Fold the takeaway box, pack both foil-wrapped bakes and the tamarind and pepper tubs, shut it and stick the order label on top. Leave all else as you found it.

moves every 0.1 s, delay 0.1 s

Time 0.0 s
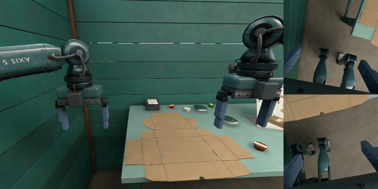C517 R565540324500600499600500509110e609491265 L457549335500600501600499509110e404506282 E496517

hold
R500498500 L500498500
R500494500e500494500 L500494500e500494500
R500489500e500488500 L500489500e500488500
R500483500e500482500 L500483500e500482500
R500479500e500480500 L500479500e500480500
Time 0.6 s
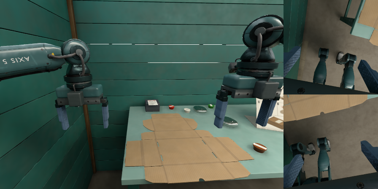C517 R565539324500600499600500509110e609491264 L457548335501600501600499509110e404506282 E496517

R500474500e499477500 L500474500e501477500
R500474500e499477500 L500474500e501477500
R500476500e499478500 L500475500e501477500
R500479500e500479500 L500479500e500479500
R500480500e500479500 L500480500e500480500
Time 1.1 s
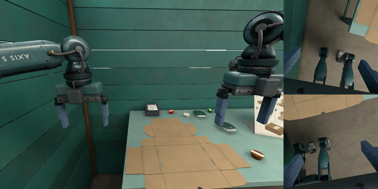C517 R565538325500600499600500509110e609492264 L457546335501600501600499509110e404507282 E496517

R500479500e500479500 L500480500e500479500
R500480500e500479500 L500480500e500479500
R500479500e500479500 L500479500e500479500
R500479500e500479500 L500478500e500479500
R500480500e500479500 L500480500e500479500
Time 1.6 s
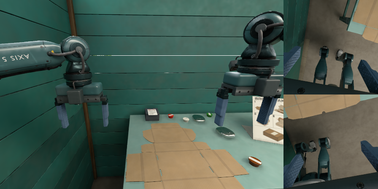C517 R565538324500600499600500509110e609492264 L457547335501600501600499509110e404507282 E496517

R500480500e500480500 L500481500e500480500
R500480500e500480500 L500480500e500480500
R500480500e500480500 L500480500e500480500
R500480500e500479500 L500479500e500479500
R500479500e500479500 L500479500e500479500
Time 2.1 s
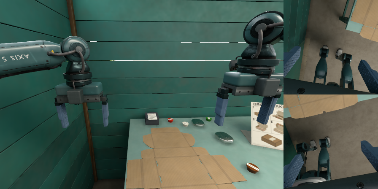C517 R565538324500600499600500509110e609492264 L457547335501600501600499509110e404507282 E496517

R500479500e500479500 L500479500e500479500
R500481500e501480500 L500481500e499480500
R500485500e502481501 L500484500e499481501
R500489500e502485501 L500489500e498485501
Re501492500
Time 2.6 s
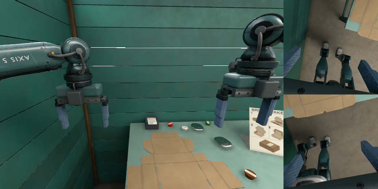C517 R565539325500600499600500509110e609492265 L457548335500600501600499509110e404507282 E496517

hold
hold
hold
hold
hold
B501498500
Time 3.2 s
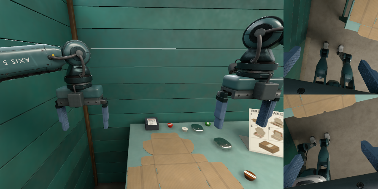C517 R565540324500600499600500509110e609491265 L457549335501600501600499509110e404506283 E496517

B504494500
B508489500
B512484501
B514479501
B517475501
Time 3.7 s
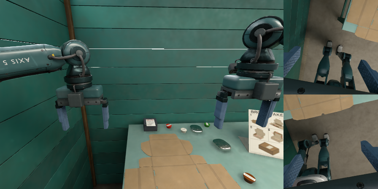C517 R565540324500600499600500509110e609491265 L457549335501600501600499509110e404506283 E496517

B519472500
B522469501
B524466501
B525463501
B526462501
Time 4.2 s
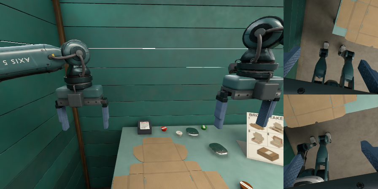C517 R565540324500600499600500509110e607491263 L457549335501600501600499509110e402506281 E496517

B526462501
B527462501
B526462501
B525463501
B524464501
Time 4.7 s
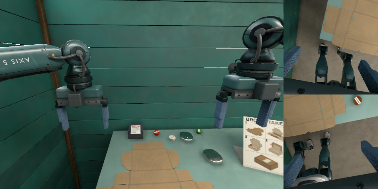C517 R565540324500600499600500509110e607491263 L457549335501600501600499509110e402506281 E496517

B523467501
B521470501
B518474500
B516478500
B513482500
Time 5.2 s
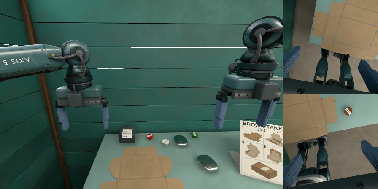C517 R565540324500600499600500509110e608491263 L457549335500600500600500509110e402506281 E496517

B509486501
B506491501
hold
hold
hold
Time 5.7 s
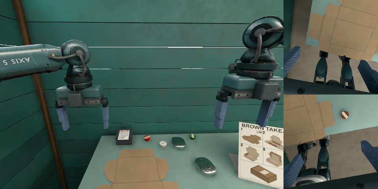C517 R565540324500600499600500509110e609491264 L457549335500600501600500509110e404506282 E496517

hold
hold
hold
hold
E500501
E502514
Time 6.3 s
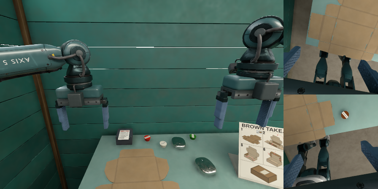C517 R565540324500600499600500509110e609491265 L457549335501600501600499509110e404506283 E496517

E505542
E509575
E512601
E513609
E512597
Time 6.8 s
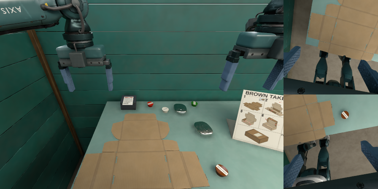C535 R569534325500600499600500505110e610485263 L461543339501600501600499505110e406500289 E498535

E508566
hold
hold
hold
hold
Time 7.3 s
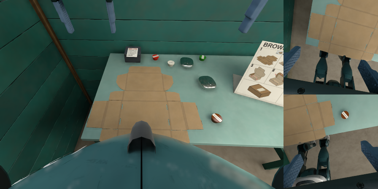C551 R572529326500600499600500502110e611481263 L465538345501600501600499502110e408496296 E500551

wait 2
R502510491493509505470 L505518497495491493470
R503520481486518511500 L509536494490482487500
R503525478483522513500 L511543492487477485500
R503523478482522513500 L513539491487476485500
R500520478482521513500 L514537490486476486500e484522499
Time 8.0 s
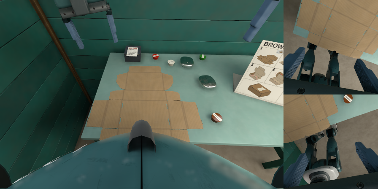C551 R573536320487598485597510480086e616485262 L468550343516598491596486523090e403503298 E500552

R498518479482521513500 L513535491486477487500
R496516481481520512500 L513533492485477488500
R495515481480520512500 L514532492485476488500
R493513482480520512500 L514530492485476488500
R492510484480520511500 L514528493485477489500
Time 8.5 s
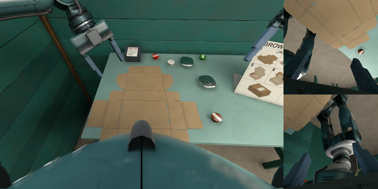C551 R572544310459584465581517444080e624496260 L474566339543588481575477562080e396516297 E500551

R491508486479519511500 L514528495484477489500
R490507487478518511500e510519492 L513528496484476490500
R489505490478518511500e509519492 L512528498485476491500
R488503491478517511500e508519492 L513527499485476491500
R488503493477517511500e508520491 L513526500485475491500
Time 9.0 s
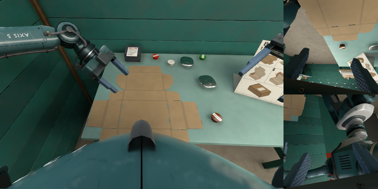C551 R567549302428555457551500414080e631507255 L482583336569570483533490594080e390528295 E500552

R489502495477517510500e507519490 L513527502486475491500
R489501497476515510500 L512526505487474491500
R489500499475514511500 L512526506487474492500
R489500502475514510500 L511524508487474493500
R490499503475514510500e501503496 L512522509488473493500
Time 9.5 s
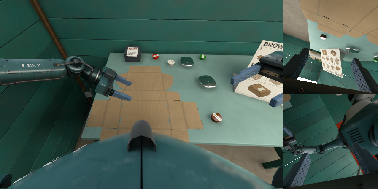C551 R561550299409522464528467410080e634517251 L489597338583555503487513598080e388538293 E500551

R490499504475513510500e500500498 L511520510488473493500
R490500506474512510500e500501501 L510518511488473493500
R491501509473511510500e501505501 L509515512488473493500
R492501510473510509500e501506501 L509511511488473493500
R491502511473509509500e501508502 L507509510488473494500e512503510
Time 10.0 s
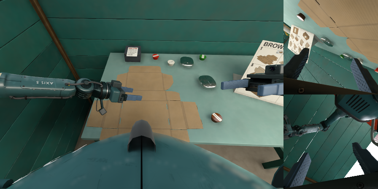C551 R555550302402492483517431430080e635519250 L494607343581548533447538576080e391544295 E500551

R491503512472508509500 L505507509487473494500e513504510
R492504513472508509500 L503507506485474494500
R492505514472508509500 L502505504485475493500
R492507515472507509500 L500505500484476493500
R492508515472506508500 L499504497483476494500
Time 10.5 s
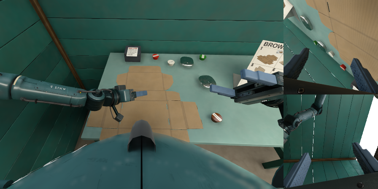C551 R551552309404474508522407469080e635524251 L497611347566550556427560532080e397546300 E500552

R492510515471505508500 L498504494483476494500
R491512515471504508500 L497504491483476494500
R490513516471504508500 L496505487482477495500
R490514515471504507500 L495504484481478495500
R490516515471503507500 L494503480481478495500
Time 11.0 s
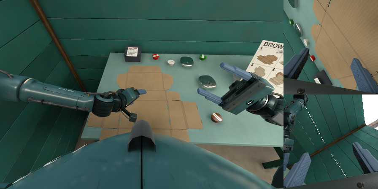C551 R546557316409471528534407513080e636538247 L496613343548561563431571484080e401549303 E500552

R489518515470503507500 L493503477480477496500
R489519514470502506500 L492503474480477497500e507502504
R489520513470502506500 L491501470480478498500
R488521513470502506500 L489499467480478499500
R488522513470503505500 L487498463480477500500
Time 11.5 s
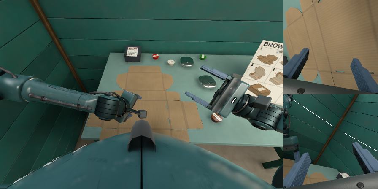C551 R539567324414483547546434560080e635551245 L492615329527581552457559431080e404551304 E500552

R489522512470503505500 L485496460480477502500
R489523511470503505500 L482493457480478504500
R489524511470503505500 L478489454480478506500e503497502
R490524511470504504500 L477487455482479507500
R491524512470505504500 L485490471489487505500
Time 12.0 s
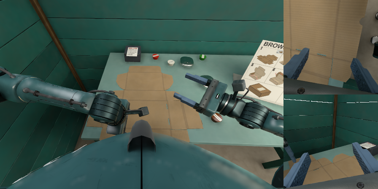C551 R533579330417504555553479582080e633557250 L483612307507596527491527404080e406552305 E500552

R492523512470506504500
R492523513470508504500 L499500499
R494522513471509503500
R495521513471509504500
R496519514472510504500
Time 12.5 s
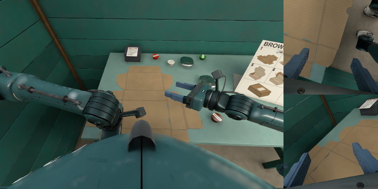C551 R528591336423531556563526573080e630559261 L479609300500598518501518402080e406551305 E500552

R496519515472512504500
R496518514473514504500
R497515515474515504500
R497514515474516505500
R496512515475516505500
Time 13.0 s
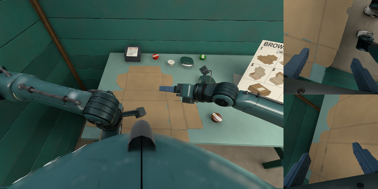C551 R526601343432554551573559535080e624565271 L479609300500598518501518402080e406551305 E500552

R495512514475517505500
R494510514475517505500
R493509513476518506500
R491507512477519506500
R489506510476519506500
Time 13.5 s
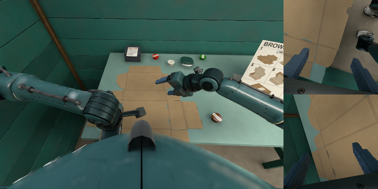C551 R523607351442570541570569482080e614572281 L479609300500598518501518402080e406551305 E500551

R487505509476518506500
R485505508477519506500
R484505507477519506500
R482503505477519506500
R480502503476519505500
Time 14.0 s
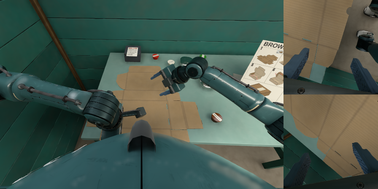C551 R517609355447579530552558437080e602577291 L479609300500598518501518402080e406551305 E500552

R478502501476519504500
R476502500476518504500e473499518
R474501498476518504500
R472500496475518504500
R473499495477517503500
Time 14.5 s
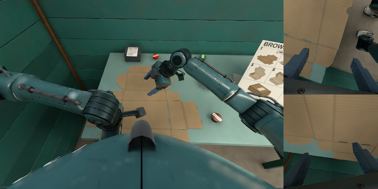C551 R504610356448585509518521404080e587578300 L479609300500598518501518402080e406551305 E500551

R483499496485511502500
hold
R500500500
hold
R500503500 L501501500
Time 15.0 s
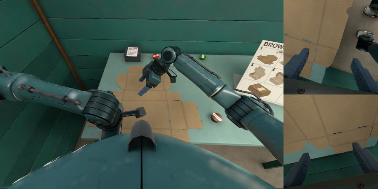C551 R497610354447585499501499400080e579578303 L479609300500598518501518402080e406551305 E500552

R503517500 L503508501502500500500
R506533500 L506515502505500500500
R507542500500500499500 L507518503506500500500
R507543500 L507518503507500500500
R506542499 L507517503507500500500
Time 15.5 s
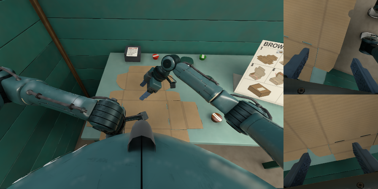C551 R499621354447585499501500400080e579582300 L481614301500597523501523403080e408555305 E500552

R506541499 L507517503506500500500
R505533500 L508517503506500500500
R503526500e498504497 L507518503506500500500
R501519499 L506514502505500500500
R500515500 L504510501504500500500
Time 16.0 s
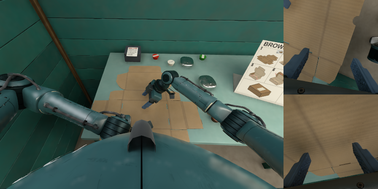C551 R501640354447585499502500400080e577587296 L485623302499594534501534406080e414562306 E500552

R500511499 L502505501
R500511499500499499500
hold
hold
hold
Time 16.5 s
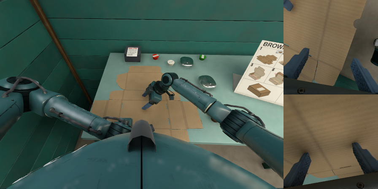C551 R501641355446584499502500400080e577587296 L486626303499593538501538407080e416564306 E500552

hold
hold
L499500502
hold
L500501502
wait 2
R506510499 L500507501501500500500
R511509499 L500513501502500500500
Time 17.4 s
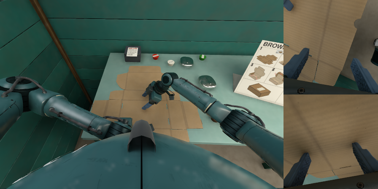C551 R501641355446584499502500400080e577587297 L486626303499593538501538407080e416564306 E500552

R515509499500500498500 L500516500502500500500
R516509499 L501516500502500500500
R512509499 L500517500502500500500e503506498
L500516500502500500500
L500509501
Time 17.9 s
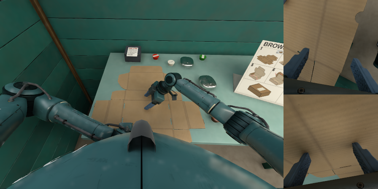C551 R504641355445584499502500400080e580587295 L486633303499591541501541409080e417568305 E500552

hold
R505509499
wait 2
L500501500
L501506502
L501514505
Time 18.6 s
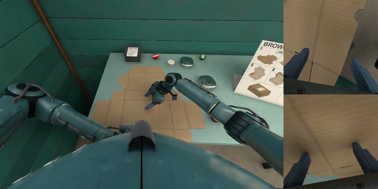C551 R505641355446584499502501400080e580587295 L486636303499591542501543409080e418569304 E500552

L502519508500501500500
L502518510
L502511511
L501501511
L501491509
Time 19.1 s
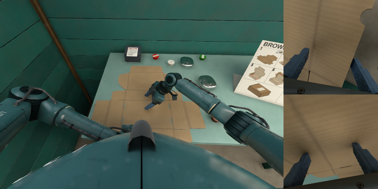C551 R505641355446584499502501400080e580587295 L487643306499590543500543410080e418571303 E500552

L500483506
L500477507
L500474511e497483507
L499473517499500500500e495478508
L498473523497500500500
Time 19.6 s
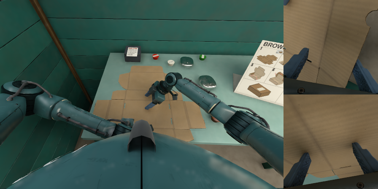C551 R505641355446584499502500400079e580587295 L487635310500591542500542409081e417566306 E500552

L497478530495499500500
L495485535492499500500
L494493538489500500500
L492500539486500500500
L492507538486500500500
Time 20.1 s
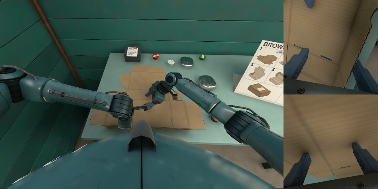C551 R505641355446584500501500400079e580587295 L485626322500595532500532405081e412555308 E500552

L492513535488499500500
L492519531491499500500
L494524526494500500500
L495526519497500501500
L496526513499500501500
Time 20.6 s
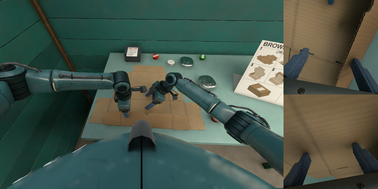C551 R506641355446584500501501400079e580587295 L482633339501600509501509400081e414556309 E500552

L496526510
L495524508
hold
L495520506
hold
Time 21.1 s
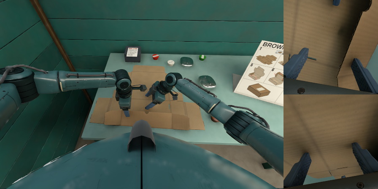C551 R505642356446584500501501400079e580587296 L482636342502600503500503400082e416558310 E500551

hold
hold
L495503504502499502500
L495488502499500502500e497490502
R502507498 L494475500499500501500e494483503
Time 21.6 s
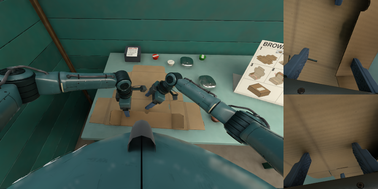C551 R505641355446584500501501400079e580587295 L481637342501600503501503400081e417558309 E500551

R502504498 L494468497499500500500
R501501498 L494465494
R502497497 L493464492500499501500
R504490496500499498500 L492469491500493501500
R508483494500500497500 L491477493500486500500
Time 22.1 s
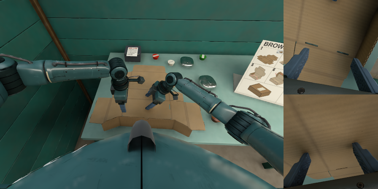C551 R506641354447585499502500400080e581587295 L479623339500600500501500400080e411549308 E500552

R513477490500500495500 L490487496500477500500
R517474486500500494500 L491493498500470500500
R519475486500500493500 L491497498499467500500e492498496
R519478486500500493500 L491498497499467500500
R518484486499500494500 L492499495500467500500
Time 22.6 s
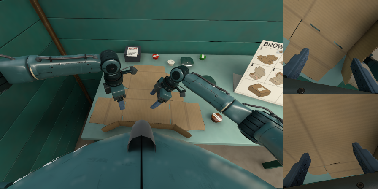C551 R513630348455589500502501400080e590583294 L474614337500600500543500410080e406546306 E500552

R518488487499500494500 L492500493500466500500
R518491488500499494500 L492501493500466500500
R518491488500499494500 L492501493499467500500
R518491488500500494500 L492501493499467500500
R518491488499500494500e514490497 L493500492500466500500e492500495
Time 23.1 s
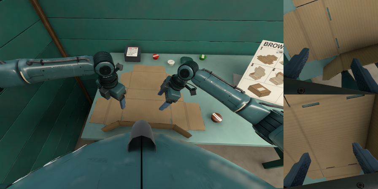C551 R523623342465594500502501400080e598580292 L469614333500600500587501450080e401548303 E500552

R518493486499500494500 L493501492500466500500
R518494485500499494500 L493502492500467500500
R519496483500499493500 L493503490499466500500
R519498483500499493500 L494503488499466500500
R519499482500499493500 L494504487499467500500
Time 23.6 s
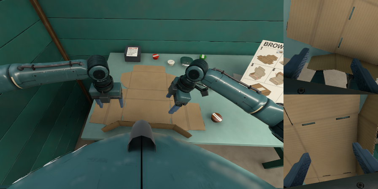C551 R533619335476597500503501400080e605575289 L466614329499600500600501509080e397549300 E500552

R519499481500499493500 L494504488500467500500
R520498481500499493500 L494504488500466500500e491503492
R520499482500499493500 L494504488500466500500e491502492
R520499482500498492500 L492504487501467501500e492503492
R521499481501497491500 L491504486503467502500
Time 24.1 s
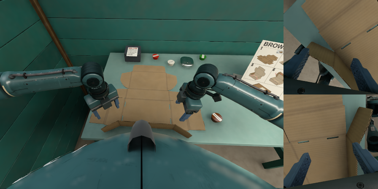C551 R544618325489599500504501400080e612572283 L463616322499600500576500565080e393552295 E500552

R522499480503497489500 L489504485505467504500
R523500479504497488500 L488503485506468505500
R523500479504497487500 L487503484506467506500
R521499481503497488500 L488503485505469505500
R513499488502498493500 L492502491503481503500
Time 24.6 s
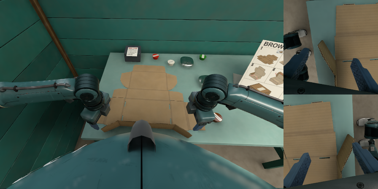C551 R554618316506600505510505401080e619568278 L457617315492599506533497594080e390555291 E500552

L497501497502493502500
hold
R500500501
hold
R500500500
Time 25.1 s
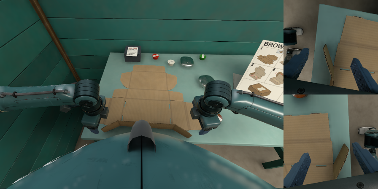C551 R559617312514599508513506401080e620568276 L455618312486599508510493599080e390556290 E500552

L500500500
L500500499
hold
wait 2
R496512490503503499460 L496510501503503500460
R492524481506506499460 L494520502506506500460e494503492
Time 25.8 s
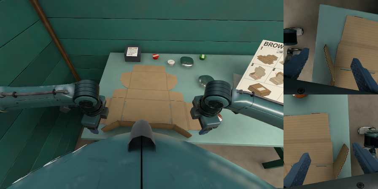C551 R559617312514599509512507401079e620568276 L455618312486599509510493599080e390556290 E500551

R491531481505504499460 L496528499505505500460e498507494
R493531489502501500460 L502531496502502500460
R496529498500500500460e496508498 L504529498500500500460
R499523503500500500460 L502522503500500500460
R500512506 L501512506500500500463
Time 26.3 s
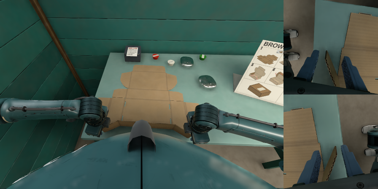C551 R556632305515598513508512401039e618574273 L454632311486598515516488598044e390561288 E500552

R500504506 L501504506
R500499507 L501499506
R500499507 L501498506
R500498507500500499500 L500498507501500501500
R501498508500501496500 L500498508501500504500
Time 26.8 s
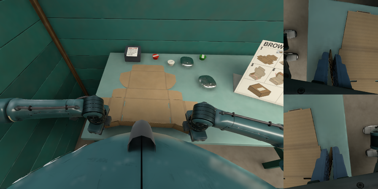C551 R556635309516598513507512401009e617575273 L454635315485598515515488598010e391562289 E500552

R504497509500501493500 L497498509501500507500
R506497509500501491500 L496498509501499509500
R505498505500501493500 L496499506501499507500
hold
R500500500
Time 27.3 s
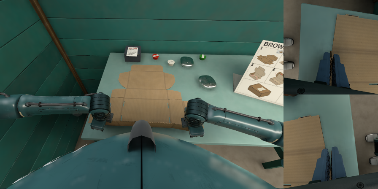C551 R558634312527595513507511401006e613576277 L453634318474595516516488598006e395563293 E500552

hold
R500500500500500500494 L500500500500500500495
hold
hold
hold
hold
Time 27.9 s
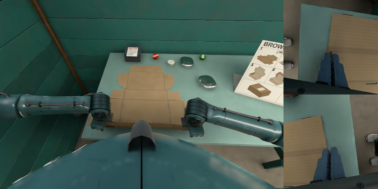C551 R558634312527595513507511401003e613576278 L453633319475595517515487598003e395563293 E500552

R499501505500495500500 L501501505500504501500
R498500513501490499500 L502499513501510502500
R496499519501482498500 L505499519501518502500
R494499520500474497500 L508498520501525503500
R491500519500470497500 L511498519501529504500
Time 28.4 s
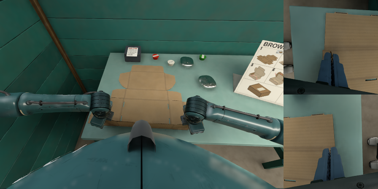C551 R558633316527595516515512402003e613576280 L453633322475595520525486596002e396562294 E500551

R488500518500469497500 L513498518501530504500e507490510
R486500516499468497500 L515498516500530504500e507488511
R483501515499468497500 L517498514500530504500
R482501514499469497500e497493510 L519499513501530504500
R482501512499469497500e497492510 L520498512501530504500
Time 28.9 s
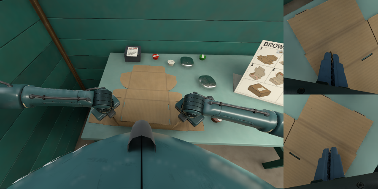C551 R553631327521593530567509427002e612572284 L459632332483593532574491566002e398557298 E500552

R481502509499469497500e497493509 L520499510501530504500
R480502507499469497500 L521499507501530503500
R479502505499468496500 L522499504501530503500
R479502505500469496500 L522499504502530503500
R479503503500469497500 L522500502502529503500e508491508
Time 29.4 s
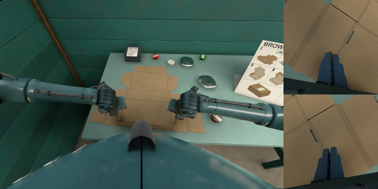C551 R543631332509592538596502473002e610569290 L469631337496593537598497517002e402553302 E500552

R479503501500469497500 L521500500501529503500
R480503498499469496500 L521500496501529503500
R480503496500469496500e496492508 L520500494501529503500
R480504494500469496500 L520500492501530503500
R481504491500469497500 L518501490501530503500
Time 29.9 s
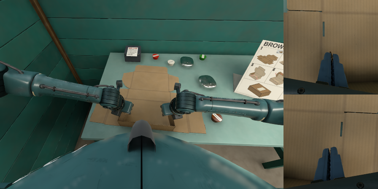C551 R534631332496592538598496521002e608566294 L478631336509593537595503470002e406548306 E500552

R482504489499469497500 L517502488501530503500e507489506
R483504488499469496500 L516501487501530503500
R485504486500469496500 L513502485500530503500
R487504484500469496500 L510502483500530503500
R489505482499469496500e498490507 L508502482501530503500
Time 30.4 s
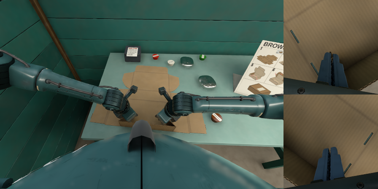C551 R523632327482593531568489572002e605563297 L488632330521594528561509421002e411543309 E500552

R490505481499469496500 L507502481500530503500e508486505
R493504483499473496500 L504502484500526502500e509488504
R497504487500481497500 L502502488500518502500e505490503
R499503493500489498500 L501501493500511501500
R501503497499494499500
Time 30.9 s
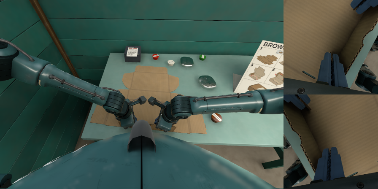C551 R518633319475595520528487595003e604559300 L492633321526595517519512403002e416538312 E500551

R503502502499501500500 L499501500499499500500
R505502507499509501500 L497500504498492499500
R508501512498517502500 L495500510498483498500
R512501517498523502500 L492499517498475497500
R514501518498526503500 L490499519498470497500
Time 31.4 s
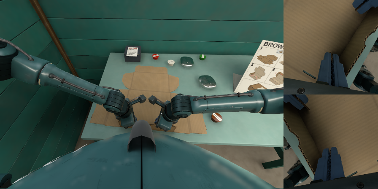C551 R519633319475595520532488594003e604560300 L492633322526595517523511403002e415539312 E500552

R514501518497528503500 L489499520497469497500e490509495
R516502516497528503500 L487500517497470497500e493506496
R517502515497528502500 L485500516497469498500
R518502513496528502500 L484500513497469498500
R518503512496527502500e503501497 L483501512497470498500
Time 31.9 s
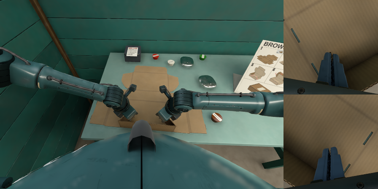C551 R526633329484595527576495564003e606562297 L486633331518595525573504432002e411543309 E500552

R519503510496527501500 L482501511497470498500
R520503508496527501500 L482501508497470499500
R520503505496527501500 L481501505497471499500
R519503504496526501500 L481502503498471499500e492504495
R513502503497519500500 L486501502498479499500
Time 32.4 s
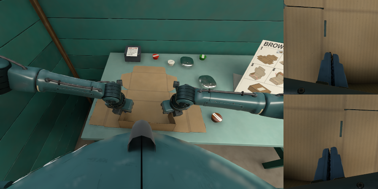C551 R535634334496596526598499519002e607564295 L477634336505597525598500481002e408548307 E500552

R506501501
hold
hold
R500501500500499501540 L500500500501500499540
R500501500500500501540 L500500500501500499540
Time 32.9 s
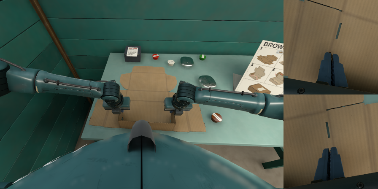C551 R539634335500597525600499502002e607565295 L473634336500597524600500500002e407548306 E500552

R499500500500500500536 L500500499500500499536
R499499500
L500500500
hold
L500499500
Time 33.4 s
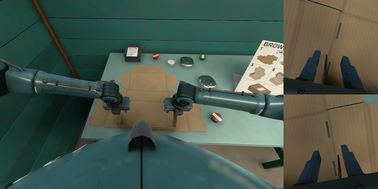C551 R539634335500597525600499502044e607565295 L473634336501597525600499500044e406548306 E500552

R500493500 L500493500
R501483499502500500500 L500484499502500500500
R501473498503501501500 L499473498503499500500
R502466497503501501500 L498465497503499500500
R515472499498500501500 L485472498498500499500e481480491
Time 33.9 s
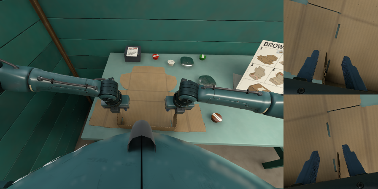C551 R539628334500596527600500502044e609563294 L473628335501596527600499500044e404545305 E500552

R533487500490499502500 L468487501490501497500
R544496501484499504500e524480481 L456496502484501496500
R546498501482499505500 L454498503483501496500
R545502504486499504500 L456502505486501496500
R543509508491499504500 L458508509491501497500
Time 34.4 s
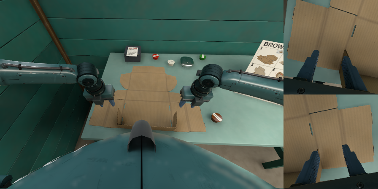C551 R553620335496599512600504502044e619553287 L459620335506599513600494500044e391538296 E500552

R542514512496499503500 L459514513495501497500
R540517515499499503500 L461517516499501497500
R528513511500500502500 L473513513500500498500
R513506504 L488506505
R502501501 L498501501
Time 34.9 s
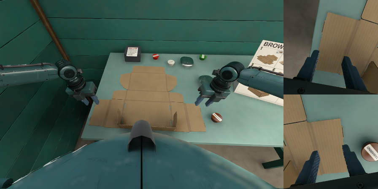C551 R574626340489599500599511503044e624553281 L438625340512599501599488500044e384541288 E500551

hold
hold
hold
R500512492500502500500 L502512504501503501500e507502508
R501524486500505501500 L502525507501505501500
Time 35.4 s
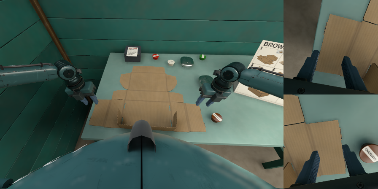C551 R576627341489599500599511502044e624553281 L436626341512599500599488500044e384541288 E500552

R502535488 L502534505500504501500
R501537496500502500500e495510503 L501537502
R500531499 L500531501
R500520501 L499520501
R500510500 L500509500
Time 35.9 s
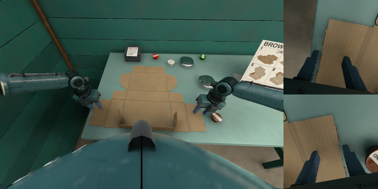C551 R576642337488599501599512497044e623557280 L437642343511599500599489495044e390548293 E500551

hold
hold
R497505500 L503505499
R493504500 L507504499
R490504500 L510504499
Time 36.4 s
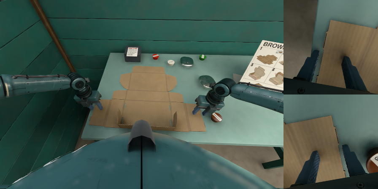C551 R576643338490599501599510497044e622558281 L437643344510599500599490495045e390549294 E500551

R486502500 L513503499
R486498500500499501500 L513499499500500499500
R492493501500500499500 L510494499500500501500
R490487501500500495500 L511487498500500505500
R487483500499500491500 L513483498501500510500e513486514
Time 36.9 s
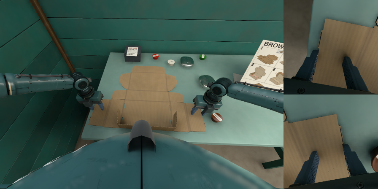C551 R574642337493600501600507497047e621558282 L439642343506600500600494495047e392548295 E500552

R484483500499499487507 L515483499501501514506
R482484501499499484500 L517484499501501516500
R480487501499499483500 L519486498501501517500
R478489500499500482500 L520488498500500519500
R477491500499500482500 L521491498500500519500
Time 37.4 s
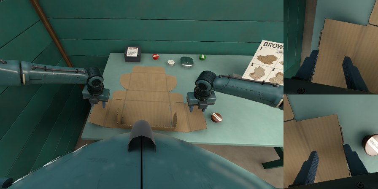C551 R571634337524597500597476497049e613558292 L442634343476597502597524496048e402542305 E500552

R479492500498499486500 L519492498500501515500
R491491499499499501500 L508491499500501499500
R504490501501499517500 L496489502499500482500
R507486515502500525500e531485477 L496486515499500474500e458490481
R500485531502500526500e517487488 L504485530499500475500e476495487
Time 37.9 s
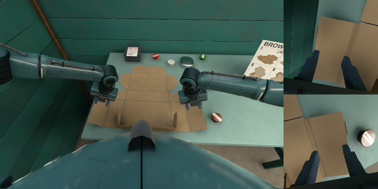C551 R566628337534594499594466498044e608557297 L447628343466594501594534495044e408540308 E500552

R491491542501500523500 L514491541499500478500e497504498
R485499545501500519500 L520499544499500481500e511512505
R478505546501500516500 L526504545500500483500e523517511
R477508543501500514500 L527507541500500486500e530518513
R484507527501500508500 L519506526500500492500
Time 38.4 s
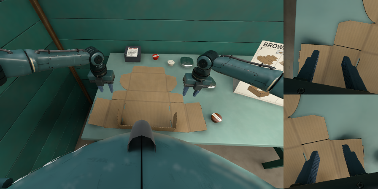C551 R562625355498600500600502497044e608556298 L452625360501600500600499495044e407544307 E500552

R494503510
L501500500
R500499499500500500500
hold
hold
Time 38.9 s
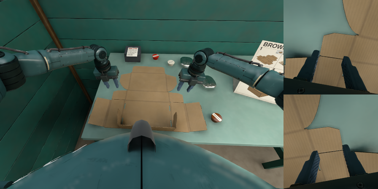C551 R556626365488599501599512497044e603558302 L458627369511599500599489495044e413547310 E500551

R501519500 L500519500
R502537501 L501536501
R502542501 L501541500
R500532501 L501532501
R499522500 L502522500
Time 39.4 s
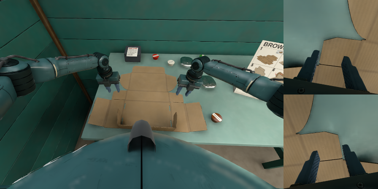C551 R557638365488599500599512497044e599563302 L458638369511599500599489495044e417553310 E500552

R496513500 L504513500
R493506500 L508506500
R489506500 L511504499
R488503500 L512502499
R487500500500499501500 L510498499500501500500
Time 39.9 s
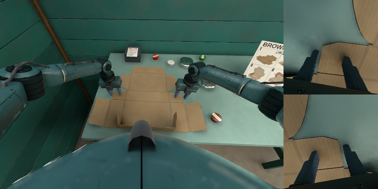C551 R556643366490600501599510497047e596566303 L460644370509600500599491496045e421557311 E500551

R489494500500500498500 L508493500500501502500
R488487500500500495500 L509487499500500505500e507487506
R487482500500499492500 L513483498500500509500
R484482500499499488500 L515482498500501513500
R481484500499499485506 L517484498501501516507
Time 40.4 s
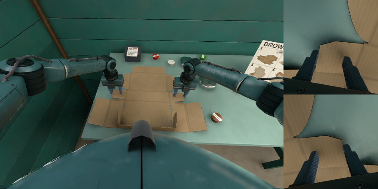C551 R554639365501600501600499497048e594563305 L461639370498600500600502496047e424552313 E500552

R481486500499499485500 L518486498501501515500
R487490500499499492500 L512490498500500509500
R496495499500499501500e502494502 L503495499500500500500
R506499499501500511500 L492500499499500490500
R513501499501500518500 L485501500499500482500
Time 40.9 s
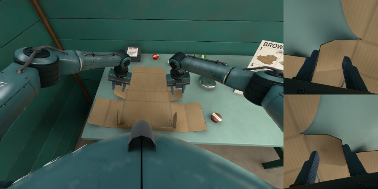C551 R551632366523597500597477498046e586559311 L465632370476597501597524495045e434548316 E500551

R516505499501500522500 L484504500499500477500
R513509500501500525500 L489509501499500474500e462512486
R507513500502500526500 L494514501498500473500e472518485
R503516501502500526500 L498515501499500474500
R496513501502500521500 L504512500500500479500
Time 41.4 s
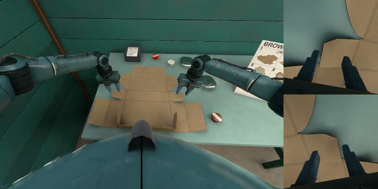C551 R557635365482598501598518498044e601562301 L459636369517599499598483495044e415552309 E500551

R490505501501500515500 L510506500500500485500
R486492501501500509500 L515492500500500491500
R485481501500500504500 L516481499
R479474501 L521473498500501499500
R475474501 L524475498
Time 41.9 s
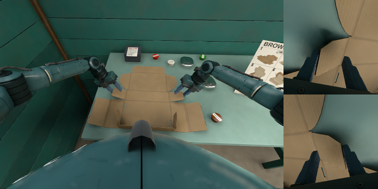C551 R552635366459591502591541498044e603566297 L464635369540591500591460495044e411558306 E500552

R471479501 L528479498
R469485501e491494510 L530485498e512490508
R467491501 L533491498
R466497502500500501500 L533497498
R467505502500500502500 L533505498500500498500
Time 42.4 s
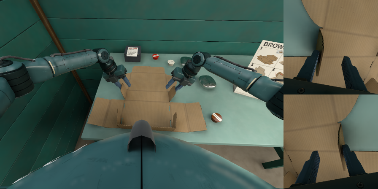C551 R537625366459591502591541498044e599563302 L478626369540592499591460495044e416553310 E500551

R469511502500500502500 L532511499
R474518501500500502500 L527518499500500498500
R479523500500500502500 L521522499500500498500
R486525500 L514524500
R490523500 L510523500
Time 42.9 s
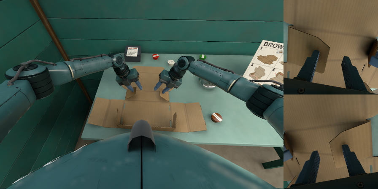C551 R522632366456590502590544498044e589568305 L493632368543590499590457495044e427558312 E500552

R495516500 L505516500
hold
R501499500 L498498500
R504493500500500499500 L496492500500500501500e493491502
R509481500500500498500 L491481501500500503500e489483504
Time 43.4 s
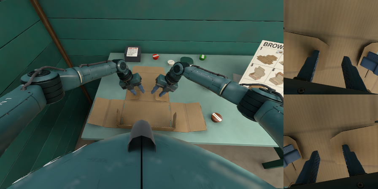C551 R520638366456590502590544498044e586571305 L496638368543590499590457495044e431562311 E500551

R514473500500500495500 L486473501500500505500e486478504
R522476500499500488500 L478476501500500511500
R528484499497500482500e505475509 L471485502499500518500
R533496500495499478500e494479513 L466497504497500523500
R534506501492499477500 L466507505495501524500
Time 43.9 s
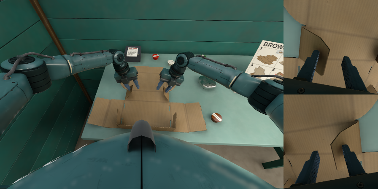C551 R529628366472596501596529498044e591562307 L486628369528596499596472495044e426551314 E500551

R526514497487499482500 L473513501490502520500
R515515493485499489500 L484515496486501513500
R506510493489499495500 L493510495489500506500
L499503497
hold
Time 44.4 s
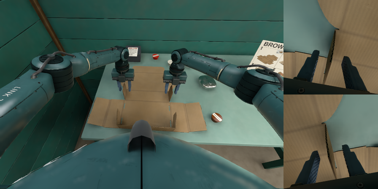C551 R541632365499598482600501497044e579560312 L475633368499598481600500495044e443553315 E500552

R499500500 L500500500
hold
hold
R499501500500500500460 L500500500500500500474
R499501501500500500460
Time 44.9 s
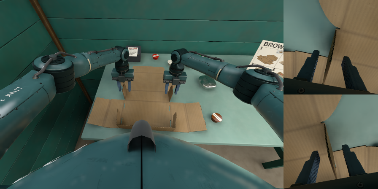C551 R541632365499598482600501497044e579560312 L475633368499598481600500495044e443553315 E500552

R499501501500500500460 L500500499
R499500501 L499500499
L499500500
hold
hold
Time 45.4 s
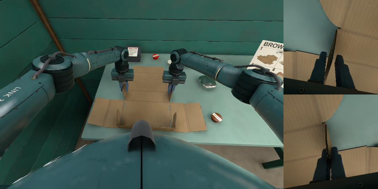C551 R540633365499598481600501497003e578560313 L474633368499598481600500495018e442553315 E500551

hold
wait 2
R500498499507500499500 L499498495498500500500
R499496497514499498500 L499496490496499500500
R499496495518499499500 L498495488495499500500
R499496494518499499500 L498495488494499500500
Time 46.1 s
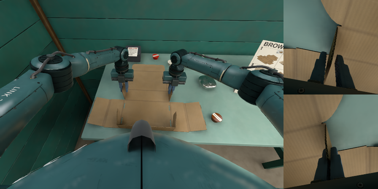C551 R540632364500600491600500498002e584560311 L474632366499598478600500496018e441553315 E500552

R499497495519499499500 L498496489494499500500
R499497495519499499500 L499497489494499501500
R499498494519499499500e521498488 L499498488494499501500
R499498494519499499500 L499499487494499500500
R499498495518499500500 L498500487494499500500
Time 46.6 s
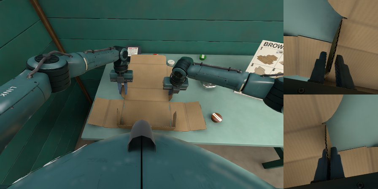C551 R539631361501597523600500499003e598559305 L474630360499595468600500498018e439553315 E500552

R499500495518498500500 L498501488495499500500
R500500494519499499500 L499501488495499500500
R499500494518499499500 L499501489495499500500
R499501497511499499500 L500500492496500500500
R500501500 L500500497
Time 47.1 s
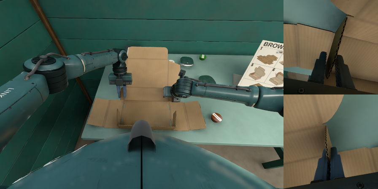C551 R539630358500585553600500501002e605562298 L473630353500591459600499500018e437554315 E500552

hold
R501501501501500500500
hold
hold
L500500500500500500482
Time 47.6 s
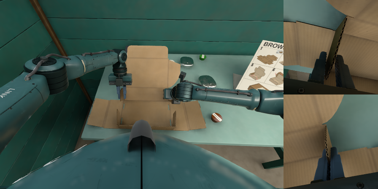C551 R539630357499583556600500501002e605563297 L473630353500591458600499499018e437554315 E500552

hold
hold
hold
hold
hold
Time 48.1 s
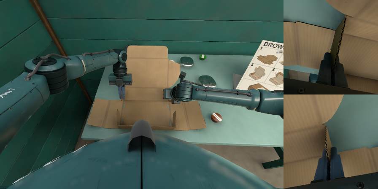C551 R539630357499583556600500502002e605563297 L473630352500591458600500499003e437554315 E500552

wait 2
R501500501501500499520
R501497500499500499500 L500501500501499500500e496496500
R500489493493500500500 L500503498508499500500e479491500
R500479486487500500500 L500505494516499499500
R501473480484500501500 L499507492520499499500
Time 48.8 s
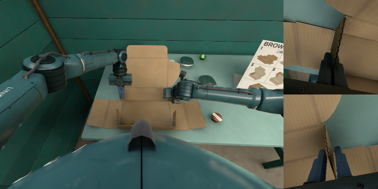C551 R539629357499584554600500502017e606561298 L473630352499591459600500499002e435552315 E500552

R504471477482499502500e509477501 L500508491521500499500
R510468475483498504500 L500509491521500499500
R517466475484498505500 L500510491520500499500
R526472479486498507500 L500511492520500500500
R534482485486499508500 L500511492520500500500e488496496
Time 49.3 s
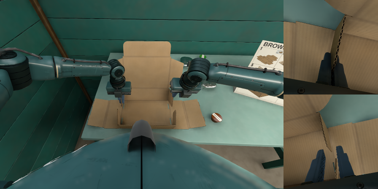C551 R543612344495597525600505503022e613551296 L473634348500600498600500499002e416547311 E500552

R542494492486499509500 L500512493520500500500e492499497
R546502497487499509500 L500512494519500500500
R548512499490499508500 L500509495514500499500
R547519500494499507500 L501507497508501499500
R545525500498500507500 L501505499
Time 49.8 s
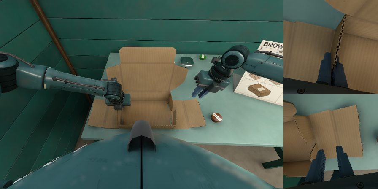C551 R565609340480598502598520502022e624546282 L473638345499594534600501500002e411547309 E500552

R543529500500500507500 L500504499500500500500
R537536500500500506500 L500505499
R529541500500500506500e501507494
R518531500500500504500 L500506500
hold
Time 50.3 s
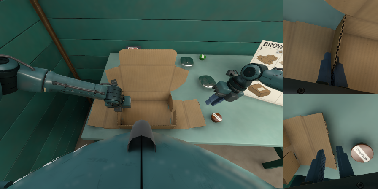C551 R585626340467594500594533501022e628549274 L473639345499593537600501500002e411548309 E500551

R500502501
hold
hold
R500500500
R499506503500500500478
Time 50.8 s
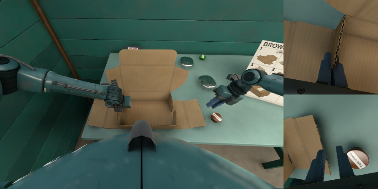C551 R586630340466594500594534501022e628550274 L473639345499593537600501500002e411548309 E500552

R497521511500499500500
R494532514
R492530509
R490521503
R486510501
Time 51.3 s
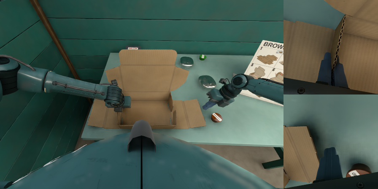C551 R584641344466594499594534502000e623556280 L473639345499593537600501500002e411548309 E500552

R485501501
R485491501
R486483501
R484478501
R482475501
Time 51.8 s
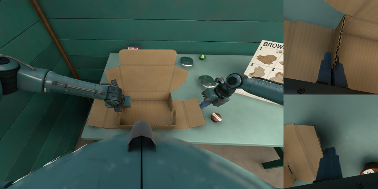C551 R577637344466594500594534502000e623556281 L473639346499593537600501500002e411548309 E500551

R482473501
R481471501
R478471500e500490505
R475472501e498490508
R472474501e496492510
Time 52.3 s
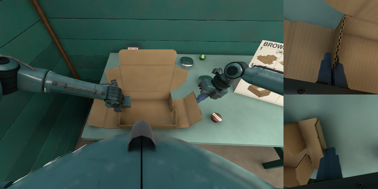C551 R567623344466594500594534502000e623552282 L473639346499593537600501500002e411548309 E500552

R470477501499500500500
R469481500499500498500
R467485501500500495500
R466488501500500491500
R466492500499500487500
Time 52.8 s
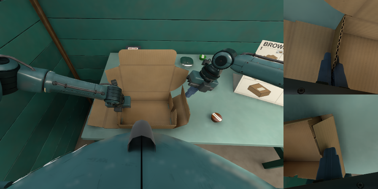C551 R553613344470595500595530502000e619549289 L473639346499593537600501500002e411548309 E500552

R466496500499500486500
R466500500500500486500 L500505499
R466504500500500487500
R471505500500500489500e465497526
R483504500500500493500
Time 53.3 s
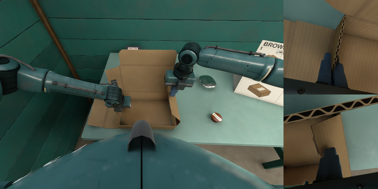C551 R534611343496600500600504502000e603548305 L473639345499593537600501500002e411548309 E500552

R495501501500500498500
R501501501
hold
hold
hold
R503507496503500500540
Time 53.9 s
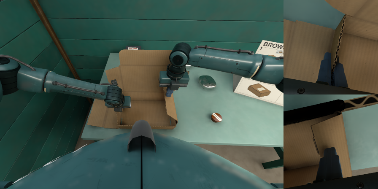C551 R532611343500600500600500502000e598547308 L473639345499593537600501500002e411548309 E500552

R506512491507500500540
R508515488509500500540
R508515488510501499540
R506515490510501499536
R504515492511500500500
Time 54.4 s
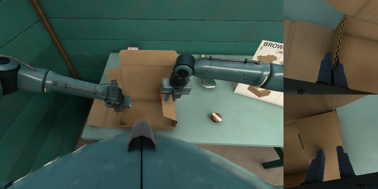C551 R534616339500599512600500502028e603549304 L473639345499593537600501500002e411548309 E500551

R501514495511500500500
R498513498511500499500
R497510499507500499500
hold
hold
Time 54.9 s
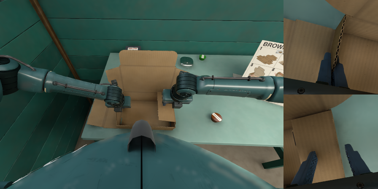C551 R535621338500595531600500501054e606553301 L473639346499593537600501500002e411548309 E500551

hold
hold
hold
hold
hold
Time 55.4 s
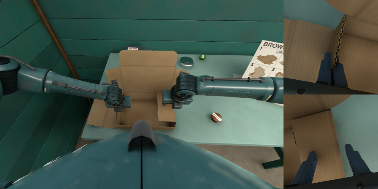C551 R535621337500595531600500501054e606553301 L473639345499593537600501500002e411548309 E500552

hold
L499502501498500500540
L499498501499500500540
L500488499499500500536
L500478495
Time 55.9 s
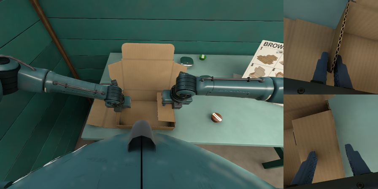C551 R535621337500595531600500501055e606553301 L473639345499593537600501500017e411548309 E500552

L499467490e489479498
L499461487500501500500e490474498
L499467488498508502500e490476497
L499477491496515505500e494480498
L499486494494522506500e498483500
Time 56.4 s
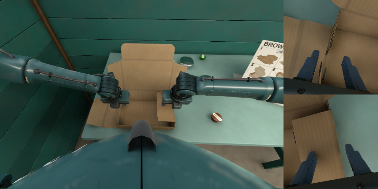C551 R535621337500595531600500501055e606553301 L473624341500593536600501498044e406538308 E500552

L499492495494526507500e501484500
L499495496493527508500
L499495497493527508500
L499495497493528507500
L499495497494528507500
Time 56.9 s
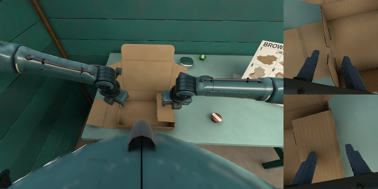C551 R535622337500595531600500501055e606554301 L472618338501597525589510456044e407530308 E500552

L499499498494528505500
L500502500494529504500
L500503500495529503500e503498501
L501503500495529502500
L500503500495529502500
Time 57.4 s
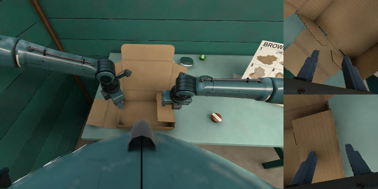C551 R535622337500595531600500501055e606553301 L472617337501599512551509414044e408528308 E500551

L499504500495529503500
L499506500495527503500
L500508501496523502500e508502504
L500512502498514501500e508504504
L500515502
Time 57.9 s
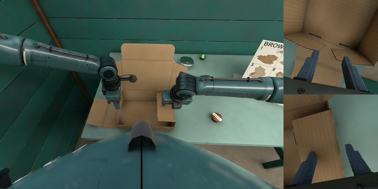C551 R535621337500595531600500501055e606553301 L472620337501600501504501400044e410529309 E500552

L500511501
L500504501
hold
hold
L499500499
L498498499
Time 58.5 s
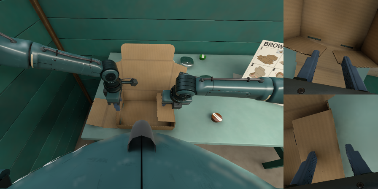C551 R535622337500595531600500501055e606553301 L472623337500600501499501400044e412531310 E500552

L497499500500501500500
L497501502500502500500
L498501502500502500500
hold
L500500500
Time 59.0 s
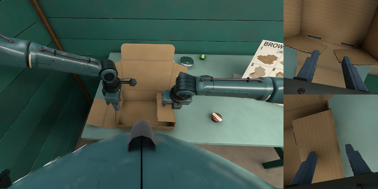C551 R535622337500595531600500501055e606553301 L470623337500600501497501400044e411531310 E500552

hold
L500500500500500500470
L500501500
L500502500
L500504500
L500505500
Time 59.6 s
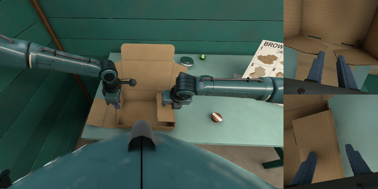C551 R535622337500595531600500501055e606553301 L470624337500600501497501400019e411531310 E500552

L500505500
L500505500
L500505500
L500505500
L500505500
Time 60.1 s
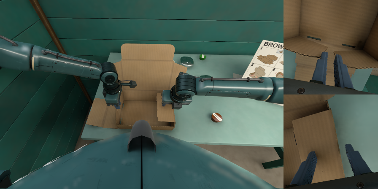C551 R535622337500595531600500501055e606553301 L470626338500600501497501400014e411533310 E500552

L500505500
hold
hold
L500492499
L501482499499499500500
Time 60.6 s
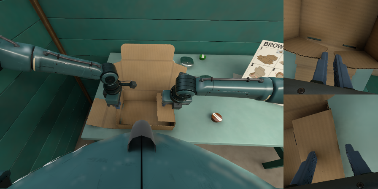C551 R535622337500595531600500501055e606553301 L470627338500600501497501400013e411533310 E500551

L501483501
hold
hold
L500500500
L500500500500500500540
L500500500500500500540
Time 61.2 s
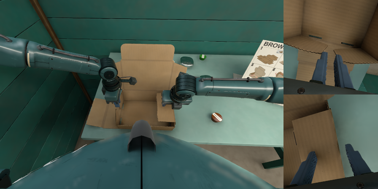C551 R535622337500595531600500501055e606553301 L471622337500600500498500400014e410531310 E500552

L500500500500500500540
L500500500500500500540
L500500500500500500540
L500500500500500500535
hold
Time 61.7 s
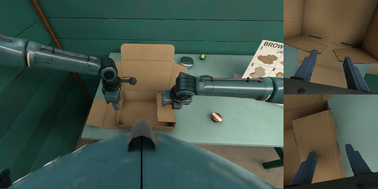C551 R535622337500595531600500501055e606553301 L471622337500600500498500400049e410531310 E500552

hold
hold
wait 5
L500501500
L500504501
L500507501
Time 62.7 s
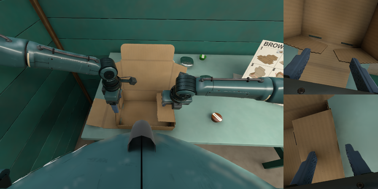C551 R535622337500595531600500501055e606553301 L471622337500600500498500400075e410531310 E500552

L500508500
L500509499
L500509499
hold
hold
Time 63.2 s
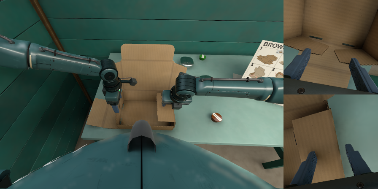C551 R535622337500595531600500501055e606554301 L471623338500600501498501400074e410532310 E500551

L499511499499500500470
L499514499
L499513498
L499510498e502503501
L499507499e502502501
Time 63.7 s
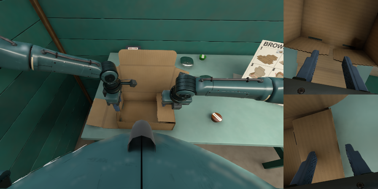C551 R535622337500595531600500501055e606554301 L471625338501600501498501400042e411533310 E500552

Le502501501
L499507499
hold
hold
R499502499
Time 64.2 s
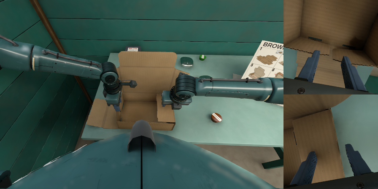C551 R535622337500595531600500501055e606554301 L471626338501600501498501400042e411533310 E500551

R498504497500501500500
R497507495501501500500
R497509495503501500500
R498515496506500499500
R500521496508500499500
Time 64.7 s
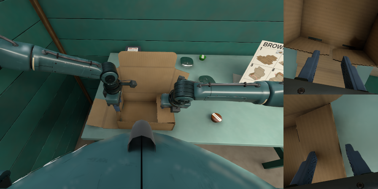C551 R534625335500594534600500499055e605556301 L471626338501600501498501400042e411533310 E500552

R500523496509500499500
R500521497509500499500e498514496
R500513498506500500500e498508498
Re500502499
R501501501
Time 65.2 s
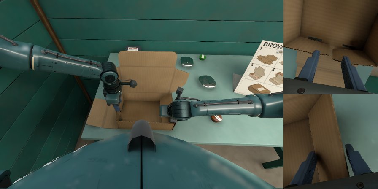C551 R534633333500588547600500500055e604562299 L471626338501600501498501400042e411533310 E500552

hold
R502501501500500499460
R506500501500500499460
R511499501500500500460
R511498501500500500461
R507497501
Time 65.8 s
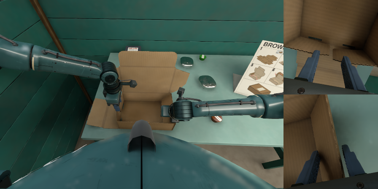C551 R536634333500588547600500500038e606561298 L471626338501600501498501400042e411533310 E500552

R504496501
R502495501
R500495501
R500496501 L500506499
hold
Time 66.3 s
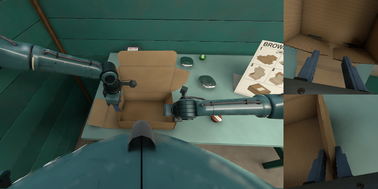C551 R537631333501588547600499500018e608560297 L471626338501600501498501400043e411533310 E500552

R500499501
hold
hold
hold
hold
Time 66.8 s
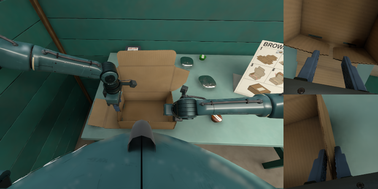C551 R538631333501588547600499500016e608560297 L471626338500600501498501400043e411533310 E500552

R499499501
R499498501
R499497501
hold
R499498501
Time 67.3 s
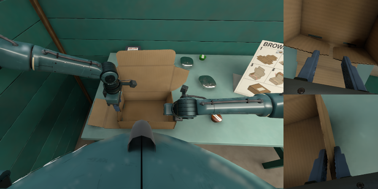C551 R538630333501589547600499500015e608559297 L471626338500600501498501400043e411533310 E500552

R499498501
R499498501
hold
R499500500500500500504
hold
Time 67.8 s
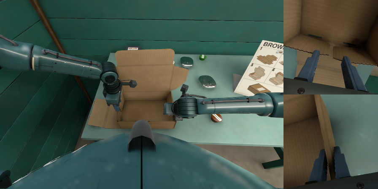C551 R538629333501589547600499500014e608559297 L471626338500600501498501400042e411533310 E500552

R499500500500500501500
hold
hold
R499509500
R499518500
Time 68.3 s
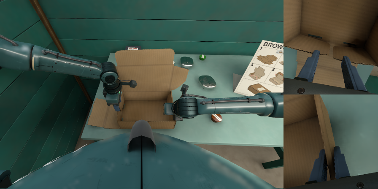C551 R538629333501588547600499500014e608559297 L471626338500600501498501400042e411533310 E500552

R498522500e495508501
R498522500
R499523500
R499525499
R498523499
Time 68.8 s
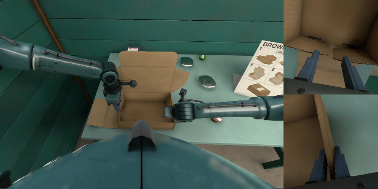C551 R538635334501588548600499499014e607562297 L471626338501600502498502400043e411533311 E500551

R498520499499500500504
R498517499
hold
hold
hold
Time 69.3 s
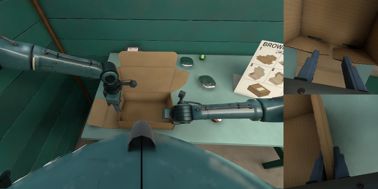C551 R538639334501588547600499499013e606564297 L471626338501600502498502400043e411533311 E500551

hold
hold
R498517500500499504500
R498520500500499505500
R498520500500499503500
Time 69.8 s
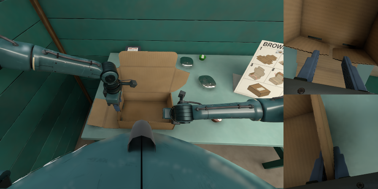C551 R538639334501589546600500499012e606564297 L471626338501600502498502400043e411533311 E500552

R498519500501499499500
R498519500501499496500
R497518500501499495500
R497518500502499498500
R497517500502500502500
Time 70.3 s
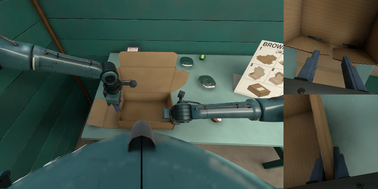C551 R538640334503589545600497500012e605564298 L471626338500600502498502400042e411533311 E500552

hold
hold
hold
R498520500502500503500
R498522500502500505500
R498522500502499503500
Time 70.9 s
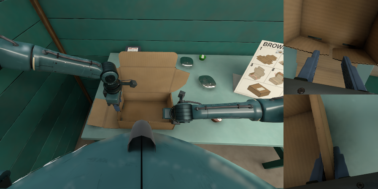C551 R538640334501589545600499499012e606564297 L471626338501600502498502400042e411533311 E500552

R498522500502499499500e492509502
R498522500502499495500
R498522500502499494500
R498521500502500497500
R498521500502501500500
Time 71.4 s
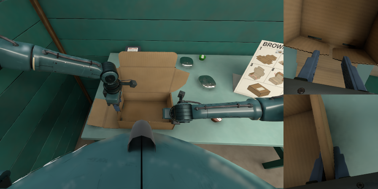C551 R538640334501589545600499500013e606563298 L471626338500600502498502400043e411533311 E500552

R498521500502501501500
hold
hold
R498523500502500503500
R498525500502500505500
R498525500502500502500
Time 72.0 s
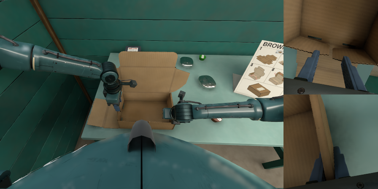C551 R538640334500589545600500499012e606563297 L471626338501600502498502400043e411533311 E500552

R498525500502499498500
R498525500502499495500
R499525500502500494500
R500502502500500500500 L500502503499500500500
hold
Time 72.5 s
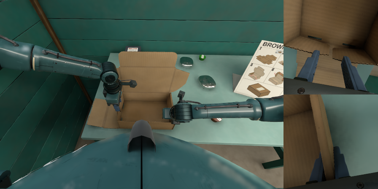C551 R538640334501589545600499500013e606564298 L471626338500600502498502400043e411533311 E500552

R499502504502500500500 L499503502500500500500
hold
hold
R500508502502500500500
R500511503503500500500
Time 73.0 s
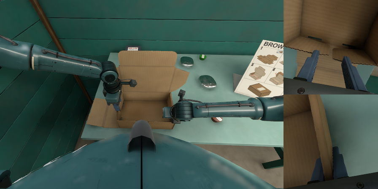C551 R538639334501590544600499500009e606563297 L471625338500600502498502400044e411532310 E500551

R501514504503500500500
R501516504504500500500
R501516504
hold
hold
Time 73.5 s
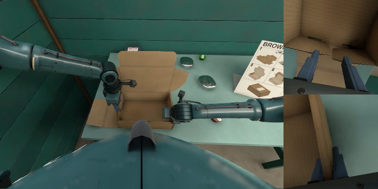C551 R538640335500589546600499501009e606564297 L471626339500600502498502400044e411533311 E500551

R503519502502500502500
R504521501502500504500
R504522501502500502500
R504522501502499498500
R504522501502499496500
R504521501502500495500
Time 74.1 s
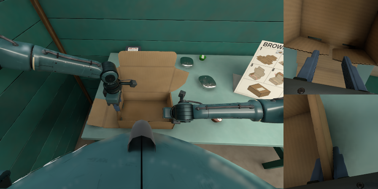C551 R538640335499589546600500500010e607564297 L471626339501600502498502400044e411533311 E500552

R504520502503501498500
R504520502504501501500e499507497
Re500507496
hold
R504520502504501500500
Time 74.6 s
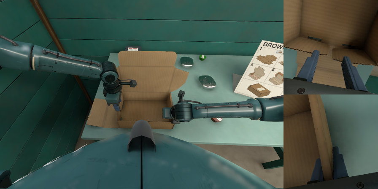C551 R538641335500589545600499501010e606564297 L471626339501600502498502400044e411533311 E500552

hold
hold
R504518502504501500510 L500488495498489500478
R503516502504501500503 L498475490497479500500
R503514503 L491475493497474498500
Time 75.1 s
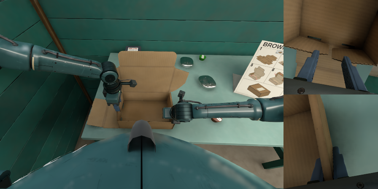C551 R538641335500589545600500501011e606564297 L471624337500600501503501400043e411532310 E500551

R503512503 L482486498498473497500
R503510503 L477493502498472496500e476494485
R503508504 L477494503498473496500
R503507504 L477494502498473495500
R502506504 L475495503497473495500
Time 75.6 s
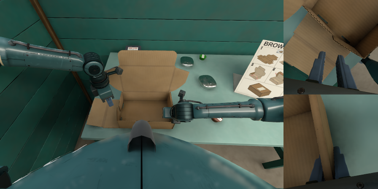C551 R537639334499589545600501501013e607563296 L462615335506600499550496413022e399527303 E500552

L473498504496474495500
R502507503502500499500 L472501506496474494500
L470502507496474493500
L469503507495474493500e480505479
L469505508495474493500e483503480
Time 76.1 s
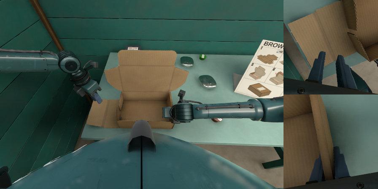C551 R537639335499588547600500501013e607564296 L449613336516599499581486443022e386529291 E500552

L470510508494474493500
L470514509493474493500
L470518509493476493500
L473530506496485494500
L478538503498494495500
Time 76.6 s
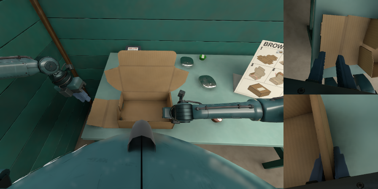C551 R537640335499588547600500501013e606564296 L431619340531595500595469493022e379534282 E500552

L488528501
L496511502
R503507501 L500501501501500500500
hold
hold
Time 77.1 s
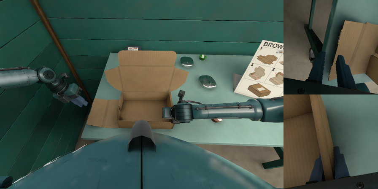C551 R537640335499588547600500501013e606564296 L425630340535594500594465499022e379539282 E500551

hold
hold
L501501501
L502501502
hold
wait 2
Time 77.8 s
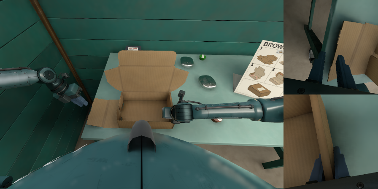C551 R537640335499588547600500501013e606564296 L425630341535594500594465499022e379539282 E500552

L497518500499500501478
L496533500498500502500e509511511
L501533499e510512512
L509521501e509508510
L513511500
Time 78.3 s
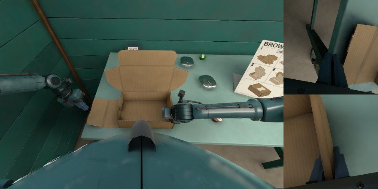C551 R537639335499588547600500501013e607564296 L425640340534594499594466499000e382543285 E500552

L515503500
L515492500
L514482501
L513477500
L514475500
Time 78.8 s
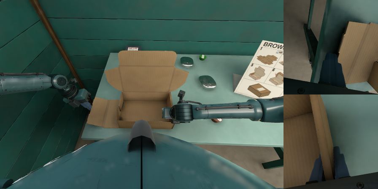C551 R537640335499588547600500501013e606564296 L432638341533594499594467499000e384543288 E500552

L516472500
L519470500e500483502
L522471500
L525472500
L527474500
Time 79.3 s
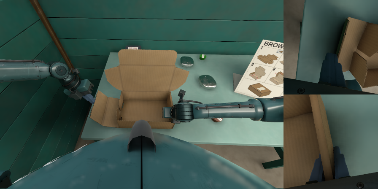C551 R537639335499588547600500501013e607563296 L442622341533594499594467499000e383534288 E500552

L529477500
L531481500500500502500
L533484500500500505500
L533487500499500509500e528483525
L533491500499500512500e537480529
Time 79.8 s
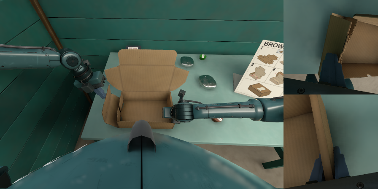C551 R537639335499588547600500501013e607564296 L458611341528596499596472499000e389528294 E500552

L533495500500500514500
L534499500500500514500
L534503500500500513500
L532505500500500512500
L520505500500500508500
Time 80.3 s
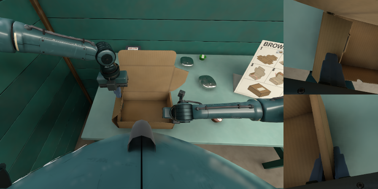C551 R537640335499588547600500501013e606564296 L475610341504600499600496500000e411521309 E500552

hold
hold
L499501501
hold
L500502501500500500540
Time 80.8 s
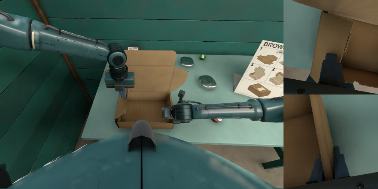C551 R537640335499588547600500501013e606564296 L478610341499600499600501500000e419521312 E500552

L498506499503500500540
L495512498506500500540
L493514496508500500540
L493515496508500500538
L494515496508500500500
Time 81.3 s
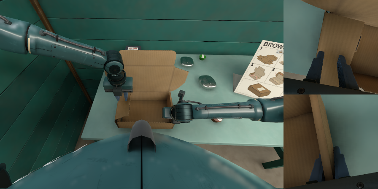C551 R537640335499588547600500501013e606564296 L476614340499600509600501500031e417521312 E500552

L495515496508500500500e493511499
L497515498509500501500e494514500
L500516499510500501500e496517501
L501517499510500501500e497521501
L502517499510500500500
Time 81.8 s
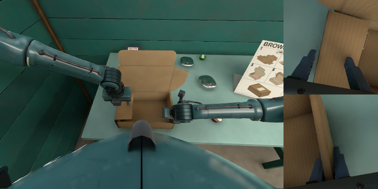C551 R537640335499588547600500501013e606564296 L475621339499597524600501500055e414526311 E500552

L501519498510500500500
L501521497510500500500
L500523496509500501500e500526500
L500521497509500500500e497531497
L499513499506500500500
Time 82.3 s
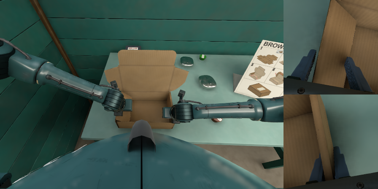C551 R537640335499588547600500501013e606564296 L476632337499590543600501500055e414537312 E500552

hold
hold
L494502501500500501460
L489502501500500500460
L489502500499500500460
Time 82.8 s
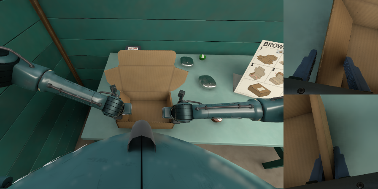C551 R537640335499588547600500501013e606564296 L475634337499589546600501500052e413543311 E500552

L493501501500500501460
L494501502500499502465
L494500502
L497498502
L499496502
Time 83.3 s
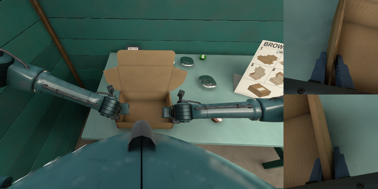C551 R537640335499588547600500501013e606564297 L472634336499589546600501501016e411542310 E500552

L500495501
L500496501
L500497501
hold
hold
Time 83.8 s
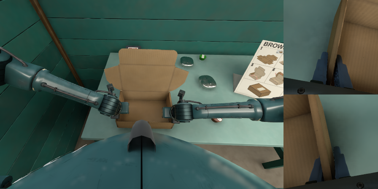C551 R537640335499588547600500501013e606564296 L472632336498589546600502501012e411541310 E500552

hold
hold
hold
hold
hold
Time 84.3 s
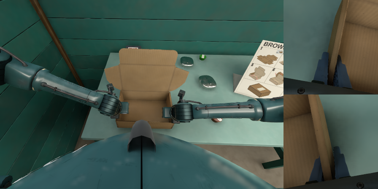C551 R537640335499588547600500501013e606564296 L472632336498589546600502501010e411541310 E500552

hold
hold
hold
hold
hold
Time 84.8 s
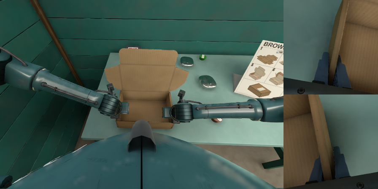C551 R537640335499588547600500501013e607564296 L472632337497589546600503501009e411541310 E500552

hold
hold
L502505500500500498510
L502510500500500498507
L501513500
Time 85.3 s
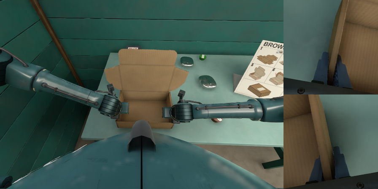C551 R537640335499588547600500501013e606564296 L472633337498589546600502501011e411541310 E500552

L499513500
L499509500e500510498
L499505500
hold
hold
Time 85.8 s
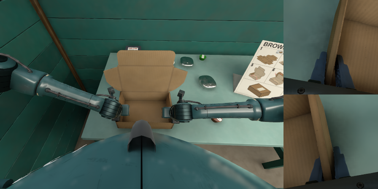C551 R537640335500588547600500501013e606564297 L472637337499589546600501501017e411546309 E500551

L499502500500500501492
L499502500500500501492
L499502500500500501492
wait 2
L501501500499500500493
L501501500499500500494
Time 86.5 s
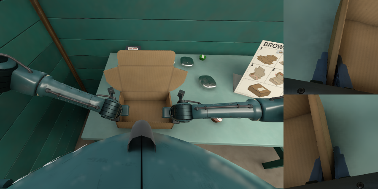C551 R537640335500588547600500501013e606564297 L472638336499589546600501500013e411546309 E500552

L501501500500500500494
L501500500500500500494
L502499500500500501495
L502497501
hold
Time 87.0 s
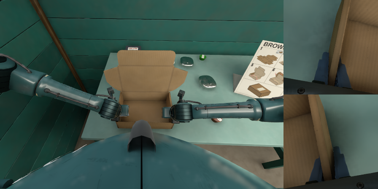C551 R537640335500588547600500501013e606564296 L472637336499589546600501500009e410546309 E500552

hold
hold
hold
hold
hold
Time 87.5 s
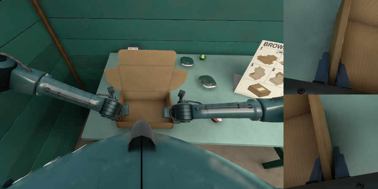C551 R537640335499588547600500501013e606564296 L472637337498589546600502500009e411545309 E500552

hold
L501506500500500499507
L500512500
L499514500
L498517500
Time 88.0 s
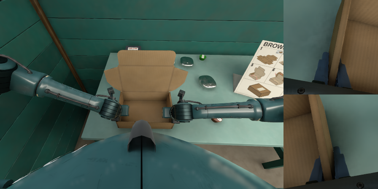C551 R537640335499588547600500501013e606564296 L472638337499588547600501500009e410547309 E500552

L498518500
L497521500
L497520500
Le498515496
hold
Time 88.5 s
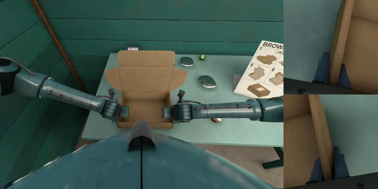C551 R537640336500588547600500501013e606564297 L471641337499590544600501500010e410548309 E500551

hold
hold
R502503500501500500523 L497512502502500501526
R502499501 L498507502
R501495501501499499500 L498501502
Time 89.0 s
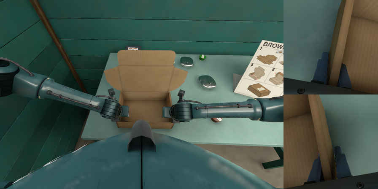C551 R537639335499588547600500501021e606564297 L471641336499590543600501500016e410549308 E500551

R500489501 L499496502
R499473498e506486502 L500492502
R500458495e509480501 L501487501
R500450492e510476501 L501476498
R504453493e510477499 L500466495
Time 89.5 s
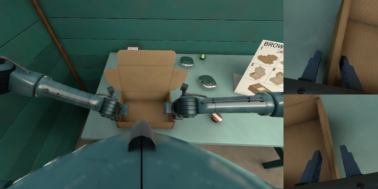C551 R537626334500588548600499502036e608559297 L471636336498589545600502500035e409547308 E500552

R520468499500502500500e520479488 L499459494501500500500
R540485506499505501500e529482474 L500457493
R553494510498506501500e531483466 L501455494
R556497511498506500500e529485463 L501455496e494470495
R556498512498506500500e525486464 L499454498e494469495
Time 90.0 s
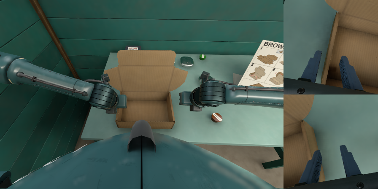C551 R554614336502589546600500495036e620548288 L471613333499589546600501500035e404534306 E500552

R556499511498507501500e521486465 L499456499e493472493
R557499511498507501500 L500472499
R557498511498507500500 L500490500
R556498512499507500500
R556498511499506500500 L500501501
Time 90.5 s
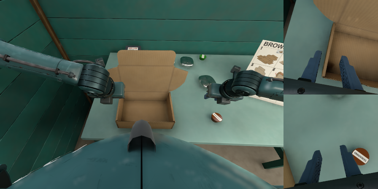C551 R583613342506591542598501483036e631541270 L471599333498589546600502500035e401523304 E500551

R556498510498506500500
R556498511498507500500
R555498511498507501500
R552498510499506501500
R534499506499504500500
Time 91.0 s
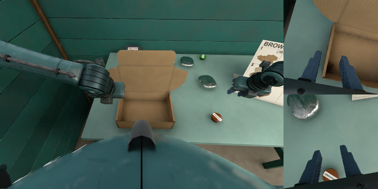C551 R612612348510592538596502471036e634539261 L471599333498589546600502501035e402523304 E500552

hold
hold
hold
R500500500
hold
hold
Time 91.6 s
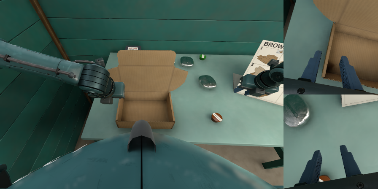C551 R618612350511592537595501469036e634539261 L471599333498589546600502501035e402523304 E500552

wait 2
R500502500 L500502499
R500509500e500506501 L500508499e500508500
R500518500e500514501 L500517500e500517500
R500524500e500521500 L500525500e500523500
R500526500e500524500 L500527500e500525500
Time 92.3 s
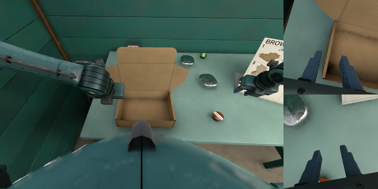C551 R618612350511592537595501469036e634537261 L471599333498589546600502501035e402523304 E500551

R500527500e500525500 L500527500e500526500
R500523500e500524500 L500523501e499524500
R500517500e500521498 L500516501e499518499
Re500512498 L499507500e498509498
hold
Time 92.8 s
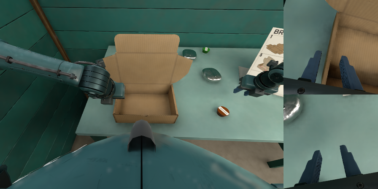C551 R618612350511592537595501469036e634537261 L471599333498589546600502500035e402523304 E500552

L500500500
hold
hold
R500501500
B501497505
B502492516
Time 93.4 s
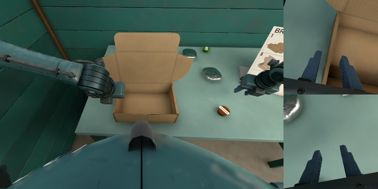C551 R618611350511592537595501469036e634538261 L471599333498589546600502501035e402523304 E500552

B504486529
B505480541
B507474550
B509470559
B510467565
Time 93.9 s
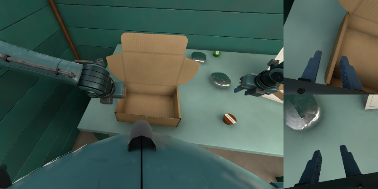C551 R618611350511592537595501469036e634538261 L471599333499589546600501500035e402523304 E500551

B511465570
B511464572
B511465572
B510466569
B509469563
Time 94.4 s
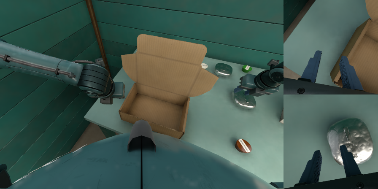C551 R618612350511592537595501469036e634538261 L471599333498589546600502500035e401523304 E500551

B508472556
B507477548
B505482537
B504488524
B502494512
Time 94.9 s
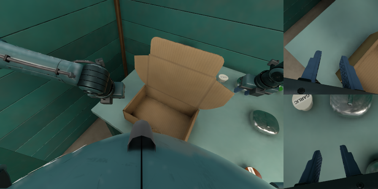C551 R618612350511592537595501469036e634538261 L471599333498589546600502500035e401523304 E500552

hold
hold
hold
hold
R517498510498506501540
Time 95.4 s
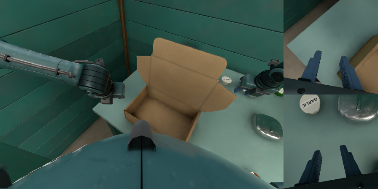C551 R618611350511592537595501469036e634538261 L471599333498589546600502501035e402523304 E500551

R533495520496512502540
R540493525496515502540
R540494525496515502540
R539493524495515502540
R536494523495514502540
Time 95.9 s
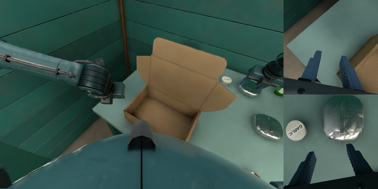C551 R633609359515594529587501451063e631539270 L471599333498589546600502501035e402523304 E500552

R523496514498509501538
R509499505
hold
R501500500500500499500
hold
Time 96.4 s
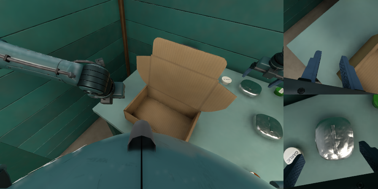C551 R643607366517596523580501440108e627540280 L471599333498589546600502500035e402523304 E500551

R501502500500501500500
R505511501500505500500
R509521503500509500500
R510526504500508500500
R508525504500505500500
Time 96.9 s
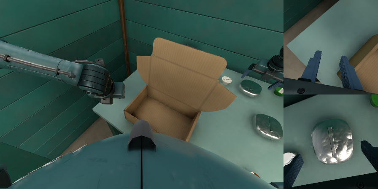C551 R645612367519596522576500435110e625542282 L471599333498589546600502501035e402523304 E500551

R506524504
R504521505e491508512
R504518504e492507511
R503513503e493506508
R502508501
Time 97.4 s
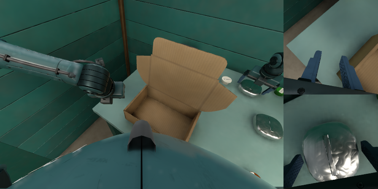C551 R648623369520596521573500431110e620547288 L471599333498589546600502501035e402523304 E500552

hold
hold
hold
hold
R500500500500500500496
hold
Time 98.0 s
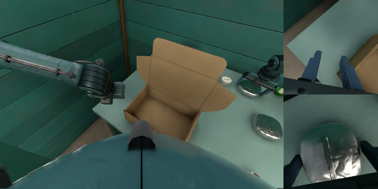C551 R649625369520596521573500432109e619548289 L471599333498589546600502501035e402524304 E500552

R500500500500500500496
hold
R500500500500500500496
hold
R500500500500500500496
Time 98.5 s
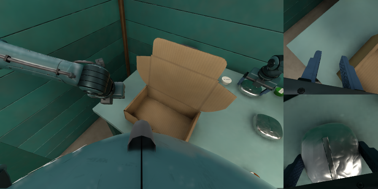C551 R649625369520596521573500432099e619548289 L471599333498589546600502501035e402524304 E500552

hold
R500499500500500500496
R499493500
R498486499
R496476496500500500496
R494469493
R492464492
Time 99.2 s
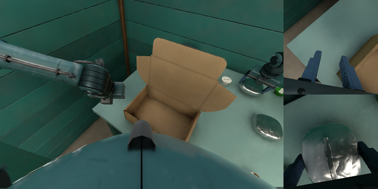C551 R648620368520596521573500432097e622546286 L471599333498589546600502501035e402523304 E500552

R492465492
R494477495
R498491498
hold
R500500500
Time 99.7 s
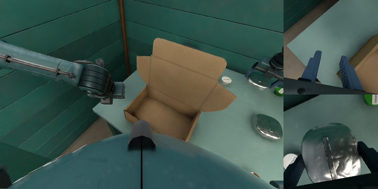C551 R645607365520596521573500431097e626540280 L471599333498589546600502501035e402524304 E500551

hold
hold
hold
R499500500
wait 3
B496499498
B484497491
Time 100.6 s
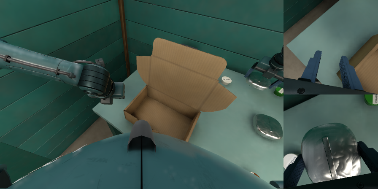C551 R645608365520596521573500431097e626540280 L471599333498589546600502501035e402524304 E500552

B468494482
B455492475
B448491471
B449491471
B457492476
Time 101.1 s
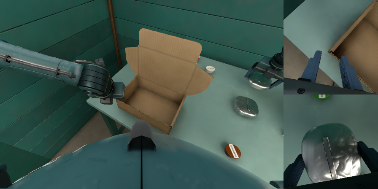C551 R645608365520596521573500431097e626540280 L471599333498589546600502501035e401524304 E500551

B471495484
B487498493
hold
hold
hold
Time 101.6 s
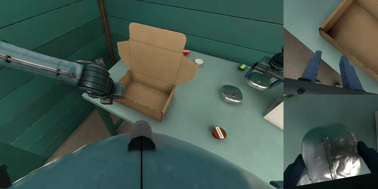C551 R645608365520596521573500432097e626540280 L471599333498589546600502501035e402524304 E500551

hold
hold
hold
R481497490498492497500
R461494481496484494500
R452492476495481494500
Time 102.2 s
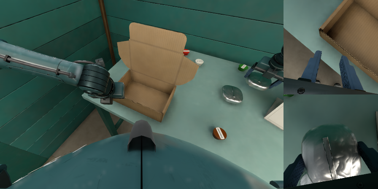C551 R642608364520596521576498435097e627540279 L471599333498589546600502501035e401523304 E500552

R452491476494481495500
R453491476494481495500
R452489476494481496500
R452488476494481497500
R452487476494481498500
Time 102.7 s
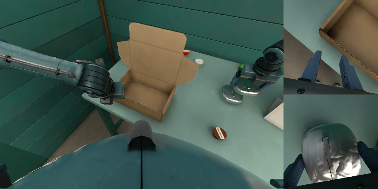C551 R620604352523595519591486462097e631538271 L471599333498589546600502501035e402524304 E500552

R452487477495481498500e500493502
R452486478495481499500
R451486478494481500500
R451486479494481500500
R450485480495480501500
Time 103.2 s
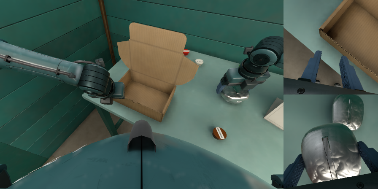C551 R593597338519597517598480500097e631535272 L471599333498589546600502501035e402524304 E500551

R449486481495480502500
R449487483495481502500
R447487485496481502500e485494528 Le500499500
R446488488497481503500e482493530
R446491490497481504500e478495532
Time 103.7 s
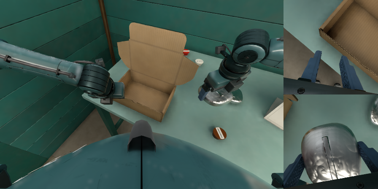C551 R566590328512598515592484536097e625534283 L471599333498589546600502501035e402523304 E500552

R445494495497480505500e475499533
R444498499497480505500e472501534
R446504506498480506500e468503532
R447509512499480506500
R451516519500480507500
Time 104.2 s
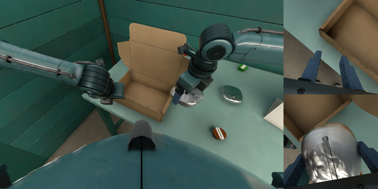C551 R538588326499599511574493567097e611533300 L471599333498589546600502501035e402523304 E500551

R456520524501480507500
R462525529502481507500
R468526530503482507500
R481518520503489505500
hold
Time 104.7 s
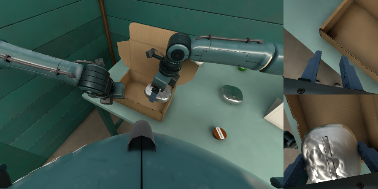C551 R517598336485599509549500587097e596541310 L471599333498589546600502501035e402523304 E500551

hold
hold
R501500501
hold
R500506500
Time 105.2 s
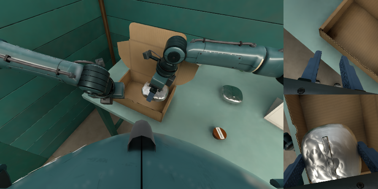C551 R514601340481598510543499590097e595543310 L471599333498589546600502500035e402523304 E500552

R500518500
R499527500
R499530500e496512500
R500528499e496510500
R501526500
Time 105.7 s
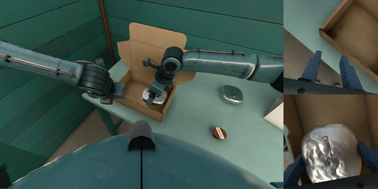C551 R513610340481598510543499590097e594547310 L471599333498589546600502501035e402523304 E500552

R501523500
R500520500
R500517500
R500514500
R500508500
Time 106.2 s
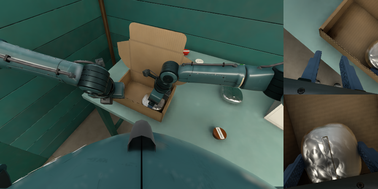C551 R513622340481598510543499590097e593553309 L471599333498589546600502501035e402523304 E500552

hold
hold
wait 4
R500499501
hold
hold
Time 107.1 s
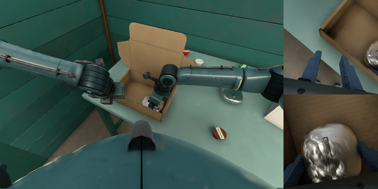C551 R514625340481598510543499590097e593554309 L471599333498589546600502501035e402523304 E500552

hold
R500499500500500500510
R500499500500500500507
hold
hold
hold
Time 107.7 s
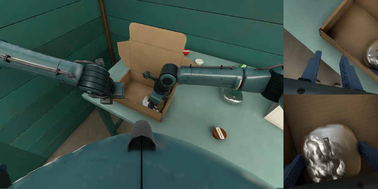C551 R513624340481598510543499590104e593554309 L471599333498589546600502501035e402523304 E500552

hold
R500493499
R500482499
R500470500
R500463500
R502459499e505477502
R504457497500502500500
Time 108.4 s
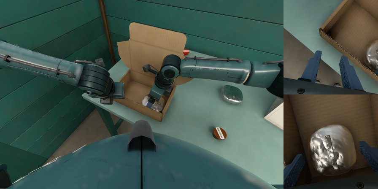C551 R513614340481598510543499590104e594549310 L471599333498589546600502501035e402523304 E500551

R513463491500507501500
R527476481501514502500
R540486476502519503500
R547491478501521503500
R551494484500521503500
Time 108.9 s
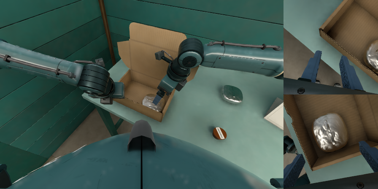C551 R524598333481597515559499581104e606541303 L471599333498589546600501500035e402523304 E500552

R553497491499521503500
R553499497498520502500e533493457
R553501502498520502500
R554503506498520502500
R554506509496519502500
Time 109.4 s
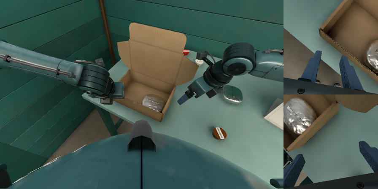C551 R551596330483596521585504553104e626539281 L471599333498589546600501500035e402523304 E500551

R552506513496518501500
R551507517495518501500
R550508519495518500500
R550509520494518500500
R549509521494518499500
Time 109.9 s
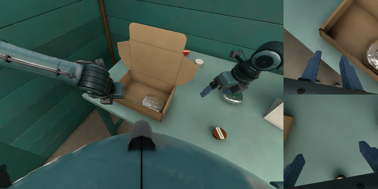C551 R578599337487597518597509521104e632538268 L471599333498589546600501501035e402523304 E500552

R547510522493517499500
R546510523493517498500e494499517
R546510525493517497500
R546509525492517496500
R545510525491517496500
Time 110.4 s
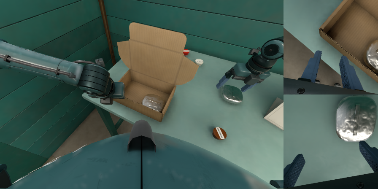C551 R603604350494599509599507488104e630538274 L471599333498589546600502501035e402523304 E500552

R535508520493513496500
R517504510
R504501502499502499500
hold
hold
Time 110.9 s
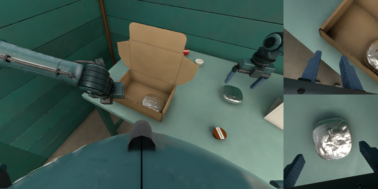C551 R617607358500600500595500470104e624540284 L471599333498589546600502500035e402523304 E500552

hold
hold
R502512499500501500506
R504523499
R503528499500501500500
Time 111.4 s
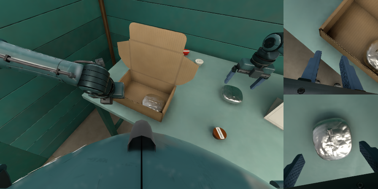C551 R617607358500600500595500470104e624541284 L471599333498589546600502501035e402523304 E500552

R501526500
R500524500
R500522500
R501519500
R500514500
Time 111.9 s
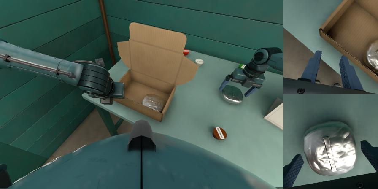C551 R618621357500600500595500469110e622546285 L471599333498589546600502501035e402523304 E500551

R500508500
hold
hold
hold
R500500500500500500496
hold
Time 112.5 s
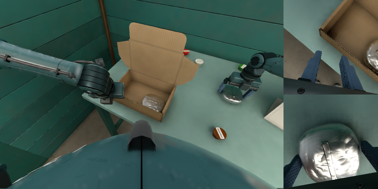C551 R618626358500600500595500469110e621548286 L471599333498589546600502501035e402523304 E500552

R500500500500500500496
hold
R500500500500500500496
hold
R500500500500500500496
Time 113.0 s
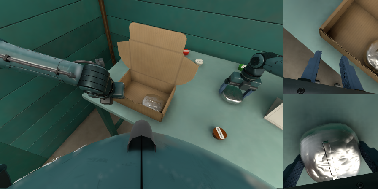C551 R618626358500600500595500469100e621548286 L471599333498589546600502501035e402523304 E500552

hold
R500496500500500500496
R500490500
R500480500e504489497
R500472500500500500496e505486496
R500465500e505486496
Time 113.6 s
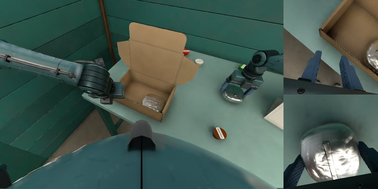C551 R618622357500600500595500469097e622546285 L471599333498589546600502501035e402523304 E500552

R500461500e505485494
R500468500e503490497
R500484500e501495499
hold
hold
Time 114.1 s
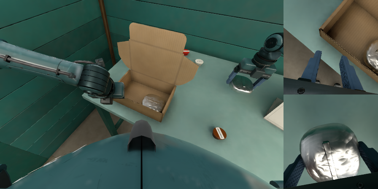C551 R618607357500600500595500469097e624540284 L471599333498589546600502501035e402523304 E500551

hold
R481498487502496501500 L483502497499500497500
R463497474503492502500 L466504495498501495500
R453493467503490502500 L456504495499501495500
R453491469503490502500 L457501499
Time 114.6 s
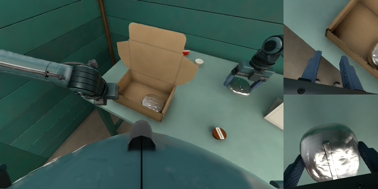C551 R611607352499600502597502474097e627540278 L464600331502590545600498500035e393525297 E500552

R454490471502489502500 L457498503501499503500e469500464
R454487472502488502500 L459495504502499506500e478497470
R453484473502488502500 L474496503e488497482
R451483475502487501500 L490498502
R450484478502487501500 L499500501
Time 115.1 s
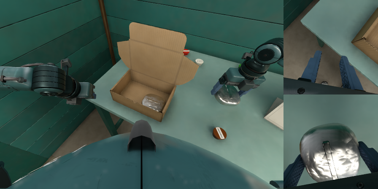C551 R587601336495600506600505494097e631538271 L444599332499589546600501500035e379525280 E500552

R449484482502486501500e494497515
R448484485502486500500e489497524
R446485488501486500500e486496531
R445488493501485500500
R445490497501484499500
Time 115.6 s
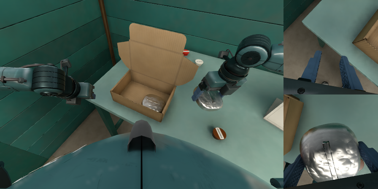C551 R564595327493599508598505517097e627537280 L444600332499589546600501500035e379525280 E500551

R445492502501484499500
R445495507500484499500
R445498511500484499500
R446501515500483498500e452498539
R449504518500483498500e452500533
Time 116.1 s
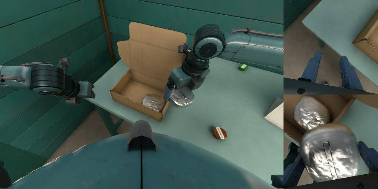C551 R535590327493600507590503544097e608537303 L444598332499589546600501500035e379525280 E500551

R450506522500483498500e449501529
R452510524500482498500e449503524
R453511527500482498500
R456513529499482498500
R458515530498481498500
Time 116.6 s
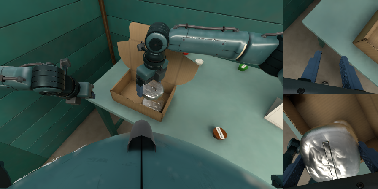C551 R506594339497600504569499572097e580537317 L444599332499589546600501500035e379525280 E500552

R460518531498481498500
R463518530499482498500
R477511519500488498500
R493504508
hold
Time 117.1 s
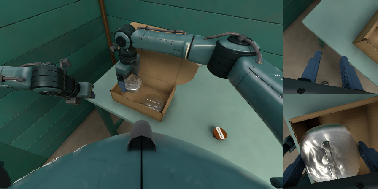C551 R487601352500600500545500589097e553542319 L444599332499589546600501500035e379525280 E500551

hold
hold
hold
L499500500
R500499500
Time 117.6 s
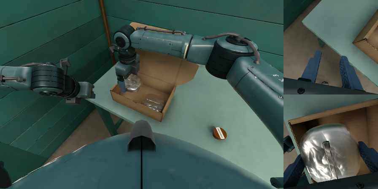C551 R486602353500600501543499590097e553542319 L444599332499589546600501500035e379525280 E500552

L499500501
hold
hold
hold
R500511500
R500523500
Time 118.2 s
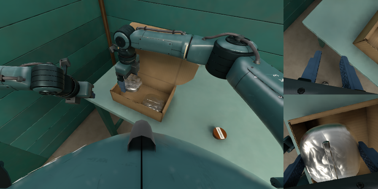C551 R486602353500600501543499590097e553542319 L443599332499589546600501500035e378525280 E500552

R500530500
R499528500e495512498
R500526500e496510498
R500524500
R500522500
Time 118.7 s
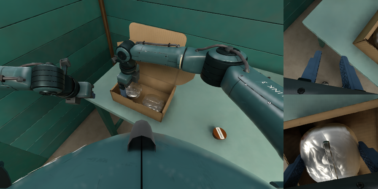C551 R486614353500600501543499590097e551548318 L443599332499589546600501500035e378525280 E500552

R500518500
R500514500
R500510499
R500505499
hold
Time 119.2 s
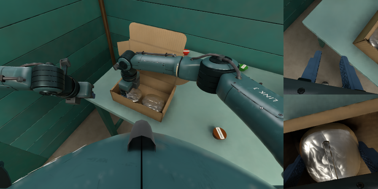C551 R486625353500600501543499590097e550553317 L443599332499589546600501500035e378525280 E500552

R500500500
hold
R500500500500500500510
R500500500500500500507
hold
hold
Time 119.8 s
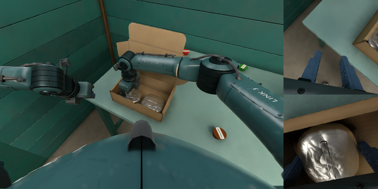C551 R486625353500600500543500590104e550554317 L443599332499589546600501500035e378525280 E500552

hold
hold
R500497500
R500487500
R500474500
R500464500
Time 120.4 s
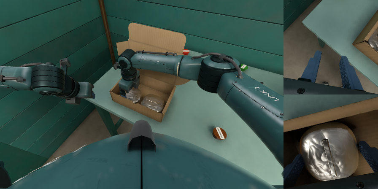C551 R486622353500600501543500590103e550553317 L443599332499589546600501500035e378525280 E500552

R501459500e506477505
R505458496501502500500e512475505
R511460490501505501500e521478504
R522469480503511502500
R533478473504515503500
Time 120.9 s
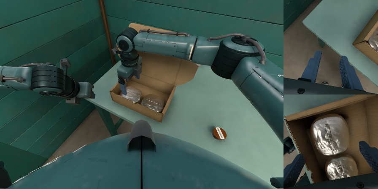C551 R489601350499600502548498588104e557542319 L443599332499589546600501500035e379525280 E500551

R540485470505517503500
R542487472505518502500
R545489475505518502500e551493485
R549492478505518502500e550493481
R551496482505518502500e549494477
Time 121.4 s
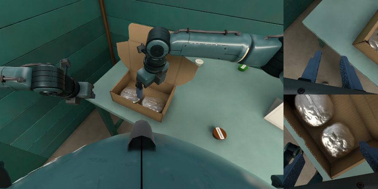C551 R511594336496599513573494568104e584538315 L443599332499589546600501500035e379525280 E500551

R553498487505517501500
R554500491506517501500
R555502495506517501500
R555505500506516501500
R556507504506516500500
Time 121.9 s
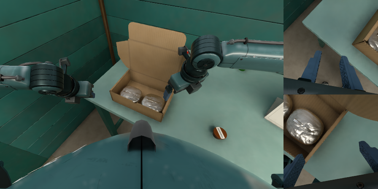C551 R539592331499597525590491542104e610536300 L443598332499589546600501500035e378525280 E500552

R555508507506516500500e530501461 L500500500
R554509510506515500500e527499461
R553510514506515500500e521499465
R554511517507515500500
R552511519507514499500
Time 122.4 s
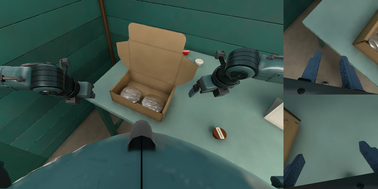C551 R567598337506594535598489514104e627537280 L443599332499589546600501500035e378525280 E500552

R552512520507514499500
R550511522507514500500
R549511523507514500500
R549511524507513500500
R549511526508512500500
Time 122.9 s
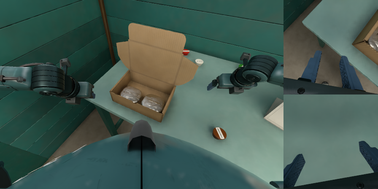C551 R593604349516589543599489487104e632539269 L443599332499589546600501500035e378525280 E500551

R548510527508512499500
R547509528508512499500
R545509528508512500500
R545509529508512500500e496502511
R545508530509511500500
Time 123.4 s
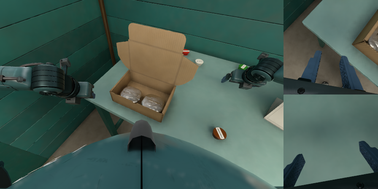C551 R618610363526582551593492464104e632541269 L444599332499589546600501500035e379525280 E500552

R545506531509511500500
R545505531509510500500
R542504530508509500500
R525502519505506500500
R508500507
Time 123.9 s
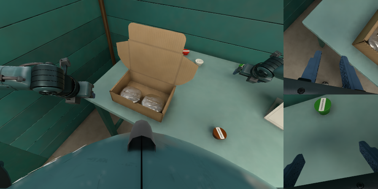C551 R641612379536574557585499447104e627544277 L444599332499589546600501500035e378525280 E500551

hold
hold
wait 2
R499501501
hold
hold
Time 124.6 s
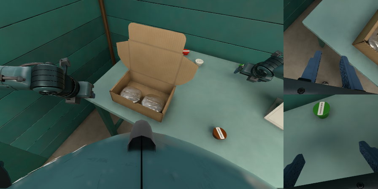C551 R642612380537574557585499447104e627545279 L443599332499589546600501500035e378525280 E500552

hold
B501500501
B505500509
L500500500 B513500525
B522499542
R499501502500500500500 B530499556
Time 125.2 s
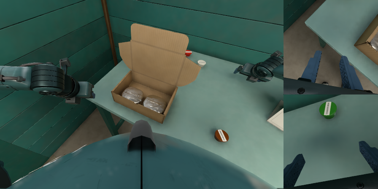C551 R642612380537574557585499447104e626545279 L443599332498589546600501500035e378525280 E500551

R499501501 B535500565
B537500569
B535500567
B531500559
R501499499 B524500547
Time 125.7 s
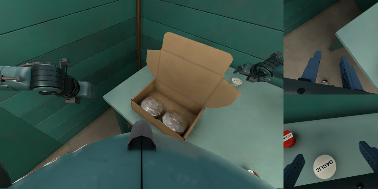C551 R641613380536574557585499447104e627545279 L444599332499589546600501500035e379525279 E500552

B516500531
B506500513
hold
hold
hold
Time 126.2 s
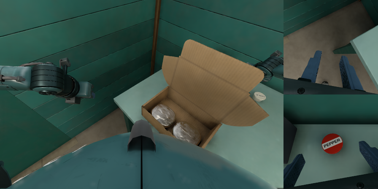C551 R642612380537574557584499446104e627545278 L444599332499589546600501500035e379525279 E500552

hold
hold
hold
R504510507500500500460
R509520515
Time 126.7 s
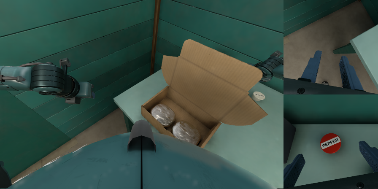C551 R642612381537574557585499447104e627545279 L444599332499589546600501500035e378525280 E500552

R510524518
R510521515
R509516512
R507513509
R504507505
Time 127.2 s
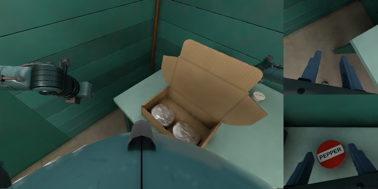C551 R647623389537573557585499447064e619551288 L444599332499589546600501500035e378525280 E500551

hold
hold
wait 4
R501500499
hold
hold
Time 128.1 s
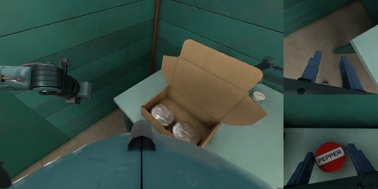C551 R647624389537573557585499447064e617553290 L444599332499589546600501500035e378525280 E500552

hold
R500500500500500500497
hold
R500500500500500500497
hold
R500500500500500500497
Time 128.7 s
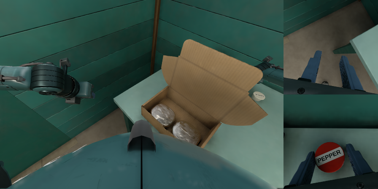C551 R647624389537573557585499447057e617553290 L444599332499589546600501500035e378525280 E500552

hold
R500500500500500500497
hold
R500500500500500500497
hold
R499499499
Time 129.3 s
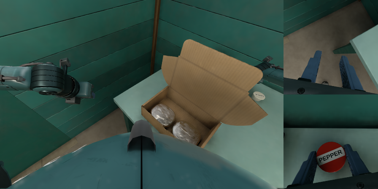C551 R647624389537573557585499447051e617553290 L444599332499589546600501500035e378525280 E500552

R498494499
R497489497
R493484492
R490480486501500500500
R487477482
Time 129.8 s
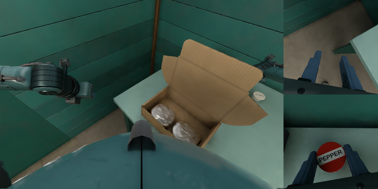C551 R646620387537573557585499447050e620550287 L444599332499589546600501500035e378525280 E500552

R487478480
R491485487
hold
hold
R500501500
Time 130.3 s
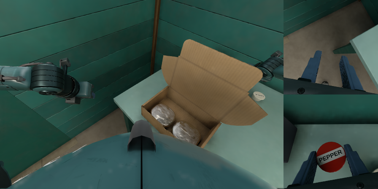C551 R641612380537573558585500447050e627545278 L444599332499589546600501500035e378525280 E500551

R498499498499499500500
R492490490495492501500
R484479481491485503500
R479473475488480504500
R479474476488480504500
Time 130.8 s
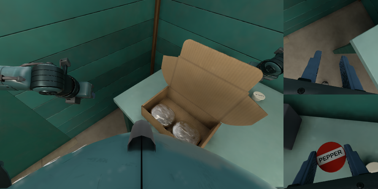C551 R637606374527579555591498459050e629542274 L444599332499589546600501500035e378525280 E500552

R487484485493487502500
R494494495497495501500
hold
hold
B500500499
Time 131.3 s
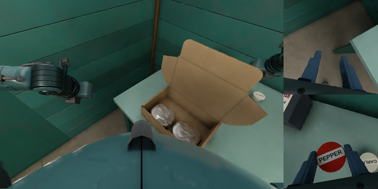C551 R632601369516585551596497474050e632539268 L444599332499589546600501500035e378525280 E500552

B499502494
B498507485
B497512473
B497516461
B496520451
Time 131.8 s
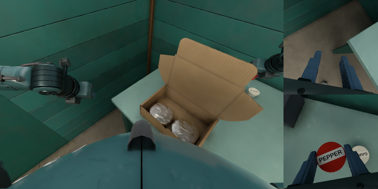C551 R632601369516584551596497474050e632539270 L444599332499589546600501500035e379525278 E500552

B495524442
B494528435
B494530428
B495532423
B495533421
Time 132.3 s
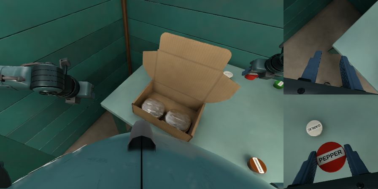C551 R632601369516584551596497474050e633539272 L444599332499589546600501500035e379525277 E500551

B494534420
B494534419
B494533420
B494531424
B495529430
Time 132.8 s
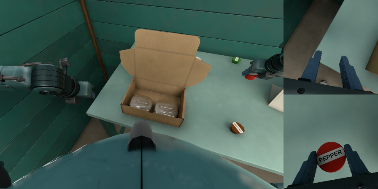C551 R632601369516584551596497474050e633539272 L444599332499589546600501500035e379525277 E500551

B495527437
B496523445
B496519454
B497515464
B497510475
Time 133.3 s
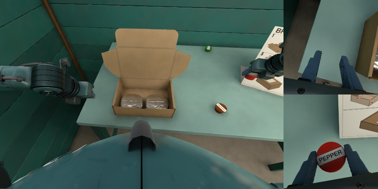C551 R632601369516584551596498474050e632539270 L444599332499589546600501500035e379525278 E500551

B499505487
hold
hold
hold
hold
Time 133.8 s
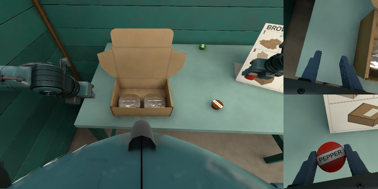C551 R632601369516584551596497474050e632539268 L444599332499589546600501500035e378525280 E500552

R500499500
R500495500e500495500 L500495500e500495500
R500487500e500487500 L500487500e500487500
R500479500e500480500 L500479500e500480500
R500474500e500477499 L500474500e500476499
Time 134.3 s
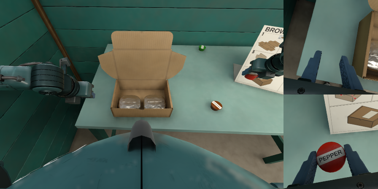C551 R632601369516584551596497474050e632539268 L444598332499589546600501500035e378525280 E500552

R500475500e500478499 L500475500e499477499
R500475500e500478499 L500476500e500478499
R500481499e500480500 L500481500e500481500
R500483500e500482500 L500483500e500482500
R500487500e500484501 L500486500e500484501
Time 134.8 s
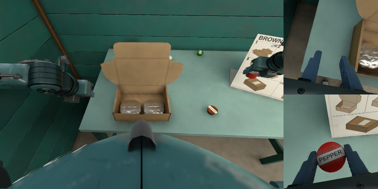C551 R632599369516585551596497474050e632539268 L444597332499589546600501500035e378525279 E500551

Re499488501 Le501489502
hold
hold
hold
hold
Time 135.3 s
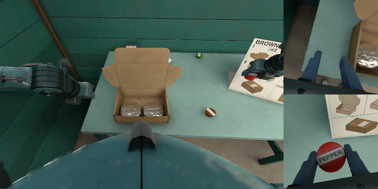C551 R632601369516585551596497474050e632539268 L444599332499589546600501500035e379525280 E500551

R478503496500497500500
R456507492499495500500
R446508490499494501500
R446508490499495501500
R446507490498495501500
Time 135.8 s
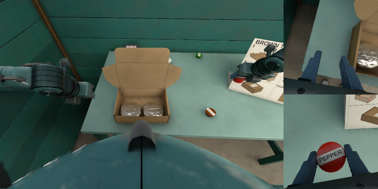C551 R615604365512585551598498480050e632540268 L444599332499589546600501500035e379525280 E500552

R446506490498495500500
R446505490498495500500e494503515
R446505490498495501500e493502517
R446503490498495501500e491503520
R446503490498496501500
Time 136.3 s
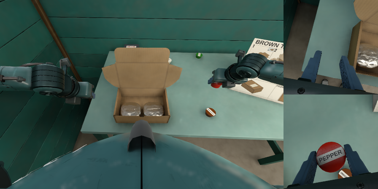C551 R587607359507587549599498489050e629542274 L444599332499589546600501500035e378525280 E500551

R446503491498496501500
R446503492498496501500
R445503493497496501500
R445504494497497501500e474508533
R445505496497497501500e470507534
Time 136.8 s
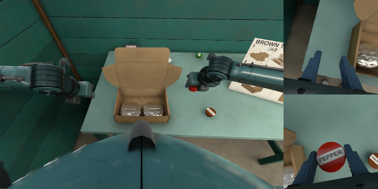C551 R558608354503589546600498496050e621546288 L444598332499589546600501500035e378525280 E500552

R446506497497497501500e467507533
R446508498497497501500
R447509500497498501500
R447511502497499501500
R448513504497499501500
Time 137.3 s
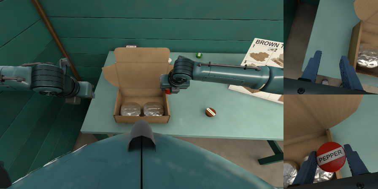C551 R530612353501591541600499500050e602551304 L444599332499589546600501500035e378525280 E500552

R449516506497498501500e453510521
R453518506497498501500
R470511504
hold
R500499501
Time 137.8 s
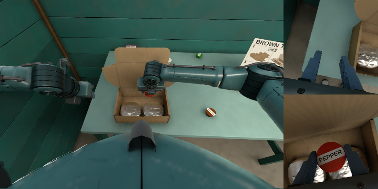C551 R509619355499593537600500503050e581556313 L444599332499589546600501500035e379525280 E500552

hold
R501502501
R501512504
R502523508
R501528510
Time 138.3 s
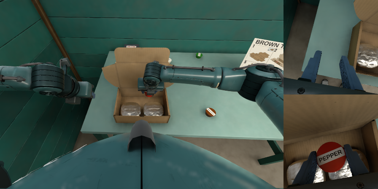C551 R509621356499593538600500502050e581557313 L444599332499589546600501500035e379525280 E500552

R501527512500500499500
R500526509
R500525505
R500523502e494508498
R500520501e494506499
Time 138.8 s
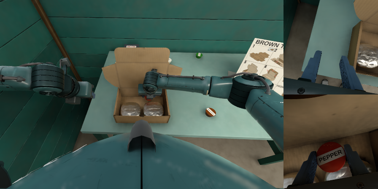C551 R509636361500593538600499503050e576564312 L444599332499589546600501500035e378525280 E500552

R500516500
R500512499
R500506500
hold
hold
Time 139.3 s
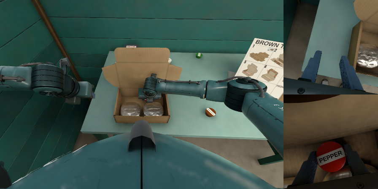C551 R509642361500593538600499503050e574567311 L444599332499589546600501500035e378525280 E500551

hold
R500501500499500500512
hold
R500500500
hold
hold
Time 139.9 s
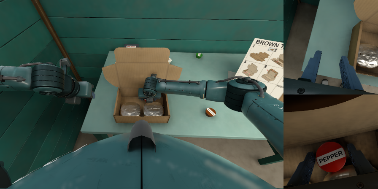C551 R509643361500593537600499503062e574567311 L444599332499589546600501500035e378525280 E500552

hold
R500493500
R500482500
R500470498
R500464494
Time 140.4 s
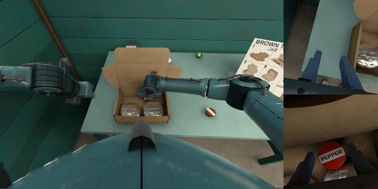C551 R509639361500593537600499503062e575565311 L444599332499589546600501500035e378525280 E500552

R502461490500501500500e513481504
R504460487501502500500e514480503
R517467486501507499500e519484499
R536479489501516498500e525490494
R551490491501522498500e531495489
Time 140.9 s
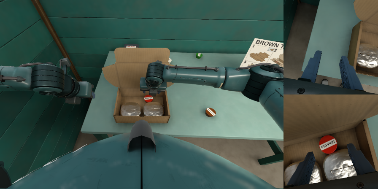C551 R515619355503592538600499495062e583557313 L444599332499589546600501500035e379525280 E500551

R555494491502524499500e533497485
R555497489501524499500e533498483
R554501488501523499500e532498481
R554505486501522500500e531499479
R552507485501522500500
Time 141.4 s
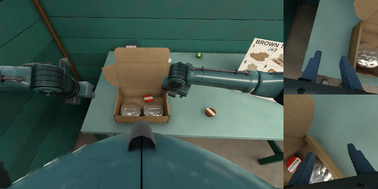C551 R543617350520591536589498454062e600555305 L444599332499589546600501500035e378525280 E500552

R552510485500521501500
R551512485499520501500
R551514485499519502500
R551515485499518502500e525495472
R550514486498517502500
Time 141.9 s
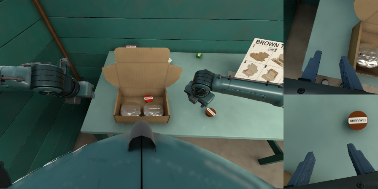C551 R570623342529592526566500425062e615555291 L444599332499589546600501500035e378525280 E500552

R550514486498516502500
R539511489498512502500
R520505495499506501500
hold
hold
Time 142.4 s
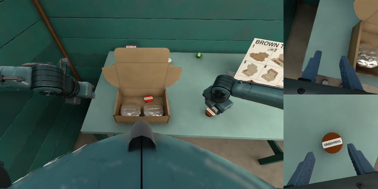C551 R588628338531593517549499413062e624553280 L444599332499589546600501500035e378525280 E500551

hold
hold
hold
R499500501
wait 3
R505513500
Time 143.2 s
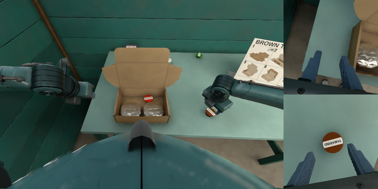C551 R588628338531593517550499413062e624553280 L444599332499589546600501500035e378525280 E500552

R510526500501499500500
R512531502
R510527504
R507522504
R506517503e497503504
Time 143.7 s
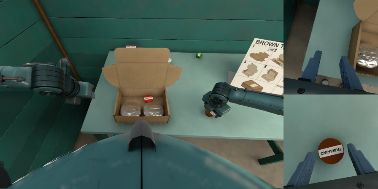C551 R592639339531593518550500414062e623557280 L444599332499589546600501500035e378525280 E500551

R503509501
hold
hold
hold
R500500500500500500497
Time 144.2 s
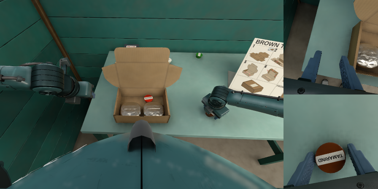C551 R594643339531593518550500414062e622557281 L444599332499589546600501500035e378525280 E500551

hold
R500500500500500500497
hold
R500500500500500500497
hold
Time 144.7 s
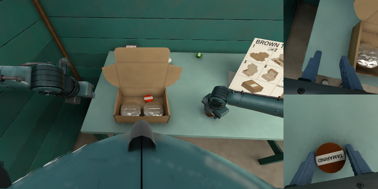C551 R594644339531593518550500414053e622557281 L444599332499589546600501500035e378525280 E500552

R500500500500500500497
hold
R500500500500500500497
hold
R500499500
R500495500
R498488500
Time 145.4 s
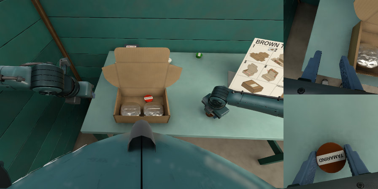C551 R594643339531593518550500414051e622557281 L444599332499589546600501500035e378525280 E500552

R495481498
R492476496
R490472494
R489470494
R492481495
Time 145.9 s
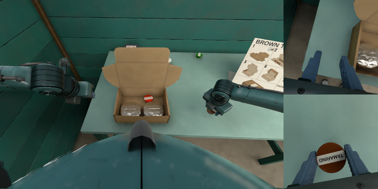C551 R591633338531593518550500414050e624554279 L444599332499589546600501500035e378525280 E500552

R497493498
hold
hold
R480492505500492499500
R460484510499483498500
R449480512499479498500e482500528
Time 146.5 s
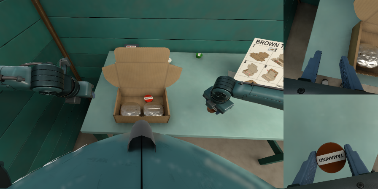C551 R586627337531593519554500416051e624553280 L444598332499589546600501500035e378525280 E500552

R449481512499480498500e480499529
R450482511499480499500e478500528
R450483511499481499500e476501527
R449484511499482499500e473500528
R448486511500483500500e471499527
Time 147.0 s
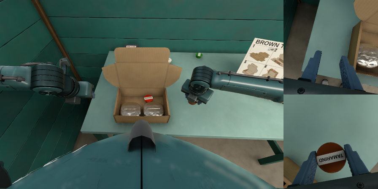C551 R562618342526593527578497438051e613553295 L444599332499589546600501500035e378525280 E500552

R448489510500483500500e469498526
R447491510499483501500
R447494510499484501500
R446497510500485501500
R446501510500485501500
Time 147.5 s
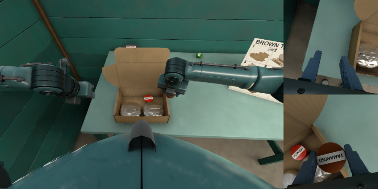C551 R535612348516593533594496465051e595553308 L444599332499589546600501500035e378525280 E500551

R446504510500486502500
R448508510500487502500e460503513
R448512509500487502500e460504510
R449515509501488502500e460506507
R453517508501489502500
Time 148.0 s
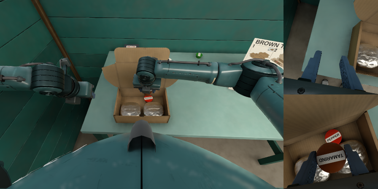C551 R504615353505593535600498493051e574555315 L444599332498589546600501500035e378525280 E500552

R471511505501493502500
hold
hold
R501500500
R500502501
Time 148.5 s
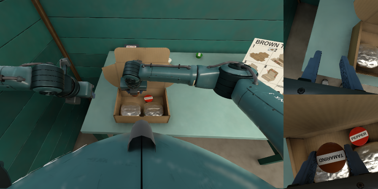C551 R491619355499593537600500503051e564558316 L444599332499589546600501500035e378525280 E500552

R501512505
R502522509
R502527511500501499500
R501527511
R500526508500500500500
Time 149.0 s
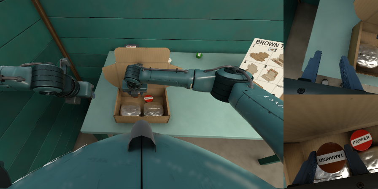C551 R492627358499593537600500503051e562561315 L444599332499589546600501500035e378525280 E500552

R500525506
R500523503
R500520500e495506497
R501515500
R500511500
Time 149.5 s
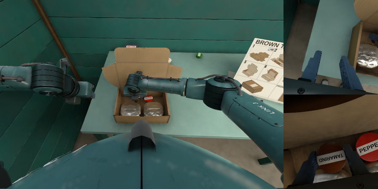C551 R492640361499593536600499503051e558567312 L444599332499589546600501500035e378525280 E500552

R500507499
hold
hold
R500500500500500500511 L501493508498511503527
L501485516497521505500
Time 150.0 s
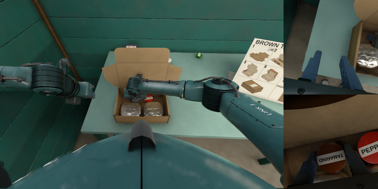C551 R492643361499593537600500503051e558568312 L444599332499589546600501500035e378525280 E500551

R500499500 L503480520496526505500
R500497500 L505480519496527505500
R500486501 L507480519496527506500
R500474500 L508481520496527506500e511485511
R500465496 L510481520495526505500
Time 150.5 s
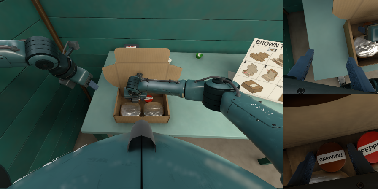C551 R492641361499593537600500503062e558567312 L445590341509592537590509458062e380519281 E500552

R501461491 L511482520495526505500
R503459485500497500500e517480507 L511484521496527504500
R509460483500494499500 L511487522496527504500
R521466483501486498500 L511490523495527504500
R532471485502478497500 L512494524495527504500
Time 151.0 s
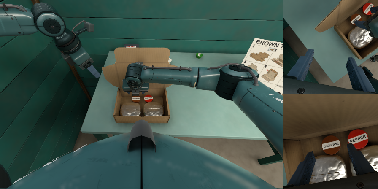C551 R493621355498593537600499507062e566558316 L451581352516596522559509420062e388515289 E500552

R538473488502474497500 L511501524496527503500e526502524
R539471491502473496500 L509507523496527502500
R539468494501473495500 L505515522496527502500
R538467496500474495500e543473483 L504519520497526502500
R538466499499474495500e537473482 L502514512498517501500
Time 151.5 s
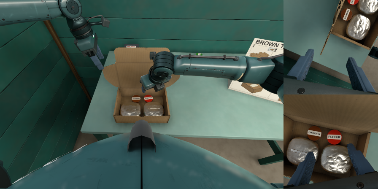C551 R512605349487592536587493549062e592547311 L455582365518598504514502401062e401518302 E500551

R537466502498474495500e533474481
R537465505498474495500 L499500500
R536466508497474495500
R535469512496474495500
R534474517496474495500
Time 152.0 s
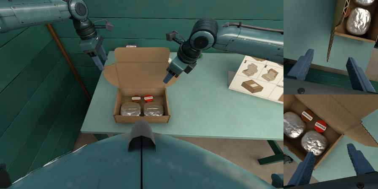C551 R530588351481594527559489580062e609535302 L456586368518598499499500400062e405521306 E500552

R529483522495474495500
R523495527495474495500
R511513530494474496500
R501526528494476497500
R497521517496485498500
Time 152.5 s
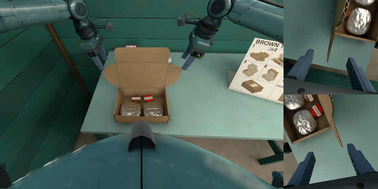C551 R544579362480598509515494599062e605533304 L456586368517598500499500400062e405521306 E500552

R499509506499494499500
hold
hold
hold
hold
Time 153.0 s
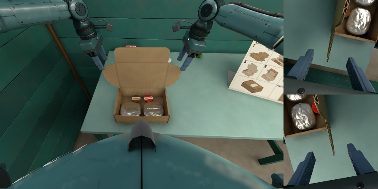C551 R544586368481598500497500600062e600535308 L456586368517598500499500400062e405521306 E500551

R497510500499502498460 L502511500499498501460
R493521499498503497460 L504523500499497501460
R492529500498502498460e492509504 L505530500499498500460
R494528500499501500460e495507503 L505527500500499500460
R497519499500501500460e498506501 L504519500500499500461
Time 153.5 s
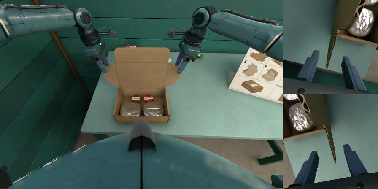C551 R542592368484599499499501600048e597537310 L457592367517599499502499400043e406524307 E500552

R499510498500502500466 L502510499500497500500
R499502496501509500500 L501502496501490500500
R499501493501517500500 L501502492501483500500e492493495
R498499491501524500500 L502500490500477500500e492490494
R497499490500527500500 L503500490500473500500e493489494
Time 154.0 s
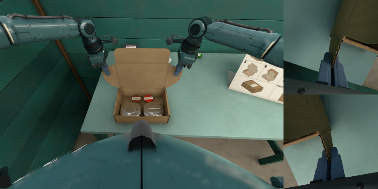C551 R541599366484599501513501599003e599539309 L459599366516599502516500401003e405525307 E500552

R495499490500528501500 L504500489500471499500e494491495
R494499490500528501500 L505500489500471499500e496491496
R493499490500529501500 L506500489500472499500e498491497
R493499490500529501500 L507501490500472499500e502489499
R492500491501529501500 L508501490501471499500e504489500
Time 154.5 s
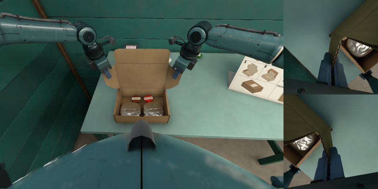C551 R539599361487599511559499581002e603538306 L460599361513598512561501421002e403520304 E500552

R491500492501528501500 L509501491501471499500
R490500492502528502500 L510502491501472498500
R489500492502529502500 L510502492502472498500
R489501492503528503500 L511503491503472498500
R489502492505527504500 L511504491504472497500
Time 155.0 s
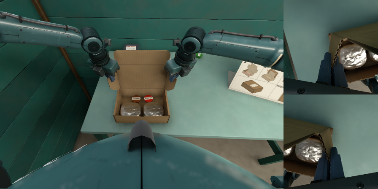C551 R535600356494598520591497541002e602539306 L465600356506598521592502462002e405515304 E500552

R489503491508526504500 L511506490507474496500
R490506489511524505500e498505501 L509508488510477496500e502506503
R493509486516516504500 L506512485515485497500e499512503
R496513484520507503500 L502515482519493498500
R498516483521502501500 L501519481520498499500
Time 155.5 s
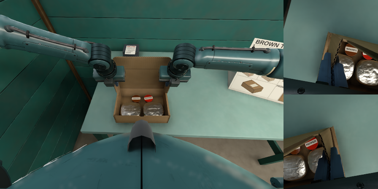C551 R531602351500593537600500501002e601541307 L469601352499593538600500502002e408515306 E500552

R500518484522500501500 L500521483521499500500e496539505
R500519486522500501500 L500522485521500500500e498548505
R500520487522500500500 L500523487521500500500
R500521489522500500500 L501524490521500500500e500560498
R500522491522500500500 L501524491522500500500e498570490
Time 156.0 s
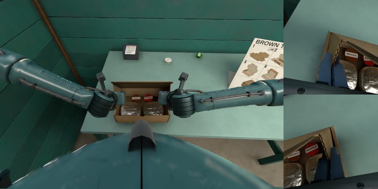C551 R530611343499567574600503498003e603554303 L470611343498566575600498505002e408534309 E500552

R499523492522500500500 L499525493522500500500e500566485
R499521494521500500500 L499523495521500500500e503555484
R500513496513500500500 L500515497513500500500e502534488
hold
R499500500
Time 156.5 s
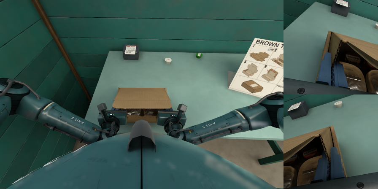C551 R530622339499535594600504500002e597569300 L470621339498535594600496504002e409563302 E500552

L499502500
R499500500500499500540
R500499499500499500540
R502498496500499499540
R502495487500499499540
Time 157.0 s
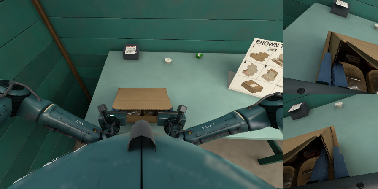C551 R530622339498535594600505500015e597569300 L470621339498534594600496504002e409564302 E500552

R502492477500500500540
R505489468497501502540
R512489467493501504540e521501482
R527496480487500510540
R541504495484500515540
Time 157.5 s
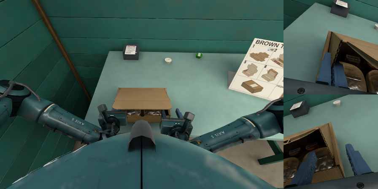C551 R533617326498540592600507500060e603571295 L470622339498534594600496504002e409564302 E500552

R549506508484498518540
R549504514485495519500
R545502519488492518500
R539500523490489517500
R528500531492486517500
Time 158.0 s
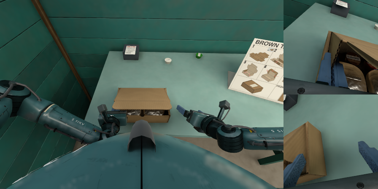C551 R556619330478560577593536499105e630548270 L470622339498534594600496504002e409564302 E500552

R515497539494483518500
R496497542496479517500
R477497539497477516500
R463498533498475514500e482526537
R458498527499475512500
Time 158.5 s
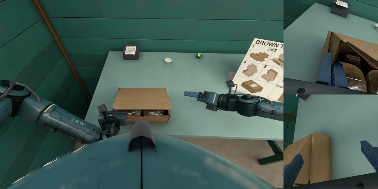C551 R560618349438554557575563521109e631545269 L470622339498534594600496504002e409564302 E500552

R456500521499475509500
R456498518500474508500
R457499515500473507500
R459500513500473506500
R461501509501474504500
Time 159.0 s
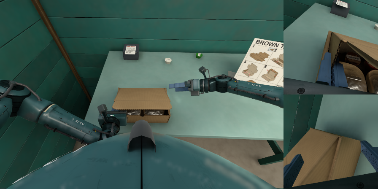C551 R537617361411542519546574549109e615557291 L470622339498534594600496504002e409564302 E500552

R464503506502476503500
R469505500504483501500
R474509494507491501500
R484508492506497500500
R493504496503499500500
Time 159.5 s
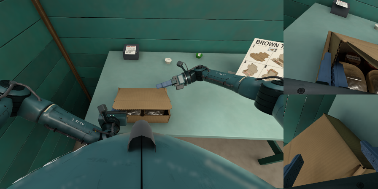C551 R519619362408537489521572566109e593564306 L470622339498534594600496504002e409564302 E500552

hold
hold
R500501501 L501501499499500500520
L501500497499499500500e498506496
R500500501501499500500 L502496488e494512491
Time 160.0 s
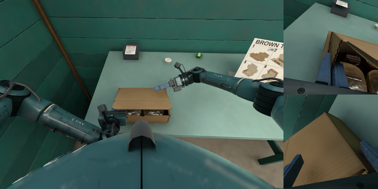C551 R517620361408537489520571568109e592564305 L470622339498535594600496504008e409564302 E500551

R501500500 L501492478e491516486
R500501498502499500500 L504489468498501498500e490521480
R500501496503499500500 L510490463495501495500e491522480
R501502496504498500500 L521502466491503489500e500520486
R501502497504498500500 L533514474488504482500e506516493
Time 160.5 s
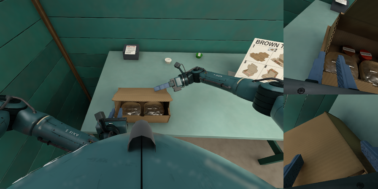C551 R517620361408537488519569569109e593564305 L472618328498537593600494504022e405572294 E500552

R500503498 L539517479486505479500e507512496
R500502498502499500500 L540513481485507479500e505507497
L538510482484507479500e502504498
R500501499502499500500 L539509481483508480500e503504499
R501502498505498500500 L539506479482509486500e506501504
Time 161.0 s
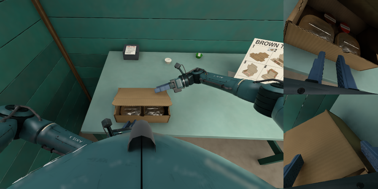C551 R518621360408537488517566573109e593565305 L492625315524556579591459501022e408578292 E500551

R501503496508497500500 L537502476480511492500e512496510
R502505495512495501500 L534498475479512499500e518491518
R503507495514494501500 L530495475479512506500
R504508494517494501500 L525492478480511512500
R504508494518493501500 L520490482482510516500
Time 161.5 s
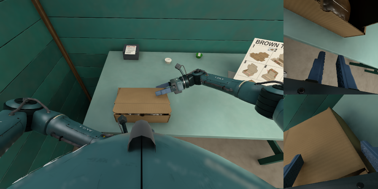C551 R518622358408537488511555583109e594566304 L511625303543576549586450502022e416576298 E500551

R504508494518493501500 L515489494487506521500
R503509495517493501500 L511490508491503524500e551475523
R503507496515495500500 L508494520495501525500e548477517
R503506498510496500500 L505501525497500523500e541483510
R502504499505498500500 L503512521498500515500e526493503
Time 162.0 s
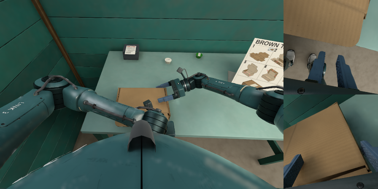C551 R520625356408537488499528596110e596568301 L519620303514595527599485502022e439566311 E500552

R500502500502499500500 L501522516499500508500
L500529509
R499500500499501499500 L500532504
R499498501495502499500 L500533503
R499496502491503499500 L499534501
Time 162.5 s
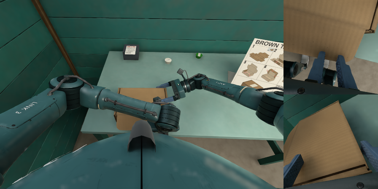C551 R520626355408538488497524597110e596569301 L520630310499597525600500502023e447567310 E500551

R498495504489504500500 L499529501
R497495504487505499500 L499521503
R497495504486505499500 L500508509e500499501
R497495503487505499500 L500497512
R497495503487505499500 L499489516
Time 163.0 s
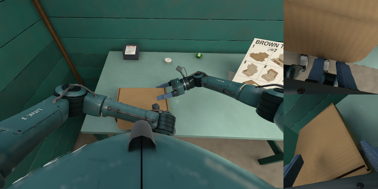C551 R519624357408538488506543590110e595567303 L520643312499597525600500501022e447572308 E500551

R497495502487504499500 L499484519
R497496501488504499500 L499481519
R497496501489503500500 L499480517
R498497501491503500500 L499479514
R498498500492502500500 L499478512
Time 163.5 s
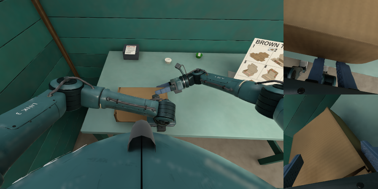C551 R518622359408538489515559580110e594565304 L519636318499597524600500501022e446567310 E500552

R498498500495501500500 L499478510
R499499499497500500500 L500479509500500500500
L500483509497500500500e498488505
R499500498501499501500 L500488511494500499500
L500493513491499499500
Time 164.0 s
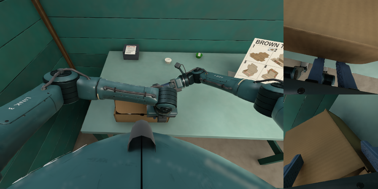C551 R518621360408538489518566573110e593565305 L519625323499597522600500501022e445562313 E500551

L500496513490499499500
R500505496 L500497509493500499500
L500497505
hold
hold
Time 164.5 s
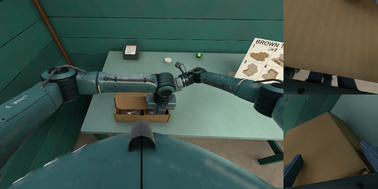C551 R518619361407536489517566573109e593565305 L519624327500600509600500501022e444561313 E500552

R502507496508497499500 L499498501497499500500
R503509496514494499500 L499499499493500500500
R505510494517493500500 L500498496494500500500
R504510494518493500500 L500497493497500500500
R504510493518493500500 L500495489501500500500
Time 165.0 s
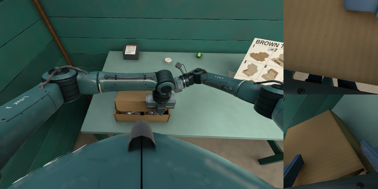C551 R518621360408537489513558581110e594566304 L519624327500600502600500501022e445561313 E500551

R503507495517493501500 L499495487505500500500
R504508495516494501500 L499494486508500500500
R503508496517494501500 L500492487508500500500
R504508496517494500500 L500490487507500500500
R503508497515494500500 L500490489506500500500
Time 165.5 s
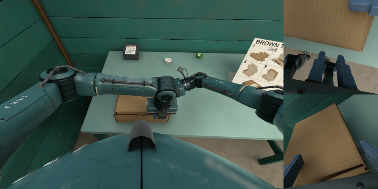C551 R520625357408537489500529596109e596569301 L519621320500599510600500501022e444561313 E500552

R502506498510496500500 L500493493
hold
hold
R501504500
hold
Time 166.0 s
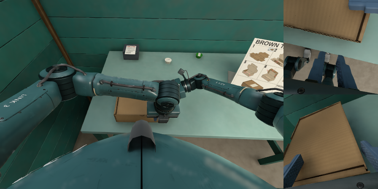C551 R521626356408537489494516599110e596570301 L519618317500599516600500501022e444560313 E500552

hold
hold
L501501500
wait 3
R500501503494503499500 L481497514504504505508e490487504
R499497507487505498500 L463494527507508510500
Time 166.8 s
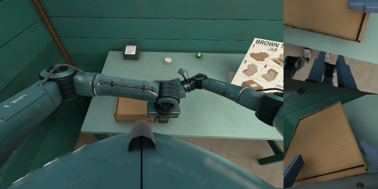C551 R521626356408538489495517598110e596570301 L519618317500599516600500500022e444560313 E500552

R504491510486506498500 L454492534508510512500
R513487510489505499500 L454493533508511512500
R523486509491504499500 L455494533508511513500
R524486509492503499500 L455495533508511513500
R516491506 L454496534508512513500e477480499
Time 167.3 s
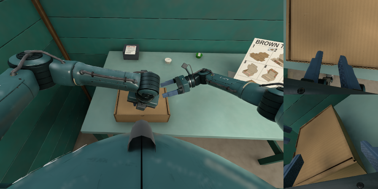C551 R526622360408538489504536593109e596567302 L497615332484594530597521485030e432550315 E500551

L455497534508512514500
L455497535509512514500
L456498534509512514500
L456499535509512514500
L457500535509512514500e481489494
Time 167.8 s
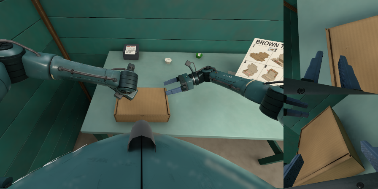C551 R530620362408538489505540592109e597565303 L470613351469581550581550469030e419542313 E500552

L457501535509513514500e483490494
L458502535509513515500e484491494
L459503536509513515500
L460503536509513515500e484504492
L460505536509514515500e480511489
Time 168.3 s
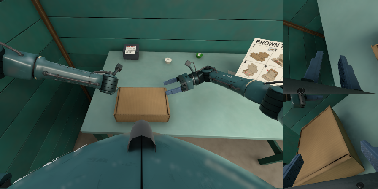C551 R530619362408538489505540592109e597565303 L450614368464564567558572462030e410537310 E500552

L461507536509514515500e480519487
L462509536510515515500e481522486
L463510536510515515500e486521488
L465511537510515516500e492523490
L467511535509514515500e496523492
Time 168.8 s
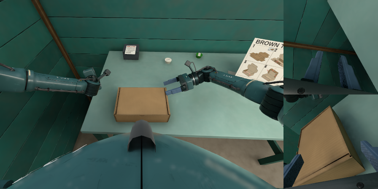C551 R530619362408538489505540592109e597565303 L427618389470540587521591465030e401546303 E500552

L480508521506509509500e499515495
R500500500 L493503507e500506498
Le500501499
L501500500500500500500
hold
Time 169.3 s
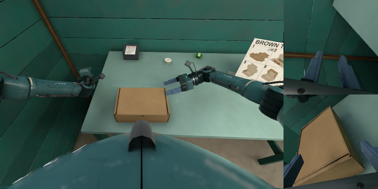C551 R530620362408538489505540592109e596565303 L420621396475531592507595470030e400553301 E500551

B501500499
B508499490
B520496473
B534493455
L502502502 B543490443
B547489437
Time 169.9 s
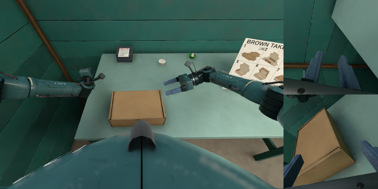C551 R530620362408538489506539592109e597565303 L420621396476530592507595470030e401553302 E500551

B545490439
B539492449
B527495465
B512498483
R499499498500500500500
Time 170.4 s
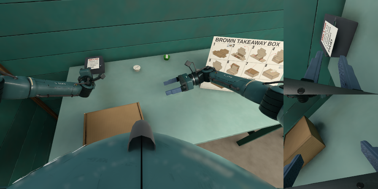C551 R530620362408538489505540592109e596565302 L420621396475531592507595470030e400553300 E500552

hold
hold
hold
hold
R500499500
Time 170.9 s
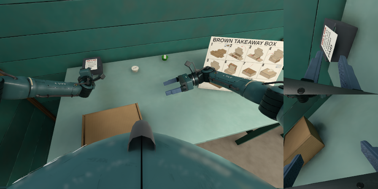C551 R530620362408538489505540592109e596565302 L420621396475531592507595470030e400553301 E500552

hold
hold
hold
hold
L495504509500503499500
L491507517499506499500
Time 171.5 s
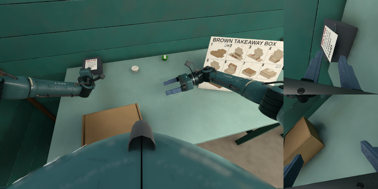C551 R530620362408538489505540592109e596565303 L420621396475531592507595470030e400553301 E500552

L491509520499505500500
L495507519
L497506518
L497504516
L497505513
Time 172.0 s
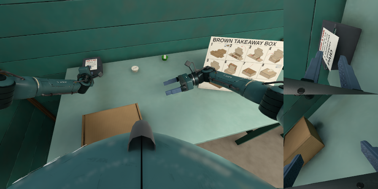C551 R530620362408538489505540592109e596565303 L416625406481531593505595469030e405557303 E500552

L498504510
L499502506
hold
hold
L500500500500500499470
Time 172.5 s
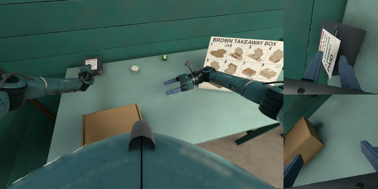C551 R530620362408538489505540592109e596565303 L415626410481531593505595469030e409560304 E500552

hold
L500500500500500500500
hold
hold
hold
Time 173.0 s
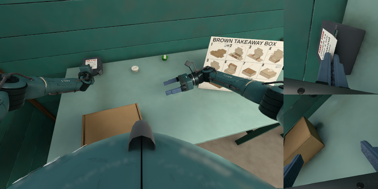C551 R530620362408538489505540592109e596565303 L415626410481531593506595469002e409560304 E500552

hold
hold
hold
L500503499
L500500499
L500495500
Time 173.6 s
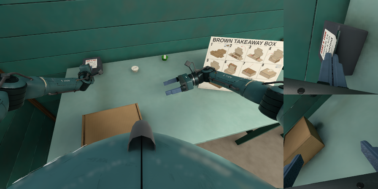C551 R530620362408538489505540592109e596565303 L415625410481530593506595470000e409560304 E500551

L500488502e496487502
L499482504
L499480506
L499477508
L499474511
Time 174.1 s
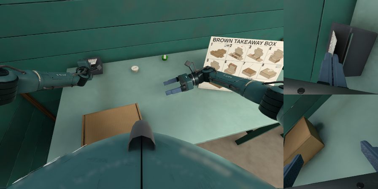C551 R530620362408538489505540592109e596565303 L415619412481531593506595469000e407554305 E500551

L498471512
L497471511
L498481507
hold
hold
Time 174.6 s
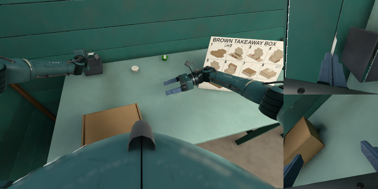C551 R530620362408538489505540592109e596565303 L414606417481532593506595469000e405547306 E500551

hold
R497496508506497491460 L517495489501501500500e497491500
R494493517511494482460 L534491479
R492489521514492479460 L541491474501502501500
R493491521514492478460 L541495473500502501500
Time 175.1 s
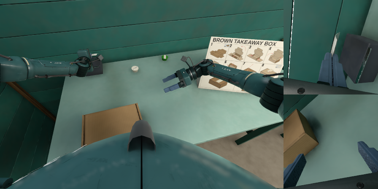C551 R528618367416553489506529596095e595561306 L423603411482531594505595470000e404544306 E500551

R493490522514492478460 L542498474500502500500e502496502
R493490522514493478460 L543500474500502500500e508497505
R494490523514493478460 L542504474500502500500e511500506
R495490521513493480460 L541506474500502500500
R497494514508496487460 L542510473499503500500
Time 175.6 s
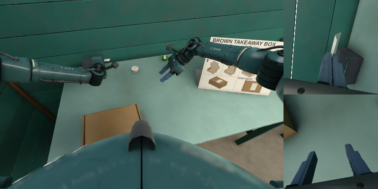C551 R525614377441581496499504600054e586546314 L443603399485530594504595470000e406542307 E500551

R500497505503499495460 L539509476499503500500
R501500500500500500464 L524507485
L509503495
hold
R499500500500500500500
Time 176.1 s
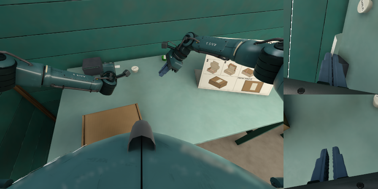C551 R525612380451587500495497600005e583542316 L458607390488531594503595469000e411545309 E500551

hold
hold
B497501502
B487502509
B473504518
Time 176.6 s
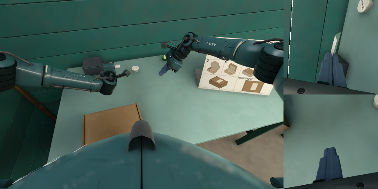C551 R524612380451587500495497600000e583542315 L458607390488531594503595469000e411545309 E500552

B459505527
B448507533
B441507538
B439508540
B439507540
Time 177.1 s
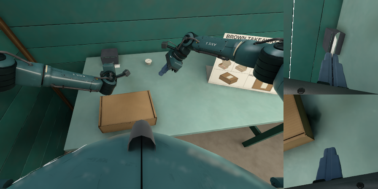C551 R525612380451587500495497600000e585542318 L458607390488531594503595469000e412545314 E500552

B443507538
B451506532
B463505525
B476503516
hold
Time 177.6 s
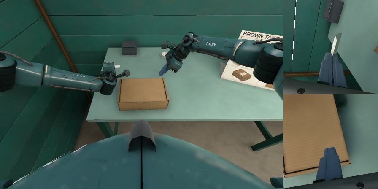C551 R525612381451587500495497600000e584542317 L458607390489531594503595469000e412545311 E500551

hold
hold
hold
hold
hold
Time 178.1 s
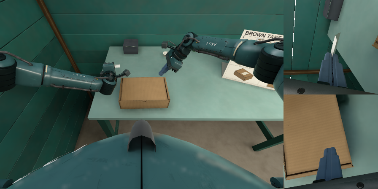C551 R525612381451587500495497600000e583542316 L458607390488531594503595469000e411545309 E500552

hold
hold
hold
L515493486501501500500
L530488473501502500500
L538488468501503500500
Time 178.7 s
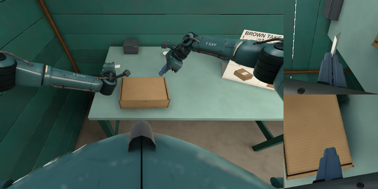C551 R525612380451587500495497600000e583542316 L460606388489531594502595469000e411545309 E500551

L539492469501502500500e518502507
L541498471501502500500e526505509
L543501472501502500500e528510508
L543506474500502500500e531512507
L543508476499502500500
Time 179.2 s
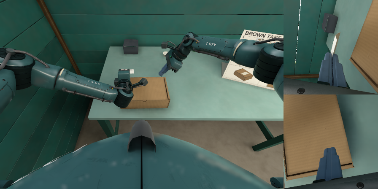C551 R524612380451587500495497600000e583542316 L482603372493529595501596471000e421548313 E500552

L544511477499502500500
L541512479499501500500
L526508487499501500500
L510502496
L500500500
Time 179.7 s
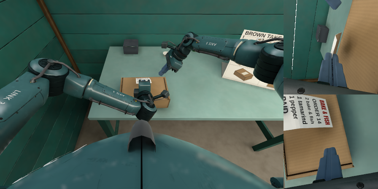C551 R524612380451587500495497600000e583542316 L502607362495531595501595469000e437555314 E500552

hold
hold
hold
R488501496 L500512500e504504499
R476502493500499500500 L500524498e508511497
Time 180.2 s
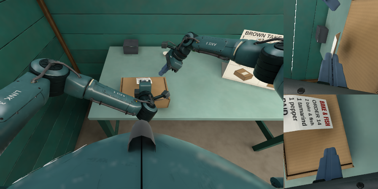C551 R525612380451587500495497600000e583542316 L502607362496531595501595469000e438555314 E500552

R470503493 L501527496
R470504494 L500524495
R470506496 L500520495
R469508498 L500518495
R473514499 L500513497
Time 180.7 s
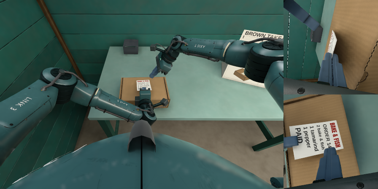C551 R510614377451587500494497600000e576543317 L502619360496531595501595469000e441562312 E500552

R477519499 L500509498
R485520499 L500505498
R491517500 L500502499
R497515500500500500500
R499512500
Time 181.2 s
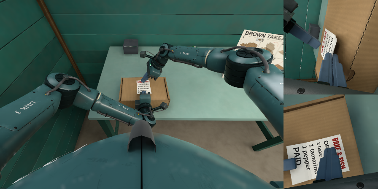C551 R501622377451587500494497600000e567549318 L503624359496531595501595469000e442565311 E500552

R500508500
hold
hold
hold
R500503500 L500499499499500500512
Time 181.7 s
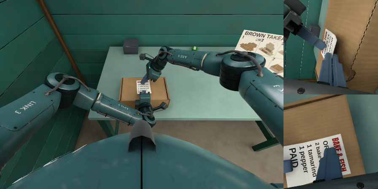C551 R500625377450587499494497600000e565551318 L503623359496531595501595469000e442565311 E500552

L500498498
L501497491
L501497482
L501494476e502500500
L500493475e502500500
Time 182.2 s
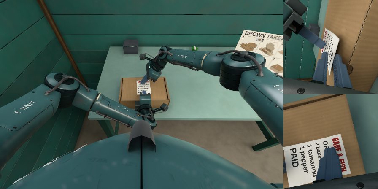C551 R500625377450587500494497600000e565551318 L503622356496532595501595468012e441565311 E500552

L500495482e502500500
R500502499 L500498492
R500497494
R500493488
R500494485
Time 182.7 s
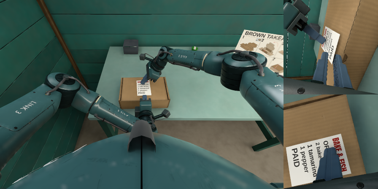C551 R500625376451587499494497600000e566550318 L503620347496532595501595468012e442565311 E500551

R501500486
R501506492 L500500500
R500507497
R499505499
R500501499
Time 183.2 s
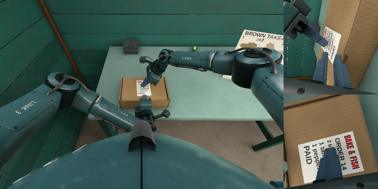C551 R500625370451587499494497600000e572548317 L503620347496532595501595468012e442565311 E500552

R500496493
R500492487
R500494485
R501501487
R500506492
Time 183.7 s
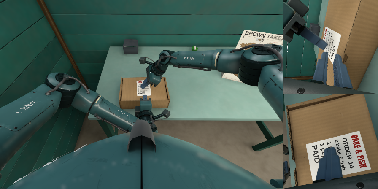C551 R500624367451587500494497600000e576545317 L503620347496532595501595468012e442565311 E500552

R501507497
R500506499
R500501499
R500496494
R500492488
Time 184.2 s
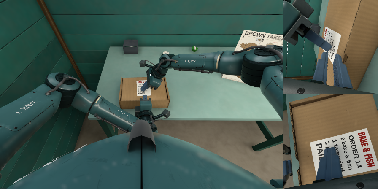C551 R501626364451587499494497600000e577546317 L503620347496532595501595468012e442565311 E500552

R500494485
R501500486
R500506492
R500508497
hold
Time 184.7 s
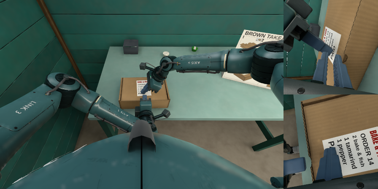C551 R501625358451587499494497600000e580543316 L503620347496532595501595468012e442565311 E500552

R500502500
hold
hold
R500489501500500500540 L491493500497506500540
R503476503500500500540 L481486501494513501540
R515470506500500500540 L475481501492517502540
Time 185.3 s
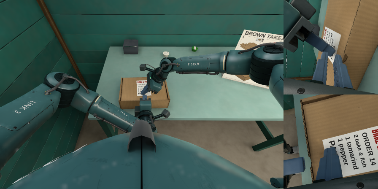C551 R501625357451587499494498600000e580543316 L502619347499533594500594467017e439563312 E500551

R529472507500500500540 L476481500492517501534
R538473508500500500540 L477482499492517501500
R538473509500500500534 L478483499492516501500e447469486
R536473509 L481485499493514501500e453475483
R534476508 L486488499495510501500e465485484
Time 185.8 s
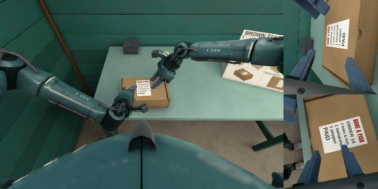C551 R515610361451587500494497600044e592535312 L490610347525547585486588456060e412544310 E500552

R522485505 L493494499498506501500
R509494502 L498498500499502500500
hold
hold
hold
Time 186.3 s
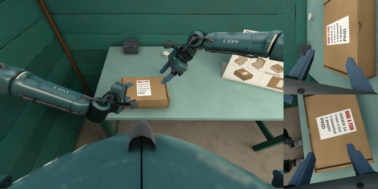C551 R524603364451587499494498600060e598532309 L486606347533551580480586453060e403540305 E500552

hold
hold
hold
hold
hold
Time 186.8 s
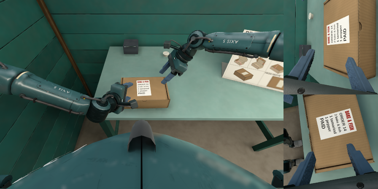C551 R524603364451587499494498600060e598532309 L486606347533551580481586453060e403540305 E500552

hold
hold
hold
hold
hold
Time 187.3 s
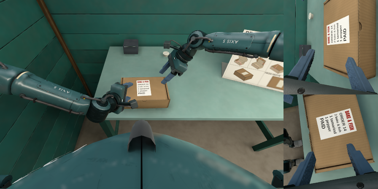C551 R524603364451587499494498600060e598532309 L486606347533551580481586453060e403540305 E500552

done
